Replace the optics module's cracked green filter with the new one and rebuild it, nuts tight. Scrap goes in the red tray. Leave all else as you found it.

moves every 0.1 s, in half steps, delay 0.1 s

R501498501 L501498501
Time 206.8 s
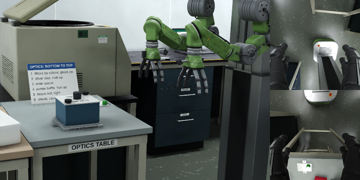C512 R523593766500600500548500412126t518426647i518574647m482574647r482426647e574554818 L565593708500600500452500588126t518574647i518426647m482426647r482574647e628558743

R501494501 L501492501
R501480501e500482500 L501480501e500482500
R501464501e500466500 L501464501e500466500
R501452501e499456499 L501454501e500456500
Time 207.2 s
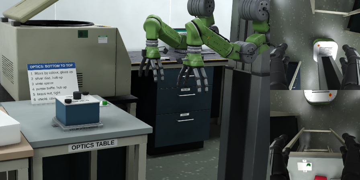C512 R523590766500600500548500412126t518426647i518574647m482574647r482426647e574553818 L565590708500600500452500588126t518574647i518426647m482426647r482574647e628556743

R501456501e500458500 L503456503e500458500
R501466501e500464500 L501466501e500468500
Re500482500 L501484501e500484500
R501496501
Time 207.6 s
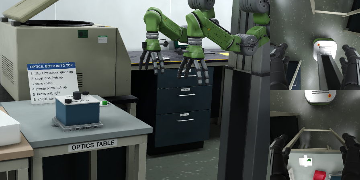C512 R523582766500600500548500412126t518426647i518574647m482574647r482426647e574544818 L565582708500600500452500588126t518574647i518426647m482426647r482574647e628547743

hold
hold
hold
hold
B504503500
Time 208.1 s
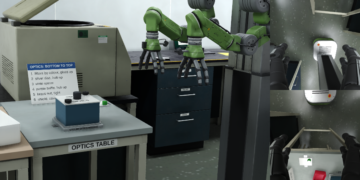C512 R523582766500600500548500412126t518426647i518574647m482574647r482426647e574543818 L565582708500600500452500588126t518574647i518426647m482426647r482574647e628547743

B510507499
B519513498
B527519498
B535525498
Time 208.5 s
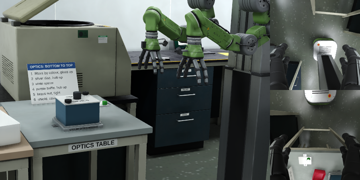C512 R521582763500600500548500412126t518426647i518574647m482574647r482426647e572543814 L563582705500600500452500588126t518574647i518426647m482426647r482574647e626547739

B541530497
B546533496
B551536496
B554538496
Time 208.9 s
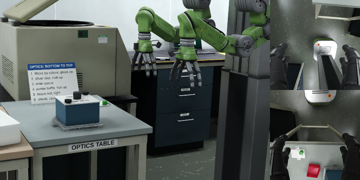C512 R511582744500600500547500412126t518426647i518574647m482574647r482426647e563543796 L553582686500600500453500588126t518574647i518426647m482426647r482574647e616547720

B556540495
B557540495
B557540495
B555539496
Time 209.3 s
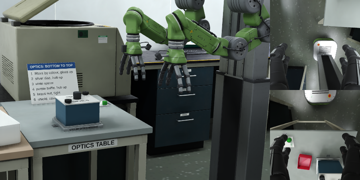C512 R499582723500600500546500411126t518426647i518574647m482574647r482426647e550543771 L540582664500600500454500589126t518574647i518426647m482426647r482574647e602547694

B552537496
B547534496
B543531497
B537527497
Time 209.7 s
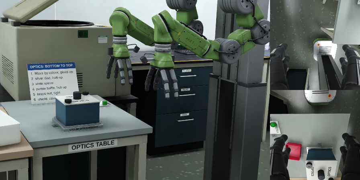C512 R484582696500600500545500410126t518426647i518574647m482574647r482426647e538543747 L524583637500600500455500589126t518574647i518426647m482426647r482574647e589547670

B530521498
B522516498
B514510499
B506505499
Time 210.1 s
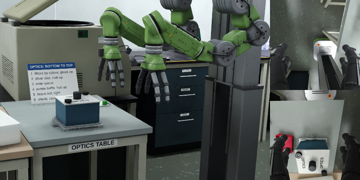C512 R476582682500600500544500410126t518426647i518574647m482574647r482426647e530543733 L516583623500600501456500590126t518574647i518426647m482426647r482574647e581547656

R504496507
hold
hold
L499500499
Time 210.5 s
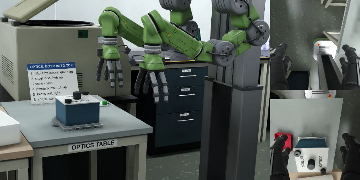C512 R476582681500600500544500410126t518426647i518574647m482574647r482426647e529543732 L515582622500600500456500590126t518574647i518426647m482426647r482574647e580547654

hold
hold
hold
hold
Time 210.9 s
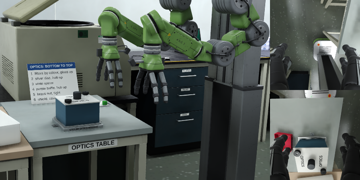C512 R475582681500600500544500410126t518426647i518574647m482574647r482426647e529543731 L515582621500600500456500590126t518574647i518426647m482426647r482574647e580547654

hold
hold
R494498497500506500500t500505500i500495500m500495500r500505500 L501500499
R486498491500514500500t500510500i500490500m500490500r500510500 L501504496500498500500
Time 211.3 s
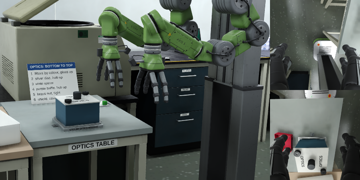C512 R476582681500600500544500410126t518426647i518574647m482574647r482426647e529543731 L515582622500600500456500590126t518574647i518426647m482426647r482574647e580547654

R472500483500526500500t500511500i500489500m500489500r500511500 L503508492500496500500
R459498476500540500500t500509500i500489500m500489500r500511500 L506510489500496500500
R441496466500556500500t500507500i500489500m500489500r500511500e451490462 L507512484500494500500
R429498457499568501500t500506500i500489500m500489500r500511500e439482453 L509514483500494500500e499506499
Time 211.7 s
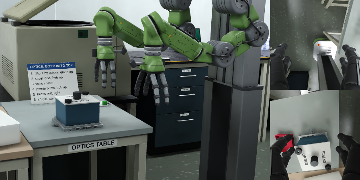C512 R470582678500600500526500404107t518438647i518561647m482561647r482439647e524543727 L516584620500600500454500589126t518574647i518426647m482426647r482574647e580548653

R415498449499582501500t500505500i500489500m500489500r500511500 L509514483500494500500
R407496443499590501500t500506500i500489500m500489500r500511500 L509516483500494500500
R410496446500586503500t500507500i500489500m500489500r500511500 L509516483500492500500
R419498453499576504500t500508500i500489500m500489500r500511500 L509516483500492500500
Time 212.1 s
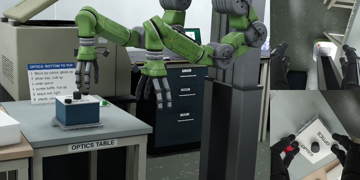C512 R455582668501600501477501403088t518445647i518549647m482549647r482451647e508540715 L517587617500600500451500587126t518574647i518426647m482426647r482574647e580550653

R438498463497562503500t500509500i500489500m500489500r500511500 L510514484499494501500
R452498472497548503500t500509500i500488500m500488500r500512500 L511514486499494501500e503502500
R469500483497534503500t500509500i500488500m500488500r500512500e475480483 L510512487500494500500
R482504490497520503500t500510500i500494500m500494500r500506500e486488491 L508510489500496500500
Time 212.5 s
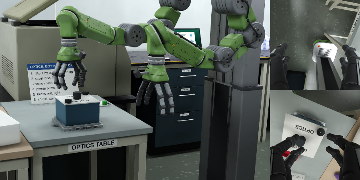C512 R437582658501600501429501429061t518457647i518534647m482534647r482466647e495536706 L518591612500600500446500584126t518574647i518426647m482426647r482574647e580552653

R493506496t500512499i500494499m500494499r500506499e493500496 L506508492500496500500e497504497
R499508501499502501500t500512499 L504506496
Rt500502500i500494499m500494499r500506499
Rt500504499i500489498m500489498r500511498
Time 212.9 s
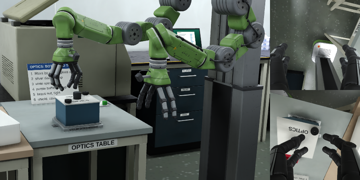C512 R435583656500600500423500436039t518471646i518526646m482526646r482474646e494535704 L520593610500600501443499582126t518574647i518426647m482426647r482574647e580552652

Rt500504500i500499500m500499500r500500501
Rt500505499i500497499m500497499r500503499
Rt500502501i500505501m500505501r500495501
hold
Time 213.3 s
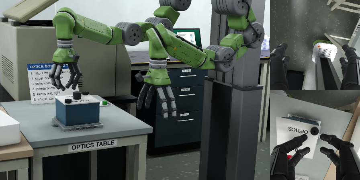C512 R435583656500600500423500436029t518476646i518520646m482520646r482479646e494535705 L520593610500600501443499582126t518574647i518426647m482426647r482574647e580552652

L503498503
R503498503
L503498503
hold
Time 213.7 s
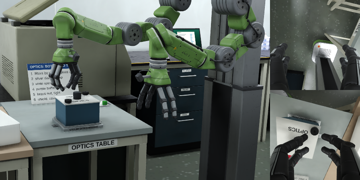C512 R435583656500600500423500436032t518476647i518524646m482524646r482476647e494535705 L520593610500600501443499582126t518574647i518426647m482426647r482574647e581552652

R503498503
hold
R503506503
R503522503
R503532503
R501532501
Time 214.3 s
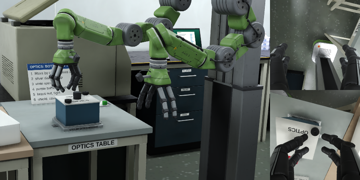C512 R435584656500600500423500436032t518476647i518524646m482524646r482476647e494536705 L520593610500600501443499582126t518574647i518426647m482426647r482574647e581552652

R501530501
R501526501
R503522503t500506500i500495500m500495500r500505500
R503516503
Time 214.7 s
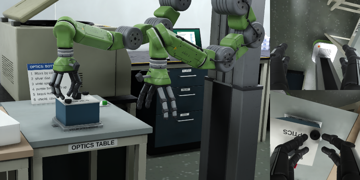C512 R435592656500600500423500436032t518476647i518524646m482524646r482476647e494540705 L520593610500600501443499582126t518574647i518426647m482426647r482574647e581552652

R503510503t500506500r500505500
Ri500495500m500495500r500505500
R500500500500486500500t500507497i500492497m500493497r500508497
R497500497501462501500t500513494i500483493m500484493r500516493
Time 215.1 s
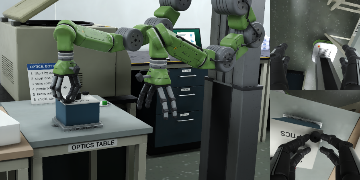C512 R435595656500600500423500436023t518482647i518520647m482519646r482482647e495541705 L520593610500600501443499582126t518574647i518426647m482426647r482574647e581552652

R494500494501432501500t500518492i500476489m500479490r500521490
R494498489500404500500t500517493m500485493r500515493
R496498484500386500500t500518493i500476490m500489496r500511496
R499498484500380500500m500490496
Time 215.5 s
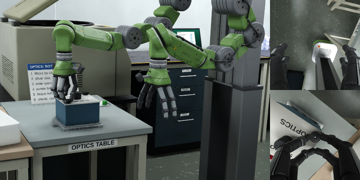C512 R434595655500600500460500408019t519483646i518518646m482506641r482494641e494538704 L520593610500600501443499582126t518574647i518426647m482426647r482574647e581552652

R503498483500380500500
R509498483500380500500
R511498486500378500500t500515494i500479492m500493497r500507496e500478489
R516498487500378500500t500514494i500482493m500495498r500505497e504476493 Le499500499
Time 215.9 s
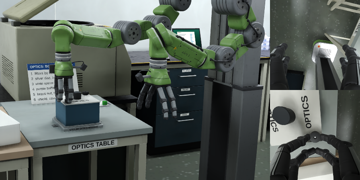C512 R434595651500600501545500411019t519483646i518518646m482506642r482495642e493533701 L520593610500600501443499582126t518574647i518426647m482426647r482574647e581552652

R518498490499380499500t500512495i500484494m500497499r500503498
R521498496499380499500t500511496i500485495m500498499r500502499
R521498499500394500500t500506498i500492498m500499500r500501500
R516498501500416500500t500501500i500499500m500499500r500501500e508508503
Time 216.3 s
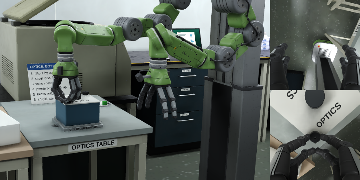C512 R437595649500600500598500479020t519483647i518518646m482506642r482494642e494530700 L520593610500600501443499582126t518574647i518426647m482426647r482574647e581552652

R511498503500446500500t500499500i500501500m500501500r500500499
R506500503500476500500i500502500m500501500r500499500
Rt500499500i500502500m500502500r500498500
Rt500498499i500503500m500503500r500497500
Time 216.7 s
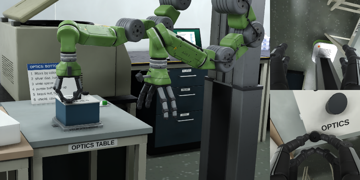C512 R439595649500600500598500522023t519480647i518520646m482508643r482493642e496531701 L520593610500600501443499582126t518574647i518426647m482426647r482574647e581552652

Rt500497499m500503500r500497500
Ri500500499
Rt500499500i500499500m500507502r500492502
R503496503497500500500i500500501m500509503r500491503
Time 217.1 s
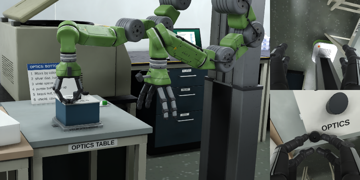C512 R439595648500600501598500522028t519478646i518522646m482510643r482490642e496531701 L520593610500600501443499582126t518574647i518426647m482426647r482574647e581552652

R501496504493500499500m500509503r500491503
R501496507482500496500i500501500m500506502r500494502
R500494508469500494500m500504501r500496501
R503494511460500491500
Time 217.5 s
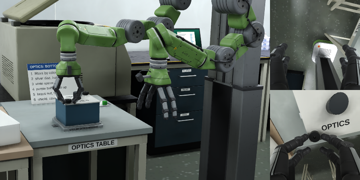C512 R439595649501600497598500522029t519478646i518522647m482519646r482481645e496533704 L520593610500600501443499582126t518574647i518426647m482426647r482574647e581552652

R510494513456500490500
R514496506460500491500
R517496494470500493500
R523498486483500494500
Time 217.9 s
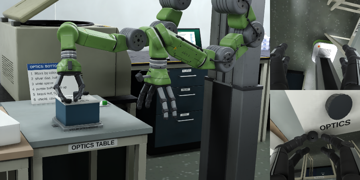C512 R440593650507595469598500522030t519476647i518522646m482522646r482478646e499543715 L520593610500600501443499582126t518574647i518426647m482426647r482574647e581552652

R533500487t499505499
R537500497t499507499
R537500511t499508498
R528502525t500509498
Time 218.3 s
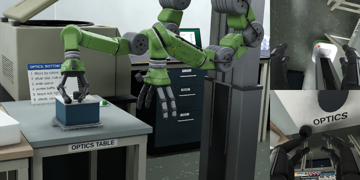C512 R445593647509591459598500522034t518472648i518522646m482522646r482478646e503547717 L520593610500600501443499582126t518574647i518426647m482426647r482574647e581552652

R514502540t501507498
R496502538
R480502528t501499500
R470500516500500500500t501497501
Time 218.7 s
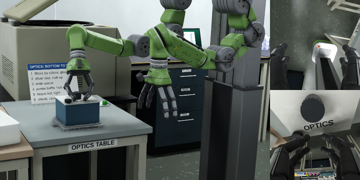C512 R448593653509591459598500522025t518481645i518522646m482522646r482478646e506549721 L520592610500600501443499582126t518574647i518426647m482426647r482574647e581552652

R470498504t500496501
R473498493t500492502
R479498482t500492502
R489498472t499489504
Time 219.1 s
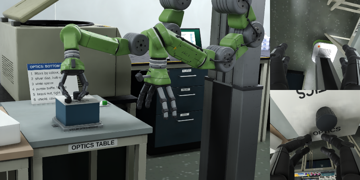C512 R442593655509591459598500521022t519485644i518522646m482522646r482478646e502547720 L520593610500600501443500582126t518574647i518426647m482426647r482574647e580552652

R500500466t499492503
R514500469
R524498476t499500500
R531498489t500503499
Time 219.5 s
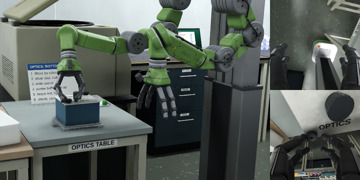C512 R441593649510591459598500522034t518472648i518522646m482522646r482478646e500545717 L520593610500600501443500582126t518574647i518426647m482426647r482574647e581552652

R534496500t500505499
R533498513t500507498
R527500527t501509498
R513500538t501509498
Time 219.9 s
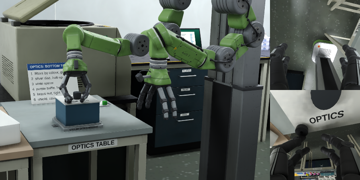C512 R447593647509590458597500522035t517471648i518522646m482522646r482478646e504548717 L520593610500600501443499582126t518574647i518426647m482426647r482574647e581552652

R493502541t502505499
R479500533t501501500
R472500520t501499500
R470500504t500497500
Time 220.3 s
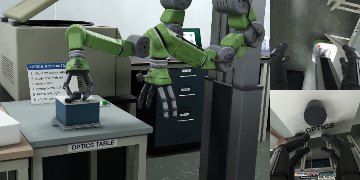C512 R447593654509591458598500522025t519482646i518522646m482522646r482478646e505549721 L520592610500600501443499582126t518574647i518426647m482426647r482574647e581552652

R473498493t500494501
R480498483t499493502
R489496472t499490503
R501498467t499493502
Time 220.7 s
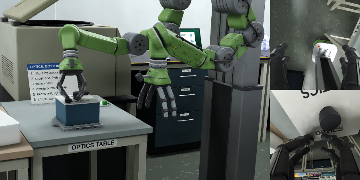C512 R441593654509591459598500521026t519481645i518522646m482522646r482478646e500547719 L520593610500600501443500582126t518574647i518426647m482426647r482574647e580552652

R514500469t499496501
R524498476t499500501
R533498487
R534498500t500504500
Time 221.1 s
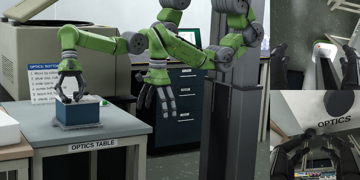C512 R441593648509591459598500522034t518472647i518522646m482522646r482478646e500546716 L520593610500600501443500582126t518574647i518426647m482426647r482574647e581552652

R534498511t500506499
R525500525t500508498
R513502538t501509498
R496502541t501505499
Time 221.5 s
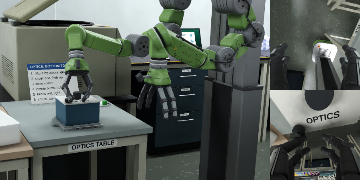C512 R449592648509591458597501523031t517476647i518522646m482522646r482478646e505549718 L520593610500600501443499582126t518574647i518426647m482426647r482574647e581552652

R479502533t501501500
R470500518t501499500
R469498506t501497500
R472498494t501494501
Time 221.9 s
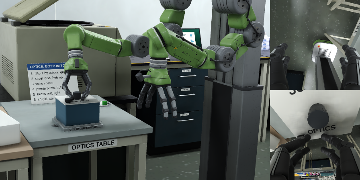C512 R446593655509590459598500522023t518484645i518522646m482522646r482478646e504549721 L520593610500600501443500582126t518574647i518426647m482426647r482574647e580552652

R479498482t500492502
R489496472t499490503
R500498466t499491502
R513500467t499496501e499510484 Le499498499
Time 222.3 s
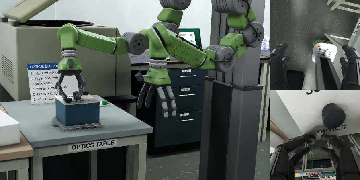C512 R440593653509591459598500521030t519477646i518522646m482522646r482478646e500546718 L520593610500600500443500582126t518574647i518426647m482426647r482574647e580552652

R524498476
R531496489t499502500
R534496500t499504500
R533498513t500507499
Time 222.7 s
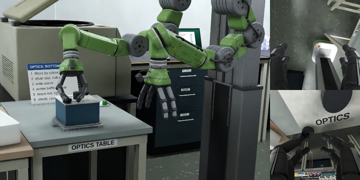C512 R444593647509591459598500522036t518470648i518522646m482522646r482478646e501548716 L520593610500600501443499582126t518574647i518426647m482426647r482574647e581552652

R527500527t501509499
R513502538t501509498
R496504541t501505499
R479502533t501501499
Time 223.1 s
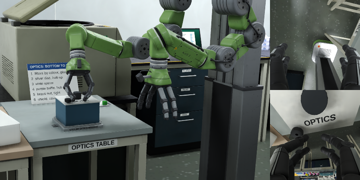C512 R449592650509591459597501522027t518480647i518522646m482522646r482478646e506551719 L520593610500600501443499582126t518574647i518426647m482426647r482574647e581552652

R469500520t501499500
R470498504t501497500
R473498493t500494502
R480498480504500501500t500493502
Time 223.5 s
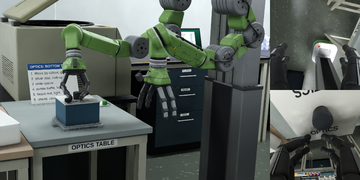C512 R444593655509591459598500522023t519484645i518522646m482522646r482478646e502550720 L520593610500600501443500582126t518574647i518426647m482426647r482574647e580552652

R489498469510500504500t499490503
R493502467521514504500t499492502i500501500m500501500r500498500
R490504476535538504500t499496501
R486502486544566501500t500499500
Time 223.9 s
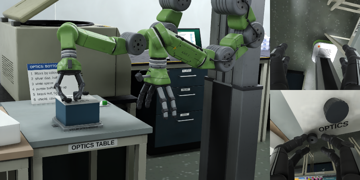C512 R440593651508593464598500520031t519475647i518523646m482522646r482478646e499546715 L520593610500600500443500582126t518574647i518426647m482426647r482574647e581552652

R486502494544588496500t500502499
R489502500535592493500t500504499
R489500503521582493500
R492500506510558496500
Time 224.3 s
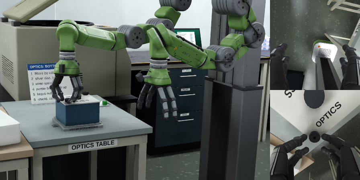C512 R436594649499600495592499462032t518475647i518523646m482523646r482476646e495537703 L520593610500600501443499582126t518574647i518426647m482426647r482574647e581552652

R497500506504526499500
hold
hold
hold
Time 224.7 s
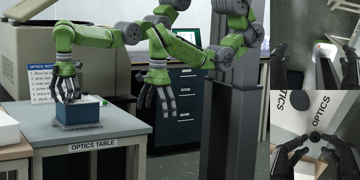C512 R435594649500600500579500439031t518477647i518523646m482523646r482476646e493534701 L520593610500600501443499582126t518574647i518426647m482426647r482574647e581552652

R503498503500502500500t500505500i500495500m500496500r500504500
hold
R501498501500498500500t500505500i500495500m500496500
R503498500500492500500t500501500i500496500m500496500r500504500
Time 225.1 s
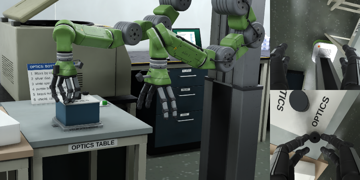C512 R435594650500600501579500438024t518480647i518520647m482520646r482479646e493534701 L520593610500600501443499582126t518574647i518426647m482426647r482574647e581552652

R506498500500474500500i500500499r500504501
R510498499500452500500t500503499i500497499r500501500
R513498499500424500500t500507498i500491497m500494498r500506498
R516498499499402499500t500511496i500485495m500489495r500511495
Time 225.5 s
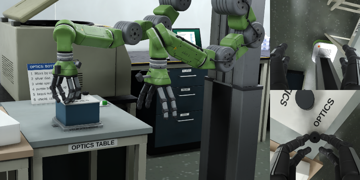C512 R436594649500600501589500454023t518481647i518520646m482517646r482482647e494534700 L520593610500600501443499582126t518574647i518426647m482426647r482574647e581552652

R518500501499392499500t500511496i500484494m500488495r500511495
R518500504500390500500t500512496i500484495m500491497r500508497
R520498509500390500500m500496499
R518498510500390500500
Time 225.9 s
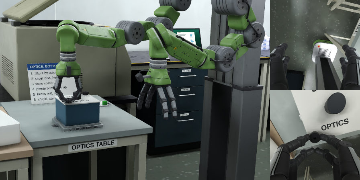C512 R439594649500600500596500528020t518482646i518518646m482506642r482492642e496533701 L520593610500600501443499582126t518574647i518426647m482426647r482574647e581552652

R516498513500390500500i500484494
R513498516500390500500e508488511
R510498518500390500500e507494513
R507500518500394500500e504502510
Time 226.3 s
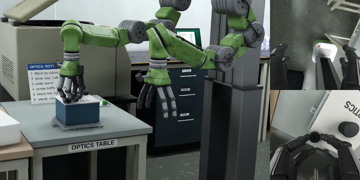C512 R442594651500600500546500589020t518482647i518518647m482506642r482493642e499532703 L520593610500600501443500582126t518574647i518426647m482426647r482574647e581551652

R504502516500412500500
R503498511499436499500
R503496508500466500500
R501494504500488500500
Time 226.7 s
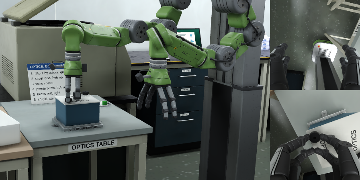C512 R442594654500600500483500599020t519482647i518518646m482506642r482493642e500532706 L520593610500600501443499582126t518574647i518426647m482426647r482574647e581551652

R503492503
R504492501
R503494503
R501496501
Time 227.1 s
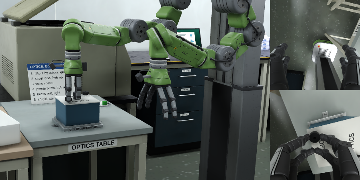C512 R442593654500600500478500598020t518482647i518518646m482506642r482493642e500532706 L520593610500600501443499582126t518574647i518426647m482426647r482574647e581551652

Rt500511496i500485495
hold
R503496503
R503488503
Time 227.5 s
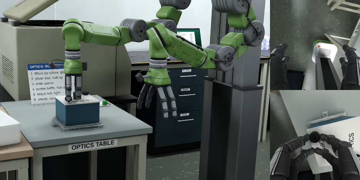C512 R442593654500600500478500598020t518482647i518518647m482506642r482493642e500531706 L520593610500600501443499582126t518574647i518426647m482426647r482574647e581551652

R504480501500504500500i500485495m500499500r500501500
R511476500500520500500
R524478496500540500500
R542484492500572500500t500510496i500486495
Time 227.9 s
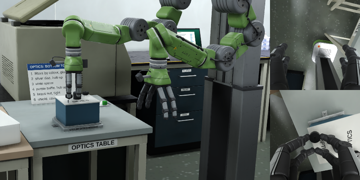C512 R443590654500600500481500598020t518482647i518518647m482506643r482492643e501531706 L520593610500600501443499582126t518574647i518426647m482426647r482574647e581551652

R557494489500602500500i500487496m500500499r500500499
R565508486500616500500t500509497i500488496m500501500r500499500
R566524485501620499500
R566546485501620499500t500511496i500484494m500498499r500503499
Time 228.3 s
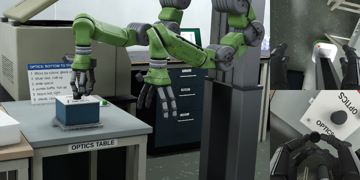C512 R452588652499600500539501592020t518482647i518519647m482507642r482492643e508537707 L520593610500600501443499582126t518574647i518426647m482426647r482574647e581551652

R565568486500618500500m500497499
R558586487499608499500
R550594490499594499500e527570507 Le499498499
R534592494500562500500e513540504 Le499506499
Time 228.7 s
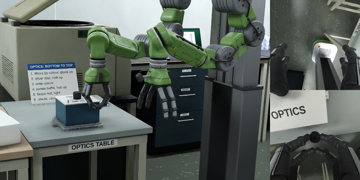C512 R467602648500600500598500521020t518482647i518518647m482506642r482492642e515549708 L520593610500600501443499582126t518574647i518426647m482426647r482574647e581551652

R517582500500530500500
R506556500
R503536503t500508497i500489496m500499500r500501500
R499512501497502500500t500503499i500496499
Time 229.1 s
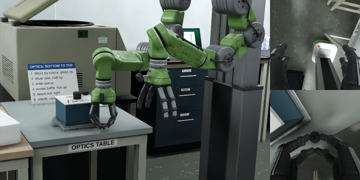C512 R472620647500600501600500492020t518482647i518518647m482506642r482492642e518556708 L520593610500600501443499582126t518574647i518426647m482426647r482574647e581552652

Rt500499500i500501500m500501500r500499500
Ri500501500m500501500r500499500
Rt500498500i500501500m500502500r500498500
Rt500498500i500502500m500503500r500497500
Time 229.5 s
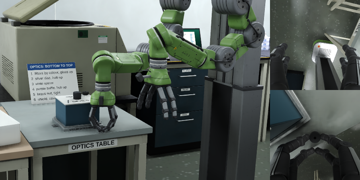C512 R472621647500600500600500491023t518481647i518520647m482507643r482492643e518557709 L520593610500600501443499582126t518574647i518426647m482426647r482574647e581552652

Rt500494500i500505500m500509501r500492501
Rt500496500i500504500m500512503r500490503
Rm500511503r500490503
R501496501i500500499m500508502r500492502
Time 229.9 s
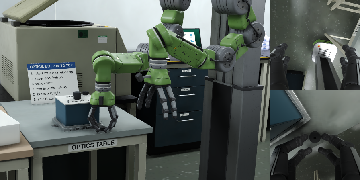C512 R472621647500600500600500491033t518476647i518524647m482517645r482483645e518557709 L520593610500600501443499582126t518574647i518426647m482426647r482574647e581552652

R501482501m500505501r500495501
R501464501
R501438504m500502501
R500416506500504500500
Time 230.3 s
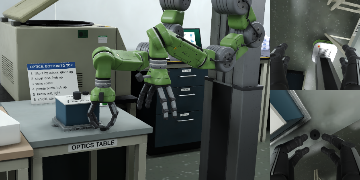C512 R472618646500600500600500491032t518476647i518524646m482523646r482477646e518556709 L520593610500600501443499582126t518574647i518426647m482426647r482574647e581552652

R496402513501518501500r500499500
R489400525503536500500
R479410547501568499500
R470424566500596500500e486490523 Le499498499
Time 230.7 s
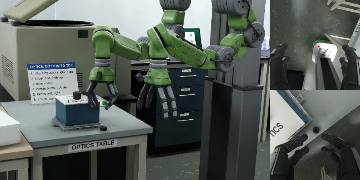C512 R470599649499600500598501478032t518476647i518524646m482524647r482476646e517550709 L520593610500600501443499582126t518574647i518426647m482426647r482574647e581552652

R463446579501612499500e486488531
R460462582501620499500
R460478582501622499500
R463492582500622500500
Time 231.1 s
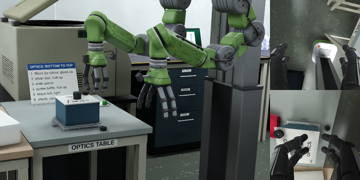C512 R462586666500600500545500411032t518476647i518524646m482524647r482476646e515548716 L520593610500600501443499582126t518574647i518426647m482426647r482574647e581551652

R462500581500620500500
R462506581501618499500
R463512579501616499500
R467512572501608501500
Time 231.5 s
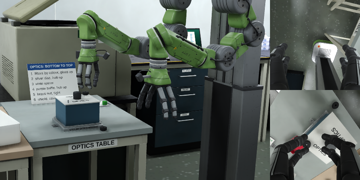C512 R454586681500600499469500405032t518476647i518524646m482524647r482476646e513552723 L520593610500600501443499582126t518574647i518426647m482426647r482574647e581551652

R476512555501582501500
R486510537500554500500
R494504517500526500500
hold
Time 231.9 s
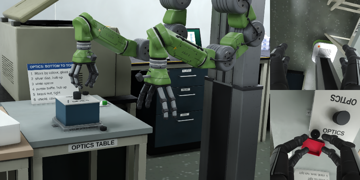C512 R448589693500600499418500443032t518476647i518524646m482524647r482476646e511554728 L520593610500600501443499582126t518574647i518426647m482426647r482574647e581551652

hold
hold
hold
R500510500
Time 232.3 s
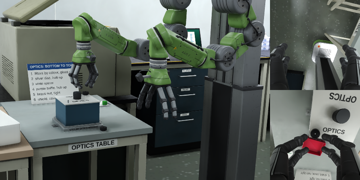C512 R448589693500600500418500443032t518476647i518524646m482524647r482476646e511554728 L520593610500600501443499582126t518574647i518426647m482426647r482574647e581551652

R499520501
R499522501e500512500
R501520501t500504500i500498501m500497500r500502501e503506500
R503516500t500506500i500496501m500495500r500504501e503504500
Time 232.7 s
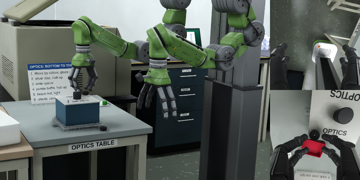C512 R448592693500600500418500443032t518476647i518524646m482524647r482476646e511556728 L520593610500600501443499582126t518574647i518426647m482426647r482574647e581551652

R504512501t500506500i500495500m500495500r500505500e503504500
Rt500501500i500494500m500495500r500506500e501500499
R501502501500494500500t500503499i500496499m500496499r500504499
R497500497500474500500t500508497i500489496m500490496r500510496
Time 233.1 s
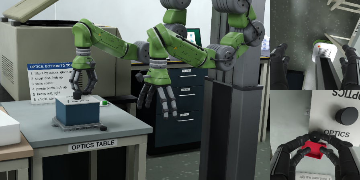C512 R448595693500600500418500443024t518480647i518520647m482518647r482482647e512557728 L520593610500600501443499582126t518574647i518426647m482426647r482574647e581551652

R494500494500448500500t500514495i500481492m500483493r500517493
R494498492500416500500t500516493i500479491m500483492r500517492
R493498487500392500500t500517493i500478491m500487494r500513494
R496498484499382501500i500478490
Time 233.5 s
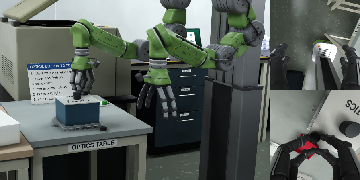C512 R447595691501600500453501412019t519482646i518518646m482506642r482494642e511555728 L520593610500600501443500582126t518574647i518426647m482426647r482574647e581551652

R500496483499380501500
R504498482500380500500
R507498484500380500500
R511498486500380500500
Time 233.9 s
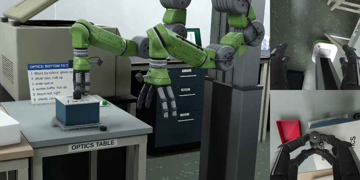C512 R446595688500600500528500404019t519482646i518518646m482505642r482494642e511551726 L520593610500600501443500582126t518574647i518426647m482426647r482574647e581551652

R514498489499380501500
R517498492500380500500
R518498496500384500500t500512495i500483493m500493497r500507497
R516498499500404500500t500504499i500494498m500498499r500502499
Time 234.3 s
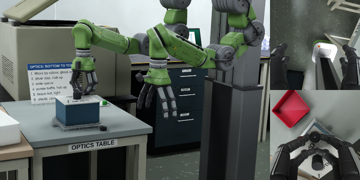C512 R449595685500600500596500471019t519483646i518518646m482505642r482494642e513548726 L520593610500600501443499582126t518574647i518426647m482426647r482574647e581551652

R513498501500430500500t500499500i500501500m500501500r500499500
R507498501500462500500t500499500i500501500m500501500r500499500
Rt500498500i500501500m500502500r500498500
Rt500498500i500502500m500502500r500498500
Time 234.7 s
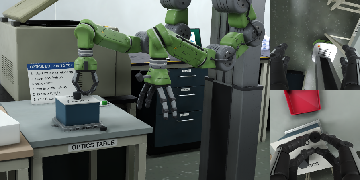C512 R451595685500600500599500514024t519481646i518520646m482507642r482492642e515546726 L520593610500600501443499582126t518574647i518426647m482426647r482574647e581551652

Rt500497500i500502500m500502500r500498500
Rt500499500m500502500r500498500
Rm500507502r500493502
R503498503494500500500m500510503r500491503
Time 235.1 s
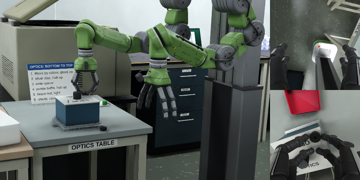C512 R451595685500600500599500513028t519478647i518522646m482510642r482490642e515546726 L520593610500600501443499582126t518574647i518426647m482426647r482574647e581551652

R503496503487500499500t500499500m500510503r500491503
R501494507476500496500m500507502r500493502
R501494510465500496500m500504502r500496502
R507494510458500494500m500503501r500497501
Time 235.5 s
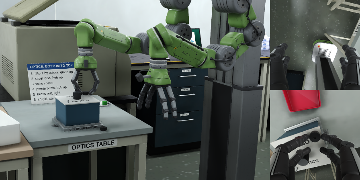C512 R451594685502599488599500513029t519478647i518522646m482520645r482480645e515548729 L520593610500600501443499582126t518574647i518426647m482426647r482574647e581551652

R513494510456500496500
R516494499465500496500
R518496487477500497500
R525498483489500497500t500503499
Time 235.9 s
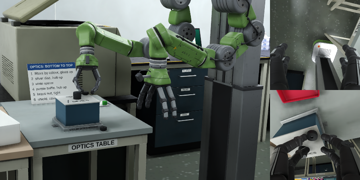C512 R453593685504593463599501513031t519475647i518522646m482522646r482478646e520554737 L520593610500600501443499582126t518574647i518426647m482426647r482574647e581551652

R533500487t499505499
R537500500t499507498
R535500516t500508498
R524500530t501508498
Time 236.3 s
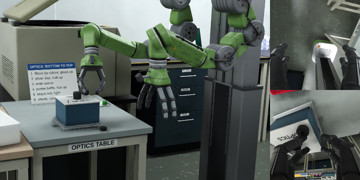C512 R459593683505591458599500514031t517475647i518522646m482522646r482478646e524556738 L520593610500600501443499582126t518574647i518426647m482426647r482574647e581551652

R507502538
R489502534t501501500
R477500523t500498501
R472500511t500496501
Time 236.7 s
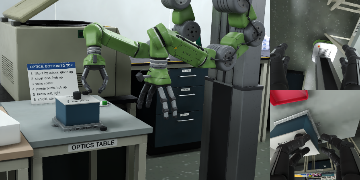C512 R460593689506591458599500513024t518482645i518522646m482522646r482478646e527556740 L520592610500600501443499582126t518574647i518426647m482426647r482574647e581551652

R470498501t500493502
R475498489t500491503
R480498477t499489504
R493500467t499490503
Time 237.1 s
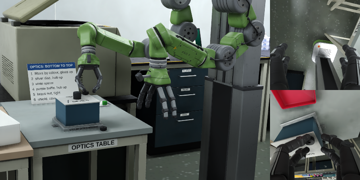C512 R454593690506591458599500513027t519480646i518522646m482522646r482478646e522555739 L520592611500600500443500582126t518574647i518426647m482426647r482574647e581551652

R506500466
R517498472
R524498482t499501500
R531498494t500503499
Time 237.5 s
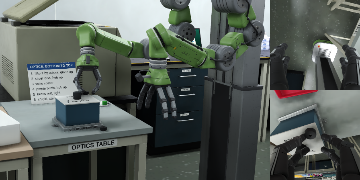C512 R455593683506591459599500513034t518472648i518522646m482522646r482478646e520555737 L520593610500600501443499582126t518574647i518426647m482426647r482574647e581551652

R534498503t500506499
R531500517t501509498
R523500531t501510498
R507500541t502508498
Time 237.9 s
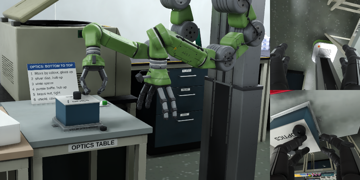C512 R461593683506591458599500514030t517477647i518522646m482522646r482478646e525556738 L520593610500600501443499582126t518574647i518426647m482426647r482574647e581551652

R490500538
R475502528
R469500514t500498500
R470500501t500495501
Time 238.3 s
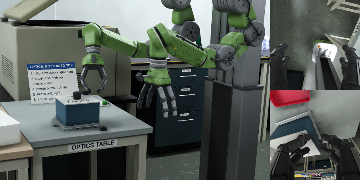C512 R458593691506591458599500513023t519484645i518522646m482522646r482478646e526556740 L520592610500600501443500582126t518574647i518426647m482426647r482574647e581551652

R475498489t500493502
R483496477t499491503
R494498469t499492503
R506500469t499496501
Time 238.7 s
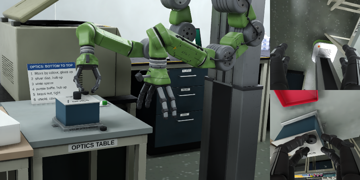C512 R453593688506591459599500513030t519476647i518522646m482522646r482478646e520555739 L520593610500600500443500582126t518574647i518426647m482426647r482574647e581551652

R517500472
R525498480t499501500
R531498492t499503499
R534498503t500504499
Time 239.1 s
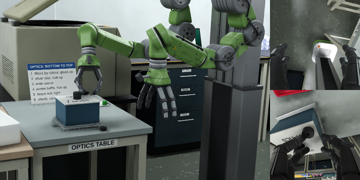C512 R456593683506591459599500513034t518473648i518522646m482522646r482478646e521555737 L520593610500600501443499582126t518574647i518426647m482426647r482574647e581551652

R533498516t500505499
R521500530t501507499
R506502540t502507499
R489502537
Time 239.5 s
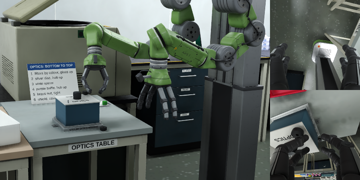C512 R461592685506591458599500514028t517478646i518522646m482522646r482478646e526556739 L520593610500600501443499582126t518574647i518426647m482426647r482574647e581551652

R477500528
R469500514t501497500
R469500503t500495501
R475498489t500493502
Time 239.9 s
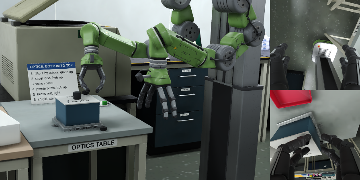C512 R457593691506591458599500513022t519484645i518522646m482522646r482478646e524556740 L520593610500600501443500582126t518574647i518426647m482426647r482574647e581551652

R480496477t500491503
R492498469t499491502
R504498467t499495501
R517498472
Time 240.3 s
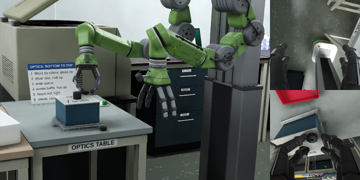C512 R453593687506591459599500513031t520475647i518522646m482522646r482478646e520555738 L520593610500600500443500582126t518574647i518426647m482426647r482574647e581551652

R525498480t499501500
R531498492t499503500
R534498503t499504499
R530498516t500506499
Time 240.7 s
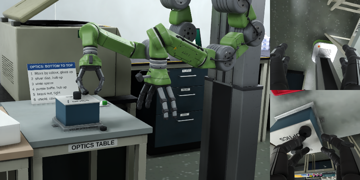C512 R458592682505591458599500513035t518471648i518522646m482522646r482478646e522556737 L520593610500600501443499582126t518574647i518426647m482426647r482574647e581551652

R524500530t501508498
R506502540t501508498
R490502538
R475502528t501500500
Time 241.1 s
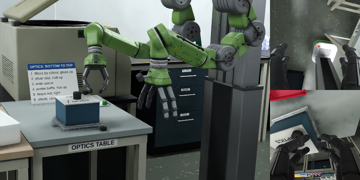C512 R461592688505591458599500514025t518481645i518522646m482522646r482478646e527557740 L520593610500600501443499582126t518574647i518426647m482426647r482574647e581551652

R470500516t501498501
R469498500t501495502
R475498489t501495502
R482498476506500503500t500492503
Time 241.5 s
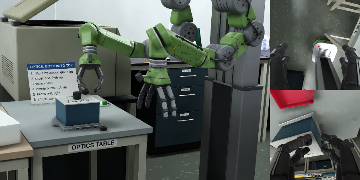C512 R455593691506591459599500513022t520484645i518522646m482522646r482478646e523556740 L520593610500600501443500582126t518574647i518426647m482426647r482574647e581551652

R490500467516504501500t499492502i500501500m500501500r500499500
R490502473530524501500
R486504483540552500500
R484504493544578496500t499501499
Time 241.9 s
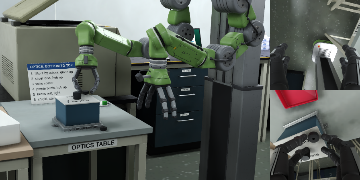C512 R452593686503595469600499506032t519474647i518523646m482523646r482477646e518554735 L520593610500600501443500582126t518574647i518426647m482426647r482574647e581551652

R486502497541594490500t500502499
R487502501527588490500t500502499
R490500504516570493500
R496500504507540496500t500501500
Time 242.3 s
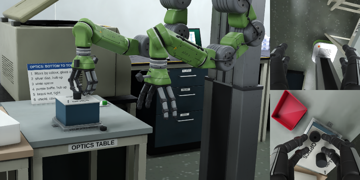C512 R448594686499600498581500442031t519476646i518523646m482523646r482477646e513550727 L520593610500600501443500582126t518574647i518426647m482426647r482574647e581551652

R500498503501514499500
R503498503
hold
R501498501500500500500t500503500i500498500m500498500r500502500
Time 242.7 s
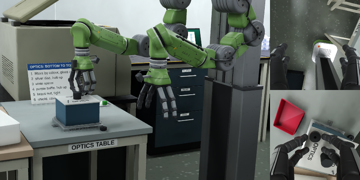C512 R448594686500600500574500433031t519477647i518523646m482523646r482477646e511550726 L520593610500600501443499582126t518574647i518426647m482426647r482574647e581551652

R501500501500502500500t500505500i500495500m500496500r500504500
Rt500505500r500504500
Rt500505500i500495500m500496500r500504500
R503498500500492500500t500501500i500499500m500499500r500501500
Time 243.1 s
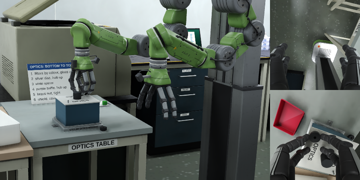C512 R448594686500600500573500432023t519481647i518520647m482520646r482480646e511550726 L520593610500600501443499582126t518574647i518426647m482426647r482574647e581551652

R507498499500474500500t500504499i500494498m500495499r500505499
R508500497500452500500t500507497i500488496m500490497r500510497
R513500496500424500500t500510496i500484494m500487495r500513495
R516498496500402500500t500510496i500486495
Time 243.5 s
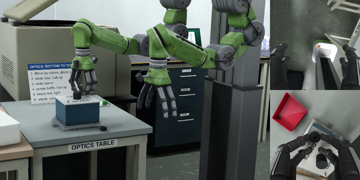C512 R448594686500600500585500447021t519482647i518519646m482515645r482485645e512549726 L520593610500600501443499582126t518574647i518426647m482426647r482574647e581551652

R518498499500392500500t500512496i500484494m500493497r500507497
R520498503500390500500m500497499r500503499
R520500506500390500500t500511496
R517500509500390500500
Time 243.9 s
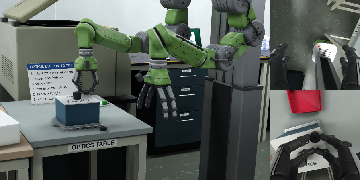C512 R452594685500600500598500520020t518483646i518518646m482507642r482493642e515546727 L520593610500600501443499582126t518574647i518426647m482426647r482574647e581551652

R514498511500390500500
R513498516500390500500
R510498516499390499500
R507500516500394500500
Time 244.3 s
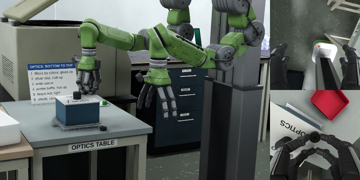C512 R455594687500600500553500585020t519482647i518518646m482507642r482493642e518543729 L520593610500600501443499582126t518574647i518426647m482426647r482574647e581551652

R504500516500414500500
R503498511500436500500e501500504
R501496507500466500500e497510500 Le499500499
R501494504500488500500
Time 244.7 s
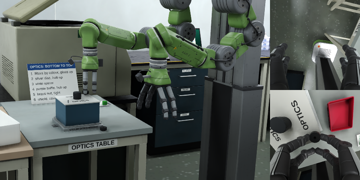C512 R455594690500600500488500599020t519482647i518518646m482507642r482493642e520541731 L520593610500600501443500582126t518574647i518426647m482426647r482574647e581551652

R501492501
R501492501
hold
hold
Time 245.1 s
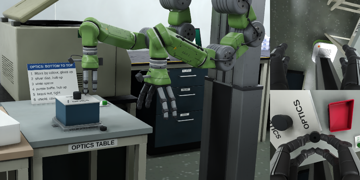C512 R455593690500600500486500599020t519482647i518518646m482507642r482493642e520542731 L520593610500600501443499582126t518574647i518426647m482426647r482574647e581551652

hold
R501488501
R501478501500502500500
R500480508500506500500
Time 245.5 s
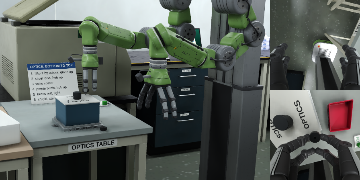C512 R455592690500600500487500599020t519482647i518518646m482507642r482493642e520542731 L520593610500600501443499582126t518574647i518426647m482426647r482574647e581551652

R496488518500512500500
R487502535500526500500
R479514552500538500500
R472528574500554500500
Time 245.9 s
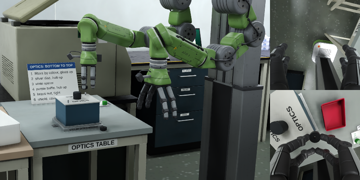C512 R453591695500600500501500600020t519482647i518518646m482507642r482493642e519541732 L520593610500600501443499582126t518574647i518426647m482426647r482574647e581551652

R465538589500566500500
R459546603501576501500
R456550609501580501500
R457554605501578501500
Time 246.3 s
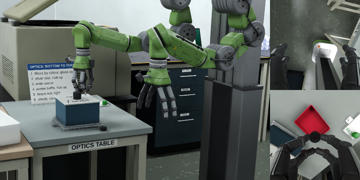C512 R445599715500600500549500587020t519482647i518518646m482507642r482493642e518546737 L520593610500600501443499582126t518574647i518426647m482426647r482574647e581551652

R462556595501572501500
R469556579501560501500
R474554562501546501500
R484550541501532501500
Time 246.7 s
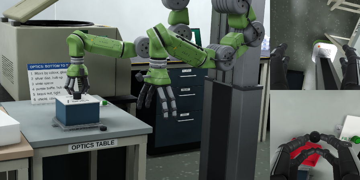C512 R437610732501600500582499557020t519482647i518518646m482507642r482493642e513553743 L520593610500600501443499582126t518574647i518426647m482426647r482574647e581551652

R491544525500518503500
R497534511500508503500
R500524503t500509497i500488497
Rt500503499i500496499m500499500r500501500
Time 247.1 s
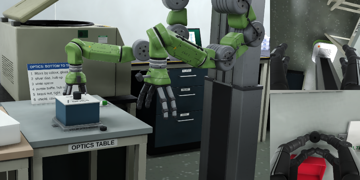C512 R434620738500600500590500543020t519482647i518518646m482507642r482493642e511556745 L520593610500600501443500582126t518574647i518426647m482426647r482574647e581551652

R501502499500502500500t500499500i500501500m500501500r500499500
Rt500498500m500501500r500499500
Rt500498500i500501500m500502500r500498500
Rt500498500i500502500m500503500r500497500
Rt500495500i500505500m500508501r500492501
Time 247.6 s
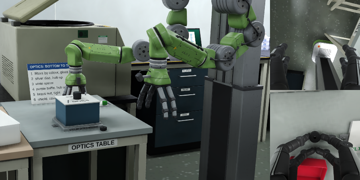C512 R434621738500600500591500542024t519480647i518520647m482508642r482492642e511557745 L520593610500600501443500582126t518574647i518426647m482426647r482574647e581551652

Rt500496500m500511503r500489503
Rt500498500i500502500m500511503r500489503
Rm500508503r500492503
R501498499m500505502r500495502
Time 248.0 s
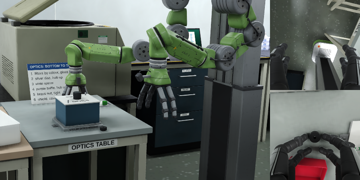C512 R434621738500600500591500542032t519476647i518524647m482518645r482482645e511557745 L520593610500600501443500582126t518574647i518426647m482426647r482574647e581551652

Rm500503501r500497501
hold
hold
R503484500r500499500
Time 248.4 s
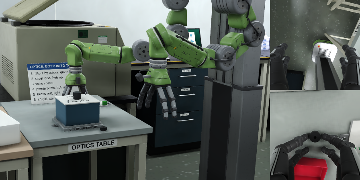C512 R434621738500600500591500542032t519476647i518524647m482523646r482477647e511557744 L520593610500600501443500582126t518574647i518426647m482426647r482574647e581551652

R504468499
R504456490500506500500
R504450479500514500500t500498500i500502500m500503500r500498500
R506444460500526500500
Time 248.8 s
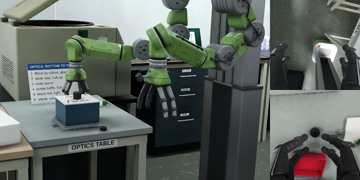C512 R435615736500600500592500539032t519476647i518524647m482524647r482476647e512555744 L520593610500600501443500582126t518574647i518426647m482426647r482574647e581551652

R507438439500540500500m500502500r500498500
R507436417500554500500
R509436398500566500500
R510440385499574499500
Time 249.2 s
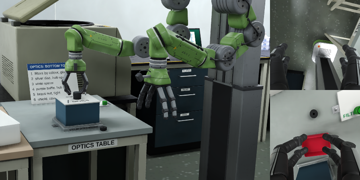C512 R436602722499600500600501507036t519474647i518526647m482526647r482474647e511552740 L520593610500600501443500582126t518574647i518426647m482426647r482574647e581551652

R510442380499578499500
R511446378499580499500
R511452381499580499500
R511464384500578500500
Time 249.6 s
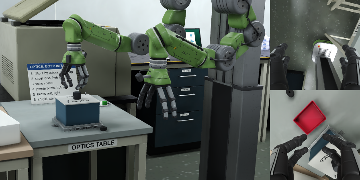C512 R438590696500600500588500452036t519474647i518526647m482526647r482474647e506548730 L520593610500600501443500582126t518574647i518426647m482426647r482574647e581551652

R511474393500572500500
R510486411497560500500
R507494431497548500500
R506500452497534500500
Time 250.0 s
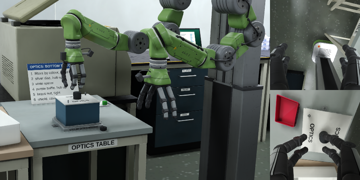C512 R440586675500600501555501416036t519474647i518526647m482526647r482474647e501545717 L520593610500600501443500582126t518574647i518426647m482426647r482574647e581551652

R504502473499520501500
R503504492
R501500499499502501500
R501498501
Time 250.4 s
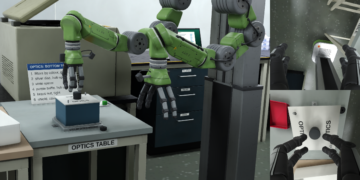C512 R440586669500600501543501410036t519474647i518526647m482526647r482474647e500545713 L520593610500600501443499582126t518574647i518426647m482426647r482574647e581551652

hold
hold
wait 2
R501500504
hold
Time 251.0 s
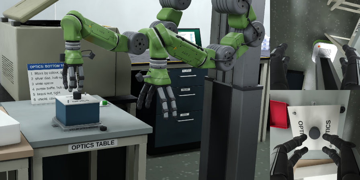C512 R440586669500600500543500410036t519474647i518526647m482526647r482474647e500545713 L520593610500600501443499582126t518574647i518426647m482426647r482574647e581551652

hold
hold
R501508501
R503518500
R503520500
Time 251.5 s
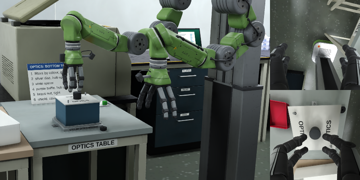C512 R440587669500600500543500410036t519474647i518526647m482526647r482474647e500546713 L520593610500600501443499582126t518574647i518426647m482426647r482574647e581551652

R501518501500500500500
R503514503
R503510503t500503500i500497500m500497500r500503500
Rt500506500i500495500m500495500r500505500
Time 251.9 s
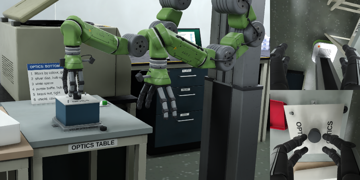C512 R440591669500600500543500410036t519474647i518526647m482526647r482474647e500548713 L520593610500600501443499582126t518574647i518426647m482426647r482574647e581551652

R501500501500498500500i500495500m500495500r500505500
Rt500505500i500495500m500495500r500505500
Rt500504499i500494499m500496499r500505499
Rt500511496i500485494m500488495r500513495
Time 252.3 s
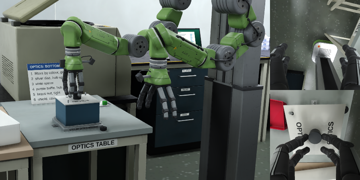C512 R440592669500600500544500410029t519478647i518523647m482521647r482479647e501548713 L520593610500600501443499582126t518574647i518426647m482426647r482574647e581551652

Rt500517493i500476490m500480491r500520491
Rt500518493i500474489m500481492r500519492
R501488501t500519493i500473489m500487495r500513495
R501478501r500509497
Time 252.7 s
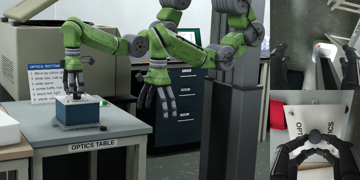C512 R440592669500600500544500410026t519480647i518521647m482506641r482494641e501549714 L520593610500600501443499582126t518574647i518426647m482426647r482574647e581551652

R503472503t500518493i500474490m500492497r500508497
R503470503t500516494i500477491m500494498r500506498
R508470508t500514495i500480493m500497499r500503499
R517472520t500512496i500482494m500499500r500501500
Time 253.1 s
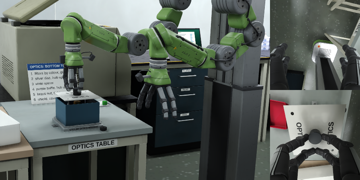C512 R440587669500600500544500410025t519480647i518521647m482506642r482494642e500546713 L520593610500600501443499582126t518574647i518426647m482426647r482574647e581551652

R530478541t500511496i500484495m500501500r500499500
R542484559t500510497i500486496m500502501r500498501
R558492578t500509497i500487496m500503501r500497501
R569500592
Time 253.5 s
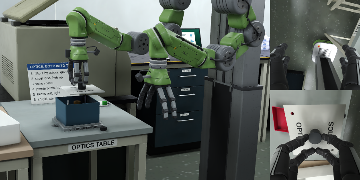C512 R446583677499600500544500410026t519480647i518522647m482508642r482493643e506546719 L520593610500600501443499582126t518574647i518426647m482426647r482574647e581551652

R575512598i500488496r500497500
R573526599i500486496r500499500
R569552592t500511496i500484494m500498499r500502499
R564576584501502499500t500513495i500481493m500495498r500506498
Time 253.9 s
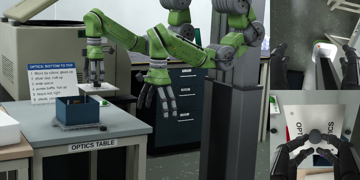C512 R460585696499600499544500410026t519480647i518522647m482510643r482490643e523551733 L520593610500600501443499582126t518574647i518426647m482426647r482574647e581551652

R551594568t500514495i500479492m500494497r500507497
R537600548i500480493m500496498r500504498
R523596528t500513495i500481493m500498499r500502499
R511584514501500499500t500512496i500483494m500499500r500501500
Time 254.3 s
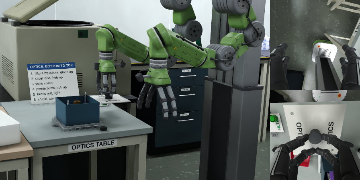C512 R471603711499600499543500410026t519480647i518522647m482507642r482494642e537565743 L520593610500600501443499582126t518574647i518426647m482426647r482574647e581551652

R504558504r500500501
R503532503t500509497i500487496m500499500r500501500
R503512500t500503499i500496499m500499500r500501500
Rt500499500i500501500m500500499r500500499
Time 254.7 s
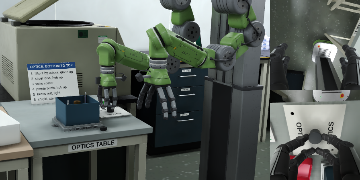C512 R472617712500600500543500410026t519480647i518522647m482507642r482493643e540571744 L520593610500600501443500582126t518574647i518426647m482426647r482574647e581551652

Rt500499500i500501500m500501500r500499500
R501500501t500498500i500502500m500502500r500498500
Rt500498500i500502500m500503500r500497500
Rt500495500i500505500m500509501r500491501
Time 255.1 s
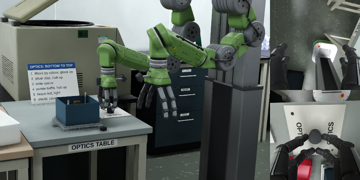C512 R472617712500600500543500410031t519477647i518524647m482508642r482492642e540571745 L520593610500600501443499582126t518574647i518426647m482426647r482574647e581551652

Rt500497500i500504500m500513503r500487503
Ri500501499m500512503r500487503
Rm500509503r500491503
Rm500506502r500494502
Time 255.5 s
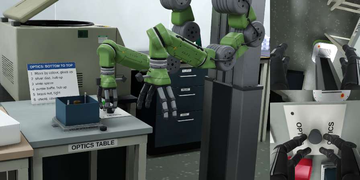C512 R472618712500600500543500410038t519474647i518528647m482520645r482480645e540571745 L520593610500600501443499582126t518574647i518426647m482426647r482574647e581551652

Ri500499500
Rr500498500
hold
hold
R501482501
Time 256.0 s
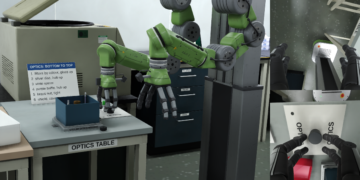C512 R472618712500600500543500410037t519474647i518526646m482525646r482475647e540571745 L520593610500600501443499582126t518574647i518426647m482426647r482574647e581551652

R500464500
R497444494
R492430486t500498499i500502500m500503500r500497500
R482426473t500492499i500508500m500508500r500492500
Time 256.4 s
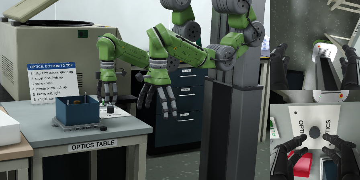C512 R472611712500600500543500410036t519474647i518526646m482525646r482474646e539569744 L520593610500600501443500582126t518574647i518426647m482426647r482574647e581551652

R472430458t500487500i500513500m500514500r500487500
R460436441t500484500i500517500m500517500r500483500
R449442426t500483500i500518500m500518500r500482500
R442456414t500483500i500519500m500518500r500482500
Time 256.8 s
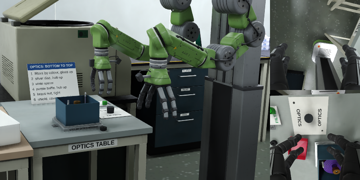C512 R465595701500600500543500410067t519458647i518541647m482541647r482459647e529560738 L520593610500600501443500582126t518574647i518426647m482426647r482574647e581551652

R438470407t500483500i500518500m500518500r500482500
R439486411t500483500i500518500m500518500r500482500
R445498419t500485500i500518499m500518499r500482499
R456508436t500488500i500513500m500513500r500487500
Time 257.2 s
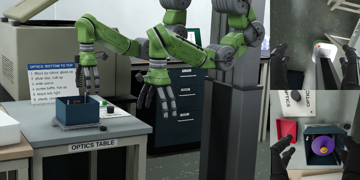C512 R453590684501600501543501410107t519438647i518561647m482561647r482439647e513553724 L520593610500600501443500582126t518574647i518426647m482426647r482574647e581551652

R468514450i500507500m500507500r500493500
R479518467m500502500r500498500
R487516482
R496510493
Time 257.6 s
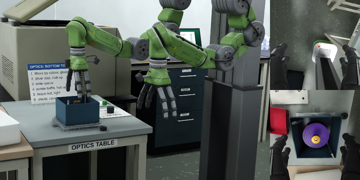C512 R445592672501600501543501410126t519426647i518574647m482574647r482426647e504552716 L520593610500600501443500582126t518574647i518426647m482426647r482574647e581551652

hold
hold
hold
hold
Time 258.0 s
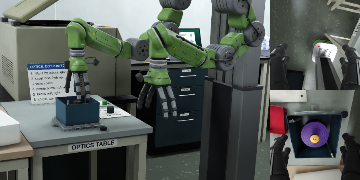C512 R444594671500600500543500410126t519426647i518574647m482574647r482426647e504553715 L520593610500600501443499582126t518574647i518426647m482426647r482574647e581551652

Rt500499500
Rt500495498i500505498m500505498r500495498
Rt500486492i500514493m500514493r500486493
Rt500479485i500522486m500523486r500477486
Rt500479483i500523484m500523484r500477484
Rr500484488
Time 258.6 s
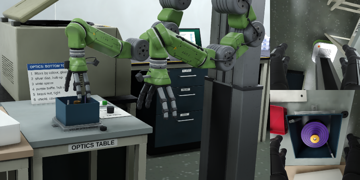C512 R444594671500600500543500410126t519412639i518586641m482587640r482414640e504553715 L520593610500600501443499582126t518574647i518426647m482426647r482574647e581551652

hold
hold
hold
R501512501t500503502i500497502m500497502r500503502
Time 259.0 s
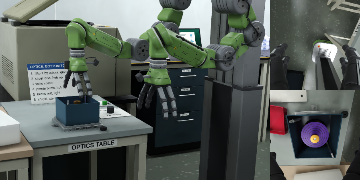C512 R444594671500600500543500410126t519399627i518602629m482601629r482398629e504553715 L520593610500600501443499582126t518574647i518426647m482426647r482574647e581551652

R500524503t500508507i500491505m500490506r500510506
R503526503t500512510i500488507m500487508r500513508
R503524503t500512510i500488508m500488508r500513508
R501522501t500502502i500497502m500497502r500503502
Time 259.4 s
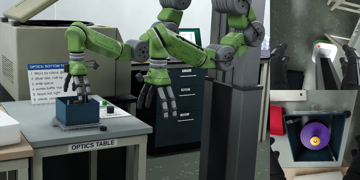C512 R444597671500600500543500410126t519405632i518596633m482595633r482404633e504555716 L520593610500600501443499582126t518574647i518426647m482426647r482574647e581551652

R501518501t500508504i500488506m500488506r500512506
R501514501t500501500i500498501m500499501r500501501
R501510501t500507504i500490505m500491505r500508504
Rt500499500i500502500m500502500r500498500
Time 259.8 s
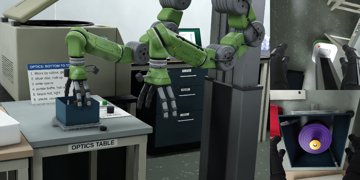C512 R444602671500600500543500410126t519415639i518584640m482583640r482417640e505557716 L520593610500600501443499582126t518574647i518426647m482426647r482574647e581551652

Rt500502502i500496503m500494503r500505503
Rt500498499i500504499m500504498r500497499
Rt500504503i500497502m500496503r500503502
Rt500509506i500492505m500491505r500507505
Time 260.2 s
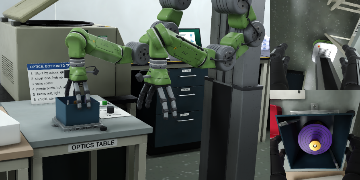C512 R444603671500600500543500410126t519416640i518583641m482582641r482417641e505557716 L520593610500600501443499582126t518574647i518426647m482426647r482574647e581551652

Rt500512506i500487505m500488505r500511505
Rt500508503i500495502m500499501r500504502
Rt500504501i500492503m500490504r500509503
R501500501t500510503i500481506m500478507r500520506
Rt500515504i500471508m500468508r500528507
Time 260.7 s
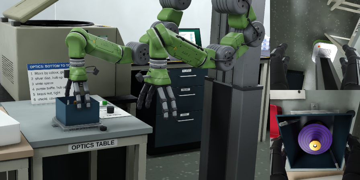C512 R444603671500600500543500410126t519424645i518577644m482577645r482423644e505557716 L520593610500600501443499582126t518574647i518426647m482426647r482574647e581551652

Ri500473507r500526507
Rm500471507
Rt500515505m500472507
Rr500526507
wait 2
R503490503
R503478503
R501456501
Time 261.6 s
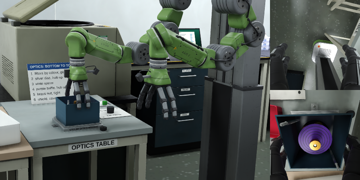C512 R444602671500600500543500410126t519424644i518575645m482575645r482424644e505557716 L520593610500600501443499582126t518574647i518426647m482426647r482574647e581551652

R501440501
R501424501
R501414501t500516505i500476507m500473507
R501410501
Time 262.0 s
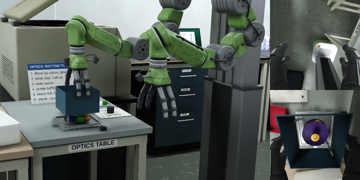C512 R444589671500600500543500410126t519424644i518575645m482575645r482424644e504552715 L520593610500600501443499582126t518574647i518426647m482426647r482574647e581551652

R504418501
R513434504
R525454506
R549476510
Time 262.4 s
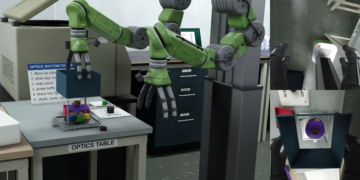C512 R446573672500600500543500410126t519424645i518575645m482575645r482424644e503540715 L520593610500600501443499582126t518574647i518426647m482426647r482574647e581551652

R571494514
R595516518
R612534521
R619558523e590534554
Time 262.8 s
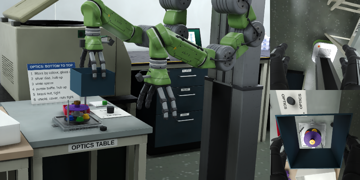C512 R462574675499600500543500410126t519424645i518575645m482575645r482424644e514539720 L520593610500600501443499582126t518574647i518426647m482426647r482574647e581551652

R617576521e589540561
R603588519
R583592516
R557586511
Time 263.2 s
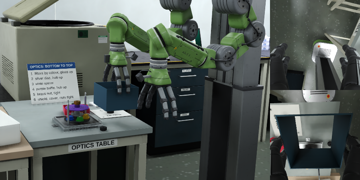C512 R485590679499600500543500410126t519424645i518575645m482575645r482424644e533549733 L520593610500600501443499582126t518574647i518426647m482426647r482574647e581551652

R535576507
R518554504
R507532501t500513504i500483505m500480506r500519506
R503514503t500504502i500494503m500493503r500506503
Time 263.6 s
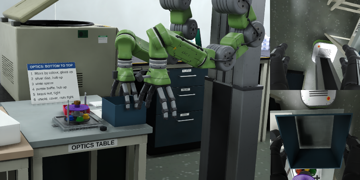C512 R491605680500600500543500410126t519424644i518575645m482575645r482424644e539559738 L520593610500600501443499582126t518574647i518426647m482426647r482574647e581551652

Rt500499500i500501500m500501500r500499500
Rt500499500
Rt500499499i500501500m500501500r500499500
Rt500499499i500501500m500501500r500499500
Rt500496497i500504498m500503498r500496498
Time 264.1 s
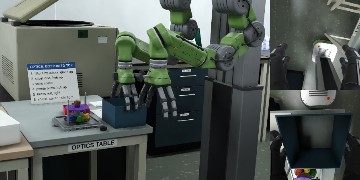C512 R491606680500600500543500410126t519421644i518578644m482578644r482421643e539560738 L520593610500600501443499582126t518574647i518426647m482426647r482574647e581551652

Rt500492495i500508495m500508495r500492495
Rt500494496i500507495m500507495r500494495
Rt500497499i500503497m500504497r500497498
Rr500501500
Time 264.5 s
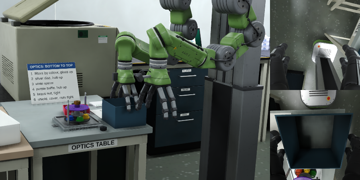C512 R491606680500600500543500410126t519414639i518585640m482585640r482414640e539560738 L520593610500600501443499582126t518574647i518426647m482426647r482574647e581551652

Rt500501501
hold
hold
hold
R501484501
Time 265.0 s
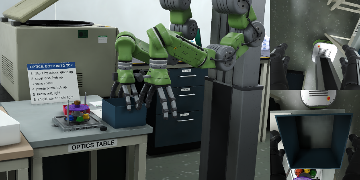C512 R491606680500600500543500410126t519415640i518585639m482586639r482415640e539560738 L520593610500600501443499582126t518574647i518426647m482426647r482574647e581551652

R501470501
R501460501
R500458500500502500500
R492458500500508500500
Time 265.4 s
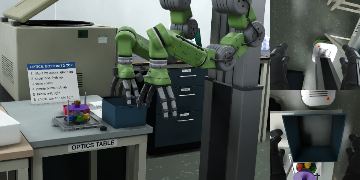C512 R491599680500600500543500410126t519415640i518585639m482586639r482415640e539558738 L520593610500600501443499582126t518574647i518426647m482426647r482574647e581551652

R480462500500516500500t500503502i500499501m500498502r500502501
R460466497500534500500t500509505i500493505m500492505r500507505e475470480 Le500502500
R439472496500550500500t500512506i500490507m500488507r500511507e462470470 Le500504500
R417476493500568500500t500510504i500489506m500487505r500511505
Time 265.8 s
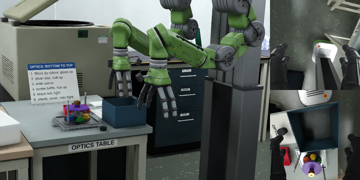C512 R485592679500600500526500403126t519421643i518582642m482581642r482418642e535552735 L520592610500600501443500582126t518574647i518426647m482426647r482574647e581551652

R398480491500584500500t500507502i500487503m500488503r500512503e431480456 Le500504500
R385480490499592501500i500487501m500490501r500511501e421480455
R384484491499594501500t500503500i500489500m500488500r500512500 Le501492501
R394488493500588503500t500504500i500488500m500488500r500512500
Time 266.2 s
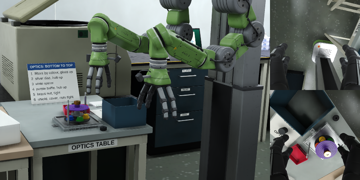C512 R463588677501600500465501406120t519430646i518566646m482566647r482434647e521547726 L520593610500600501443499582126t518574647i518426647m482426647r482574647e580552652

R408490493500578503500t500506500i500488500m500488500r500512500
R429496494500560503500t500510500i500487500m500488500r500512500
R449502497497542503500t500511500i500488500m500488500r500512500
R472516500497524503500t500510500i500487500m500488500r500512500
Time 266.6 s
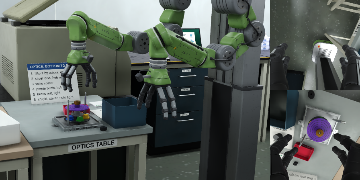C512 R444587675501600501423501436096t519439647i518551646m482551647r482449646e506545718 L520593610500600501443500582126t518574647i518426647m482426647r482574647e581551652

R492530500499510501500t500509500i500488500m500488500r500512500
R500536500t500509500i500488500m500488500r500512500
R501534501500500503500t500510500i500488500m500488500r500512500
R501522501t500510500i500488500m500488500r500512500
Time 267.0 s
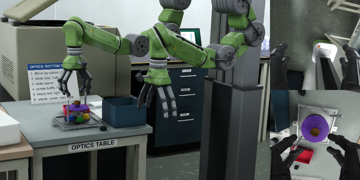C512 R441593675501600500418501442069t519452647i518536646m482536647r482463647e503548717 L520593610500600501443499582126t518574647i518426647m482426647r482574647e581551652

Rt500510500i500489500m500490500r500511500
Rt500512500i500495500m500495500r500505500
Rt500512500i500496500m500496500r500504500
Rt500512500m500498500
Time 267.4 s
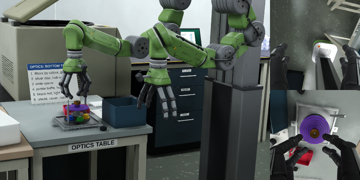C512 R441595675500600500418500442044t519466647i518526646m482526647r482474647e503550718 L520593610500600501443499582126t518574647i518426647m482426647r482574647e581551652

Rt500502499i500494499m500494499r500506499
Rt500506498i500487496m500487496r500513496
R503500500t500501500i500499500m500499500r500501500
R503508500t500508499i500494498m500493498r500507498
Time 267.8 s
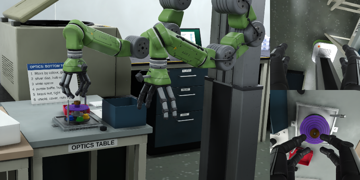C512 R441595675500600500418500442027t519474645i518517644m482517645r482483645e504550718 L520593610500600501443499582126t518574647i518426647m482426647r482574647e581551652

R503516500t500501501i500507502m500507502r500493502
R503520500
R503520503t500500501i500501502m500501502r500499502
R503514503t500504501i500497501m500496501r500503501
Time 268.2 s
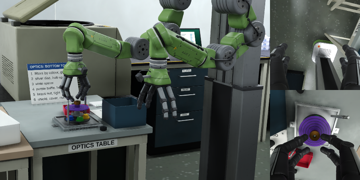C512 R442599675500600500418500442029t519477646i518522646m482522646r482478646e504552718 L520593610500600501443499582126t518574647i518426647m482426647r482574647e581551652

R503510503m500495500r500505500
R501504501t500505500i500499500m500496500r500504500
R501502501500494500500t500504498i500494498m500495498r500505498
R499500499500474500500t500510496i500484494m500486494r500514494
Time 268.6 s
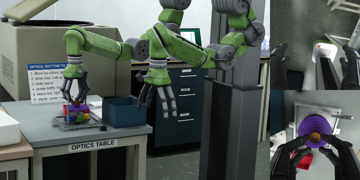C512 R442601675500600500419500442023t519481647i518520647m482517647r482483647e504553718 L520593610500600501443499582126t518574647i518426647m482426647r482574647e581551652

R496500496500448500500t500515493i500476489m500479490r500521490
R494498492500418500500t500516493i500475489m500481491r500518491
R493496487500394500500t500517493i500474489m500487494r500513494
R496496484500382500500
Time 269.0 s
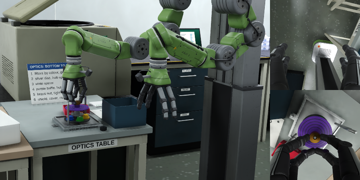C512 R440601673500600500453500412019t519482646i518518646m482505642r482494642e503551717 L520593610500600501443500582126t518574647i518426647m482426647r482574647e581551652

R500496483500380500500e494474489 Le499502499
R506498483499380501500i500475489
R509498483497378500500
R511498486500378500500
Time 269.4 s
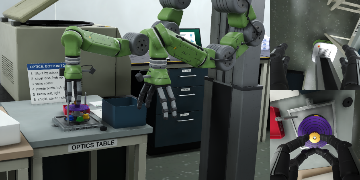C512 R440601669500600500538500408019t519482646i518517646m482505642r482494642e502547715 L520593610500600501443499582126t518574647i518426647m482426647r482574647e581551652

R514498489500380500500
R517498492500380500500
R520498494500384500500t499513495i500481493m500490496r500509496
R517498497500404500500t500504499i500493498m500497499r500503499
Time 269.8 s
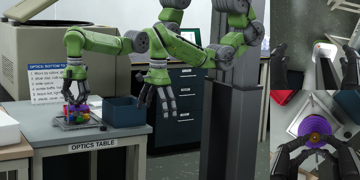C512 R443601667500600500596500472019t519482646i518517646m482505642r482494642e504544714 L520593610500600501443499582126t518574647i518426647m482426647r482574647e581551652

R513498501500430500500t500499500i500501500m500501500r500499500
R507498501500462500500t500499500i500501500
Rt500499500i500502500m500502500r500499500
Rt500498500i500502500m500502500r500498500
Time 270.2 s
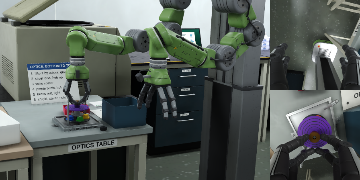C512 R445601667500600500599500514023t519480647i518519647m482507643r482493643e505543715 L520593610500600501443499582126t518574647i518426647m482426647r482574647e581551652

Rt500497500i500503500m500503500r500497500
Rt500498500
Rt500500499i500501500m500509502r500492502
R503496503494500500500t500501500m500510503r500490503
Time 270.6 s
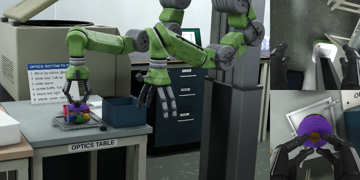C512 R445601667500600500599500514029t519477647i518522647m482510643r482490643e505543715 L520593610500600501443499582126t518574647i518426647m482426647r482574647e581551652

R503496503487500499500m500510503r500490503
R501494507476500496500
R501494510465500496500r500496501
R506494511458500494500m500502501
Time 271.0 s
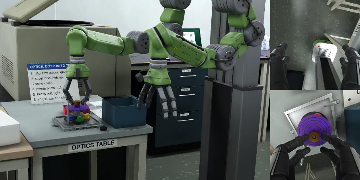C512 R445600667502600491599500514028t519478647i518522647m482520646r482480646e506545718 L520593610500600501443499582126t518574647i518426647m482426647r482574647e581551652

R513494510456500493500
R516496499465500496500t499500500
R518498487477500497500
R527498484489500497500
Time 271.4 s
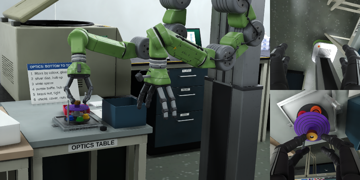C512 R447599667505592461599501514032t519474647i518522647m482522647r482478646e510552727 L520593610500600501443500582126t518574647i518426647m482426647r482574647e581551652

R534500489t500505499
R538500501t500507498
R535500516
R521502530t501506498
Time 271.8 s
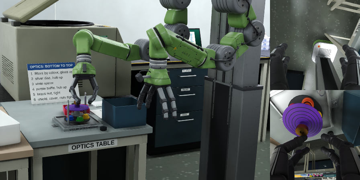C512 R452599664506590458599500515031t517475647i518522647m482522647r482478646e515555729 L520593610500600501443499582126t518574647i518426647m482426647r482574647e581551652

R506502537t501503499
R489500534t501501500
R477500525t501499501
R472500511500500500500t500497501
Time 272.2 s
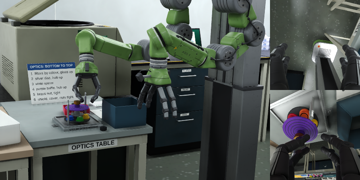C512 R453599671506591458599500514024t518482645i518522647m482522647r482478646e518556732 L520592610500600501443499582126t518574647i518426647m482426647r482574647e581551652

R472498500t500495502
R475498489t500492503
R480498477t499489503
R490498467t499486504
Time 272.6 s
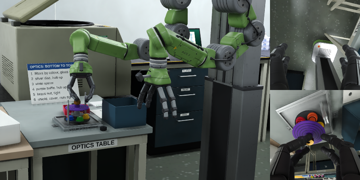C512 R448599673506591458599500513019t520487644i518522647m482522647r482478646e513554731 L520592610500600500443500582126t518574647i518426647m482426647r482574647e581551652

R504500462t498491502
R517500469
R527496479t499501500
R533496493t500504499
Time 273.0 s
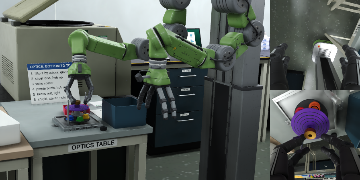C512 R448599665506591458599500514034t518472648i518522647m482522647r482478646e511554728 L520593610500600501443499582126t518574647i518426647m482426647r482574647e581551652

R535498504t500506499
R530500518t501507499
R521502530t501508498
R503502537
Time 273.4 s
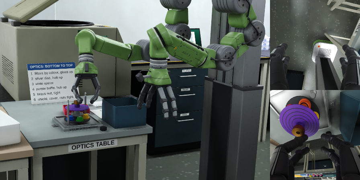C512 R454598665506590458599501515030t517476647i518522647m482522647r482478646e516555730 L520593610500600501443499582126t518574647i518426647m482426647r482574647e581551652

R489502534t501501499
R477500525t501499500
R472500514t501498501
R470498501t501496502
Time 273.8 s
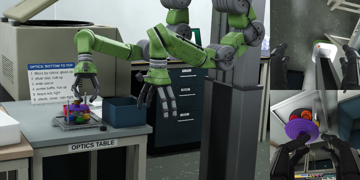C512 R452599672506591458599500514022t519484644i518522647m482522647r482478646e517556732 L520593610500600501443499582126t518574647i518426647m482426647r482574647e581551652

R473498490t500493502
R480498477t499490503
R490498467t499487504
R506500463t499492502
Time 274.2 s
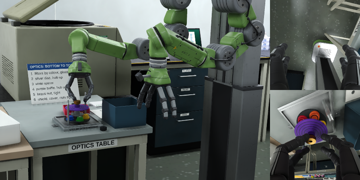C512 R447598671506591458599500513026t520480645i518522647m482522647r482478646e512554731 L520592611500600500443500582126t518574647i518426647m482426647r482574647e581551652

R517500469t499498501
R527496479t499501500
R533496493t499503500
R534498506t500505499
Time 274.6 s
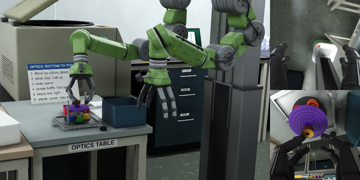C512 R450598664506591458599500514034t518472648i518522647m482522647r482478646e512554728 L520593610500600501443499582126t518574647i518426647m482426647r482574647e581551652

R531498517t500507498
R520500531t501508498
R506502540t501506498
R489502537
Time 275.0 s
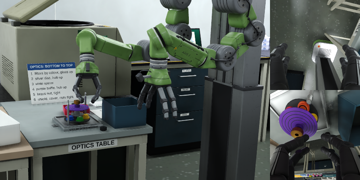C512 R455598668506591458599501514026t518480646i518522647m482522647r482478646e517556731 L520593610500600501443499582126t518574647i518426647m482426647r482574647e581551652

R476500527t501500500
R470498513t500498501
R470498501t500495502
R475498489t500493502
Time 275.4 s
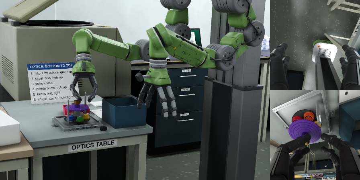C512 R450598673506591458599500514022t519484645i518522647m482522647r482478646e515555732 L520593610500600501443500582126t518574647i518426647m482426647r482574647e581551652

R480498477t499490503
R492500466t499490503
R506502466t499496501
R518498473t499499500
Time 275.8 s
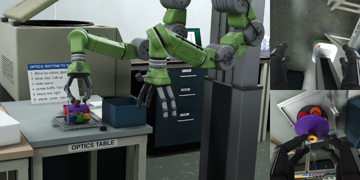C512 R446598669506591458599500514032t519474647i518522647m482522647r482478646e511554729 L520593610500600500443500582126t518574647i518426647m482426647r482574647e581551652

R525496483t499501500
R531496494t500503499
R534498503t501504499
R528500517t501505499
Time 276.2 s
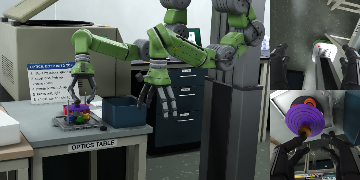C512 R452598664506591458599500514033t517473648i518522647m482522647r482478646e513555729 L520593610500600501443499582126t518574647i518426647m482426647r482574647e581551652

R521502530t501505499
R504502535t501502500
R489500534t501500500
R477500525
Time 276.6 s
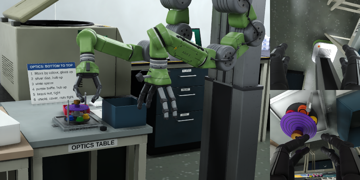C512 R455598669506591458599500514026t518480646i518522647m482522647r482478646e518556732 L520593610500600501443499582126t518574647i518426647m482426647r482574647e581551652

R472500514t500497500
R470498501t500495501
R473498487t500494502
R482498473507500501500t499493503
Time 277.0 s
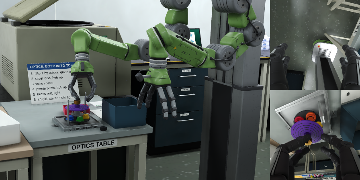C512 R450598673506591458599500514023t519483645i518522647m482522647r482478646e514555732 L520593610500600501443500582126t518574647i518426647m482426647r482574647e581551652

R490500467516504501500t499495502i500501500m500501500r500499501
R492502475530524501500
R487504484540552500500t499499500r500499500
R486502491544578496500t500501499i500501500
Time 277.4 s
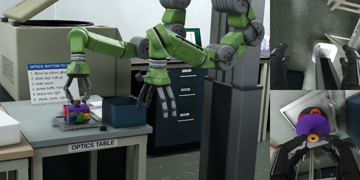C512 R446599668503595469600499507032t519475648i518523647m482523647r482477647e510552726 L520593610500600501443500582126t518574647i518426647m482426647r482574647e581551652

R484502496541594490500t500502499
R487502501528588492500
R490500504516570493500
R496500504507540496500
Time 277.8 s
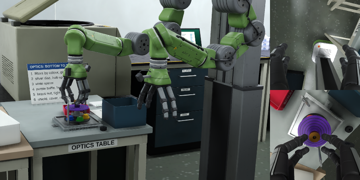C512 R442600667499600498582500443031t518476647i518523647m482523647r482477646e504546716 L520593610500600501443499582126t518574647i518426647m482426647r482574647e581551652

R499498504501516499500
hold
hold
R507498499496464504500t500501500i500499500m500498500r500501500
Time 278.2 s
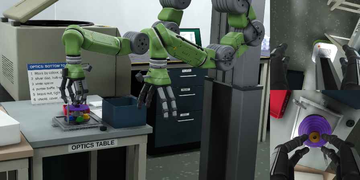C512 R441600668500600500574500433031t518476647i518523647m482523647r482477646e503545714 L520593610500600501443499582126t518574647i518426647m482426647r482574647e581551652

R511498497490430507500m500499500
R516496501477408508500t500501500
R517494506466402508500
R520494509458420506500
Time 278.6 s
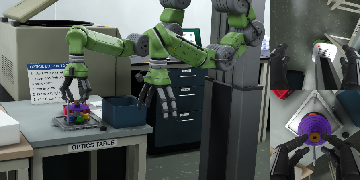C512 R443599667498599488598499478030t518477647i518523647m482522647r482478646e506548718 L520593610500600501443499582126t518574647i518426647m482426647r482574647e581551652

R520494509455444503500
R517496500463470500500
R518496487476488499500
R524498484489498497500t500504499
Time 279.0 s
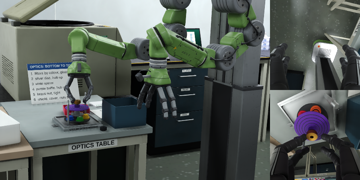C512 R447598667505593463599501513032t518475647i518522647m482522647r482478646e510553727 L520593610500600501443499582126t518574647i518426647m482426647r482574647e581551652

R530500490t500505499
R534500500t500506498
R534500511
R525500525t501505499
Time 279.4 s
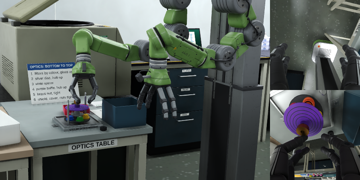C512 R452598664506590458599501515031t518476647i518522647m482522647r482478646e514556729 L520593610500600501443499582126t518574647i518426647m482426647r482574647e581551652

R511502534
R496502533
R483500525t500498501
R477498517t500497501
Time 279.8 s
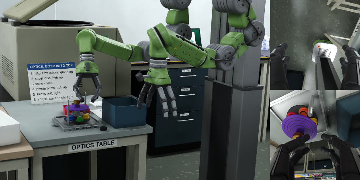C512 R454598671506591458599500514026t519481646i518522647m482522647r482478646e518557732 L520593610500600501443500582126t518574647i518426647m482426647r482574647e581551652

R475498508t500495501
R473498499t500493501
R475498486t499492502
R483498475t499493502
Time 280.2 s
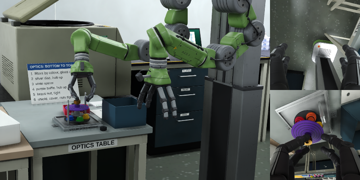C512 R448598673506591458599500514028t519479646i518522647m482522647r482478646e514556732 L520592610500600500443500582126t518574647i518426647m482426647r482574647e581551652

R493500470t499497501
R507500470
R516498476t499501500
R524496484t500503499
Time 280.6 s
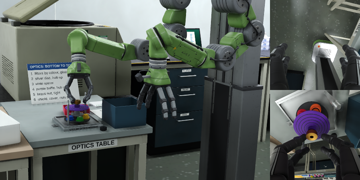C512 R447598666506591458599500514033t518473647i518522647m482522647r482478646e510554729 L520593610500600501443500582126t518574647i518426647m482426647r482574647e581551652

R528498492t500504499
R530498501t501505499
R530500513t501505499
R524500524t501505499
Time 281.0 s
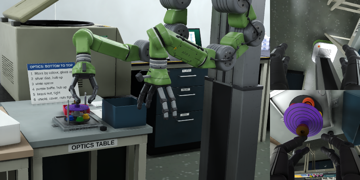C512 R452598664506591458599500515032t518475647i518522647m482522647r482478646e514556729 L520593610500600501443499582126t518574647i518426647m482426647r482574647e581551652

R514502534t501505499
R497500537
R484500530
R476500518t500498500
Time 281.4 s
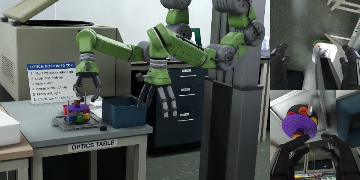C512 R454598671506591458599500514026t519480646i518522647m482522647r482478646e517557732 L520593610500600501443499582126t518574647i518426647m482426647r482574647e581551652

R473500507t500497501
R473498499t500495501
R476496487t499493502
R483498475506500503500t499491503
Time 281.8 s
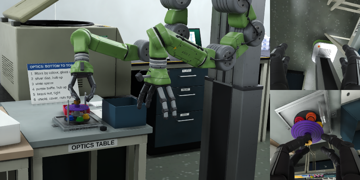C512 R448598673506591458599500514025t520482645i518522647m482522647r482478646e514556732 L520593610500600501443500582126t518574647i518426647m482426647r482574647e581551652

R490500467516504501500t499494501i500501500m500501500r500499500
R492502475530526501500
R487502484541552501500t499500500
R486502491544578496500t500503500
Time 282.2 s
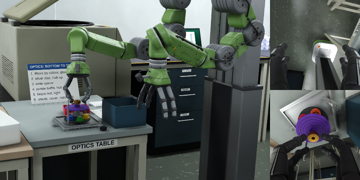C512 R445599667501596473600499501034t518473647i518523647m482523647r482477646e509553726 L520593610500600501443500582126t518574647i518426647m482426647r482574647e581551652

R484502496540594492500
R487502501527588490500
R490500504516570493500t500501499
R494500506507540496500
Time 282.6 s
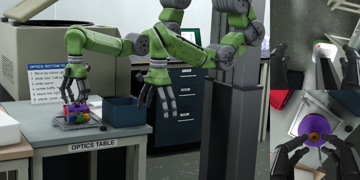C512 R442600667499600498582500443031t518476647i518523647m482523647r482477646e504547716 L520593610500600501443499582126t518574647i518426647m482426647r482574647e581551652

hold
R503498503500502500500
hold
hold
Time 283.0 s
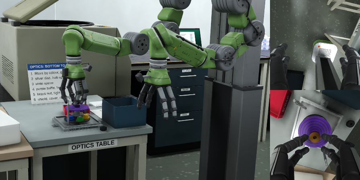C512 R441600668500600500574500433031t518477646i518523647m482523647r482477646e503546714 L520593610500600501443499582126t518574647i518426647m482426647r482574647e581551652

R499498504500522500500
R494500508500550500500
R493500513500580500500
R496498516500600500500
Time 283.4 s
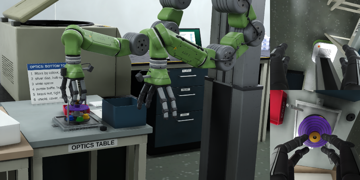C512 R440600669500600500556500417031t518477646i518523647m482523647r482477646e502547714 L520593610500600501443499582126t518574647i518426647m482426647r482574647e581551652

R499498518500612500500
R503500520500614500500
R506500520500614500500
R507500518500614500500
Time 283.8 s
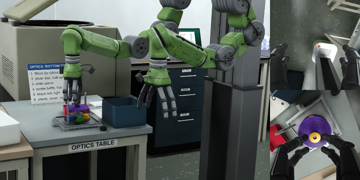C512 R440600672500600500478500402031t518477646i518523647m482523647r482477646e502550716 L520593610500600501443499582126t518574647i518426647m482426647r482574647e581551652

R510500516500614500500
R513500513500610500500t500502500i500497500m500496500r500502500
R513498510500590500500t500504500i500495500m500494500r500505500
R511498506500564500500i500495500
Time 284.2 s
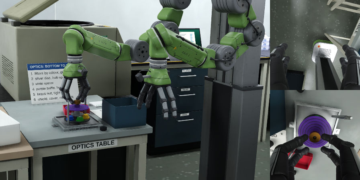C512 R442600675500600500414500449029t518478646i518522647m482521647r482478646e504554718 L520593610500600501443499582126t518574647i518426647m482426647r482574647e581551652

R508498503500534500500t500504500i500495500m500496500r500505500
R501498501500506500500t500501500i500498499m500498499r500501500
R497500500500476500500t500504499i500492497m500493497r500506498
R494500497500448500500t500507497i500486495m500488495r500511496
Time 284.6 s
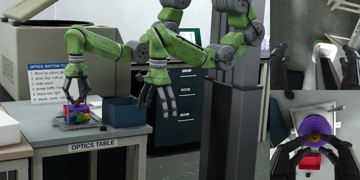C512 R443600675500600500406500465024t518480647i518520647m482516646r482482646e504556718 L520593610500600501443499582126t518574647i518426647m482426647r482574647e581551652

R492498494500416500500t500510496i500485494m500487495r500513495
R490498490499392501500r500508497
R492498486499380501500t500510496i500484494m500494498r500505498
R496498484500378500500t500510497i500485495m500496499
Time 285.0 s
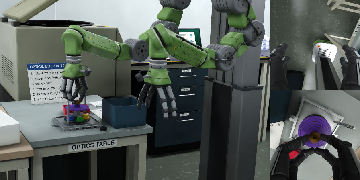C512 R440600673500600500447500415020t518481646i518518646m482505642r482492643e503553717 L520593610500600501443499582126t518574647i518426647m482426647r482574647e581551652

R500498483500380500500
R503496483500380500500
R507498484499378501500
R511498486499378501500
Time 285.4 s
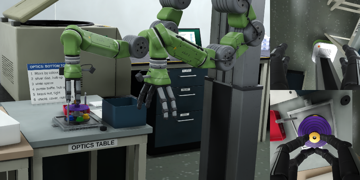C512 R440600670500600500521500402020t518481646i518518646m482505643r482492643e502550715 L520593610500600501443499582126t518574647i518426647m482426647r482574647e581551652

R514498489500378500500
R517498492500380500500
R517498494500380500500
R518498499500380500500
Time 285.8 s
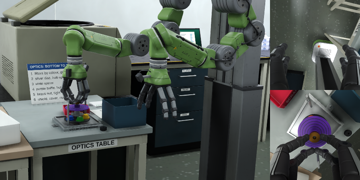C512 R443600667500600500594500466020t518481646i518517646m482505643r482492643e503547714 L520593610500600501443499582126t518574647i518426647m482426647r482574647e581551652

R520498503500378500500
R520498506499378501500
R518498510499378501500
R516498513500378500500
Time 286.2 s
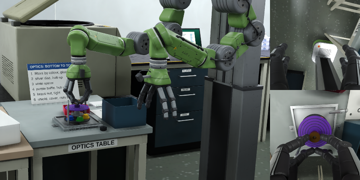C512 R447600667500600500586500552020t518481646i518518646m482505643r482492643e506546715 L520593610500600501443499582126t518574647i518426647m482426647r482574647e581551652

R511498517500380500500
R508498520500378500500
R506498520500378500500
R501498518500378500500
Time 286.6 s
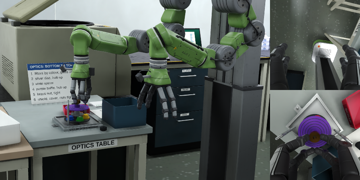C512 R449600671500600500513500599020t518481646i518518646m482505643r482492643e509544718 L520593610500600501443499582126t518574647i518426647m482426647r482574647e581551652

R496498518500380500500
R494498517500384500500
R493498513500404500500
R494498508500430500500
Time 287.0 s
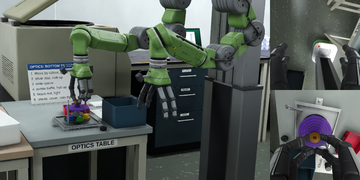C512 R448600674500600500441500581020t518481646i518518646m482505643r482492643e510540720 L520593610500600501443499582126t518574647i518426647m482426647r482574647e581551652

R497496506499460501500
R500494503
R501492501
hold
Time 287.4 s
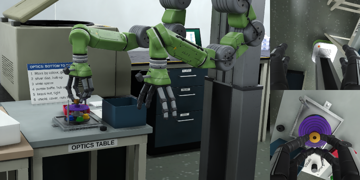C512 R447599675500600499418500557020t518481646i518518646m482505643r482492643e509539721 L520593610500600501443499582126t518574647i518426647m482426647r482574647e581551652

R503496503
hold
R501498501
hold
R501496501
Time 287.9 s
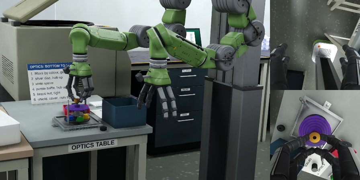C512 R447599675500600499418500557020t518481646i518518646m482505643r482492643e509539721 L520593610500600501443499582126t518574647i518426647m482426647r482574647e581551652

R501488501
R503480500500504500500
R504480490500520500500
R509486477500540500500
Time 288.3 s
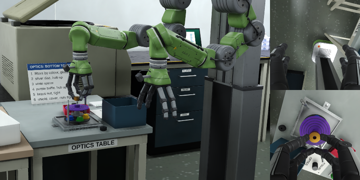C512 R447596675500600500420500559020t518481646i518518646m482505643r482492643e509538720 L520593610500600501443499582126t518574647i518426647m482426647r482574647e581551652

R513494456500572500500e493490473 Le499502499
R516502442500600500500
R517512432500616500500
R518524431500620500500
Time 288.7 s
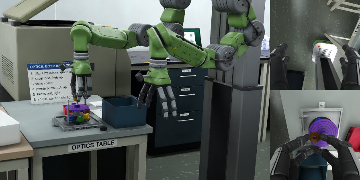C512 R449596664500600500465500594020t518481646i518518646m482505643r482492643e508537716 L520593610500600501443500582126t518574647i518426647m482426647r482574647e581551652

R518536431500622500500
R517546432499622501500
R518558434499620501500
R517566438499612501500
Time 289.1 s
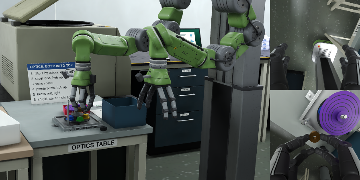C512 R452603651500600501542499591020t518481646i518518646m482505643r482492643e506541706 L520593610500600501443500582126t518574647i518426647m482426647r482574647e581551652

R513568451499588501500
R509560469499560501500
R506546486499532501500
R503530497t500508497i500489496m500497499r500503499
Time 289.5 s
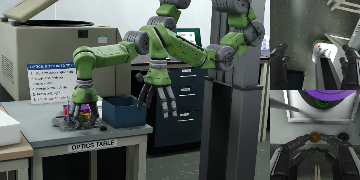C512 R455619640501600501589499545020t518481646i518518646m482505643r482492643e504543698 L520593610500600501443499582126t518574647i518426647m482426647r482574647e581551652

R500512503t500503499i500496499m500499500r500501500
R500502506499502501500t500499500i500501500m500501500r500499500
Rt500499500i500501500m500501500r500499500
Rt500498500i500501500m500502500r500498500
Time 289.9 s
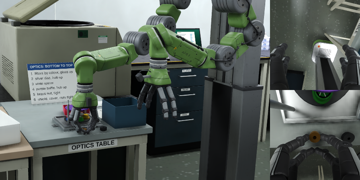C512 R455621639500600500591500542023t518480646i518519647m482506643r482491643e504544697 L520593610500600501443499582126t518574647i518426647m482426647r482574647e581551652

Rt500498500i500502500m500503500r500497500
Rt500495500i500505500m500508501r500492501
Rt500496500i500504500m500513502r500490502
R501498501t500499500m500513503r500490503
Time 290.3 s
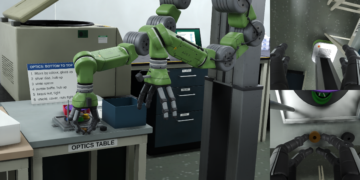C512 R455622639500600500591500542031t518476646i518523647m482511643r482486644e504544697 L520593610500600501443499582126t518574647i518426647m482426647r482574647e581551652

R501496501m500510502r500493502
R501482501r500495501
R501462504m500503501
R497434511
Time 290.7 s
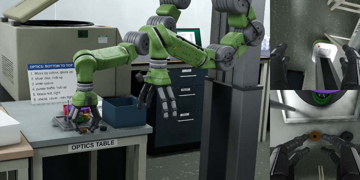C512 R455620639500600500591500542032t518476646i518524647m482522646r482478646e504544697 L520593610500600501443499582126t518574647i518426647m482426647r482574647e581551652

R496412524t500502500i500498500m500499501r500501501
R490398541t500503499i500494498m500495499r500505499
R484400558t500501500i500498500m500499500r500501500
R479422578501498499500
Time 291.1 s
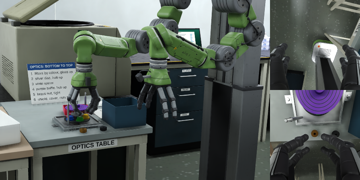C512 R454603644499600500591501542028t518478646i518522646m482522647r482478646e506543702 L520593610500600501443499582126t518574647i518426647m482426647r482574647e581551652

R473452589
R476488583
R479512569
R484528549
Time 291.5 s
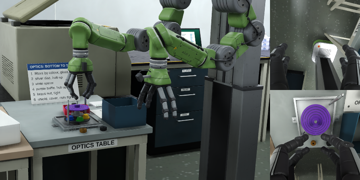C512 R448593662500600500591500543028t518478646i518522647m482522647r482478646e506542711 L520593610500600501443499582126t518574647i518426647m482426647r482574647e581551652

R491532531500498500500
R499522516
R501506504500500500500
hold
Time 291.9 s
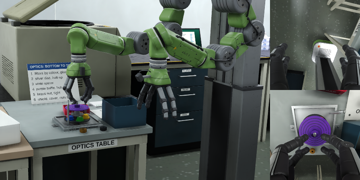C512 R446598667500600500590500543028t518478646i518522647m482522647r482478646e506545715 L520593610500600501443499582126t518574647i518426647m482426647r482574647e581551652

hold
R503510503
R501520504
R501524504
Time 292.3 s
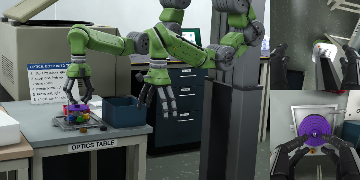C512 R446600667500600500590500543028t518478646i518522647m482522647r482478646e506546715 L520593610500600501443499582126t518574647i518426647m482426647r482574647e581551652

R501518501
R501514501
R501510501t500502500i500497500m500497500r500502500
Rt500505500i500495500m500495500r500504500
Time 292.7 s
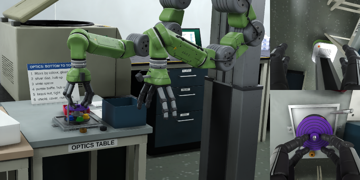C512 R446603667500600500590500543028t518478646i518522647m482522647r482478646e506548715 L520593610500600501443499582126t518574647i518426647m482426647r482574647e581551652

R503502500500498500500i500494500m500495500r500504500
R501500501t500505500i500495500m500495500r500504500
Rt500499500i500496500m500496500r500504500
Rt500501500i500498499m500499500r500502500
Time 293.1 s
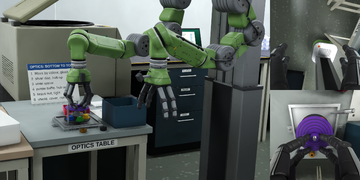C512 R446604667500600500590500544019t518482647i518517647m482516647r482482646e506548715 L520593610500600501443499582126t518574647i518426647m482426647r482574647e581551652

Rt500505498i500493497m500495498r500504498
R501498501t500510497i500488496m500490496r500509497
R501488501t500512495i500485494m500487494r500512495
R501474501t500511496
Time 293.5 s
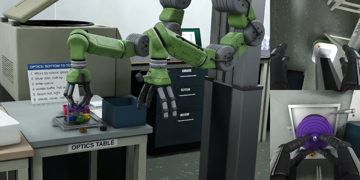C512 R446604667500600500590500544017t518483646i518516646m482509644r482489644e506548715 L520593610500600501443499582126t518574647i518426647m482426647r482574647e581551652

R501462501t500509497i500486495m500496499r500504499
R503456503t500506498i500490497m500502501r500498501
R501462504500498500500t500505499i500491498m500503502
R497472506500494500500t500507498i500490497m500501501r500499501
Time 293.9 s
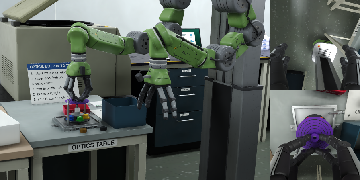C512 R446596667500600500590500544017t518483646i518516647m482506643r482491643e506545715 L520593610500600501443499582126t518574647i518426647m482426647r482574647e581551652

R487484513500480500500t500508498i500488496m500498500r500502500
R475492525500464500500t500510497i500487495m500496499r500504499
R462506541500444500500t500510496i500485494m500495498r500505498
R449518554500426500500t500511495i500484493m500495497r500505497
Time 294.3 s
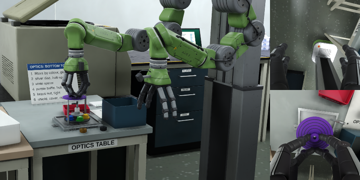C512 R443594670500600500583500556017t518483647i518516647m482506644r482492644e504542716 L520593610500600501443499582126t518574647i518426647m482426647r482574647e581551652

R438532565500408500500t500510496i500485494m500496498r500504498
R426540573499394501500t500510496i500484494
R425548575499392501500m500496498r500504498
R431554569500398503500
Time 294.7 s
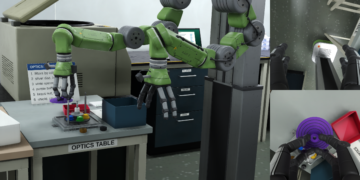C512 R428601685501600500522500598016t518484647i518516647m482505643r482493643e497540720 L520593610500600501443499582126t518574647i518426647m482426647r482574647e581551652

R445556558500414503500
R456554547500432503500
R472550531500454503500
R484546518500472503500
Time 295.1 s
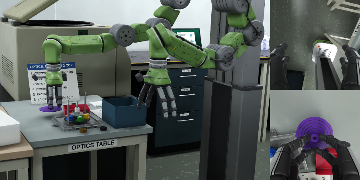C512 R417612695501600500469500595016t518484647i518516647m482505643r482493643e488538724 L520593610500600501443500582126t518574647i518426647m482426647r482574647e581551652

R494536508
R500526503499496501500t500508497i500488496m500497499r500503499
R503512500499500501500t500503499i500496499m500499500r500501500
R503502500t500499500i500501500m500501500r500499500
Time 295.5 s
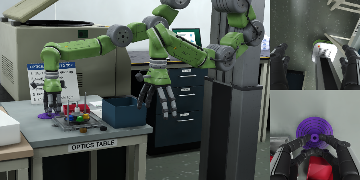C512 R415621698500600500457500590016t518483647i518516647m482505643r482492643e485539724 L520593610500600501443500582126t518574647i518426647m482426647r482574647e581551652

R503500500500502500500t500499500m500501500r500499500
Rt500498500i500502500m500502500r500498500
R503498500t500498500i500503500m500503500r500497500
R503496500t500495500i500506500m500508501r500493501
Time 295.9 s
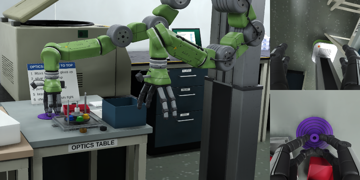C512 R415621697500600500458500591020t518481647i518517647m482507643r482491643e485539724 L520593610500600501443499582126t518574647i518426647m482426647r482574647e581551652

Rt500496500i500506500m500511502r500491502
Rt500499500i500503500m500511503r500491503
hold
Rm500505501r500496501
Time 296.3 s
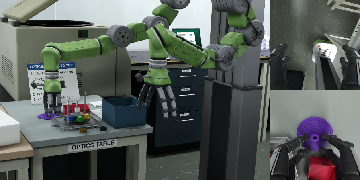C512 R415621697500600500458500591029t518478647i518523647m482518646r482481646e485539724 L520593610500600501443500582126t518574647i518426647m482426647r482574647e581551652

hold
hold
R501484501r500499500
R503470500500502500500
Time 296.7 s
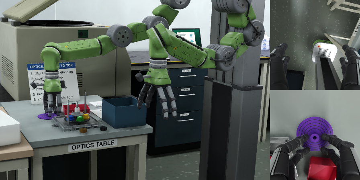C512 R415621697500600500458500591029t518478647i518523647m482522646r482479646e485539724 L520593610500600501443500582126t518574647i518426647m482426647r482574647e581551652

R508458497500508500500
R516454490500516500500i500499500m500499500r500501500
R524448479500530500500
R535444470500546500500i500499500
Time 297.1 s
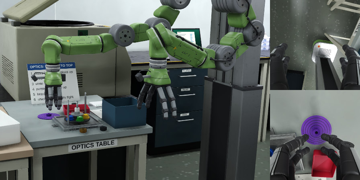C512 R416612696500600500466500594028t518478647i518522647m482522646r482479646e487538724 L520593610500600501443500582126t518574647i518426647m482426647r482574647e581551652

R548446458500564500500i500499500
R559448446501580499500
R568454435501596499500
R574462429500606500500
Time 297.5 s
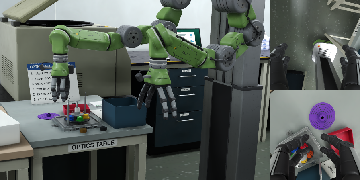C512 R427600686499600500516500599027t518478647i518521647m482521646r482479646e495539722 L520593610500600501443500582126t518574647i518426647m482426647r482574647e581551652

R572476434499600499500
R565488441500590497500
R551502452500574497500
R540516463499556499500
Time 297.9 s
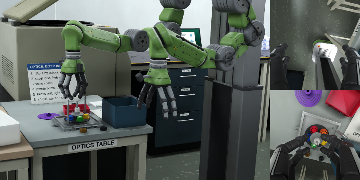C512 R441596672499600500576500565027t518478647i518521647m482521646r482479646e503543717 L520593610500600501443499582126t518574647i518426647m482426647r482574647e581551652

R528528477499538499500
R518530487500524500500
R508520494
R504506499500502500500
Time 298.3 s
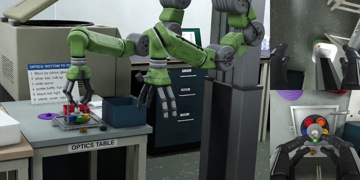C512 R446601667500600500590500544027t518478647i518521647m482521646r482479646e506547715 L520593610500600501443499582126t518574647i518426647m482426647r482574647e581551652

hold
hold
R500510503
R500520503
R500522503
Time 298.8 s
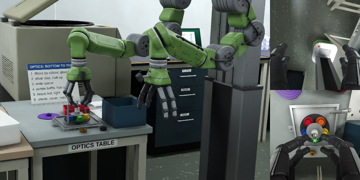C512 R446603667500600500590500543027t518478647i518521647m482521646r482479646e506548715 L520593610500600501443499582126t518574647i518426647m482426647r482574647e581551652

R501520501
R501516501
R501510501t500504500i500497500m500498500r500502500
Rt500506500i500495500m500496500r500504500
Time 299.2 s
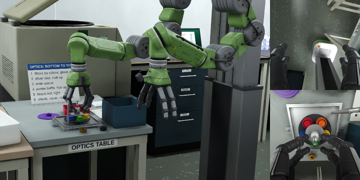C512 R446607667500600500590500543027t518478647i518521647m482521646r482479646e506550715 L520593610500600501443499582126t518574647i518426647m482426647r482574647e581551652

Rt500506500i500495500r500504500
R501498501500498500500t500505500i500495500m500496500r500505500
Rt500501500i500499500m500496501r500505501
Rt500502499i500498499m500499500r500501500
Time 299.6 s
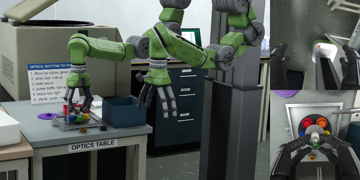C512 R446608667500600500590500544017t518484647i518517647m482517646r482483646e506550715 L520593610500600501443499582126t518574647i518426647m482426647r482574647e581551652

Rt500506498i500492497m500496498r500504498
R501496501t500510496i500487495m500491496r500509495
R503486503t500512495i500483493m500488494r500512494
R503474503i500484494m500491496r500509496
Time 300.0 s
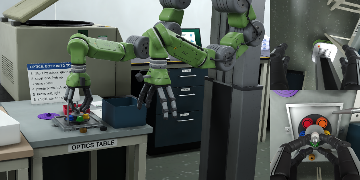C512 R446608667500600500590500544015t518485647i518517647m482512645r482489645e506550715 L520593610500600501443499582126t518574647i518426647m482426647r482574647e581551652

R503464503i500484494
R501458501t500510496i500486495m500498500r500502500
R501460501t500507498i500491498m500502502r500498502
R501462501t500505498i500492498m500503502r500496502
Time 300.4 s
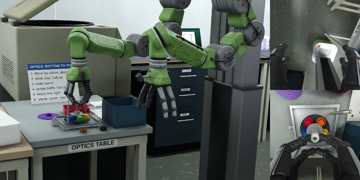C512 R446601667500600500590500544014t518486647i518516646m482507643r482494642e506548715 L520593610500600501443499582126t518574647i518426647m482426647r482574647e581551652

R497472508500496500500r500497501
R490484518500492500500
R479496535500482500500
R467504549500474500500
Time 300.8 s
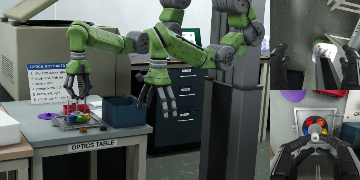C512 R445596669500600500589500547015t518485647i518517647m482510644r482491644e506545716 L520593610500600501443499582126t518574647i518426647m482426647r482574647e581551652

R455514568500464500500
R445522583500456500500
R439528595500450500500t500507497i500490496m500499499r500502499
R433534600500448500500t500508498i500488496m500497499r500503499
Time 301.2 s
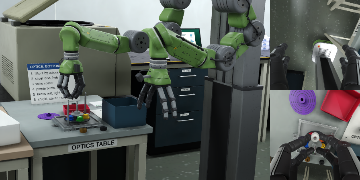C512 R436598682500600500574500567015t518485647i518517647m482510644r482490644e502545721 L520593610500600501443499582126t518574647i518426647m482426647r482574647e581551652

R432536602499446501500t500509497i500487495m500496498r500504498
R433538600499446501500t500510496i500485494m500496498r500505498
R438540596500448503500t500511496i500484494m500495498r500505498
R442540589500452503500t500511495i500483493r500505498
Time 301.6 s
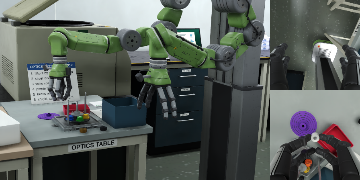C512 R421606703501600499543500590015t518486647i518516647m482507643r482493643e494543729 L520593610500600501443499582126t518574647i518426647m482426647r482574647e581551652

R452540573500460503500
R462538558501468501500
R476536538501480501500
R486530523500488503500
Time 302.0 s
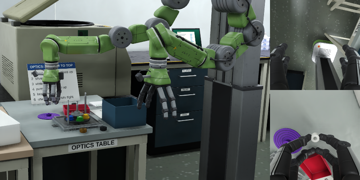C512 R411614718501600499516501599014t518486646i518516647m482507643r482494643e484541735 L520593610500600501443500582126t518574647i518426647m482426647r482574647e581551652

R496524510500494503500
R500518503t500508497i500487496m500497499r500503499
R503510500t500503499i500496499m500499500r500501500
R501502499501502501500t500499500i500501500m500501500r500499500
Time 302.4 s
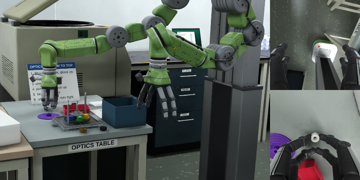C512 R408621722501600500508500600014t518486646i518516647m482507643r482494643e482541736 L520593610500600501443500582126t518574647i518426647m482426647r482574647e581551652

R504500499500502500500t500499500i500501500m500501500r500499500
Rt500499500i500502500m500502500r500498500
Rt500498500i500502500m500503500r500497500
Rt500495500i500505500m500507501r500493501
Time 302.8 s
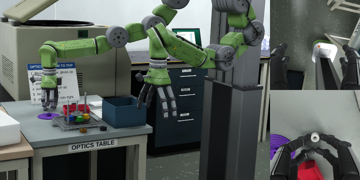C512 R408622722500600500509500600018t518484647i518518647m482508643r482492643e482541736 L520593610500600501443500582126t518574647i518426647m482426647r482574647e581551652

Rt500494500i500506500m500509502r500491502
Ri500506500m500508502r500491502
R501496501t500496500i500505500m500506502r500493502
R501484501m500504501
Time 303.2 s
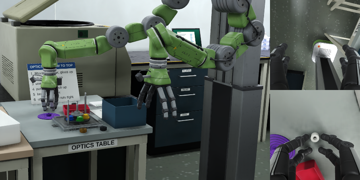C512 R408622722500600500509500600028t518479647i518522646m482517645r482484645e482541736 L520593610500600501443500582126t518574647i518426647m482426647r482574647e581551652

R503468500t500500499i500500501r500497501
R507456493500504500500t500502500i500497500
R514452483500510500500t500501500i500497500m500502501r500498501
R524450468500518500500
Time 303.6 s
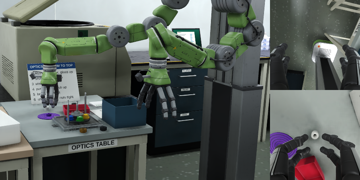C512 R408616722500600500510500600031t518477646i518524647m482520646r482480646e483540736 L520593610500600501443500582126t518574647i518426647m482426647r482574647e581551652

R537452452500526500500
R548452432500536500500m500501500
R558454419501544499500
R567456408501550499500
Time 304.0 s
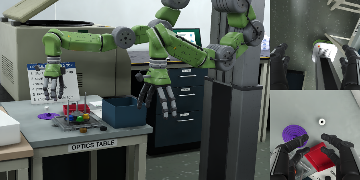C512 R413608714499600500524501597029t518478646i518522647m482522647r482478647e490542732 L520593610500600501443500582126t518574647i518426647m482426647r482574647e581551652

R569460402499552499500
R572468400499554499500
R572474400500554497500
R567482405500552497500
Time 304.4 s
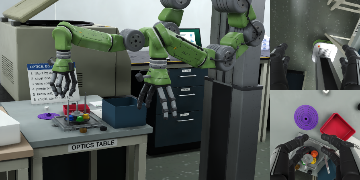C512 R429598692499600500562501579029t518478646i518522647m482522647r482478647e499544725 L520593610500600501443500582126t518574647i518426647m482426647r482574647e581551652

R561490414499548499500
R552506428499540499500
R541518445500530500500
R528526463500520500500
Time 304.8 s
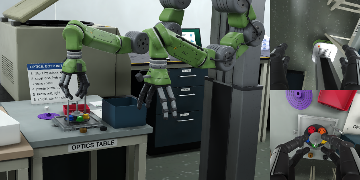C512 R442596673500600500585500553029t518478646i518522647m482522647r482478647e504546718 L520593610500600501443500582126t518574647i518426647m482426647r482574647e581551652

R517532477499512499500
R508534492499506499500
R504530499
R501516501
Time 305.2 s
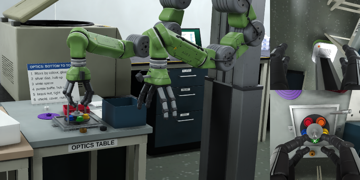C512 R446603667500600500590499543029t518478646i518522647m482522647r482478647e506549715 L520593610500600501443499582126t518574647i518426647m482426647r482574647e581551652

hold
hold
hold
R500508503
R501518501
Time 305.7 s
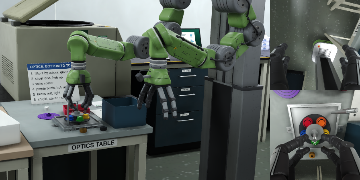C512 R446605667500600500590500543029t518478646i518522647m482522647r482478647e506550715 L520593610500600501443499582126t518574647i518426647m482426647r482574647e581551652

R501520501
R501518501
R501514501
R503510503t500503500i500497500m500497500r500503500
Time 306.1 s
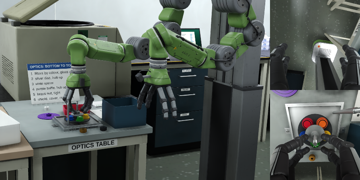C512 R446609667500600500590500543029t518478647i518522647m482522647r482478647e506551715 L520593610500600501443499582126t518574647i518426647m482426647r482574647e581551652

R501504501t500505500i500495500m500494500r500506500
Ri500495500
Rt500505500i500495500m500494500r500505500
R503500503500498500500t500502500i500496499m500496499r500504499
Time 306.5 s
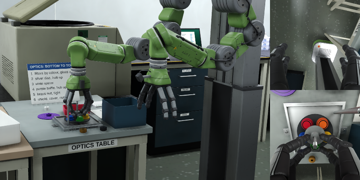C512 R446611667500600500590500543022t518481646i518519647m482519647r482482647e506552715 L520593610500600501443499582126t518574647i518426647m482426647r482574647e581551652

Rt500506498i500491497m500492497r500508497
Rt500509496i500486494m500488494r500513494
Rt500510496i500485494m500489495r500512495
R501496501t500511496i500484494m500492497r500509497
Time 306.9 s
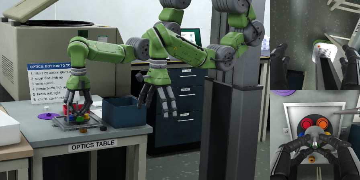C512 R446611667500600500590500544017t518483646i518517646m482509644r482491644e506552715 L520593610500600501443499582126t518574647i518426647m482426647r482574647e581551652

R501486501t500507498i500489497m500498500r500502500
R501476501t500505498i500493498m500502501r500497501
R501466501m500502501r500498501
R501458501
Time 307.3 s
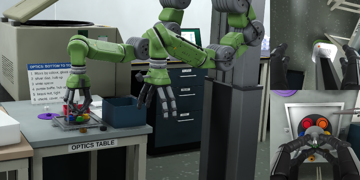C512 R446609667500600500590500544017t518484646i518517647m482508644r482493644e506551715 L520593610500600501443499582126t518574647i518426647m482426647r482574647e581551652

R501456501
R501456501
R501460501
R501466501
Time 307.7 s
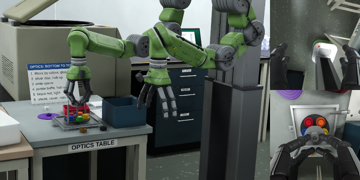C512 R446600667500600500590500544017t518483646i518517647m482509644r482492644e506548715 L520593610500600501443499582126t518574647i518426647m482426647r482574647e581551652

R499478510
R493486521
R484498541
R476506558
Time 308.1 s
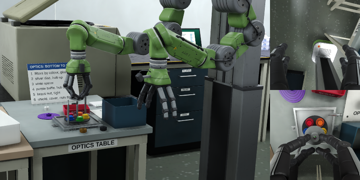C512 R445595669500600500590500544017t518483646i518517647m482509644r482492644e505546716 L520593610500600501443499582126t518574647i518426647m482426647r482574647e581551652

R466514579
R460520596
R455524607
R453528612501502501500
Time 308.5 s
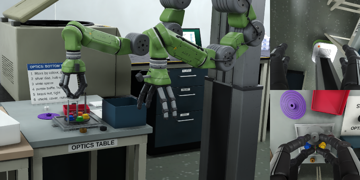C512 R438598685500600500590500544017t518483646i518517647m482509644r482492644e504548723 L520593610500600501443499582126t518574647i518426647m482426647r482574647e581551652

R453530612
R452534610t500506498i500491497m500499499r500501499
R453536606t500505499i500493498m500500501r500500499
R456538600t500506498i500491497m500499500r500501499
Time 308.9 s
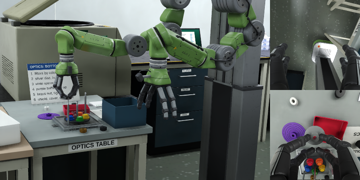C512 R428605708500600500590500543017t518483646i518517647m482509644r482492644e500550732 L520593610500600501443499582126t518574647i518426647m482426647r482574647e581551652

R465540586t500507497i500490496m500497499r500502499
R474540568t500508497i500488496m500496498r500504499
R483538545t500509497i500486495m500495498r500505499
R489534525t500510497i500485495m500494498r500506498
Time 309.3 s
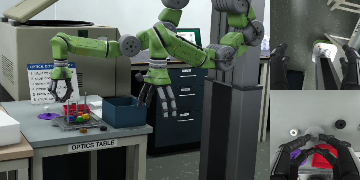C512 R420612725501600500590500543017t518484646i518516646m482508644r482493643e495551739 L520593610500600501443499582126t518574647i518426647m482426647r482574647e581551652

R497530511t500511496i500485494m500494497
R503524503t500508497i500489496m500495498r500504498
R501512499499502501500t500502499i500497499m500499499r500501499
R501502499t500489503i500512504m500508502r500492502
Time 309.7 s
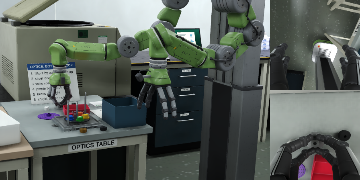C512 R418621730500600500590500543000t518491644i518507643m482507644r482494643e494552740 L520593610500600501443500582126t518574647i518426647m482426647r482574647e581551652

R503498500500502500500t500486502i500516503m500513502r500486502
Rt500492501i500511501m500512502r500486502
R503496500t500496501i500507501m500509502r500491502
R503494500t500499500i500504501r500495501
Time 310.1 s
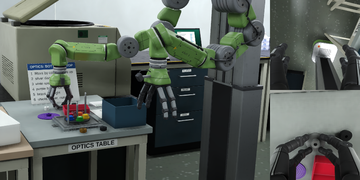C512 R418621730500600500591500542025t518478646i518520646m482517646r482483645e494553740 L520593610500600501443500582126t518574647i518426647m482426647r482574647e581551652

Ri500501501
Rm500501500
Ri500499500
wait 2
R500498500
R500492500
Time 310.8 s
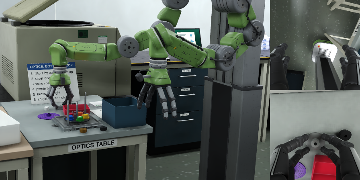C512 R418621730500600500591500542029t518478646i518522647m482522647r482478646e494552740 L520593610500600501443500582126t518574647i518426647m482426647r482574647e581551652

R503482500
R504472496
R508464489
R514458477i500501500m500501500r500499501
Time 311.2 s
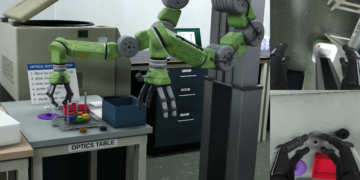C512 R418617730500600500591500542029t518478646i518522647m482522647r482478646e494552740 L520593610500600501443500582126t518574647i518426647m482426647r482574647e581551652

R521454459
R528452441r500499500
R537452424500498500500
R544452408
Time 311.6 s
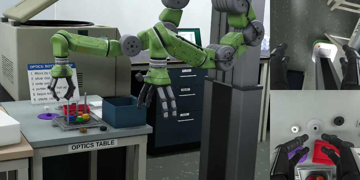C512 R422608721500600500591500542030t518478646i518523647m482523647r482477647e497551737 L520593610500600501443500582126t518574647i518426647m482426647r482574647e581551652

R548454395
R551458390
R552462388499498499500
R552470391
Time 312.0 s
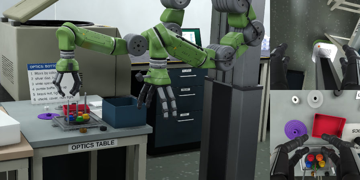C512 R431599700499600500590501543030t518478646i518523647m482523647r482477647e502549729 L520593610500600501443500582126t518574647i518426647m482426647r482574647e581551652

R551480393
R550490394500498500500
R545498404
R540506418
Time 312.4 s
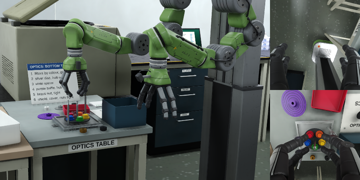C512 R441594680500600500590500544030t518478646i518523647m482523647r482477647e505547719 L520593610500600501443500582126t518574647i518426647m482426647r482574647e581551652

R533514434
R524520453
R516526470
R509534486
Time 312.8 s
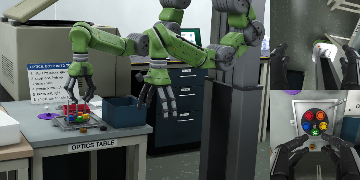C512 R448596663499600501590500544030t518478646i518523647m482523647r482477647e506547712 L520593610500600501443499582126t518574647i518426647m482426647r482574647e581551652

R504540496
R501542501
R500538503
R500526503
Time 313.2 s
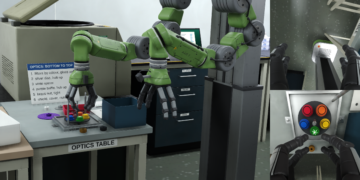C512 R450606659500600500590500544030t518478646i518523647m482523647r482477647e507550711 L520593610500600501443499582126t518574647i518426647m482426647r482574647e581551652

hold
R501500501
hold
hold
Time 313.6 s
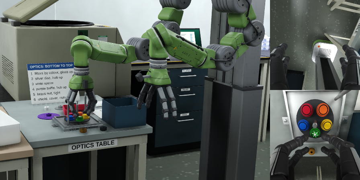C512 R450609659500600500590500544030t518478646i518523647m482523647r482477647e507552712 L520593610500600501443499582126t518574647i518426647m482426647r482574647e581551652

R503508503499498499500
R504516501
R503520503
R503516503
R501512501
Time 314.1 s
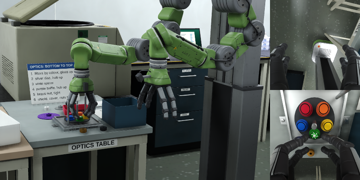C512 R450612660500600500589500545030t518478646i518523647m482523647r482477647e507553712 L520593610500600501443499582126t518574647i518426647m482426647r482574647e581551652

R501510501t500502501i500496500m500497500r500503500
Rt500504501i500494500m500495500r500505500
R503500503500498500500t500505500i500494500m500495500r500505500
Rt500505500i500495500m500495500r500505500
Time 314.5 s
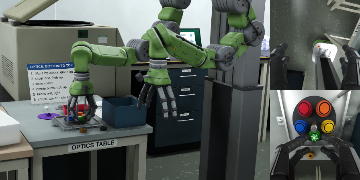C512 R450615660500600500589500545027t518479647i518521647m482522647r482478647e507553712 L520593610500600501443499582126t518574647i518426647m482426647r482574647e581551652

Rt500504499i500495498m500496499r500503499
Rt500507497i500489496m500492497r500508497
Rt500511495i500484493m500487494r500512494
R501498501
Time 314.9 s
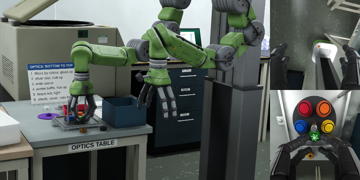C512 R450614660500600500589500546021t518481647i518518647m482516646r482484646e507553712 L520593610500600501443499582126t518574647i518426647m482426647r482574647e581551652

R501488501t500512496i500483494m500492497r500508498
R501474501i500484494m500497499r500504500
R501454501
R501440504
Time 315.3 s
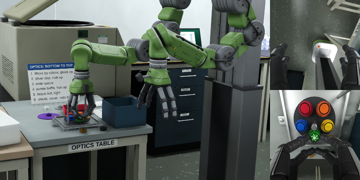C512 R450612660500600500589500546019t518482647i518517647m482506642r482493643e507553712 L520593610500600501443499582126t518574647i518426647m482426647r482574647e581551652

R500428511
R497428523500502500500
R491436540500504500500
R489450559501506499500
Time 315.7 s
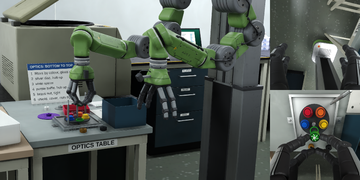C512 R450598662500600499589501545019t518482647i518517647m482506642r482493643e507549713 L520593610500600501443499582126t518574647i518426647m482426647r482574647e581551652

R483466582501510499500
R479482600501512499500
R476502615500512500500
R474518619500514500500
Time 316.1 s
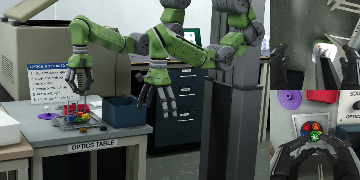C512 R446591677500600499592500539019t518482647i518517647m482506642r482493643e508547721 L520593610500600501443499582126t518574647i518426647m482426647r482574647e581551652

R477538616501514499500
R479552606503512500500
R483562588503510500500
R486562568501508501500
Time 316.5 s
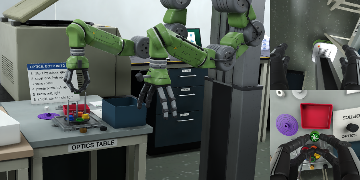C512 R441596699500600499595500531019t518482647i518517647m482506642r482493643e510552732 L520593610500600501443499582126t518574647i518426647m482426647r482574647e581551652

R490550547
R496536530501502501500
R500518514
hold
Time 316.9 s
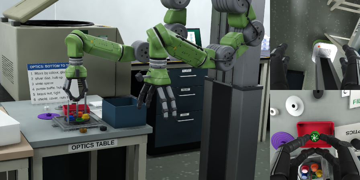C512 R438608712500600499596500527019t518482647i518517647m482506642r482493643e511558736 L520593610500600501443499582126t518574647i518426647m482426647r482574647e581551652

hold
hold
hold
hold
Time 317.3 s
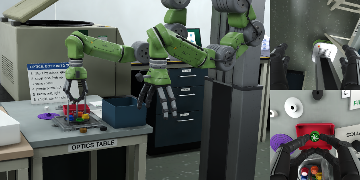C512 R438610713500600500596500527019t518482647i518517647m482506642r482493643e511558736 L520593610500600501443500582126t518574647i518426647m482426647r482574647e581551652

R501498499
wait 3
R504510501500502500500
R506520503
R504524501
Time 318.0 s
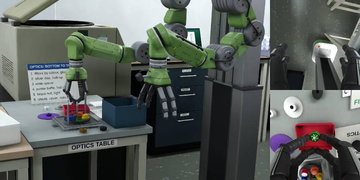C512 R438610713500600500597500526019t518482647i518517647m482506642r482493643e511558736 L520593610500600501443500582126t518574647i518426647m482426647r482574647e581551652

R503522500
R503520500
R501518501
R501516501
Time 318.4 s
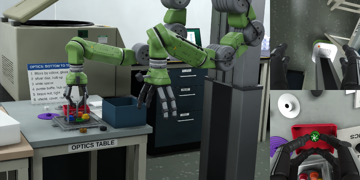C512 R439616713500600500597500526019t518482647i518517647m482506642r482493643e512560736 L520593610500600501443500582126t518574647i518426647m482426647r482574647e581551652

R501514501
R501512501
R501508501t500509497i500488496m500497499r500502499
Rt500503499i500496499m500499500r500501500
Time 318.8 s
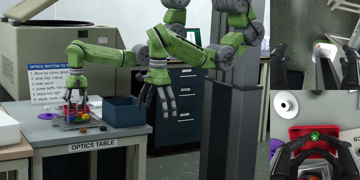C512 R439619713500600500597500526019t518482647i518517647m482506642r482493643e512561736 L520593610500600501443500582126t518574647i518426647m482426647r482574647e581551652

Rt500499500i500501500m500501500r500499500
Rt500499500i500501500m500501500
Rt500498500i500501500m500502500r500498500
Rt500498500i500502500m500503500r500497500
Rt500497500i500503500m500504500r500496500
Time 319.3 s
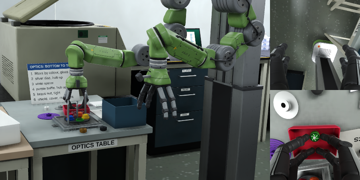C512 R438620713500600500597500526024t518480647i518520647m482508643r482492643e512561736 L520593610500600501443500582126t518574647i518426647m482426647r482574647e581551652

Rm500506501r500493501
Rt500500499i500501499m500508502r500491502
Rm500508503r500492503
Rt500501500m500507503r500494503
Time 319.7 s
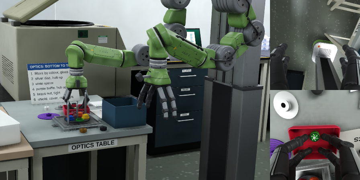C512 R438620713500600500597500526029t518477647i518522647m482514644r482485644e512561736 L520593610500600501443500582126t518574647i518426647m482426647r482574647e581551652

Rr500496501
hold
Rr500498500
Rm500501500
R503496500
R503484500
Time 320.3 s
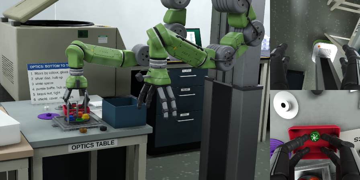C512 R438620713500600500597500526027t518478647i518522646m482521647r482478646e512561736 L520593610500600501443500582126t518574647i518426647m482426647r482574647e581551652

R501468501
R503456503500502500500
R507454507500508500500t500498500i500501500m500502500r500499500
R518462521500522500500
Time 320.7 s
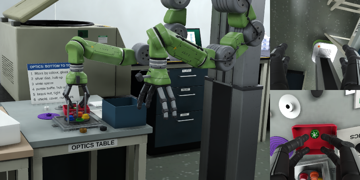C512 R438614713500600500597500525027t518478647i518522646m482522647r482478646e512560736 L520593610500600501443500582126t518574647i518426647m482426647r482574647e581551652

R531476540499540499500t500499500
R548490559500562497500
R562498576501578499500
R571506588501590499500
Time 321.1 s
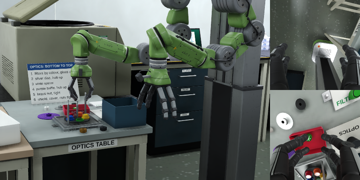C512 R443608719500600499600500504030t518477647i518523646m482523647r482477646e518561740 L520593610500600501443499582126t518574647i518426647m482426647r482574647e581551652

R572512592501596499500
R565516582501586499500
R554518568501572499500
R538518547501550499500
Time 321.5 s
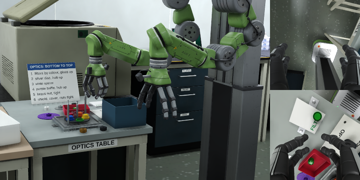C512 R459610739499600499577500437030t518477647i518523646m482523647r482477646e533566746 L520593610500600501443499582126t518574647i518426647m482426647r482574647e581551652

R524514530501530499500
R511508514501514499500
hold
hold
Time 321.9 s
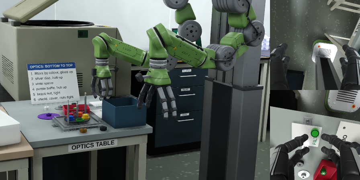C512 R464613746500600500558500419030t518477647i518523646m482523647r482477646e539568747 L520593610500600501443500582126t518574647i518426647m482426647r482574647e581551652

R503498500500500500500
R503500500
R503508500
R503518500
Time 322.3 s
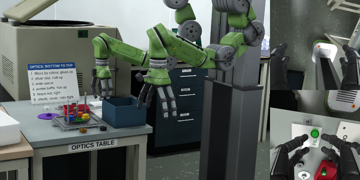C512 R464613746500600500558500418030t518477647i518523646m482523647r482477646e539568747 L520593610500600501443500582126t518574647i518426647m482426647r482574647e581551652

R503520500
R503518500
R500514500499500501500
R501510501t500503500i500498500m500497500r500502500
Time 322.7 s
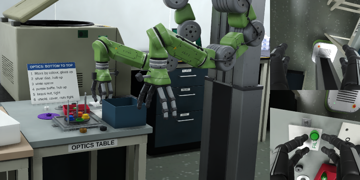C512 R464617746500600500558500419030t518477647i518523646m482523647r482477646e540569747 L520593610500600501443500582126t518574647i518426647m482426647r482574647e581551652

R501504501500498500500t500505500i500496500m500495500r500504500
Rt500505500m500495500r500504500
Rt500505500i500496500m500495500r500504500
Rt500501500i500499500m500499500r500501500
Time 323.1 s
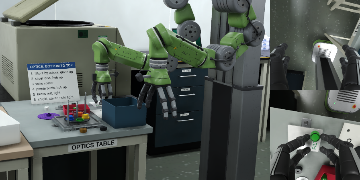C512 R464619746500600500559500419023t518481647i518520646m482519647r482481646e540570747 L520593610500600501443500582126t518574647i518426647m482426647r482574647e581551652

Rt500504498i500494498m500494498r500505498
Rt500508496i500488495m500489495r500510496
R503498500t500511495i500485494m500487494r500513495
R503488500t500510496m500491496
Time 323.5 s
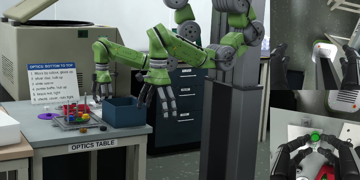C512 R464619746500600500559500419020t518483646i518519646m482510644r482488644e540570747 L520593610500600501443500582126t518574647i518426647m482426647r482574647e581551652

R501476499m500495499
R499464490499494501500t500510497i500485496
R496456476500488500500
R493448453500478500500
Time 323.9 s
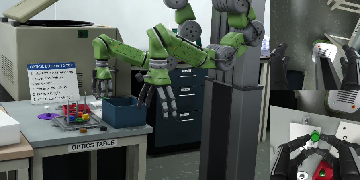C512 R464614745500600500560500420020t518483646i518519646m482506642r482493642e540569747 L520593610500600501443500582126t518574647i518426647m482426647r482574647e581551652

R489446429500466500500
R485444405500456500500
R483444390500448500500
R482444383500444500500
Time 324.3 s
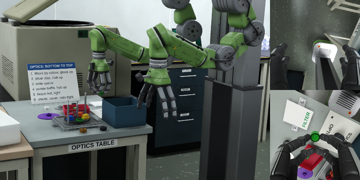C512 R461602728500600500580500440020t518483646i518519646m482506642r482493642e534563745 L520593610500600501443500582126t518574647i518426647m482426647r482574647e581551652

R482448380497444500500
R482454380497444500500
R480460381497444500500
R482472383499444501500
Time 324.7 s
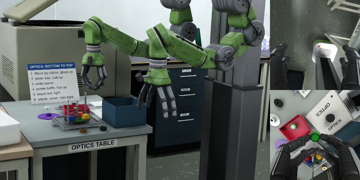C512 R457592702500600500597500477020t518483646i518519646m482506642r482493642e523555736 L520593610500600501443500582126t518574647i518426647m482426647r482574647e581551652

R482484383499444501500
R480500381497444500500
R479516385497446500500
R482536400499452501500
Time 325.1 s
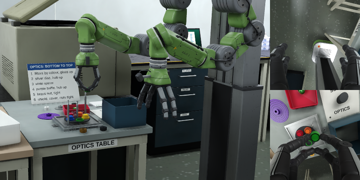C512 R453590677501600501598499518020t518483646i518519646m482506642r482493642e513549723 L520593610500600500443500582126t518574647i518426647m482426647r482574647e581551652

R486552418497460503500
R492566443496472501500e487498470 Le499502499
R494572466496484501500
R497562486
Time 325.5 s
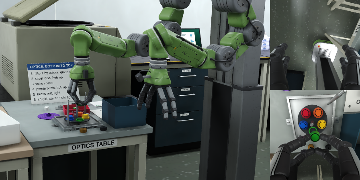C512 R450600661501600501591499542020t518483647i518519646m482506642r482493642e507547712 L520593610500600501443500582126t518574647i518426647m482426647r482574647e581551652

R500544500497498503500
R500522506
hold
hold
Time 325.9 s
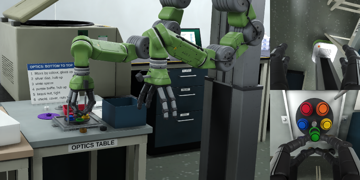C512 R450609659500600500589500545020t518483646i518519646m482506642r482493642e507550711 L520593610500600501443500582126t518574647i518426647m482426647r482574647e581551652

R500500503
hold
R500506503
R500512503
R500514503
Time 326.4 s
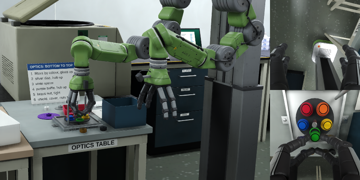C512 R450610659500600500589500545020t518483646i518519646m482506642r482493642e507550712 L520593610500600501443499582126t518574647i518426647m482426647r482574647e581551652

R499512501
R500512503i500485494r500503499
R500510503
R500508503
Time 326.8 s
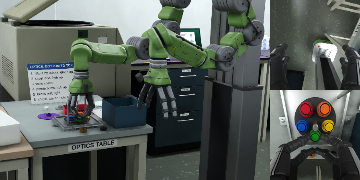C512 R450613660500600500589500545020t518483646i518519646m482506642r482493642e507551712 L520593610500600501443499582126t518574647i518426647m482426647r482574647e581551652

R501504501t500508497i500489496m500498499r500502499
R501502501t500502499i500496499m500499500r500501500
Rt500499500i500501500m500501500r500499500
Rt500499500i500501500r500499500
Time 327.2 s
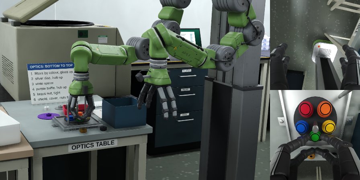C512 R449615660500600500589500545021t518482647i518519646m482506643r482492643e507551712 L520593610500600501443499582126t518574647i518426647m482426647r482574647e581551652

Rt500498500i500502500m500502500r500498500
Rt500498500i500502500m500503500r500497500
Rt500495500i500504500m500508501r500493501
Rt500497500m500511502r500491502
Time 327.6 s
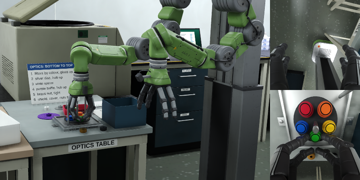C512 R449615660500600500589500545025t518480647i518521646m482508643r482490643e507551712 L520593610500600501443499582126t518574647i518426647m482426647r482574647e581551652

Rt500498500i500501500m500511503r500491503
Rm500508503r500493503
Rm500505502r500495502
Rm500503501
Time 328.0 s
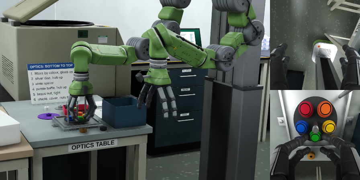C512 R449615660500600500589500545031t518477647i518524647m482520646r482480646e507551712 L520593610500600501443499582126t518574647i518426647m482426647r482574647e581551652

Rr500498500
hold
Rm500501500
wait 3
R501498504
hold
hold
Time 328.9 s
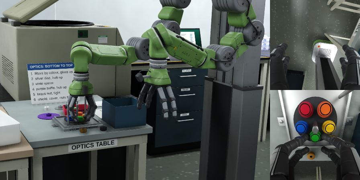C512 R449615660500600500589500545031t518477647i518524647m482523647r482477646e507551712 L520593610500600501443499582126t518574647i518426647m482426647r482574647e581551652

hold
R501484501
R501464501
R501434501
R501414504
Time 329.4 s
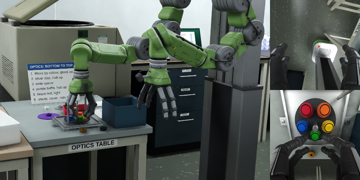C512 R449611660500600500589500545031t518477647i518523647m482523647r482477646e507551712 L520593610500600501443499582126t518574647i518426647m482426647r482574647e581551652

R497418511
R493436524t500501500
R484456544501498499500i500499500m500499500r500501500
R474474565501496499500
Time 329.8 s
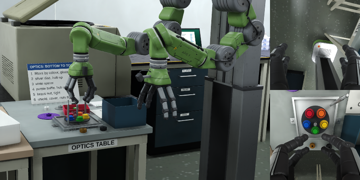C512 R449595662499600499589501545030t518477647i518523647m482523647r482477646e507545713 L520593610500600501443499582126t518574647i518426647m482426647r482574647e581551652

R463490588501494499500i500499500
R457502605500492500500
R456512612500492500500
R455520613500492500500
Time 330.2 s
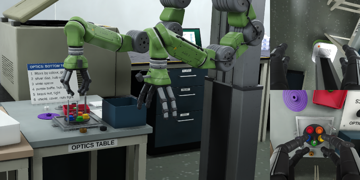C512 R441593679500600499587500549029t518478647i518523646m482522646r482478646e505545721 L520593610500600501443499582126t518574647i518426647m482426647r482574647e581551652

R453526612501492501500
R455532613501494501500
R455534610501494501500
R456536606500492500500
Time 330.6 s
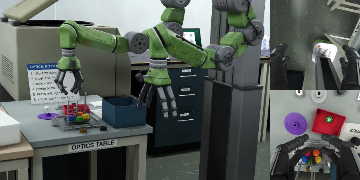C512 R431598703500600499585500553029t518478647i518522646m482522646r482478646e502547731 L520593610500600501443499582126t518574647i518426647m482426647r482574647e581551652

R463538593501494501500
R472540576501496501500
R482540549501496501500
R490540530
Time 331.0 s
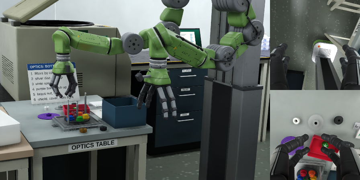C512 R423606721500600499582500557028t518478647i518522646m482522646r482478646e498549738 L520593610500600501443499582126t518574647i518426647m482426647r482574647e581551652

R497536514
R500530503
R503518500
hold
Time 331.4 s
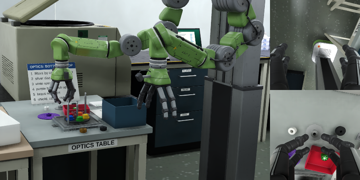C512 R420615727500600500582500558028t518478647i518522646m482522646r482478646e497551739 L520593610500600501443500582126t518574647i518426647m482426647r482574647e581551652

hold
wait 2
R501498499
hold
R501498499
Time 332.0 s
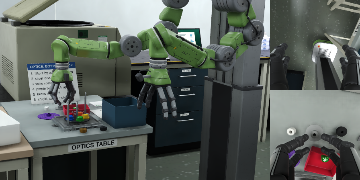C512 R421616727500600500582500558028t518478647i518522646m482522646r482478646e497551739 L520593610500600501443500582126t518574647i518426647m482426647r482574647e581551652

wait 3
R503508500
R504516499
R504520499
R503518500
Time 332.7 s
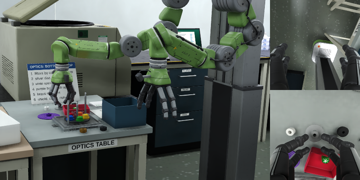C512 R421617726500600500582500558028t518478647i518522646m482522646r482478646e497552739 L520593610500600501443500582126t518574647i518426647m482426647r482574647e581551652

R503514500
R503508500t500503500i500498500m500497500r500502500
R503504500500498500500t500505500i500495500m500495500r500504500
Rt500505500r500504500
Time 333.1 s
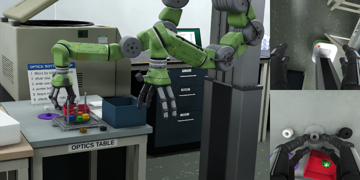C512 R421621726500600500582500558027t518479647i518522646m482522646r482478646e497553739 L520593610500600501443500582126t518574647i518426647m482426647r482574647e581551652

R501500501500498500500t500505500i500495500m500495500r500504500
Ri500495500m500496500r500504500
Rt500502499i500497499m500498499r500502499
Rt500505497i500492497m500494497r500506497
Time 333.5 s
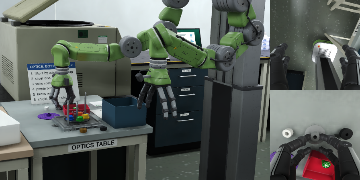C512 R421621726500600500581500559018t518484647i518518647m482516647r482483646e497552739 L520593610500600501443500582126t518574647i518426647m482426647r482574647e581551652

Rt500509496i500487495m500489495r500511496
Rt500510496i500486495m500489496r500511496
Rt500510496m500492497r500508497
R503492500t500511496i500486495r500505498
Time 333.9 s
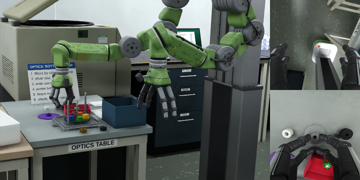C512 R421621726500600500581500559016t518484646i518516646m482508643r482491643e497553739 L520593610500600501443500582126t518574647i518426647m482426647r482574647e581551652

R503478500
R501462499
R503452500
R503450497
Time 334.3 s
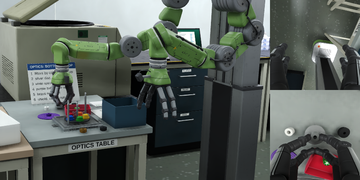C512 R421617726500600500581500559015t518485646i518516646m482506642r482493643e497552739 L520593610500600501443500582126t518574647i518426647m482426647r482574647e581551652

R506452489
R511458477500502500500
R518462462500504500500
R527464442500506500500
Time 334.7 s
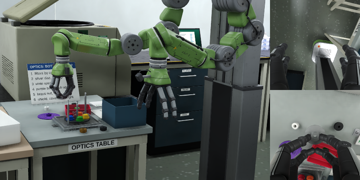C512 R422607724500600500581500559015t518485646i518516646m482506642r482493643e498549738 L520593610500600501443500582126t518574647i518426647m482426647r482574647e581551652

R535468422501508499500
R541472408500508497500
R545476395499508499500
R548478390500510500500
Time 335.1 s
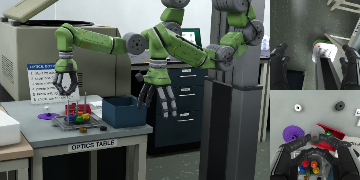C512 R428601708500600500584500554015t518485646i518516646m482506642r482493643e501548732 L520593610500600501443500582126t518574647i518426647m482426647r482574647e581551652

R550480388500510500500
R548482393499510499500
R545486401499510499500
R537488415499508501500
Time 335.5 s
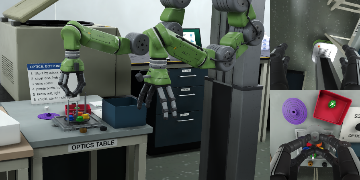C512 R437597688500600500587500549015t518485646i518516646m482506642r482493643e504547723 L520593610500600501443500582126t518574647i518426647m482426647r482574647e581551652

R531492432497506500500
R524494451499504499500
R517498469
R509498483500502500500
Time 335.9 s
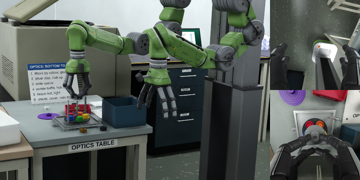C512 R445595669500600500590500544015t518485646i518516646m482506642r482493643e506546716 L520593610500600501443499582126t518574647i518426647m482426647r482574647e581551652

hold
hold
R501498504497500500500
hold
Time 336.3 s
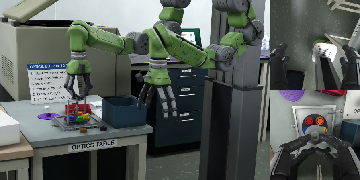C512 R446595667500600500590500543015t518485646i518516646m482506642r482493643e506546714 L520593610500600501443499582126t518574647i518426647m482426647r482574647e581551652

R501500501
hold
hold
hold
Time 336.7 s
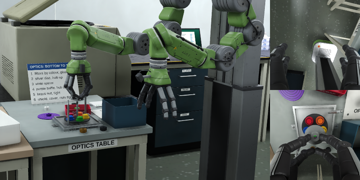C512 R446595667500600499590500543015t518485646i518516646m482506642r482493643e506546715 L520593610500600501443499582126t518574647i518426647m482426647r482574647e581551652

hold
R501498504
hold
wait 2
R501502501501500501500
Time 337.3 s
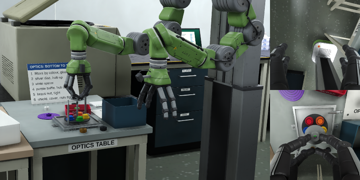C512 R446595667500600499590500543015t518485646i518516646m482506642r482493643e506546715 L520593610500600501443499582126t518574647i518426647m482426647r482574647e581551652

R500504500
R500504500t500509497i500485494
R500504500
R501506501
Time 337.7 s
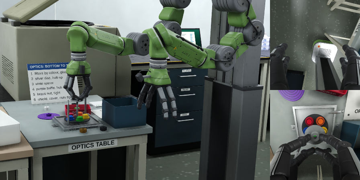C512 R446596667500600500590500543015t518485646i518516646m482506642r482493643e506547715 L520593610500600501443499582126t518574647i518426647m482426647r482574647e581551652

R501508501
R503516503
R501524501
R501530501
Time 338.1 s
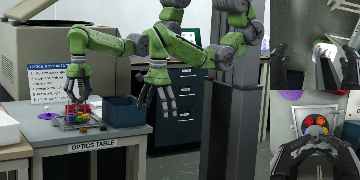C512 R446599667500600500590500543015t518485646i518516646m482506642r482493643e506548715 L520593610500600501443499582126t518574647i518426647m482426647r482574647e581551652

R501530501
R501530501
R501530501
R501526501
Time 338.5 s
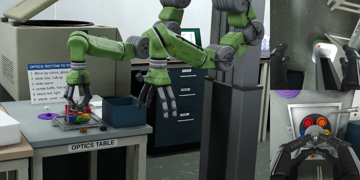C512 R446606667500600500590500543015t518485646i518516646m482506642r482493643e506550715 L520593610500600501443499582126t518574647i518426647m482426647r482574647e581551652

R501520501
R501514501
R501508501t500508497i500489496m500497499r500503499
R501504501t500502499i500496499m500499500r500501500
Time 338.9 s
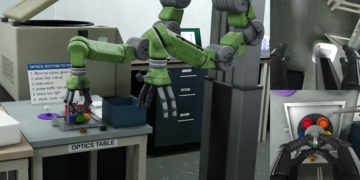C512 R446611667500600500590500543015t518485646i518516646m482506642r482493643e506552715 L520593610500600501443499582126t518574647i518426647m482426647r482574647e581551652

R501500501500502500500t500499500i500501500m500501500r500499500
Rt500498500i500501500m500501500r500499500
Rt500498500i500501500m500502500r500498500
Rt500498500i500502500m500503500r500497500
R501496501t500495500i500505500m500508501r500493501
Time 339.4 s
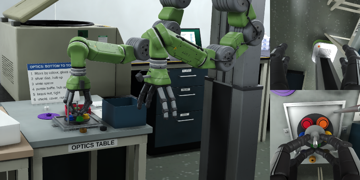C512 R446611667500600500591500542020t518483646i518518646m482507643r482491643e506552715 L520593610500600501443499582126t518574647i518426647m482426647r482574647e581551652

Rt500496500i500506500m500510502r500491502
Ri500503500m500510503r500491503
R503498503i500500501m500507503r500493502
Ri500499500m500505502
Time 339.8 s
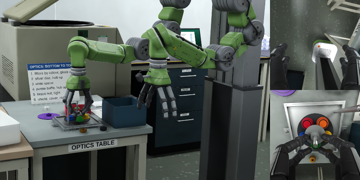C512 R446611667500600500591500542029t518478647i518523646m482517645r482483645e506552715 L520593610500600501443499582126t518574647i518426647m482426647r482574647e581551652

R501496501
R501484501r500498501
R501468501
R500456503m500501500
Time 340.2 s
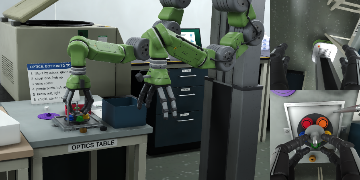C512 R446610667500600500591500542028t518478647i518522646m482521646r482479646e506552715 L520593610500600501443499582126t518574647i518426647m482426647r482574647e581551652

R501452504t500501500i500499500m500499500r500501500
R496454510500496500500m500499500
R490460518500490500500
R480470534500482500500
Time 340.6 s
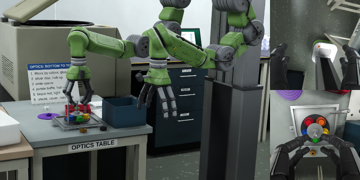C512 R446600668500600500590500543027t518479646i518522646m482521646r482478647e506548715 L520593610500600501443499582126t518574647i518426647m482426647r482574647e581551652

R469482551500474500500
R456496569501464499500m500501500
R445508583501456499500
R438518593500450500500
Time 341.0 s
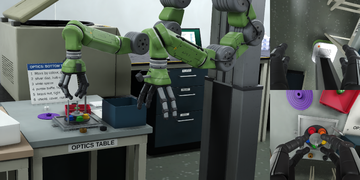C512 R440596675500600500583500556026t518479646i518521646m482521646r482479647e503546719 L520593610500600501443499582126t518574647i518426647m482426647r482574647e581551652

R435528602500446500500
R433532603499444501500
R435536602500444503500
R438538596500448503500
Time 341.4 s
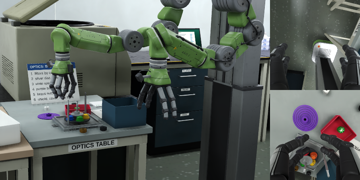C512 R425602698501600500552500585026t518479646i518521646m482522646r482479647e496544727 L520593610500600501443499582126t518574647i518426647m482426647r482574647e581551652

R442538589501452501500
R450536575501458501500
R462534558500468503500
R476530538500478503500
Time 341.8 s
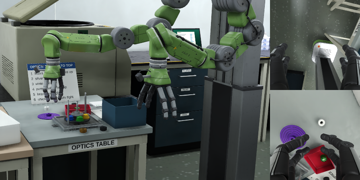C512 R412610717501600500519500598026t518479646i518521646m482522646r482479647e487542734 L520593610500600501443499582126t518574647i518426647m482426647r482574647e581551652

R487522524500486503500
R497510511
hold
hold
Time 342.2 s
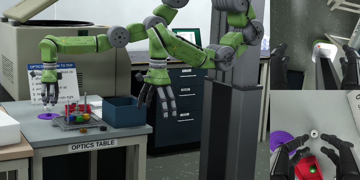C512 R408615723500600500508500600026t518479646i518521646m482522646r482479647e483541736 L520593610500600501443500582126t518574647i518426647m482426647r482574647e581551652

hold
hold
R503498497
hold
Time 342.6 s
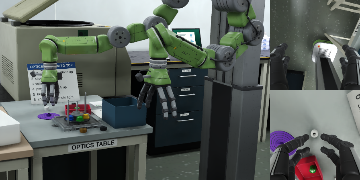C512 R408615723500600500508500600026t518479646i518521646m482522646r482479647e484541736 L520593610500600501443500582126t518574647i518426647m482426647r482574647e581551652

hold
hold
R503508500
R503520500
R503522500
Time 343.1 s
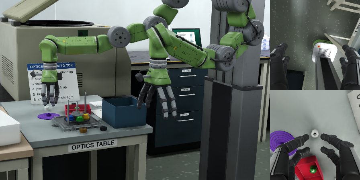C512 R408616722500600500508500600026t518479646i518521646m482522646r482479647e484541736 L520593610500600501443500582126t518574647i518426647m482426647r482574647e581551652

R501518501500500500500
R501514501
R504510501t500502500i500498500m500498500r500503500
Rt500505500i500496500m500495500r500505500
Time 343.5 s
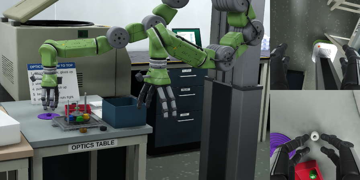C512 R408620722500600500508500600026t518479646i518521646m482522646r482479647e483542736 L520593610500600501443500582126t518574647i518426647m482426647r482574647e581551652

R503500500500498500500i500496500r500505500
Rt500505500i500495500m500495500r500505500
Rt500504500i500495500m500495500r500504500
Rt500502499i500498499m500498499r500503499
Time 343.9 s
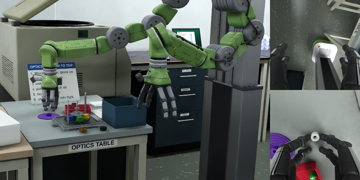C512 R408621722500600500507500600019t518483647i518518646m482517646r482483647e482542736 L520593610500600501443500582126t518574647i518426647m482426647r482574647e581551652

Rt500505498i500492497m500494497r500507497
Rt500509496i500486494m500489495r500512495
Rt500510496i500485494m500489495r500512495
R504492501t500511496m500491497
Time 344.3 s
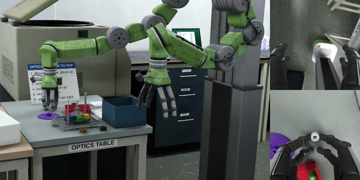C512 R408622722500600500507500600016t518485646i518517646m482512645r482489645e482542736 L520593610500600501443500582126t518574647i518426647m482426647r482574647e581551652

R504484501i500485495m500494498
R506476497500502500500
R508468489500506500500
R518464476500512500500
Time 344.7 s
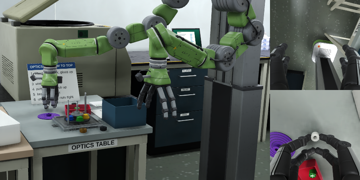C512 R408619722500600500507500600015t518486646i518516646m482507643r482494643e483542736 L520593610500600501443500582126t518574647i518426647m482426647r482574647e581551652

R530460459500522500500
R542458441500532500500
R555454425500540500500
R562456412501548499500
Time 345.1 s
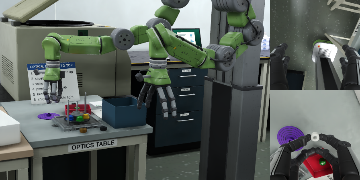C512 R414611714500600500523500597015t518486646i518516646m482507643r482494643e489544733 L520593610500600501443500582126t518574647i518426647m482426647r482574647e581551652

R568458404500552497500
R569458400499556499500
R571462398499556499500
R569468402500554500500
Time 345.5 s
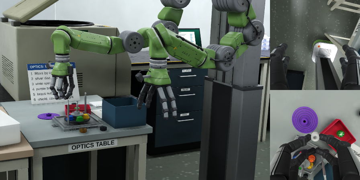C512 R426603697500600500552500585015t518486646i518516646m482507643r482494643e498546726 L520593610500600501443500582126t518574647i518426647m482426647r482574647e581551652

R567474408500550497500
R558480419500544497500
R545486435499536499500
R533496453500528500500
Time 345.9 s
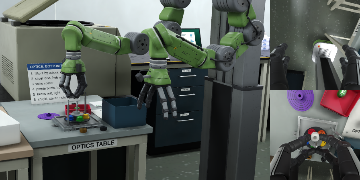C512 R441596675500600500583500556015t518486646i518516646m482507643r482494643e504546718 L520593610500600501443500582126t518574647i518426647m482426647r482574647e581551652

R523502472500518500500
R513500484499508499500
hold
hold
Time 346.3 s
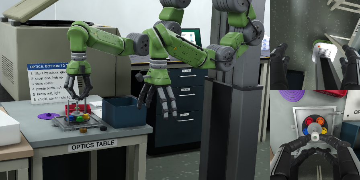C512 R446596667500600501590500544015t518486646i518516646m482507643r482494643e506547715 L520593610500600501443499582126t518574647i518426647m482426647r482574647e581551652

hold
hold
hold
R501500504
hold
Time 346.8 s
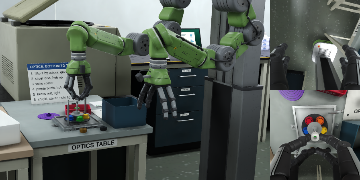C512 R446596667500600500590500544015t518486646i518516646m482507643r482494643e505547714 L520593610500600501443499582126t518574647i518426647m482426647r482574647e581551652

R500498503
hold
hold
R501502501499502501500
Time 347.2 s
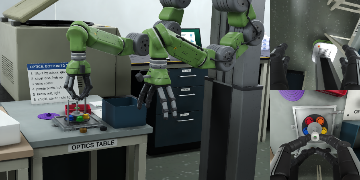C512 R446596667500600500590500544015t518486646i518516646m482507643r482494643e505547715 L520593610500600501443499582126t518574647i518426647m482426647r482574647e581551652

R501504501
R501506501
R501504501
R501506501
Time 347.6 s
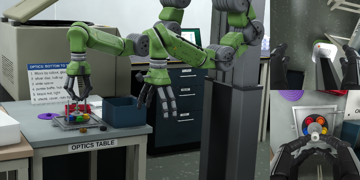C512 R446597667500600500590500543015t518486646i518516646m482507643r482494643e506548715 L520593610500600501443499582126t518574647i518426647m482426647r482574647e581551652

R501510501
R501516501
R501522501
R501526501
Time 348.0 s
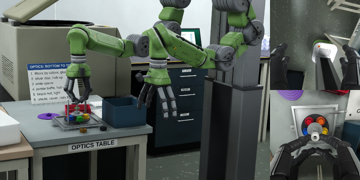C512 R446600667500600500590500543015t518486646i518516646m482507643r482494643e506549715 L520593610500600501443499582126t518574647i518426647m482426647r482574647e581551652

R501528501
R501526501
R503522503
R501516501
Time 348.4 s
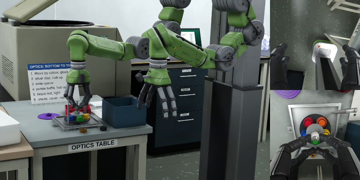C512 R446605667500600500590500543015t518486646i518516646m482507643r482494643e506551715 L520593610500600501443499582126t518574647i518426647m482426647r482574647e581551652

R501510501t500507497i500488495m500496498r500504498
Rt500503499i500496499m500499500r500501500
R501500501500502500500t500499500i500501500m500501500r500499500
Rt500499500m500501500r500499500
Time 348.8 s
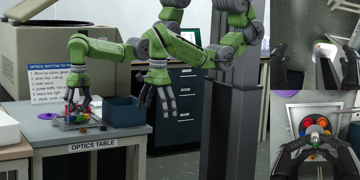C512 R446608667500600500590500543015t518485646i518516646m482507643r482494643e506552715 L520593610500600501443499582126t518574647i518426647m482426647r482574647e581551652

Rt500498500i500502500m500502500r500498500
Rt500498500i500502500m500503500r500498500
Rt500496500i500505500m500507501r500493501
Ri500503500m500509502r500490502
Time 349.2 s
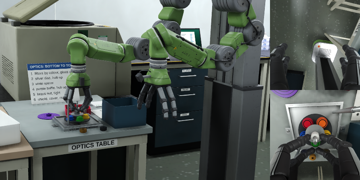C512 R446608667500600500591500542020t518483647i518519647m482509643r482492643e506552715 L520593610500600501443499582126t518574647i518426647m482426647r482574647e581551652

Ri500501500m500508502r500490502
R501496501m500506502r500493502
R501484501m500504501r500496501
R503470503m500503501r500497501
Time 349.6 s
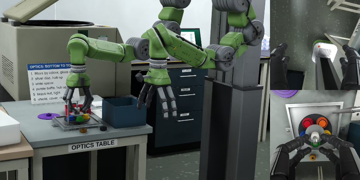C512 R446608667500600500591500542026t518479647i518521647m482518645r482482646e506552715 L520593610500600501443499582126t518574647i518426647m482426647r482574647e581551652

R503460503
R500458503500498500500t500499500i500501500m500502501r500498501
R494460508500490500500
R486466517500478500500t500499500m500501500r500499500
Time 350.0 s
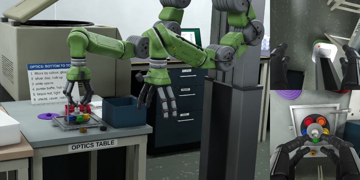C512 R446601667500600500591500542026t518479647i518521647m482521646r482479647e506549715 L520593610500600501443499582126t518574647i518426647m482426647r482574647e581551652

R472478531500456500500
R456492547501434499500
R442510564501410501500
R429528576501394501500
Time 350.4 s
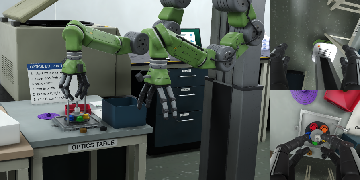C512 R440596673500600500573500568028t518478647i518522647m482522647r482478647e502545717 L520593610500600501443499582126t518574647i518426647m482426647r482574647e581551652

R424540579500386500500
R425548578500386500500
R438552568499402501500
R450552555499420501500
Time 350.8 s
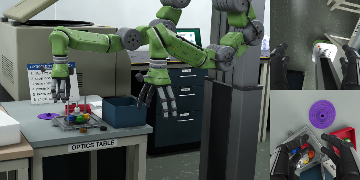C512 R426603687501600500512500599028t518478647i518522647m482522647r482478647e493542722 L520593610500600501443499582126t518574647i518426647m482426647r482574647e581551652

R466546537500444503500
R480536523500466503500
R493520510500484503500
hold
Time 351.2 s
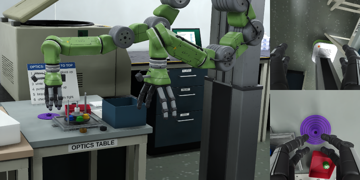C512 R416614697501600500459500591028t518478647i518522647m482522647r482478647e487540725 L520593610500600501443500582126t518574647i518426647m482426647r482574647e581551652

hold
hold
hold
hold
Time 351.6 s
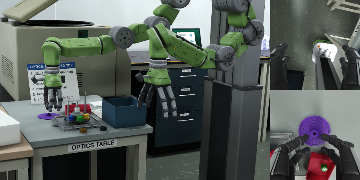C512 R415615698500600500457500590028t518478647i518522647m482522647r482478647e487541725 L520593610500600501443500582126t518574647i518426647m482426647r482574647e581551652

hold
hold
R503498500
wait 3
R501510501
R501520501
R501522501
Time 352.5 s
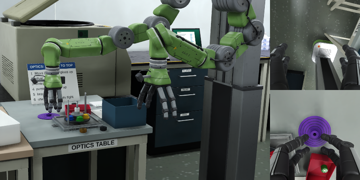C512 R415617698500600500457500590028t518478647i518522647m482522647r482478647e487541725 L520593610500600501443500582126t518574647i518426647m482426647r482574647e581551652

R501518501
R503512500
R503510500t500503500i500497500m500497500r500503500
R503504500499498501500t500505500i500495500m500495500r500505500
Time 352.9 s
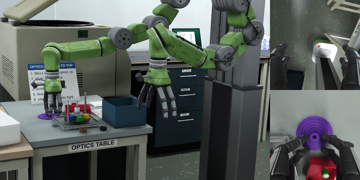C512 R415621697500600500457500590028t518478647i518522647m482522647r482478647e486541724 L520593610500600501443500582126t518574647i518426647m482426647r482574647e581551652

R503502503500496500500t500505500i500495500r500505500
Rt500505500i500495500m500495500r500505500
Rt500502499i500497499m500498499r500502499
Rt500506497i500492497m500493497r500507497
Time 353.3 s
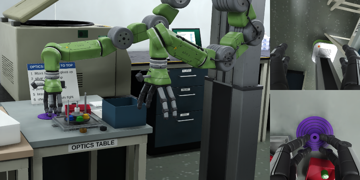C512 R415621697500600500456500590019t518483647i518518647m482516647r482484647e486541724 L520593610500600501443499582126t518574647i518426647m482426647r482574647e581551652

Rt500509496i500487495m500489495r500511495
R503498503t500510496i500486494m500489495r500511495
R504484501t500510496i500486495m500492497r500508497
R503468500500502500500t500509497i500488496m500498500r500502500
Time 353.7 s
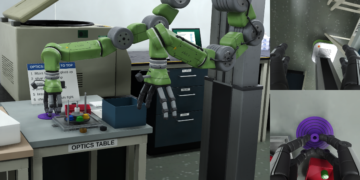C512 R415621698500600500456500590017t518484646i518516646m482507642r482493642e486542724 L520593610500600501443500582126t518574647i518426647m482426647r482574647e581551652

R510452493500510500500t500505499i500493498m500503502r500497502
R518442484500522500500t500504499i500494498m500504502r500496502
R534438472500544500500t500505498i500492498m500502501r500498501
R548436458500566500500t500507498i500491497m500499500r500501500
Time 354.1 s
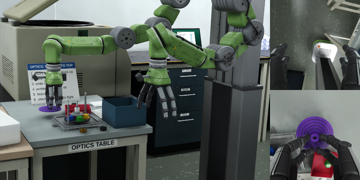C512 R417612696500600500463500593018t518483646i518517646m482509644r482491644e488541724 L520593610500600501443500582126t518574647i518426647m482426647r482574647e581551652

R564438439500590500500t500508497i500489496m500497499r500503499
R575442428499608499500t500509497i500487495m500496498r500504498
R581452422499616499500t500510497i500486495m500495498r500505498
R579464424500614497500t500510496i500485494
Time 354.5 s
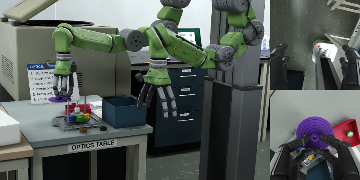C512 R429600684499600500524501597017t518484646i518517646m482507643r482493643e497543721 L520593610500600501443500582126t518574647i518426647m482426647r482574647e581551652

R569480434500600497500
R557492446500580497500
R540502463500556497500
R524504479500534500500
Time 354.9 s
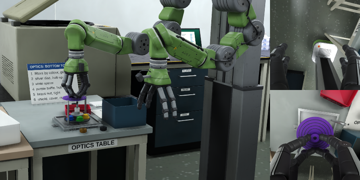C512 R444595669500600500585500552016t518484646i518517646m482507643r482493643e504546716 L520593610500600501443499582126t518574647i518426647m482426647r482574647e581551652

R511504492500516500500
hold
hold
hold
hold
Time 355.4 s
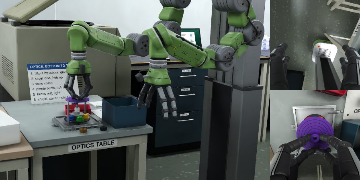C512 R446596667500600500590500543016t518484646i518517646m482507643r482493643e506547715 L520593610500600501443499582126t518574647i518426647m482426647r482574647e581551652

hold
R500500503
R499502504
R500504503
R501506501
R501508501
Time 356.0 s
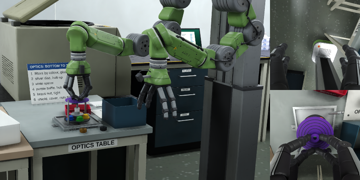C512 R446596667500600500590500543016t518484646i518517646m482507643r482493643e505548715 L520593610500600501443499582126t518574647i518426647m482426647r482574647e581551652

R503508503
R503512503
R501518501
R501522501
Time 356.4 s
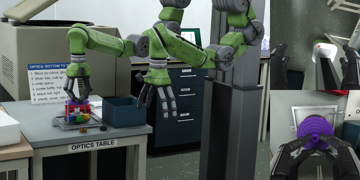C512 R446599667500600500590500543016t518484646i518517646m482507643r482493643e506549715 L520593610500600501443499582126t518574647i518426647m482426647r482574647e581551652

R501522501
R501516501
R501510501t500507497i500489496m500497499r500503499
Rt500502499i500496499m500499500r500501500
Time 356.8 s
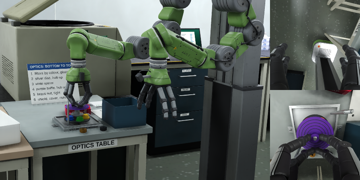C512 R446603667500600500590500543016t518484646i518517646m482507643r482493643e506551715 L520593610500600501443499582126t518574647i518426647m482426647r482574647e581551652

R501500501499502501500t500499500i500501500m500501500r500499500
Rt500499500i500501500m500501500r500499500
Rt500498500i500502500m500502500r500498500
R501498501t500498500i500502500m500503500r500497500
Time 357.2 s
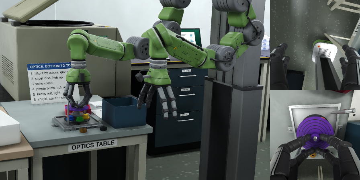C512 R446604667499600500591501542020t518482646i518518646m482508643r482492643e506551715 L520593610500600501443499582126t518574647i518426647m482426647r482574647e581551652

R501496501t500496500i500505500m500508501r500492501
Rm500510502r500490502
Ri500502500m500509502r500491502
R503498503m500507502r500493502
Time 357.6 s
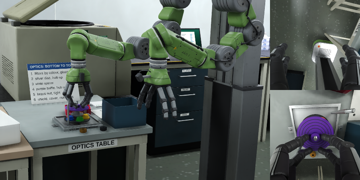C512 R446604667499600500591501542028t518479646i518523646m482516645r482484645e506551715 L520593610500600501443499582126t518574647i518426647m482426647r482574647e581551652

Ri500499500e497480500
Rm500503501r500497501
hold
R501496501
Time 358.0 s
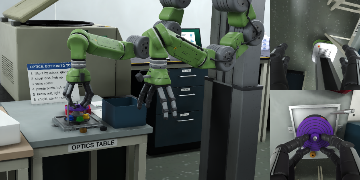C512 R446604667500600500591500542028t518478646i518522646m482521646r482479646e506550715 L520593610500600501443499582126t518574647i518426647m482426647r482574647e581551652

R501484501
R501470501t500498500i500502500m500502500r500498500
R504460496
R506456489m500502500r500498500
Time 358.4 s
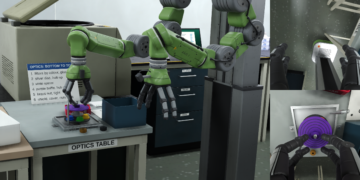C512 R446600667499600500591501542030t518477646i518523646m482523646r482477646e506549715 L520593610500600501443499582126t518574647i518426647m482426647r482574647e581551652

R510458476
R516466462
R520482446
R524502434
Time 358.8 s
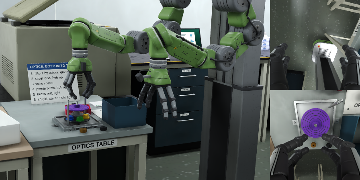C512 R448593662499600500591501542032t518476646i518524646m482524646r482476646e506544712 L520593610500600501443500582126t518574647i518426647m482426647r482574647e581551652

R527532428e497492458
R526560432500498500500e500500460
R523584443e500510466 Le497502497
R517590455
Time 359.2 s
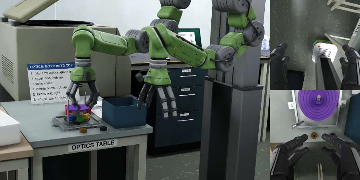C512 R453599647500600501590500543032t518476646i518524646m482524646r482476646e505543703 L520593610500600501443500582126t518574647i518426647m482426647r482574647e581551652

R513572470
R509548483
R504524496
R501506501497500500500
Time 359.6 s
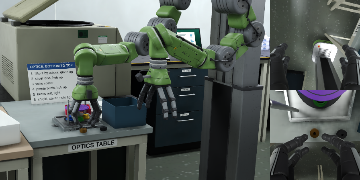C512 R456615639500600501590500543032t518476646i518524646m482524646r482476646e505545698 L520593610500600501443499582126t518574647i518426647m482426647r482574647e581551652

hold
hold
hold
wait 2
R501500504
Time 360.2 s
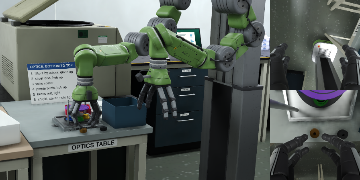C512 R455615639500600500590500543032t518476646i518524646m482524646r482476646e505545698 L520593610500600501443499582126t518574647i518426647m482426647r482574647e581551652

hold
R500498503
hold
hold
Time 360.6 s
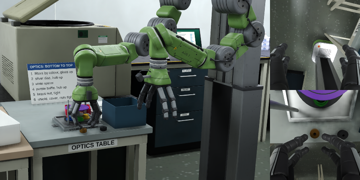C512 R455615639500600500590500543032t518476646i518524646m482524646r482476646e505545699 L520593610500600501443499582126t518574647i518426647m482426647r482574647e581551652

R501510504
R503520503
R501522501
R501518501
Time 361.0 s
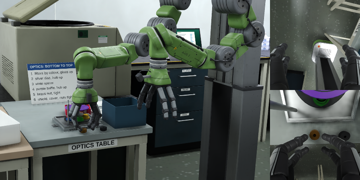C512 R455618640500600500590500543032t518476646i518524646m482524646r482476646e505546698 L520593610500600501443499582126t518574647i518426647m482426647r482574647e581551652

R500514503
R501510504t500503500i500498500m500498500r500502500
R500504503t500505500i500495500m500496500r500505500
R501500501500498500500m500496500
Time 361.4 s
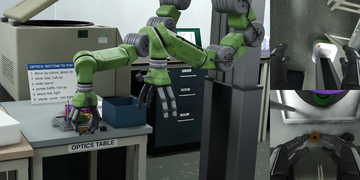C512 R455621640500600500590500543029t518478646i518523646m482523646r482477646e505546698 L520593610500600501443499582126t518574647i518426647m482426647r482574647e581551652

Rt500505500i500495500m500496500r500505500
Rt500501500i500496500m500496500r500504500
Rt500502499i500497499m500498499r500502499
Rt500505498i500491497m500493498r500506498
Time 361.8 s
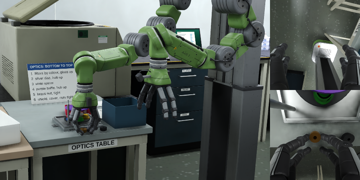C512 R455621639500600500590500544023t518481647i518520647m482518646r482483646e504546698 L520593610500600501443499582126t518574647i518426647m482426647r482574647e581551652

R501496504t500510497i500486495m500489496r500511496
R501482504t500511496i500485495m500489496r500512496
R501466504499496501500t500512496i500485495m500491497r500509497
R499452513499480501500i500484494
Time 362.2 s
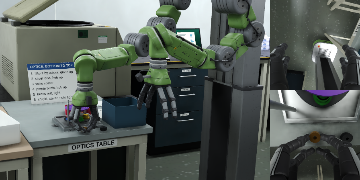C512 R455619640500600500590500544020t518482646i518518646m482508642r482493643e505546698 L520593610500600501443499582126t518574647i518426647m482426647r482574647e581551652

R496442527500460500500
R490434547500428500500
R489436562501400499500
R484442572503384500500
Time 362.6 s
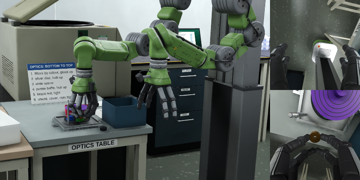C512 R454607646500600499566501575020t518483646i518518646m482507642r482494643e506546703 L520593610500600501443499582126t518574647i518426647m482426647r482574647e581551652

R484452572501378501500
R486464574500378500500
R484474575503380500500
R484482572503382500500
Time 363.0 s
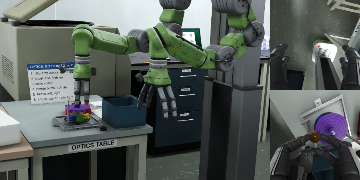C512 R450598661499600499485501599020t518483646i518518646m482507643r482494643e508543712 L520593610500600501443499582126t518574647i518426647m482426647r482574647e581551652

R486488568503386500500
R490494552501412499500
R493498535501440499500
R497500517500470500500
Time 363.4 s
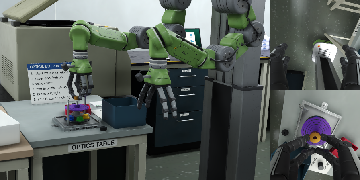C512 R447596674500600499423500564020t518483646i518518646m482507643r482494643e509540719 L520593610500600501443499582126t518574647i518426647m482426647r482574647e581551652

R500500506501490501500
hold
hold
hold
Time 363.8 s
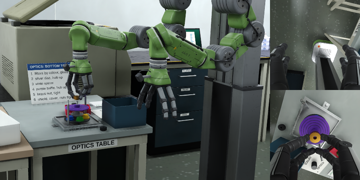C512 R447596675500600500418500557020t518483646i518518646m482507643r482494643e509539720 L520593610500600501443499582126t518574647i518426647m482426647r482574647e581551652

hold
R503504500
R503510500
R503512500
R503510500
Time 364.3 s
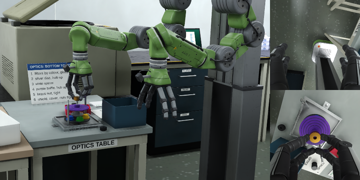C512 R447597675500600500418500557020t518483646i518518646m482507643r482494643e509540720 L520593610500600501443499582126t518574647i518426647m482426647r482574647e581551652

R503508500
R503506500
R501506501
R501504501499504499500
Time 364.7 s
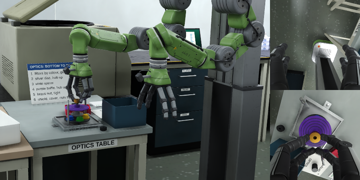C512 R447599675500600500418500557020t518483646i518518646m482507643r482494643e509541720 L520593610500600501443499582126t518574647i518426647m482426647r482574647e581551652

R504502499499522499500
R507498496499546501500
R508498492499574501500
R508498489500596500500
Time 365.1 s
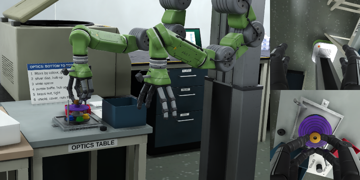C512 R447600674500600500429500570020t518483646i518518646m482507643r482494643e510542720 L520593610500600501443500582126t518574647i518426647m482426647r482574647e581551652

R509498486500606500500
R504498484500608500500
R501498484500608500500
R497498486500608500500
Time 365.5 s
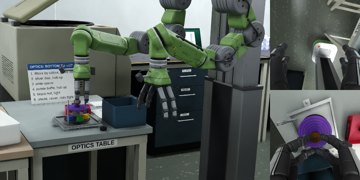C512 R449600671500600500495500600020t518483646i518519646m482507643r482494643e509546719 L520593610500600501443499582126t518574647i518426647m482426647r482574647e581551652

R494498486500608500500
R492498489500608500500
R490498490499608501500e489500492
R487498493499604501500t500508497i500488496m500498499r500502499
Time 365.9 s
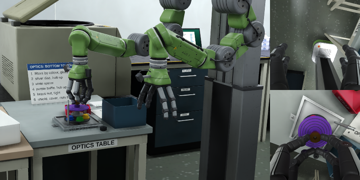C512 R447600668500600500568500574020t518483646i518519646m482507643r482494643e507548716 L520593610500600501443499582126t518574647i518426647m482426647r482574647e581551652

R490498496500586500500t500503499i500496499m500499500r500501500
R493498499500564500500t500499500i500501500m500501500r500499500
R497498500500534500500t500499500i500501500
Rt500498500i500501500m500502500r500498500
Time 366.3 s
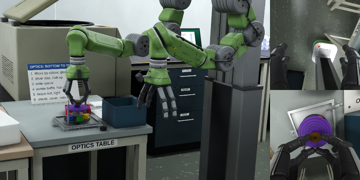C512 R445600667500600500598500519022t518482647i518520647m482507643r482493643e505548714 L520593610500600501443500582126t518574647i518426647m482426647r482574647e581551652

Rt500498500i500502500m500503500r500497500
Rt500497499i500504499m500504500r500496500
Rt500498500i500503500m500505501r500495501
Ri500501500m500508502r500491502
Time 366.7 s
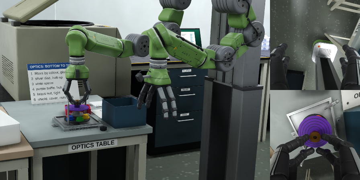C512 R445600667500600500599500515027t518479647i518522647m482510643r482490643e505548714 L520593610500600501443499582126t518574647i518426647m482426647r482574647e581551652

R503498503497500500500i500499500m500509503r500491503
R503496503492500500500m500507503r500492503
R501494504482500499500m500505502
R501492507470500496500r500497501
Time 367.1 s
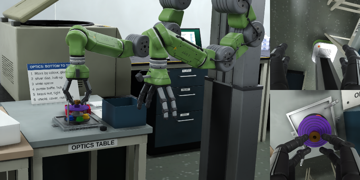C512 R445600667500600497599500515029t518478647i518523647m482519646r482481646e505549715 L520593610500600501443499582126t518574647i518426647m482426647r482574647e581551652

R504494513462500493500
R508494514456500493500m500501500
R513496518459500493500
R513496524470500496500
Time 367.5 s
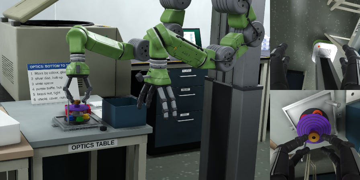C512 R445599667504597476599500515029t518478647i518523646m482521646r482478647e508555724 L520593610500600501443499582126t518574647i518426647m482426647r482574647e581551652

R516498527483500497500
R524500521493500499500
R531500511t501505498
R535500499t500506498
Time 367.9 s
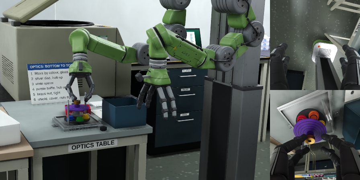C512 R448598672506590458599501514033t518474648i518523646m482522646r482478647e513559731 L520593610500600501443500582126t518574647i518426647m482426647r482574647e581551652

R534502483t500507498
R531502469t499507498
R516500462t499503500
R497500463t499500501
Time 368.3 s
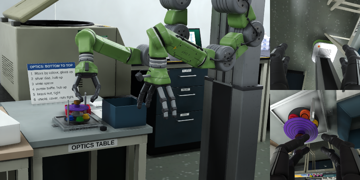C512 R454598670506590458599500514026t519481645i518523646m482522646r482478647e517561732 L520592611500600500443500582126t518574647i518426647m482426647r482574647e581551652

R482500473t499497501
R472498486t499495501
R467498501t500494502
R469500517t500494502
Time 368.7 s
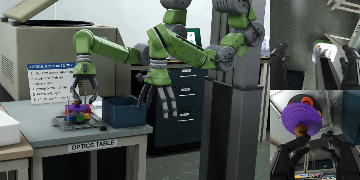C512 R453598664506591458599500515024t518483645i518523646m482522646r482478647e513559728 L520593610500600501443499582126t518574647i518426647m482426647r482574647e581551652

R479500527
R490500533t501498500
R504498533
R514498528t501502499
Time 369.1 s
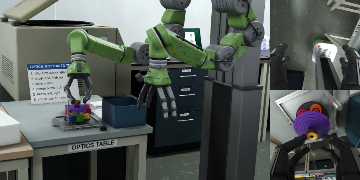C512 R446599668506590458599500515033t518474648i518523646m482522646r482478647e510558729 L520593610500600501443499582126t518574647i518426647m482426647r482574647e581551652

R524498521t500504499
R530498510t500505499
R533500499t500506499
R534500483t499507499
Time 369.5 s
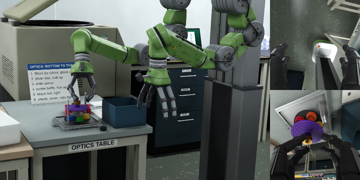C512 R450598673506591458599501514035t519472648i518523646m482522646r482478647e514560732 L520593610500600501443500582126t518574647i518426647m482426647r482574647e581551652

R531500469t499509498
R518500459
R499500462t499501500
R482500470t499499500
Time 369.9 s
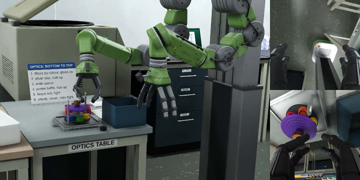C512 R455599668506591458599500514025t519482645i518523646m482522646r482478647e516561731 L520592610500600500443500582126t518574647i518426647m482426647r482574647e581551652

R470498484t499497501
R466498503
R472498517t500495502
R480500525t501495501
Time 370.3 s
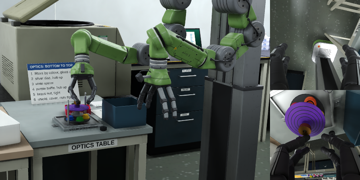C512 R450598664506591458599500515026t518481646i518523646m482522646r482478647e511559727 L520593610500600501443499582126t518574647i518426647m482426647r482574647e581551652

R490502533
R503500534
R516498530t501502499
R524498521t500504499
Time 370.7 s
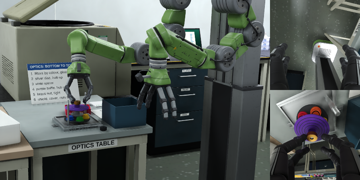C512 R447599669506591458599500515033t518474647i518523646m482522646r482478647e510559730 L520593610500600501443499582126t518574647i518426647m482426647r482574647e581551652

R530498510t500505499
R533500499t500506499
R533500484t499507499
R531500469t498508498
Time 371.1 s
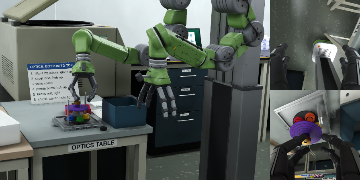C512 R451599673505591458599501514034t520473647i518523646m482522646r482478647e515561732 L520592611500600500443500582126t518574647i518426647m482426647r482574647e581551652

R517500460
R500498458
R483498469t500497501
R470500484
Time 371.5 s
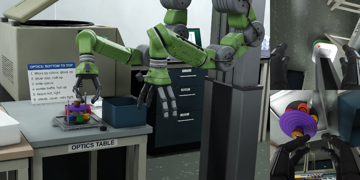C512 R455599667506591458599500514025t518482645i518523646m482522646r482478647e515561730 L520593610500600501443500582126t518574647i518426647m482426647r482574647e581551652

R466500503t500496501
R472498517t500497501
R477500528t501493502
R483502537t502491503
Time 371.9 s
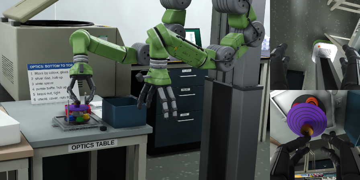C512 R449599664507590458599499515023t517484645i518523646m482522646r482478647e510559727 L520593610500600501443499582126t518574647i518426647m482426647r482574647e581551652

R490504544t502490503
R504508547t502490502
R518514533t503492502
R530514518
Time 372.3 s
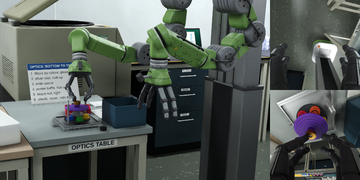C512 R447597670505590457599501515030t517477646i518523646m482522646r482478647e511559730 L520593610500600501443499582126t518574647i518426647m482426647r482574647e581551652

R535508499
R534498486t501502500
R530498473t500507499
R524500462t498512498
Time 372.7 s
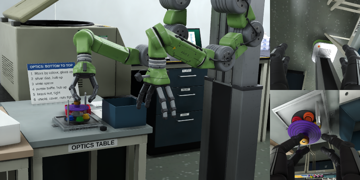C512 R452599673505591458599501514042t521465649i518523646m482522646r482478647e516561732 L519593611500600500443500582126t518574647i518426647m482426647r482574647e580551652

R513500453t496517498
R500500449t495520497
R492500452t494521496
R487500465t493523495
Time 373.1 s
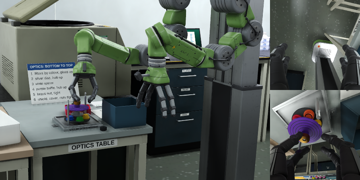C512 R450599670503591460599501511042t524465648i518523646m482522646r482478647e514561730 L519592612500600500444500583126t518574647i518426647m482426647r482574647e580551652

R487502493501496499500t495525494
R487498521508498500500t498515495
R490498527520486506500t499506498i500501500m500501500r500499500
R490500518533462510500t500504498
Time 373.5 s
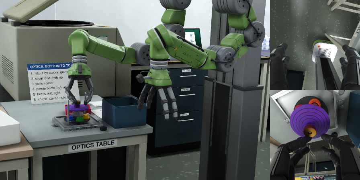C512 R448599664506592460599500515022t517485645i518523646m482522646r482478647e510558726 L520593608500600501443499582126t518574647i518426647m482426647r482574647e581551652

R494502511541436516500t501504498m500501500r500499500
R507504507541412521500t502504498
R514504506533406521500t502502499
R517500506521418516500t502500499
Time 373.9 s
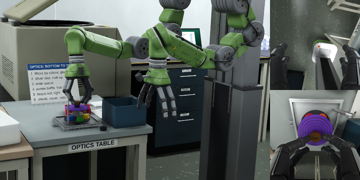C512 R446601668506599489583502555025t516483645i518524647m482523647r482477647e506550719 L519593610500600500443500582126t518574647i518426647m482426647r482574647e581551652

R514500506510444510500t502500500
R507500504504474504500t502499500
hold
R500498503t501499500
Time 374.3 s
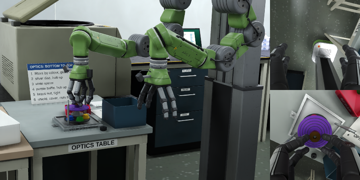C512 R448601669500600500553500585027t519481645i518524647m482523647r482477647e508548717 L520593610500600501443499582126t518574647i518426647m482426647r482574647e581551652

Rt500498501
Ri500495500m500495500r500505500
R501500501500498500500t499498501
Ri500495500m500495500r500505500
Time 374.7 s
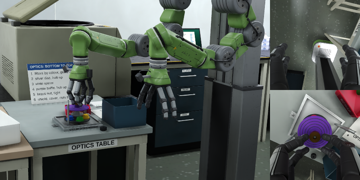C512 R448601669500600500553500585029t519479646i518524647m482523647r482477647e508548717 L520593610500600501443500582126t518574647i518426647m482426647r482574647e581551652

R500500503500502500500t499500500i500499500m500499500r500501500
R500498500500518500500t500505499i500493498m500494498r500506498
R497498497500540500500t500511496i500485494m500486494r500514494
R493498493499568501500t500516494i500477490m500478490r500522490
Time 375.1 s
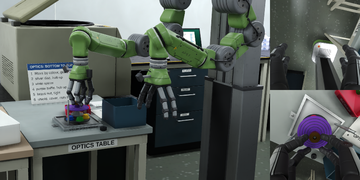C512 R448601669500600500556500583024t518479646i518519647m482517646r482483646e508548716 L520593610500600501443499582126t518574647i518426647m482426647r482574647e581551652

R489498492499596501500t500515494i500478490
R486498494500614500500t500515495i500476490m500488495r500512495
R483498497500622500500
R484498499500608500500t500515494
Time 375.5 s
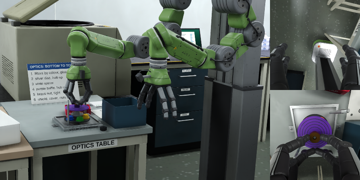C512 R446601667500600500595500532019t518482645i518517646m482506641r482494642e505550715 L520593610500600501443499582126t518574647i518426647m482426647r482574647e581551652

R487498501500584500500
R493498504500554500500
R497498503499524501500
R500498500499506501500
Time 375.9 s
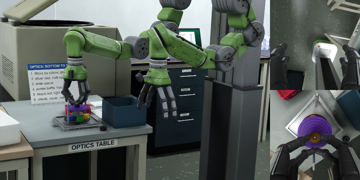C512 R443601667500600500595500470019t518483646i518518646m482506642r482494642e503551714 L520593610500600501443499582126t518574647i518426647m482426647r482574647e581551652

R501498501
hold
R499498501500512500500
R496498504500536500500
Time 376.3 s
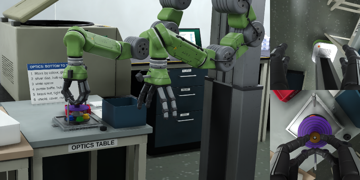C512 R443601667500600500594500467019t518483646i518518646m482506642r482494642e503551714 L520593610500600501443499582126t518574647i518426647m482426647r482574647e581551652

R493498507500568500500e492494500
R490498510500598500500
R490498516500616500500
R493498518500622500500
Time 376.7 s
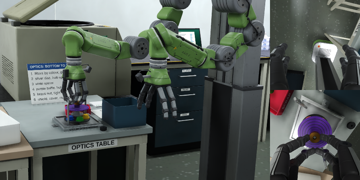C512 R441601668500600500570500429019t518482646i518517646m482506642r482494642e502551714 L520593610500600501443499582126t518574647i518426647m482426647r482574647e581551652

R494498517500608500500
R500498514500584500500
R501498510500556500500
R503498506500526500500
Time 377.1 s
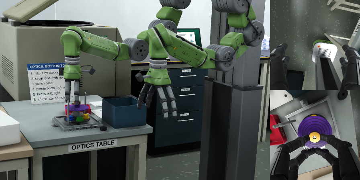C512 R440601671500600500502500400020t517482646i518518646m482506642r482494642e502553715 L520593610500600501443499582126t518574647i518426647m482426647r482574647e581551652

hold
Ri499476489r500512494
Ri499476489
Rt501508497i499487495m500494497r500506497
R500498503500504500500t499500500i500499500m500499500r500500501
Rt500499500i500501500m500501500r500499500
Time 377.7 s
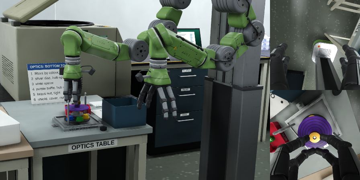C512 R440601671500600500491500400020t517482646i518518646m482506642r482494642e502553716 L520593610500600501443499582126t518574647i518426647m482426647r482574647e581551652

Rt500499500i500501500m500501500r500499500
Rt501498500i500501500m500502500r500498500
Rt500498500i500502500m500503500r500497500
Rt501495500i500504500m500511502r500489502
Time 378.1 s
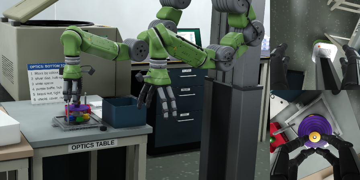C512 R440601672500600500489500401026t517479646i518521647m482508643r482492643e502553715 L520593610500600501443499582126t518574647i518426647m482426647r482574647e581551652

Rt501497500m500512503r500488503
Rt501499500m500511503r500489503
R504490501m500507502r500493502
R503476503t501500500m500505501r500496501
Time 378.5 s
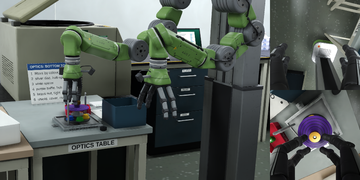C512 R440601672500600500489500401032t518476646i518524647m482520646r482480646e502553716 L520593610500600501443499582126t518574647i518426647m482426647r482574647e581551652

R501464501
R501458501r500498500
R507458501
R514464503499498499500
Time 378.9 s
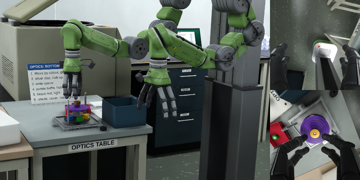C512 R440593672500600500489500401033t518476646i518524647m482524646r482477647e501551715 L520593610500600501443499582126t518574647i518426647m482426647r482574647e581551652

R528472506500492500500t500494500i500506500m500506500r500494500
R547480510500486500500t500489500i500511500m500512500r500488500
R569488513500480500500t500484500i500516500m500516500r500484500
R589494516500472500500t500483500i500518500m500518500r500482500
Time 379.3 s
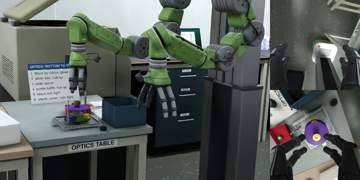C512 R445589673500600499495499400043t518470646i518529647m482529646r482471647e505550717 L520593610500600501443499582126t518574647i518426647m482426647r482574647e581551652

R603500519501468499500t500483500i500519500m500519500r500482500
R615504519501464499500t500483500i500518500m500519500r500481500
R616510520501464499500t500483500i500518500m500518500r500482500
R612514519501466499500t500482500i500518500m500518500r500482500
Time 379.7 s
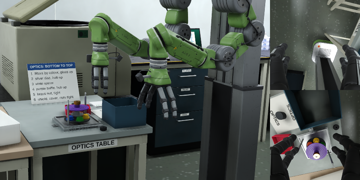C512 R469588677499600499520500402093t519445647i518554647m482554647r482446647e520553724 L520593610500600501443499582126t518574647i518426647m482426647r482574647e581551652

R596520517500470497500t500483500i500518499m500518499r500482499
R578524513500476497500t500484497i500517496m500518496r500482496
R555530510501484499500t500484493i500516493m500516493r500484493
R537534506501488499500t500488494
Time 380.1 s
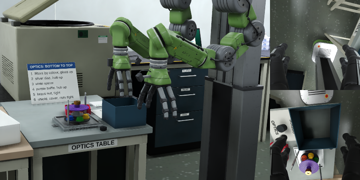C512 R488593680499600499539499408126t519423645i518577645m482577645r482423645e534557734 L520593610500600501443499582126t518574647i518426647m482426647r482574647e581551652

R521528504t500493496
R508514503t500499498
Ri500501499
R501498501t500501500
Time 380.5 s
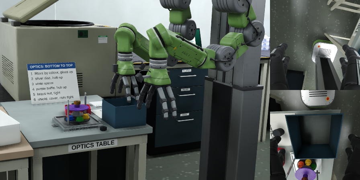C512 R491597680500600500543500410126t519414640i518585640m482585640r482415640e537561736 L520593610500600501443499582126t518574647i518426647m482426647r482574647e581551652

hold
R503506503
R501522501
R501530501e503512503
R503530500e504508504
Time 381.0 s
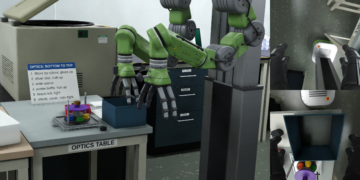C512 R491600680500600500543500410126t519415640i518585640m482585640r482415640e538562737 L520593610500600501443499582126t518574647i518426647m482426647r482574647e581551652

R501524501
R503520503
R501510501
R501504501
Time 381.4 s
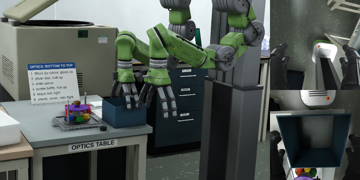C512 R492605680500600500543500410126t519415640i518585640m482585640r482415640e538564738 L520593610500600501443499582126t518574647i518426647m482426647r482574647e581551652

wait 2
Rt500505504i500494504m500494504r500506504
Rt500511507i500488507m500489507r500512507
Rt500512506i500487506m500488506r500513506
Rt500507502i500498501m500498501r500502501
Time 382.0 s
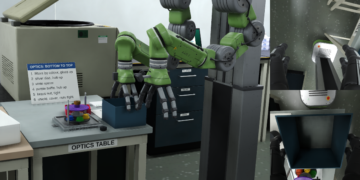C512 R491606680500600500543500410126t519420643i518581643m482581643r482420643e538565738 L520593610500600501443499582126t518574647i518426647m482426647r482574647e581551652

Rt500503500i500490503m500490503r500510503
Rt500509503i500478507m500478507r500521507
Rt500514505i500470508m500470508r500529508
Rt500515505i500473507m500473507r500528507
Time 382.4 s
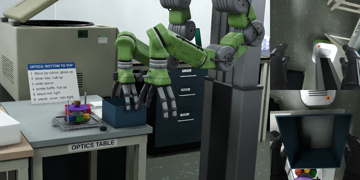C512 R491606680500600499543500410126t519423644i518576645m482576645r482423644e538565738 L520593610500600501443499582126t518574647i518426647m482426647r482574647e581551652

Rm500475506
Ri500475506
Rt500516504
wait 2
R501484501
R500466500
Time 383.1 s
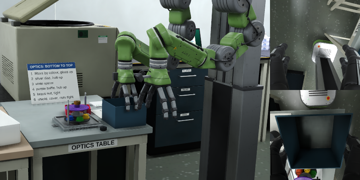C512 R491606680500600500543500410126t519424644i518575645m482575645r482424645e538565738 L520593610500600501443499582126t518574647i518426647m482426647r482574647e581551652

R490442499
R477424497
R453412493
R431410487
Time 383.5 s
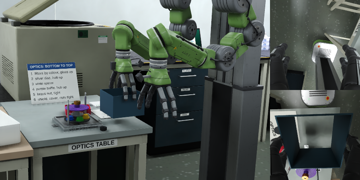C512 R489595680500600499543500410126t519424644i518575645m482575645r482424645e536558735 L520593610500600501443499582126t518574647i518426647m482426647r482574647e581551652

R408414484
R391424481
R384442480
R388462481
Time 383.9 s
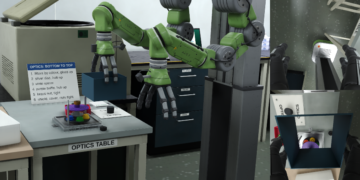C512 R467576675501600500543500410126t519424644i518575645m482575645r482424645e523543725 L520593610500600501443499582126t518574647i518426647m482426647r482574647e581551652

R402482484
R419496487
R446506491
R469508494
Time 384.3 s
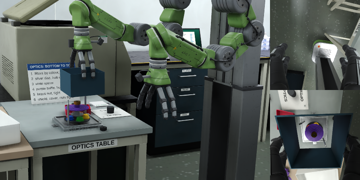C512 R447573672501600500543500410126t519424644i518575645m482575645r482424645e506536716 L520593610500600501443500582126t518574647i518426647m482426647r482574647e581551652

R487506499
Rt500515505i500476507m500477507r500526507
hold
Re508454506
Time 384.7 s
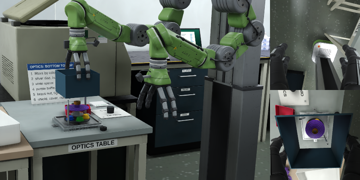C512 R444574671500600500543500410126t519424644i518576645m482576645r482424645e503537715 L520593610500600501443499582126t518574647i518426647m482426647r482574647e581551652

Rt500516505i500475507m500475507e507452507
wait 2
R503500500
hold
R503498500500498500500
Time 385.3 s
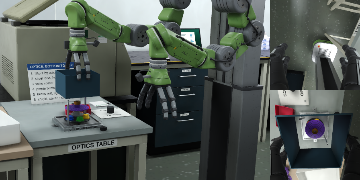C512 R444574671500600500543500410126t519424645i518576645m482576645r482424645e503537715 L520593610500600501443499582126t518574647i518426647m482426647r482574647e581551652

hold
R503498503500500500500
R503508503
R501528501503502500500
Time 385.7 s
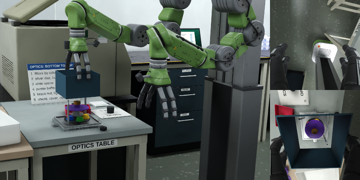C512 R445574671500600500543500410126t519424645i518576645m482576645r482424645e503537715 L520593610500600501443499582126t518574647i518426647m482426647r482574647e581551652

R501546501504500499500e497518494
R500558500506500497500e500518497
R500566500506500497500
R500566500506500500500
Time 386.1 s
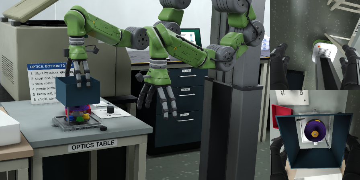C512 R444584671501600503543502410126t519424645i518576645m482576645r482424645e503541714 L520593610500600501443499582126t518574647i518426647m482426647r482574647e581551652

R501556501503500500500
R503546503
R503534503
R503522503
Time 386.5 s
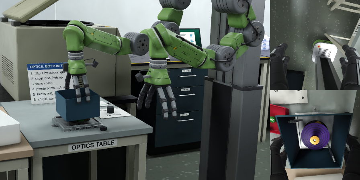C512 R444597671503600506543504410126t519424645i518576645m482576645r482424645e503547714 L520593610500600501443499582126t518574647i518426647m482426647r482574647e581551652

R500512500
R499504496
R499500496
R501498496
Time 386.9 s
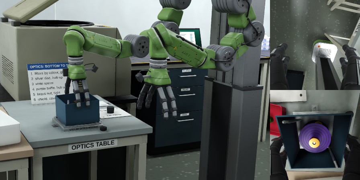C512 R444600670502600505543504410126t519424645i518576645m482576645r482424645e503549714 L520593610500600501443499582126t518574647i518426647m482426647r482574647e581551652

R501500499497500503500
R504504504494500503500
R506508508492500503500
R504508510492500503500
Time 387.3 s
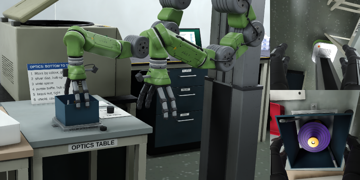C512 R444601670501600504543503410126t519424645i518576645m482576645r482424645e504550714 L520593610500600501443499582126t518574647i518426647m482426647r482574647e581551652

R504504507
R501500504
hold
hold
hold
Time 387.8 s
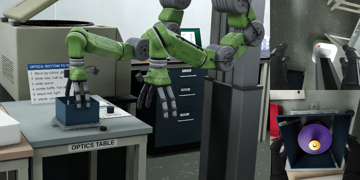C512 R444602671500600500543500410126t519424645i518576645m482576645r482424645e505552717 L520593610500600501443499582126t518574647i518426647m482426647r482574647e581551652

R503498503t500517505m500476507
R504500504t500513504i500481506m500482506r500519506
Rt500504502i500494503m500494503r500506503
Rt500499500i500501500m500500501r500499500
Rt500499500m500501500r500499500
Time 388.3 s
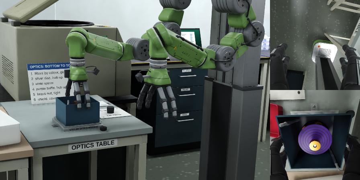C512 R444603671500600500543500410126t519424645i518576645m482577645r482424645e506553717 L520593610500600501443499582126t518574647i518426647m482426647r482574647e581551652

Rt500499500i500501500r500499500
Rt500498499i500501500m500501500r500499500
Rt500496497i500504498m500503498r500497498
Rt500492495i500508495m500508495r500493495
Rt500494496i500506495m500506495r500493495
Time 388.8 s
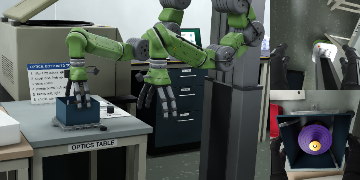C512 R445603671500600500543500410126t519419642i518581643m482581643r482419643e506553717 L520593610500600501443499582126t518574647i518426647m482426647r482574647e581551652

Rt500497498i500503497m500503497r500496497
hold
Rr500501500
Ri500500501
Rt500501501
hold
Ri500499500
Rm500500501
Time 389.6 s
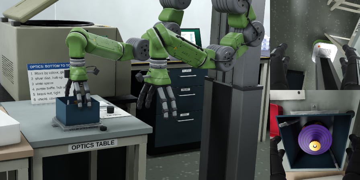C512 R445603671500600500543500410126t519415640i518585640m482586639r482415639e506553717 L520593610500600501443499582126t518574647i518426647m482426647r482574647e581551652

R500496503
R501484501
R501470501
R501460501
R503458503
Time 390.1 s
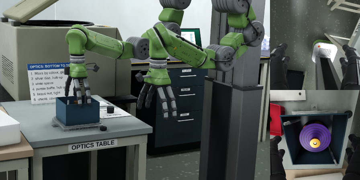C512 R444600671500600500543500410126t519415640i518585640m482586640r482415639e505551717 L520593610500600501443499582126t518574647i518426647m482426647r482574647e581551652

R506460508
R511466517t500503502i500498502m500495503r500500501
R521474530t500508505i500493505m500489506r500506504
R531482545t500512506i500489507m500486506r500510507
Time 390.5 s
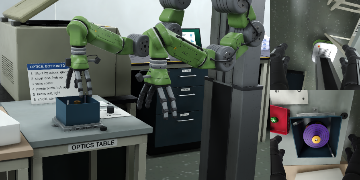C512 R445592673500600500543500410126t519416640i518585640m482585641r482415639e506548717 L520593610500600501443499582126t518574647i518426647m482426647r482574647e581551652

R542494562t500511504i500487505m500487504r500512506
R552506575t500507502i500486503m500490502r500512504e557510554 Le499502499
R562524588t500504501i500489501m500489501r500512502
R566538595t500502500i500489500m500488500r500511500
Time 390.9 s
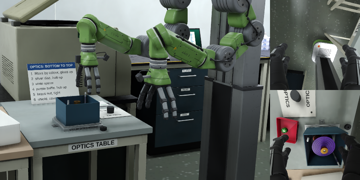C512 R455590687499600500543500410123t519429646i518568647m482568647r482429646e515550726 L520593610500600501443499582126t518574647i518426647m482426647r482574647e581551652

R565552593t500504500i500489500m500489500r500512500
R555556584t500508500i500489500m500489500r500511500
R547562569t500511500i500489500m500489500r500512500
R537558551t500510500i500489500m500489500r500512500
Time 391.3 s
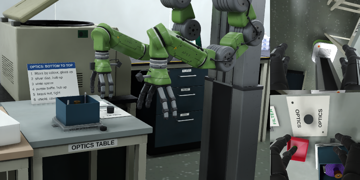C512 R466600704500600499543500410106t519435647i518556647m482555647r482442647e532558739 L520593610500600501443499582126t518574647i518426647m482426647r482574647e581551652

R525550534t500509500i500489500m500489500r500512500
R516540521t500509500i500488500m500489500r500512500
R508524511500502500500t500509500i500488500m500488500r500512500
Rt500510500i500488500m500488500r500512500
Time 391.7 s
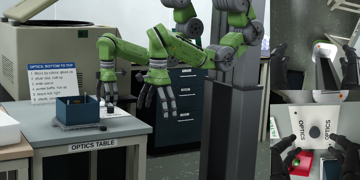C512 R472611712500600500543500410076t519449647i518541647m482540647r482458647e540563744 L520593610500600501443499582126t518574647i518426647m482426647r482574647e580551652

Rt500510500i500488500m500488500r500512500
Rt500510500i500495500m500494500r500510500
Rt500511500i500494500m500495500r500505500
Rt500512500r500503500
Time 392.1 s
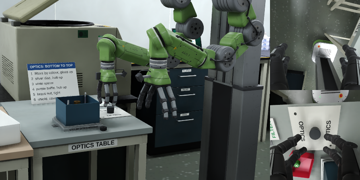C512 R472612712500600500542500409052t519462647i518530647m482528647r482471647e541564745 L520593610500600501443500582126t518574647i518426647m482426647r482574647e580551652

Rt500501499i500497499m500496499r500503499
Rt500505499i500490498m500490498r500511498
R501500501t500504500i500499500m500501500r500501500
R501510499m500503501
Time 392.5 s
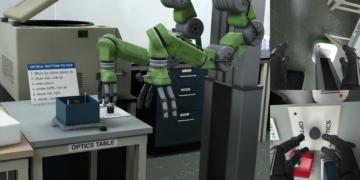C512 R472612712500600500542500409040t519468646i518525646m482523646r482476646e541564745 L520593610500600501443500582126t518574647i518426647m482426647r482574647e581551652

R501520499t500501500i500501500m500502500r500498500
R501522499t500501500i500502500m500502500r500498500
R501518501t500501500
R501516501
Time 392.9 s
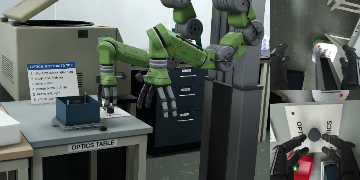C512 R472615712500600500542500409036t519473646i518524646m482525646r482476646e541565745 L520593610500600501443500582126t518574647i518426647m482426647r482574647e581551652

R501510501t500502500i500498500m500497500r500502500
R501506501500498500500t500505500i500496500m500495500r500504500
hold
R503498500500498500500t500505500i500496500m500495500r500504500
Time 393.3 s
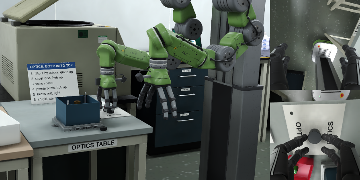C512 R472618712500600500543500410030t519477646i518523646m482522646r482477646e541566745 L520593610500600501443500582126t518574647i518426647m482426647r482574647e581551652

Rt500499500i500501500r500504500
Rt500504499i500495499m500496499r500504499
Rt500510496i500485495m500488495r500512496
R501496501t500517494i500476491m500480491r500519492
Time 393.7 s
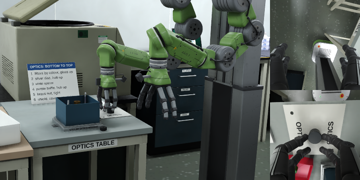C512 R472618712500600500543500410029t519478647i518522646m482518646r482482645e541566745 L520593610500600501443500582126t518574647i518426647m482426647r482574647e581551652

R501484501t500517494i500475490m500481492r500518492
R501466501t500518494i500474490r500512495
R501450501t500513496i500482494m500498500r500503500
R500436500t500511497i500484495m500500501r500500501
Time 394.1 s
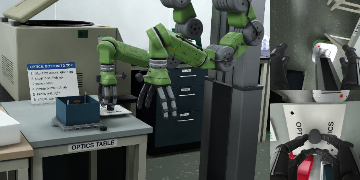C512 R472613712500600500543500410026t519479646i518521646m482505641r482493641e541565745 L520593610500600501443500582126t518574647i518426647m482426647r482574647e581551652

R496426493t500513495i500481493m500498499r500503499
R490422484t500515494i500479492m500494497r500506497
R479422470t500516494i500477491m500493497r500508496
R466426455t500518493i500474489m500491495r500510495
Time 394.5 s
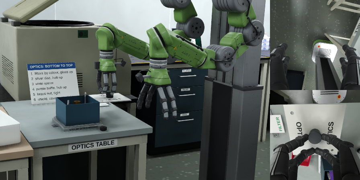C512 R471598710500600500543500410026t519479646i518521646m482506641r482493642e537559743 L520593610500600501443500582126t518574647i518426647m482426647r482574647e581551652

R453436436
R442448422
R435464412m500491496
R431478408499498501500
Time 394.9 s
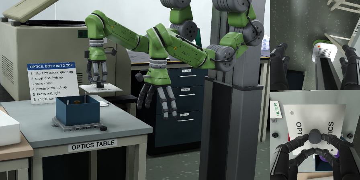C512 R460585695501600500543500410026t519479646i518521646m482505641r482494642e524549734 L520593610500600501443500582126t518574647i518426647m482426647r482574647e580552652

R432490409
R439498416
R451506431
R460508446
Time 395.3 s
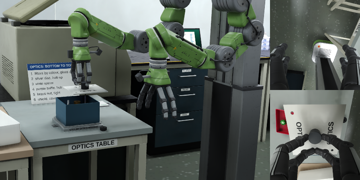C512 R446584676501600501544500410026t519479646i518521646m482505641r482494642e507544720 L520593610500600501443500582126t518574647i518426647m482426647r482574647e581552652

R475510466
R484510482t500517493i500475490m500492496r500508496
R496508493
hold
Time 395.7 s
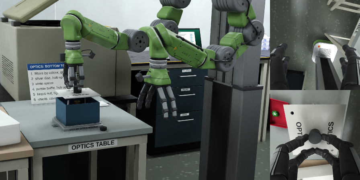C512 R440586669501600500544500410026t519479646i518521646m482505641r482494642e501543714 L520593610500600501443499582126t518574647i518426647m482426647r482574647e581551652

hold
hold
Ri500474489r500509495
hold
R500500503
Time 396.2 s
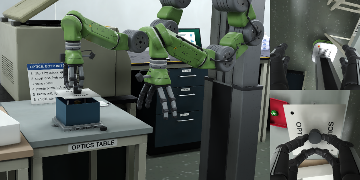C512 R440586669500600500544500410026t519479646i518521646m482505641r482494642e501544714 L520593610500600501443499582126t518574647i518426647m482426647r482574647e581551652

R499502504500498500500
R499506504
R501510504
R503510503
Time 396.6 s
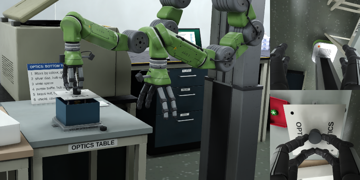C512 R440588669500600500545500411026t519479646i518521646m482505641r482494641e500544714 L520593610500600501443499582126t518574647i518426647m482426647r482574647e581551652

R501510501
R501508501
hold
hold
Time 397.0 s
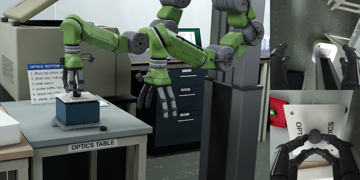C512 R440590669500600500545500411026t519479646i518521646m482505641r482494641e501545714 L520593610500600501443499582126t518574647i518426647m482426647r482574647e581551652

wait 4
R503496503
hold
hold
R501498501
R501500501
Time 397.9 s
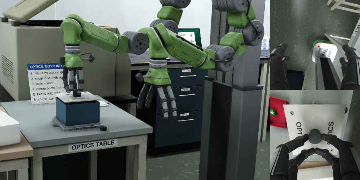C512 R440590669500600500545500411026t519479646i518521646m482505641r482494641e501545714 L520593610500600501443499582126t518574647i518426647m482426647r482574647e581551652

R501504501
R501508501
R501508501
R503508503t500513496i500480493m500493497r500507497
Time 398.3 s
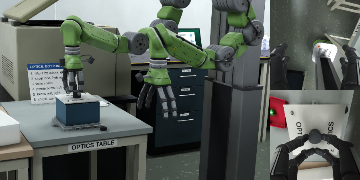C512 R440591669500600500545500411026t519479646i518521646m482505641r482494641e501546714 L520593610500600501443499582126t518574647i518426647m482426647r482574647e581551652

R503504503t500505499i500493498m500498499r500502499
Rt500499500i500501500m500501500r500499500
Rt500499500i500501500m500501500r500499500
Rt500498500i500501500m500502500r500499500
Rt500498500i500502500m500502500r500498500
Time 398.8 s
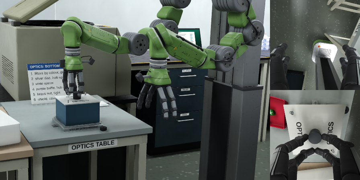C512 R440592669500600500545500411029t519478647i518523647m482506642r482492642e501546714 L520593610500600501443499582126t518574647i518426647m482426647r482574647e581551652

Rt500495499i500505499m500508501r500492501
Rt500497500i500504500m500514503r500487503
Rt500499500i500502500m500514504r500487504
Ri500499500m500511503r500490503
Ri500499500
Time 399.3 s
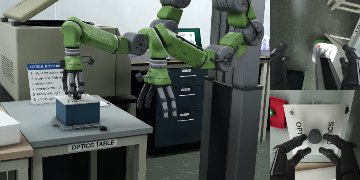C512 R440592669500600500545500411038t519473647i518527646m482519644r482481645e501546714 L520593610500600501443499582126t518574647i518426647m482426647r482574647e581551652

Rm500504501r500497501
hold
Rr500498500
Rr500499500
R501498501
R501490501
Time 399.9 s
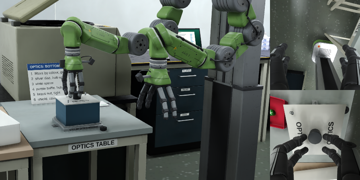C512 R440592669500600500545500411037t519474647i518526646m482526646r482474647e501546714 L520593610500600501443499582126t518574647i518426647m482426647r482574647e581551652

R501480501
R501474501
R503474503500498500500
R503476511500494500500
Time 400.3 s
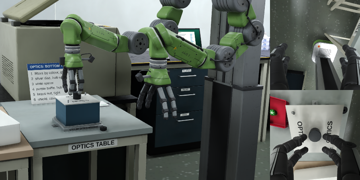C512 R440589669500600500545500411037t519474647i518526646m482526646r482474647e501545714 L520593610500600501443499582126t518574647i518426647m482426647r482574647e581551652

R500480523500486500500t500502500i500498500m500498500r500502500
R497488542500474500500t500504499i500494499m500494499r500506499
R496496564500460500500t500502500i500498500m500499500r500501500
R496510586500446500500
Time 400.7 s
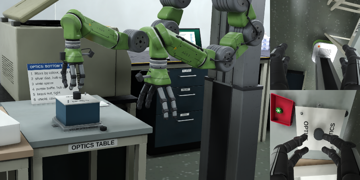C512 R440585674500600500554500416033t519476646i518524646m482524646r482476646e501543716 L520593610500600501443499582126t518574647i518426647m482426647r482574647e581551652

R494522605501434501500
R493534617503426500500
R491544622501422499500
R491552622501420499500
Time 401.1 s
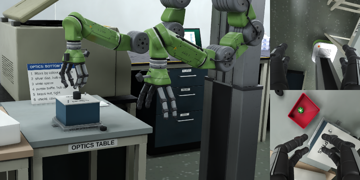C512 R438589691499600500582500443031t519476647i518524646m482524646r482476646e506546728 L520593610500600501443499582126t518574647i518426647m482426647r482574647e581551652

R491556622501420501500
R491558616501424501500
R494560610501428501500
R496556595501438501500
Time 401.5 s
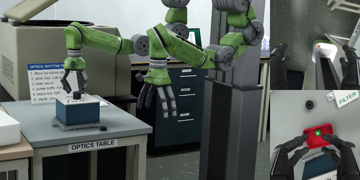C512 R435602720500600500600500504032t519476647i518524646m482524646r482476646e510550739 L520593610500600501443499582126t518574647i518426647m482426647r482574647e581551652

R497552574501452501500
R497542548501468501500
R500532528500480500500
R501516513
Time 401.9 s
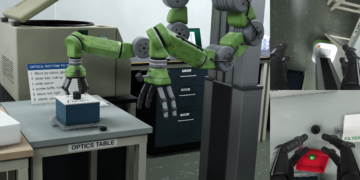C512 R434613737500600500592500540032t519476647i518524646m482524646r482476646e511553744 L520593610500600501443500582126t518574647i518426647m482426647r482574647e581551652

R501506504501498501500
R503498500501500501500
R503498500
R503500500
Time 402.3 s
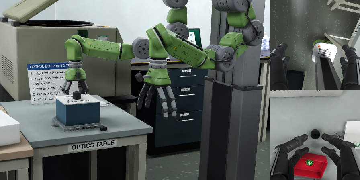C512 R434615738500600500590500543032t519476647i518524646m482524646r482476646e511554745 L520593610500600501443500582126t518574647i518426647m482426647r482574647e581551652

R504510499
R506518497
R503520497
R503518500
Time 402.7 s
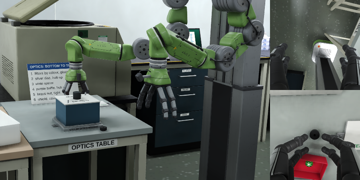C512 R435618738500600500590500543032t519476647i518524646m482524646r482476646e512555745 L520593610500600501443500582126t518574647i518426647m482426647r482574647e581551652

R501514501
R501510501t500503500i500498500m500498500r500502500
Rt500505500i500496500m500496500r500505500
R503500500500498500500t500505500i500496500m500496500
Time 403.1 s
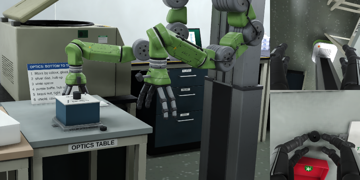C512 R435621738500600500590500543031t519477647i518524646m482524646r482476646e512556745 L520593610500600501443500582126t518574647i518426647m482426647r482574647e581551652

Rt500505500i500496500m500496500r500505500
Ri500496500m500496500r500505500
Rt500501500i500499500m500499500r500501500
Rt500504498i500493498m500495498r500505498
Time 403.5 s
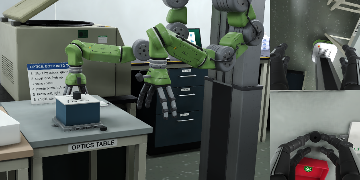C512 R435621738500600500590500544022t519482647i518520647m482519646r482482646e512556745 L520593610500600501443500582126t518574647i518426647m482426647r482574647e581551652

Rt500508496i500488495m500490496r500510496
Rt500511496i500484494m500488495r500513495
Ri500485495m500491497r500509497
R501500499r500505498
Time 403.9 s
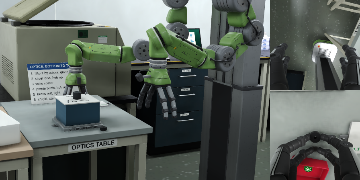C512 R435621738500600500590500544020t519483646i518519646m482510643r482491643e512556745 L520593610500600501443500582126t518574647i518426647m482426647r482574647e581551652

Ri500485495
hold
hold
R503486500
R503474500500498500500
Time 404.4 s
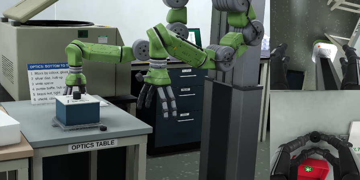C512 R435621738500600500590500544020t519483646i518519646m482507642r482494642e512556744 L520593610500600501443500582126t518574647i518426647m482426647r482574647e581551652

R504462493500490500500
R509456483500478500500
R517448466500458500500
R524444448500436500500
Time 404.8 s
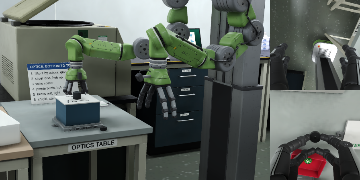C512 R435616737500600500587500549020t519483646i518519646m482507642r482494642e512554744 L520593610500600501443500582126t518574647i518426647m482426647r482574647e581551652

R531442429500414500500
R535442417501396499500
R540444410501386499500
R543448407499382499500
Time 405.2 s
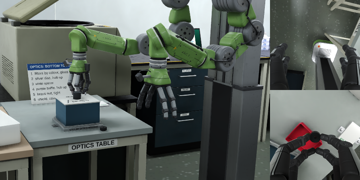C512 R441602722499600501542500591020t519483646i518519646m482507642r482494642e516549740 L520593610500600501443500582126t518574647i518426647m482426647r482574647e581551652

R541452408499382499500
R537456412499386499500
R533466425500402497500e500482475
R527476439499422499500e499492479
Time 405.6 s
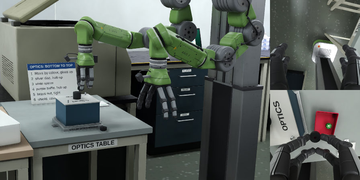C512 R449592702499600500459499591020t519483646i518519646m482507642r482494642e519541735 L520593610500600501443500582126t518574647i518426647m482426647r482574647e581551652

R518492459499448499500e500496486
R511504477500468500500
R506506492
R504502499497496500500
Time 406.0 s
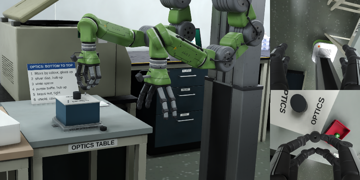C512 R454590693500600501425499566020t519483646i518519646m482507642r482494642e519540731 L520593610500600501443500582126t518574647i518426647m482426647r482574647e581552652

hold
hold
R500504503
R500510503
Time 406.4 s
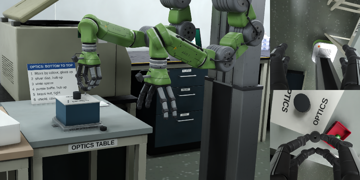C512 R454590692500600500423500564020t519483646i518519646m482507642r482494642e520540731 L520593610500600501443500582126t518574647i518426647m482426647r482574647e581552652

R500512503
R500510503
R501508501
R501508501
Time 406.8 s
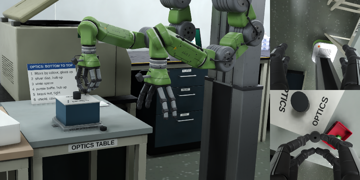C512 R454593693500600500424500564020t519483646i518519646m482507642r482494642e519541732 L520593610500600501443499582126t518574647i518426647m482426647r482574647e581552652

R501506501
R501504501500504500500
R504500499500522500500
R507500496500544500500
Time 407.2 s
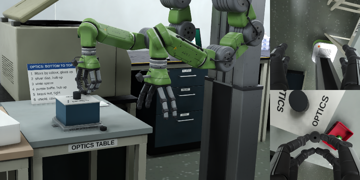C512 R454594693500600500424500565020t519483646i518518646m482507642r482494642e520542732 L520593610500600501443499582126t518574647i518426647m482426647r482574647e581552652

R507500490500570500500
R507500487500592500500
R506500486500602500500
R503500486500604500500
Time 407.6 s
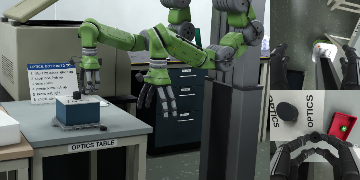C512 R455594691500600500463500593020t518483646i518519646m482507642r482494642e520545731 L520593610500600501443500582126t518574647i518426647m482426647r482574647e581552652

R499500484500606500500
R496500484500606500500
R493500487500604500500
R490500490500604500500
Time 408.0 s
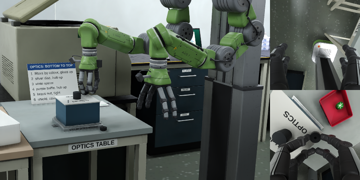C512 R455594687500600500539500592020t518483646i518519646m482507642r482494642e518548729 L520593610500600501443499582126t518574647i518426647m482426647r482574647e581552652

R489500492500604500500
R487500493500600500500t500508497i500489496r500502499
R489500497500582500500t500503499i500496499m500499500r500501500
R492500500500560500500t500499500i500501500m500501500r500499500
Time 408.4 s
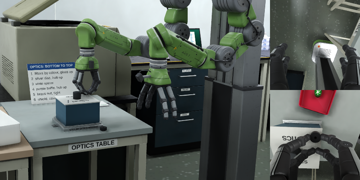C512 R453594685500600500587500549020t518483646i518519646m482507642r482494642e514551726 L520593610500600501443499582126t518574647i518426647m482426647r482574647e581552652

R497500500500534500500t500498500
Rt500498500i500501500m500502500r500498500
R501500501t500497500i500501500m500503500r500497500
Rt500497500i500503500m500504500r500496500
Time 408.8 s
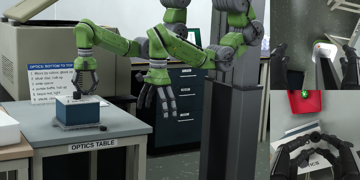C512 R451595685500600501599500513024t518481646i518521647m482509642r482493642e513552725 L520593610500600501443499582126t518574647i518426647m482426647r482574647e581552652

hold
R501498501499500501500m500505501r500494501
R503496503494500500500t500499500i500499500m500507503r500492503
R504494504487500499500m500508503r500492503
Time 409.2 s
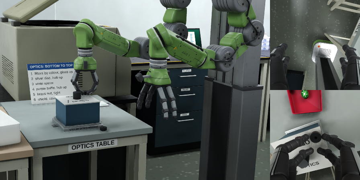C512 R451595685500600501599500513029t518479646i518524647m482512642r482489642e513552725 L520593610500600501443499582126t518574647i518426647m482426647r482574647e581552652

R503494506476500496500m500506503r500493503
R503494508465500496500m500504502
R507494510458500494500r500497501
R513494513456500496500m500502500
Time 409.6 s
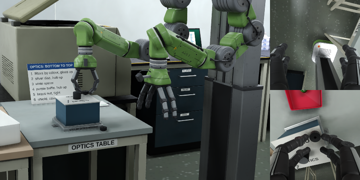C512 R451594685502599484599500513029t518478646i518523647m482521646r482479646e514556730 L520593610500600501443499582126t518574647i518426647m482426647r482574647e581552652

R513496521465500496500m500501500
R514498528477500497500
R520500525489500497500
R527500516t500504499
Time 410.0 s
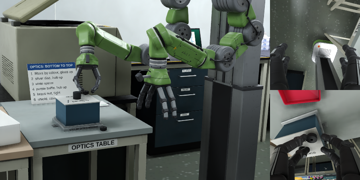C512 R453593688505591460599500513032t518475647i518523647m482522646r482478646e519561738 L520593610500600501443499582126t518574647i518426647m482426647r482574647e581552652

R533498504t500505499
R534498492t500506499
R533500476t499508498
R525500463
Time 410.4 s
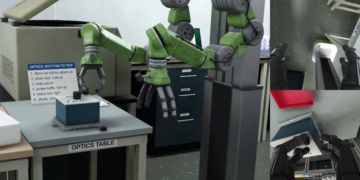C512 R458593691505591458599500512032t520475647i518523647m482522647r482478646e524563740 L520592611500600500443500582126t518574647i518426647m482426647r482574647e581552652

R506498460
R489498463t499499501
R475502477t499496502
R467500493t500495502
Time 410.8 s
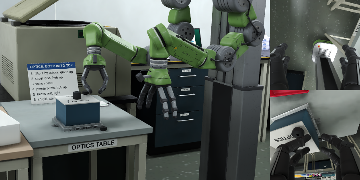C512 R460592683506591459599500513023t518483645i518523647m482522647r482478646e523563737 L520593610500600501443499582126t518574647i518426647m482426647r482574647e580552652

R469500511t500493502
R475500523
R484500533t501496501
R494500534
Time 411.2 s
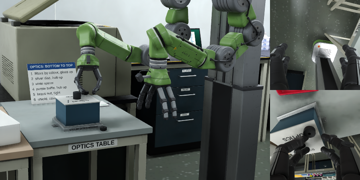C512 R454593683506591458599499513030t517477647i518523647m482522647r482478646e518562736 L520593610500600501443499582126t518574647i518426647m482426647r482574647e581552652

R508500531
R520498525t501502499
R528498514t501503499
R531498503t501505498
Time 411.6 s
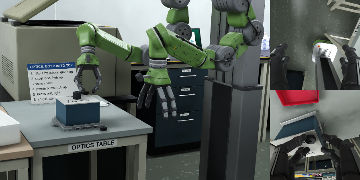C512 R454593689506591458599500513033t518473648i518523647m482522647r482478646e520562739 L520593610500600501443500582126t518574647i518426647m482426647r482574647e581552652

R531500492t500506498
R533500479t499508498
R525500463t499510498
R511498455t498506499
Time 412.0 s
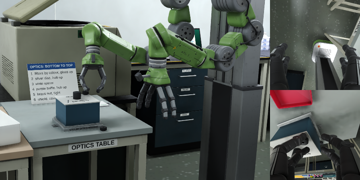C512 R459593690505591459599500512030t521476646i518523647m482522647r482478646e525563740 L519592611500600500443500582126t518574647i518426647m482426647r482574647e580552652

R490498462t498501500
R475502475t498498501
R467500493t499496502
R469500511t499494502
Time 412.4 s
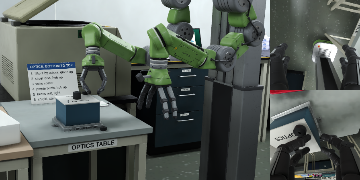C512 R459593682506591459599500513022t518484645i518523647m482522647r482478646e521563737 L520593610500600501443499582126t518574647i518426647m482426647r482574647e581552652

R475500525t500494502
R483500531t501495501
R497498534
R508498531
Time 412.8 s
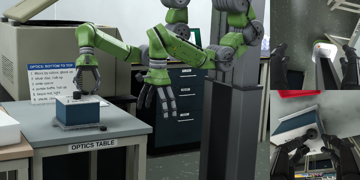C512 R453593685506591458599500513031t517476647i518523647m482522647r482478646e517562737 L520593610500600501443499582126t518574647i518426647m482426647r482574647e581552652

R520498525t501502499
R527500516t501504499
R533500504
R534500492t500506499
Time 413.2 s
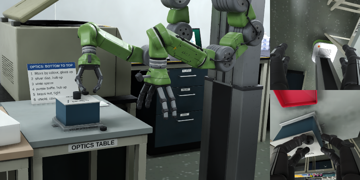C512 R455593690505591458599500513033t518473647i518523647m482522647r482478646e521562739 L520593610500600501443500582126t518574647i518426647m482426647r482574647e581552652

R531500477
R525500463t498508498
R509498458t498503499
R492498460t498500500
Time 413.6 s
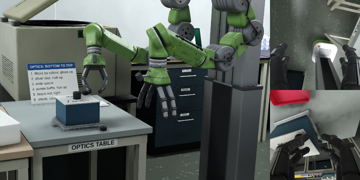C512 R461593688505591458599500512025t519481646i518523647m482522647r482478646e525564739 L520592611500600500443500582126t518574647i518426647m482426647r482574647e581552652

R476500476t499497501
R467500493t499496502
R469500511t500496501
R475500523t501495501
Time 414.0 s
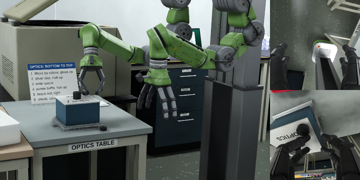C512 R457593682506591459599499513025t517482645i518523647m482522647r482478646e520562736 L520593610500600501443499582126t518574647i518426647m482426647r482574647e581552652

R486500531t501496501
R496500535
R508498531t501501500
R520498525
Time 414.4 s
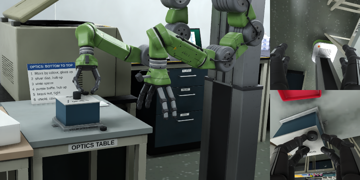C512 R453593687506591458599500513032t518474648i518523647m482522647r482478646e518562737 L520593610500600501443499582126t518574647i518426647m482426647r482574647e581552652

R527498516t501504499
R533500504t501506498
R534500492t500506498
R533500479t499509498
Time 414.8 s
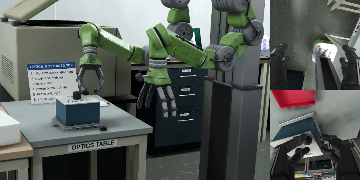C512 R457593691505591458599500513035t520472648i518523647m482522647r482478646e522563740 L520593610500600501443500582126t518574647i518426647m482426647r482574647e581552652

R527500465t499512498
R520500452t497515497
R507502448t495517497
R494504446t493518497
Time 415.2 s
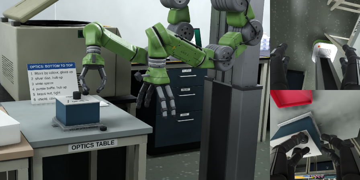C512 R458593690502592460600502510038t524469647i518523647m482522647r482478646e524563739 L519592612500600500444500583126t518574647i518426647m482426647r482574647e580552652

R487504453t492517497
R487502465t491516496
R493504487503492497500t494521494
R493500516513492501500t498514495i500501500m500501500r500499500
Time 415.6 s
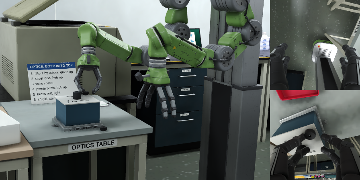C512 R454593685504591459599501511035t519471648i518523647m482522647r482478646e519562736 L519592611500600500443500582126t518574647i518426647m482426647r482574647e581552652

R494498520527472507500t500506497
R496500513537448511500t501503498r500499500 L501494513497500500500
R501502510540422517500t502503498r500499500
R510504507537406520500t502503498
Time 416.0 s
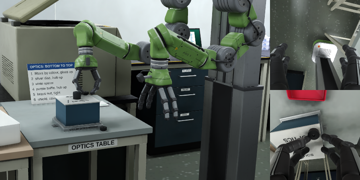C512 R453594684507596474596501527024t515483645i518523647m482523647r482477646e514557731 L521593609500600501443499582126t518574647i518426647m482426647r482574647e581552652

R516502504527412518500t502502499
R516500504516428513500t501501500
R511500503507458507500t501501500
R506500503t501500500
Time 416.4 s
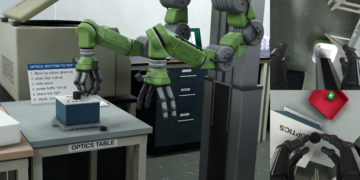C512 R454595687501600499559500581026t517481645i518523647m482523647r482477647e516551728 L520593610500600500443500582126t518574647i518426647m482426647r482574647e581552652

Rt501500500
Rt501499500
Rt501499501
Rt500498501
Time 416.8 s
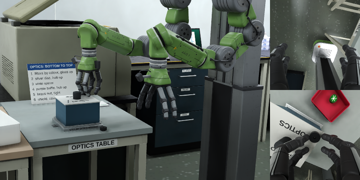C512 R454595687500600501554500584028t518480646i518523647m482523647r482477647e517551728 L520593610500600500443500582126t518574647i518426647m482426647r482574647e581552652

R504496501500488500500t500498501
R504496504500470500500t500498500
R506494508500446500500
R506494514500422500500t500499500
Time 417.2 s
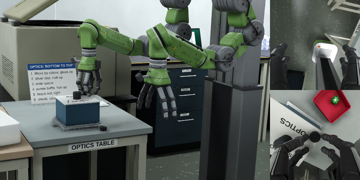C512 R455595687500600501545500589030t519478647i518523647m482523647r482477647e517550728 L520593610500600500443500582126t518574647i518426647m482426647r482574647e581552652

R504492516500408500500
R501492516499404499500
R499496516500402500500
R496504516500402500500
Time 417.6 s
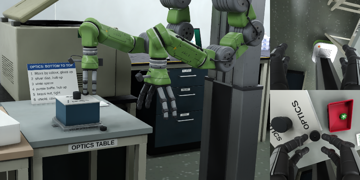C512 R455594690500600500484500599031t519477646i518523647m482523647r482477647e519547730 L520593610500600500443500582126t518574647i518426647m482426647r482574647e581552652

R494508514500414500500t500505500i500495500m500495500r500505500
R494506508500434500500
R497504506500458500500t500505500i500495500m500495500r500505500
Rt500501500i500499500m500499500r500501500
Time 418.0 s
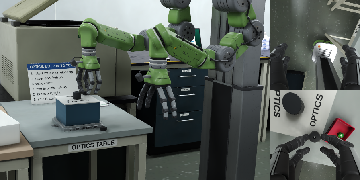C512 R454595692500600500429500571024t519480647i518520647m482520647r482480647e519544731 L520593610500600500443500582126t518574647i518426647m482426647r482574647e581552652

R503500500500508500500t500506498i500490497m500491497r500509497
R506500497500532500500t500513494i500481492m500482492r500518492
R508498494500560500500t500517493i500476489m500478490r500522490
R508498492500586500500m500485493r500515493
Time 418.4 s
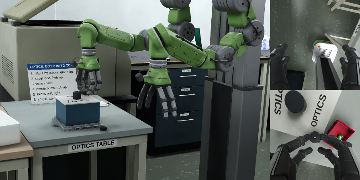C512 R454595692500600500431500573020t519482646i518518646m482510644r482489644e519545731 L520593610500600500443500582126t518574647i518426647m482426647r482574647e581552652

R507498487500600500500t500517493i500475489m500489495r500511495
R506498486499604501500
R503498486500606503500
R499498484500606500500
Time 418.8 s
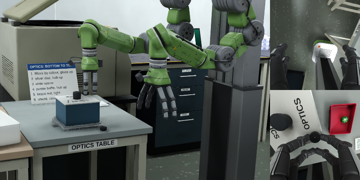C512 R455595690500600500493500600019t519483646i518518646m482505642r482494641e519548730 L520593610500600500443500582126t518574647i518426647m482426647r482574647e581552652

R497498486500594500500
R497498492500572500500
R499498496500546500500
hold
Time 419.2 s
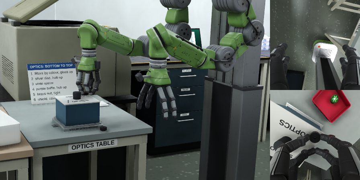C512 R454595687500600500556500583019t519483646i518518646m482505642r482494642e517551728 L520593610500600500443500582126t518574647i518426647m482426647r482574647e581552652

hold
R503498500500500500500
hold
hold
R499498499500524500500
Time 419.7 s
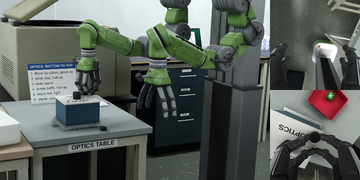C512 R454595686500600500564500577019t519483646i518518646m482505642r482494642e516551728 L520593610500600500443500582126t518574647i518426647m482426647r482574647e581552652

R496498496500554500500
R492498494500584500500
R487498493500608503500
R484498496501620501500
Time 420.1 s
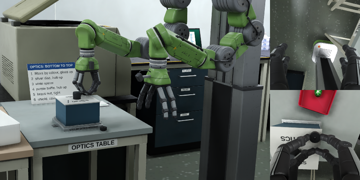C512 R452595685500600500591499541019t519483646i518518646m482505642r482494642e515553726 L520593610500600500443500582126t518574647i518426647m482426647r482574647e581552652

R483498500500618500500
R487498501500596500500
R492496503499570501500
R496498501499538501500
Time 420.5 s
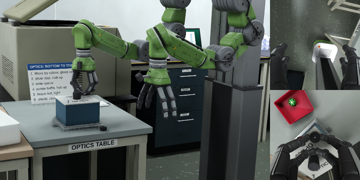C512 R449595685500600500594500466019t518483646i518518646m482505642r482494642e511555725 L520593610500600500443500582126t518574647i518426647m482426647r482574647e581552652

R500498500500514500500
hold
hold
R499498501500524500500
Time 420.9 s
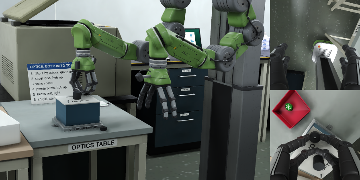C512 R449595685500600500590500456019t518483646i518518646m482505642r482494642e511556725 L520593610500600500443500582126t518574647i518426647m482426647r482574647e581552652

R496498504500552500500
R492498508500584500500e493498501
R491498514500608500500e494494503
R493498516501620501500e497496506
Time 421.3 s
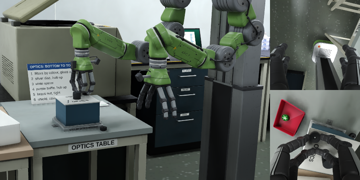C512 R447595687501600500561500421019t518483646i518518646m482505642r482494642e510556725 L520593610500600500443500582126t518574647i518426647m482426647r482574647e581552652

R496498518501620501500e500502506
R500498517499600501500e501500507
R503498511499572501500
R508498506500540500500
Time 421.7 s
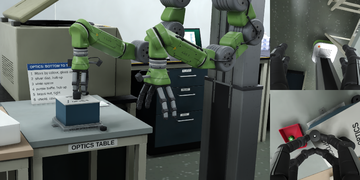C512 R445595690499600500495500400019t517482646i518517646m482505642r482494642e510556726 L520593610500600500443500582126t518574647i518426647m482426647r482574647e581551652

Ri499477490
hold
Ri499476490
Rt501513495i499482493m500492497r500508497
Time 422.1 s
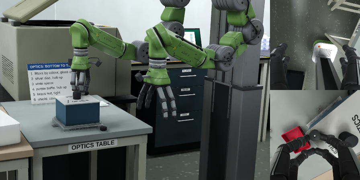C512 R445595690499600500478500402019t517482646i518517646m482505642r482494642e510556727 L520593610500600500443500582126t518574647i518426647m482426647r482574647e581551653

R507498499499502499500t500505499i500493498m500497499r500503499
Rt500499500i500501500m500501500r500499500
R506500500t500499500
Rt500499500i500501500m500502500r500498500 L503498500
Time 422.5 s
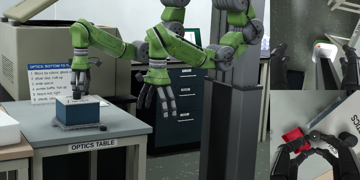C512 R446595690500600500477500403022t517481647i518519647m482507642r482493642e510556727 L520593610500600500443500582126t518574647i518426647m482426647r482574647e581551653

Rt500498500i500502500m500502500r500498500
Rt500495500i500505500m500508501r500492501
R501498501t501495500m500511503r500489503
Rt501498500i500503500m500512503r500489503
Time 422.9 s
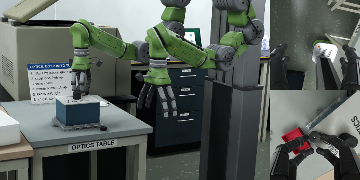C512 R446595690500600500477500403027t517478647i518521647m482510642r482490642e510557727 L520593610500600500443500582126t518574647i518426647m482426647r482574647e581551652

R501496501m500509503r500491503
R501484501m500506502
R503470500
R506464494500492500500r500498501
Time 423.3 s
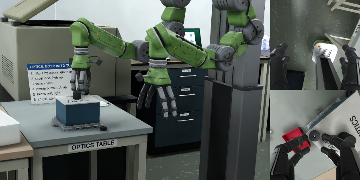C512 R446593690500600500477500403032t518476647i518524647m482522646r482478646e510556727 L520593610500600500443500582126t518574647i518426647m482426647r482574647e581551652

R511466486501482499500m500501500
R521472470501466499500r500499500
R528478455500448500500
R538486436500428500500
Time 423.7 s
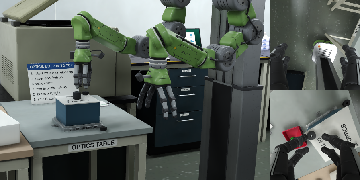C512 R449587685500600500495500400032t518476647i518524647m482524647r482476647e510551725 L520593610500600500443500582126t518574647i518426647m482426647r482574647e581551652

R548492421500410500500
R555500408500396500500
R560510401499388499500
R557526404499390499500
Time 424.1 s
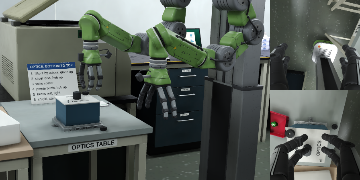C512 R459586668500600501560501420032t518476647i518524647m482524647r482476647e513547718 L520593610500600500443500582126t518574647i518426647m482426647r482574647e581551652

R551540415497402500500
R543560429497418500500
R534576446497436500500
R523590466499458501500
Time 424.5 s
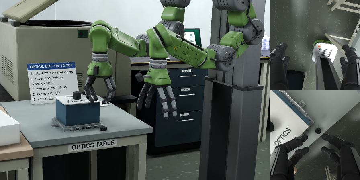C512 R469596650500600501597500476032t518476647i518524647m482524647r482476646e516548710 L520593610500600500443500582126t518574647i518426647m482426647r482574647e581551652

R513592482499476501500
R506574494497488500500
R501548501
R499524504
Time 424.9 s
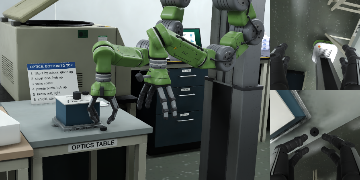C512 R472612646500600501600500493032t518476647i518524647m482524647r482476646e517553708 L520593610500600500443500582126t518574647i518426647m482426647r482574647e581551652

hold
hold
hold
hold
hold
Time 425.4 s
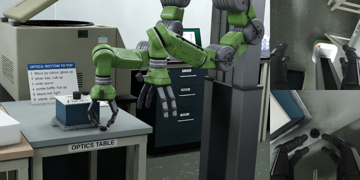C512 R472615646500600500600500493032t518476647i518524647m482524647r482476646e518555708 L520593610500600500443500582126t518574647i518426647m482426647r482574647e581551652

R501500504
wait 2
R500498503
hold
R500500503
R501508501
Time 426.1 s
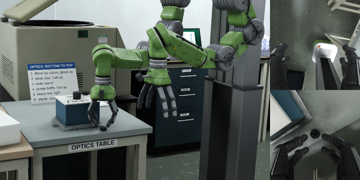C512 R472616647500600500600500492032t518476647i518524647m482524647r482476646e518555709 L520593610500600500443500582126t518574647i518426647m482426647r482574647e581551652

R501518501
R503522500
R501518501
R501514504
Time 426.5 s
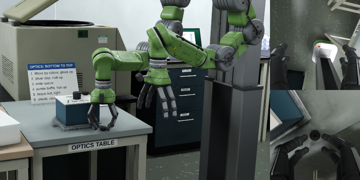C512 R472619646500600500600500492032t518476647i518524647m482524647r482476646e518556708 L520593610500600500443500582126t518574647i518426647m482426647r482574647e581551652

R503510503t500503500i500497500m500497500r500503500
Rt500506500i500495500m500495500r500505500
R501500501i500495500
R500498503500498500500t500505500i500495500m500495500r500505500
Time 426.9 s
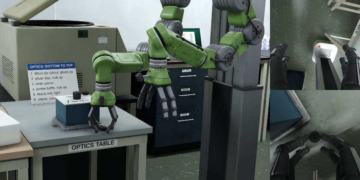C512 R472621646500600500600500492025t518480647i518521647m482521647r482479647e518556709 L520593610500600500443500582126t518574647i518426647m482426647r482574647e581551652

Rt500503499i500496499m500497499r500503499
Rt500506497i500491496m500492497r500508497
Rt500510496i500485494m500488495r500512495
R501496501m500489496r500511496
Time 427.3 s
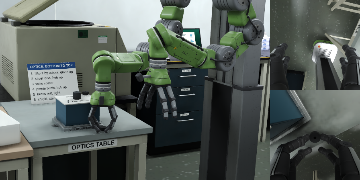C512 R472621647500600500600500493021t518482646i518519646m482514645r482486645e518556709 L520593610500600500443500582126t518574647i518426647m482426647r482574647e581551652

R501484501t500511496i500485495m500492497r500508497
R501466501500498500500m500496499r500504499
R496448504500488500500
R489434506500472500500
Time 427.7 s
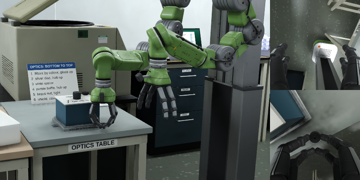C512 R472617646500600500600500495020t518482646i518518646m482507642r482493642e518555709 L520593610500600500443500582126t518574647i518426647m482426647r482574647e581551652

R479424510500446500500
R469422514500420500500
R459422516500398500500
R455428517500386500500
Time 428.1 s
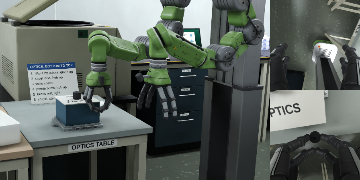C512 R466601648500600500592500539020t518482646i518518646m482507642r482493642e515549708 L520593610500600500443500582126t518574647i518426647m482426647r482574647e581551652

R452440517501380501500
R452456520501380501500
R452468520500378500500
R453480518500378500500
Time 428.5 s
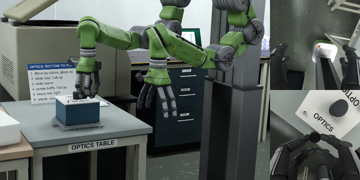C512 R456590652500600500529500596020t518482646i518518646m482507642r482493642e509539707 L520593610500600500443500582126t518574647i518426647m482426647r482574647e581551652

R450490518500380500500
R453496518500382500500
R458502517500390500500
R465506516499406501500
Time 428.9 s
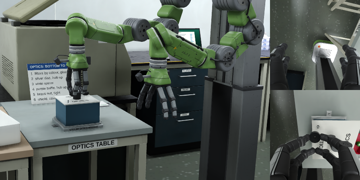C512 R446588655501600500454500589020t518482646i518518646m482507642r482493642e503531707 L520593610500600500443500582126t518574647i518426647m482426647r482574647e581551652

R475508511499432501500
R486508508499458501500e489502500
R494504506500480503500e494506500
Re497504497
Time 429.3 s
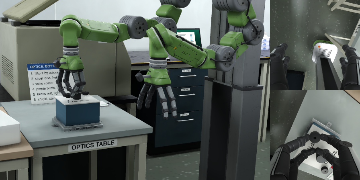C512 R440590657500600500415500552020t518482646i518518646m482507642r482493642e499528707 L520593610500600500443500582126t518574647i518426647m482426647r482574647e581551652

hold
hold
R501500501
R501500501499500499500
R501502501
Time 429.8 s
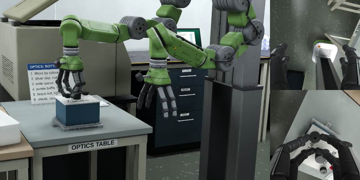C512 R440590657499600500414499551020t518482646i518518646m482507642r482493642e499529707 L520593610500600500443500582126t518574647i518426647m482426647r482574647e581551652

R501508501
R503510500
R504510501
R504510501
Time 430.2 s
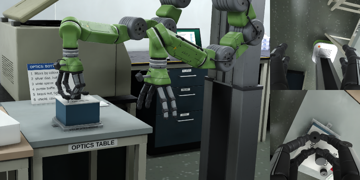C512 R440592657500600500414500551020t518482646i518518646m482507642r482493642e499529707 L520593610500600500443500582126t518574647i518426647m482426647r482574647e581551652

R501510501
R501508501
R503506503
R504502501500512500500
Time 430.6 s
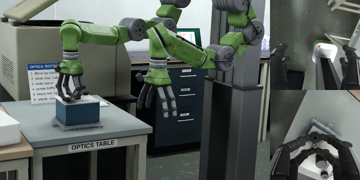C512 R440594657500600500414500551020t518482646i518518646m482507642r482493642e499531707 L520593610500600500443500582126t518574647i518426647m482426647r482574647e581551652

R504500499500532500500
R508500494500560500500
R510500490500586500500
R508500489500602500500
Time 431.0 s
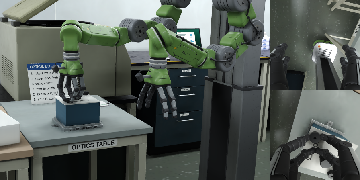C512 R441595656500600500428500570020t518483646i518518646m482507642r482493642e499532707 L520593610500600500443500582126t518574647i518426647m482426647r482574647e581551652

R507500487500608500500
R503500486500608500500
R500500486500608500500
R497500486500608500500
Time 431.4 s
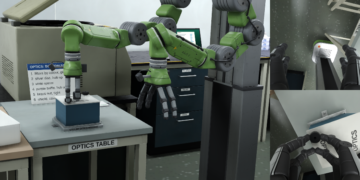C512 R442595653500600500497500600020t518483646i518518646m482507642r482493642e499535705 L520593610500600500443500582126t518574647i518426647m482426647r482574647e581551652

R494500489500608500500
R492500489500608500500
R489500492500608500500
R489500494500596500500t500505499i500492498m500499500r500501500
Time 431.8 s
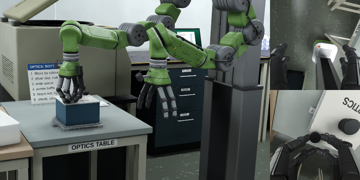C512 R441595650500600500569500572020t518483646i518519646m482507642r482493642e497536702 L520593610500600500443500582126t518574647i518426647m482426647r482574647e581551652

R492500497499576501500t500499500i500499500m500499500r500501500
R494500500499548501500i500501500m500501500r500499500
R499500501500522500500t500498500i500501500m500502500r500498500
Rt500498500i500502500m500503500r500497500
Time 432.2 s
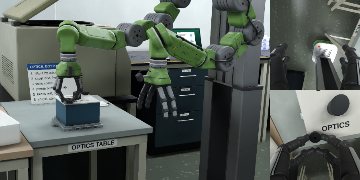C512 R439595649500600500597500524023t518481646i518520647m482507643r482493643e496536701 L520593610500600500443500582126t518574647i518426647m482426647r482574647e581551652

Rt500497500i500502500m500503500r500497500
Rt500498500i500503500m500503500r500497500
Ri500501500m500507502r500493502
Rm500509503r500491503
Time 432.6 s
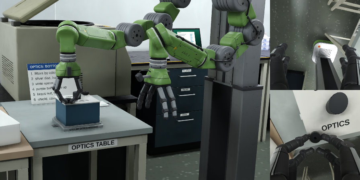C512 R439595648500600501598500522028t518479646i518522647m482510643r482489643e496536701 L520593610500600500443500582126t518574647i518426647m482426647r482574647e581551652

R503496503t501499500m500509503r500491503
Rm500506502r500494502
R503498503m500504501r500496501
hold
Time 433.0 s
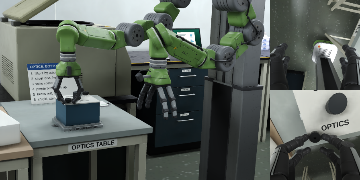C512 R439595649500600500598500522029t518478646i518523647m482520646r482480646e496536701 L520593610500600500443500582126t518574647i518426647m482426647r482574647e581551652

hold
R503496503494500500500
R503494503487500499500
R501494507476500496500
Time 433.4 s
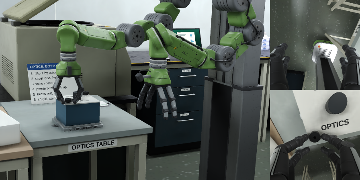C512 R439594648500600498598500522029t519478646i518523647m482522646r482478646e496536701 L520593610500600500443500582126t518574647i518426647m482426647r482574647e581551652

R501492510466500491500
R506494514458500489500
R510494516456500490500
R511496523465500493500
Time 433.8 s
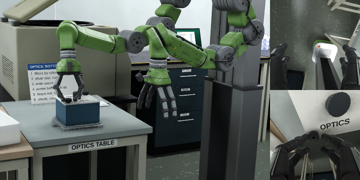C512 R440593649506596472598500522030t519477647i518523647m482522646r482478646e497544710 L520593610500600500443500582126t518574647i518426647m482426647r482574647e581551652

R513498530477500494500
R518500527489500497500t500504499
R527500518
R533500507t500506499
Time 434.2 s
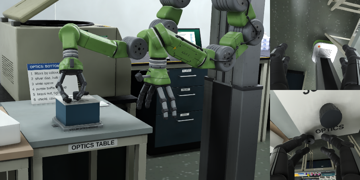C512 R441592654509591459598501522034t519473647i518523647m482522646r482478646e501551719 L520593610500600500443500582126t518574647i518426647m482426647r482574647e581551652

R537500494t499507499
R535500479t499509498
R530502465
R510500462t498502500
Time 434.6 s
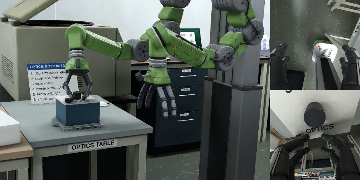C512 R448592653509591459598500521026t519481646i518523647m482522646r482478646e505554721 L520592611500600500443500582126t518574647i518426647m482426647r482574647e581551653

R493500465t499498501
R477498477t500496501
R469500491
R467500510t501495501
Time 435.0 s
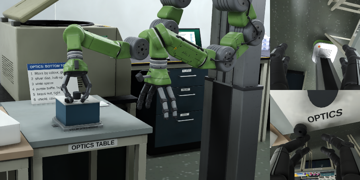C512 R447593646509591459598500522025t518482646i518523647m482522646r482478646e503552716 L520593610500600500443500582126t518574647i518426647m482426647r482574647e581551652

R472498523t501495501
R480500531
R491500534
R506500534
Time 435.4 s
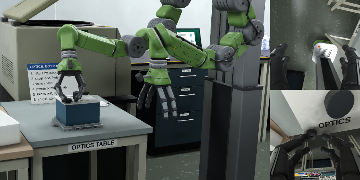C512 R440593650509591459598500522033t518474647i518523647m482522646r482478646e499549716 L520593610500600500443500582126t518574647i518426647m482426647r482574647e581551652

R518498530t501503499
R527498518t500505499
R533500507t500506499
R534500494t499507498
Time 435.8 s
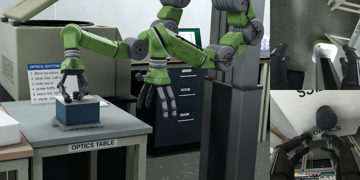C512 R443593655508591459598501521034t519473648i518523647m482522646r482478646e502552720 L520592610500600500443500582126t518574647i518426647m482426647r482574647e581551653

R535500482t499509498
R528500466t498508498
R513498459
R493498465t499499501
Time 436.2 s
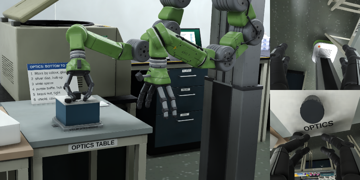C512 R449593652509591459598500521026t519481645i518523647m482522646r482478646e505554720 L520592611500600500443500582126t518574647i518426647m482426647r482574647e581551652

R477500475t500497501
R467498493t500496501
R466500508
R472500523t500495501
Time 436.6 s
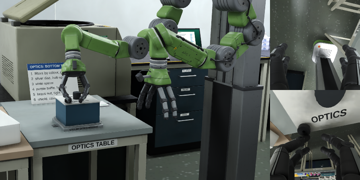C512 R444593646509591459598500522026t518481646i518523647m482522646r482478646e501551715 L520593610500600500443500582126t518574647i518426647m482426647r482574647e581551652

R482500530t501496501
R494498534
R506498534t501501500
R517500528t501503499
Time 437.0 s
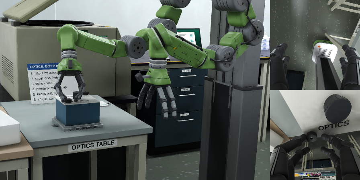C512 R441593651509591459598500522034t518473648i518523647m482522646r482478646e499550717 L520593610500600500443500582126t518574647i518426647m482426647r482574647e581551652

R525498520t500505499
R531500509t500507499
R534500494
R535500479t499509498
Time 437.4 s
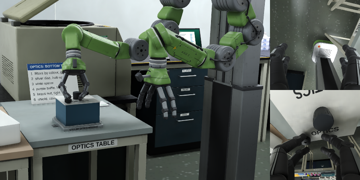C512 R444593655508591459598501521035t520472648i518523647m482522646r482478646e503553721 L520592610500600500443500582126t518574647i518426647m482426647r482574647e581551652

R531500466t498510498
R513500459
R493498462t499500500
R477498475t499497501
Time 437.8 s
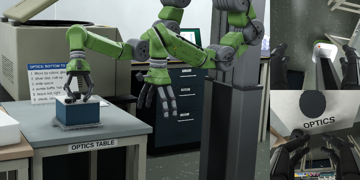C512 R449593649509591459598500521024t519483645i518523647m482522646r482478646e505554719 L520592610500600500443500582126t518574647i518426647m482426647r482574647e581551652

R469498491t500495501
R467500510
R473500521t501495501
R482500530t501496501
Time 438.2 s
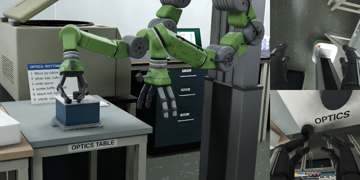C512 R443593646509591459598500522027t518480646i518523647m482522646r482478646e500550715 L520593610500600500443500582126t518574647i518426647m482426647r482574647e581551652

R493500535
R506500537t501502500
R517498531t500504499
R527498518t500505499
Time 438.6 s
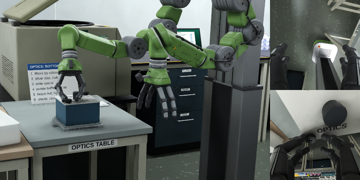C512 R441593653509591459598500522034t519473648i518523647m482522646r482478646e500551718 L520593610500600500443500582126t518574647i518426647m482426647r482574647e581551652

R531500506t500506498
R534500494t500507498
R535500482t499509498
R530500465t498509498
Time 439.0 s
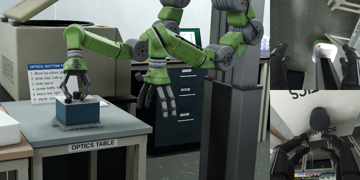C512 R446593655508591459598501521031t520476647i518523647m482522646r482478646e504554721 L519592611500600500443500582126t518574647i518426647m482426647r482574647e581551653

R513498459
R493498465t499499501
R477498475t500496501
R469498491t500495501
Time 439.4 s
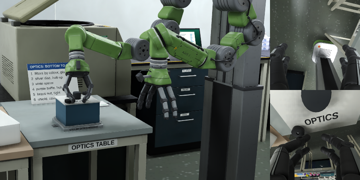C512 R448593647509591459598500522024t518482645i518523647m482522646r482478646e504553717 L520593610500600500443500582126t518574647i518426647m482426647r482574647e581551652

R467500507500500500500t500495501
R472500520507500501500
R476502527516496504500t501491502i500501500m500502500r500499500
R480506523528476511500t502490502
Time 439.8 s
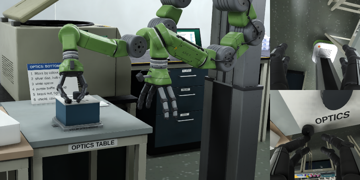C512 R443593646510592462597499523025t516482646i518523647m482522646r482478646e499549715 L520593610500600500443500582126t518574647i518426647m482426647r482574647e581551652

R484508516538450516500t502492502m500501500r500499500
R500504506538422521500t501499500
R514502503535406524500t500503499
R518500504524412521500t500504499
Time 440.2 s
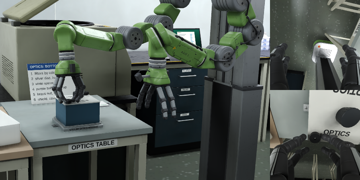C512 R440595650508599486584501554035t518473648i518523646m482523646r482477646e495539707 L519593610500600500443500582126t518574647i518426647m482426647r482574647e581551652

R514498506511430514500e516490490
R508500506504460507500e508494497
hold
R500500506500498500500
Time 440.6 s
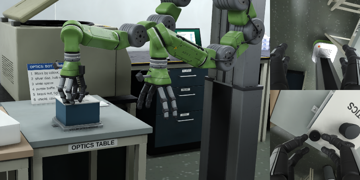C512 R442595651500600500546500589031t518476647i518523647m482523646r482477646e499536703 L520593610500600500443500582126t518574647i518426647m482426647r482574647e581551653

R499498504
R500498503500500500500
Rt500503500i500497500m500498500r500502500
R501498501500498500500t500505500i500495500m500495500r500504500
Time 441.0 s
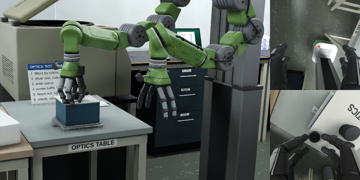C512 R442595651500600500546500589031t518477647i518523647m482523646r482477646e499537703 L520593610500600500443500582126t518574647i518426647m482426647r482574647e581551652

Rt500505500i500495500r500504500
R501500501500502500500t500505500i500495500m500495500r500504500
R501500501500508500500t500503499i500495498m500497499r500503499
R499498499500528500500t500509497i500486495m500488496r500512496
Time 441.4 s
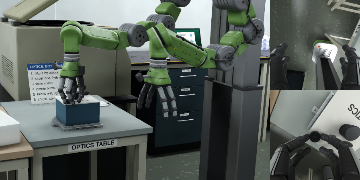C512 R442595651500600500546500589024t518481647i518520647m482519646r482481646e498536703 L520593610500600500443500582126t518574647i518426647m482426647r482574647e581551653

R497500497500552500500t500515493i500477490m500481491r500520491
R493498493499584501500t500517493i500475489m500481491r500520491
R489498492499608501500t500519492i500474489m500486494r500514494
R484498496500618500500m500489496r500511496
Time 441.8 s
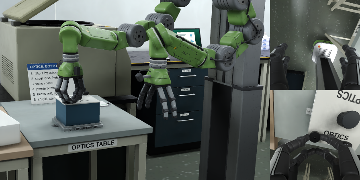C512 R440595649500600500581500558019t518482646i518518646m482506641r482494641e498536702 L520593610500600500443500582126t518574647i518426647m482426647r482574647e581551653

R484498499500618500500t501517493
R487498501500598500500m500489495r500511495
R492498503500572500500
R497498503500540500500i499476490m500490495r500510495
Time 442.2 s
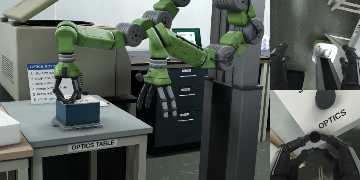C512 R437595648500600500599500486019t517483646i518518646m482506642r482494642e495536700 L520593610500600500443500582126t518574647i518426647m482426647r482574647e581551653

hold
Rt502516494i499477491m500491496r500509496
Ri499478491r500508496
Rt501512496i499483494m500494497r500506497
R501498501500504500500t500504498i500494498m500498499r500502499
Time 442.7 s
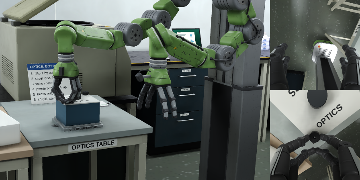C512 R437595648500600500597500476020t517482646i518518646m482506642r482494642e494535700 L520593610500600500443500582126t518574647i518426647m482426647r482574647e581551653

Rt500500499i500501500m500501500r500499500
Rt500499500i500501500m500501500r500499500
R501498504t500499500i500501500m500502500r500498500
Rt500498500i500502500m500502500r500498500
Rt501495500i500505500m500508501r500492501
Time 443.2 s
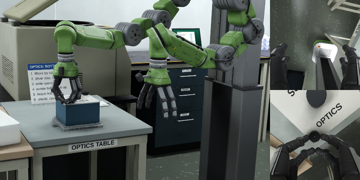C512 R437595648500600500597500474024t517480647i518520647m482508643r482492643e494535700 L520593610500600500443500582126t518574647i518426647m482426647r482574647e581551653

Rt501495500i500505500m500512503r500488503
Rt501497500i500502500m500512503r500488503
R501496501t501500500m500509502r500491502
R501482501m500505501r500495501
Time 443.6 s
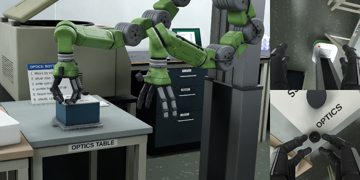C512 R437595649500600500597500474034t518475647i518525647m482518645r482482645e494535700 L520593610500600500443500582126t518574647i518426647m482426647r482574647e581551653

R503466503m500503501r500497501
R503444506
R503428511t500497500i500503500m500504500r500496500
R501432524t500492500i500508500m500509500r500491500
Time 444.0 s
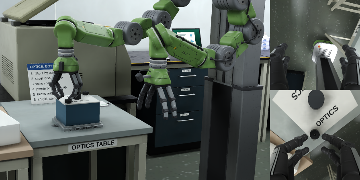C512 R437589649500600500597500474033t518476647i518524647m482523646r482477646e494534700 L520593610500600500443500582126t518574647i518426647m482426647r482574647e581551653

R503448542500502500500t500489500i500511500m500511500r500489500
R503462565t500492500m500509500r500491500
R501472586
R501484606
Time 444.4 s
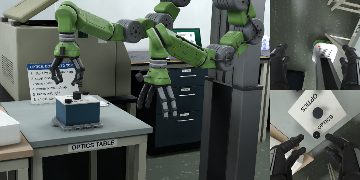C512 R437577657500600499596500473052t518466647i518534647m482533646r482467646e495533705 L520593610500600500443500582126t518574647i518426647m482426647r482574647e581551653

R503490619
R504496620
R504498615
R503502596
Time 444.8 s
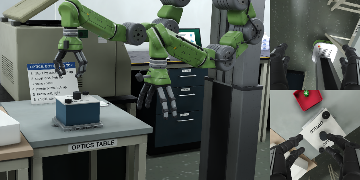C512 R437574680499600499596500473055t518465647i518535647m482535646r482465646e500536719 L520593610500600500443500582126t518574647i518426647m482426647r482574647e581551652

R501504578
R501506552
R501506533
R501504516
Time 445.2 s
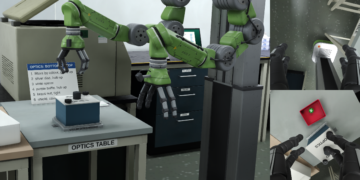C512 R437575696500600499596500473055t518465647i518535647m482535646r482465646e503538727 L520592610500600500443500582126t518574647i518426647m482426647r482574647e581551652

hold
hold
hold
hold
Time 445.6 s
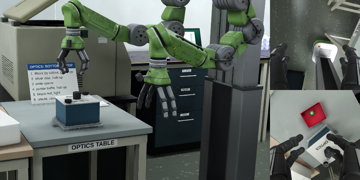C512 R437575698500600500596500473055t518465647i518535647m482535646r482465646e503538728 L520593610500600500443500582126t518574647i518426647m482426647r482574647e581551652

hold
hold
hold
hold
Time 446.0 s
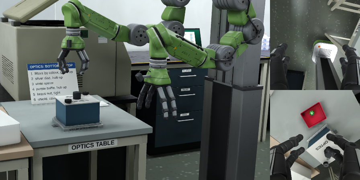C512 R437575698500600500596500473055t518465647i518535647m482535646r482465646e503538728 L520593610500600500443500582126t518574647i518426647m482426647r482574647e581551652

hold
hold
hold
hold
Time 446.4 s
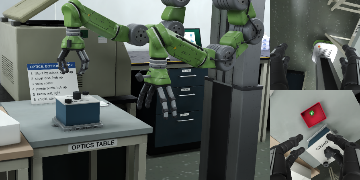C512 R437575698500600500596500473055t518465647i518535647m482535646r482465646e503538728 L520593610500600500443500582126t518574647i518426647m482426647r482574647e581551652

done
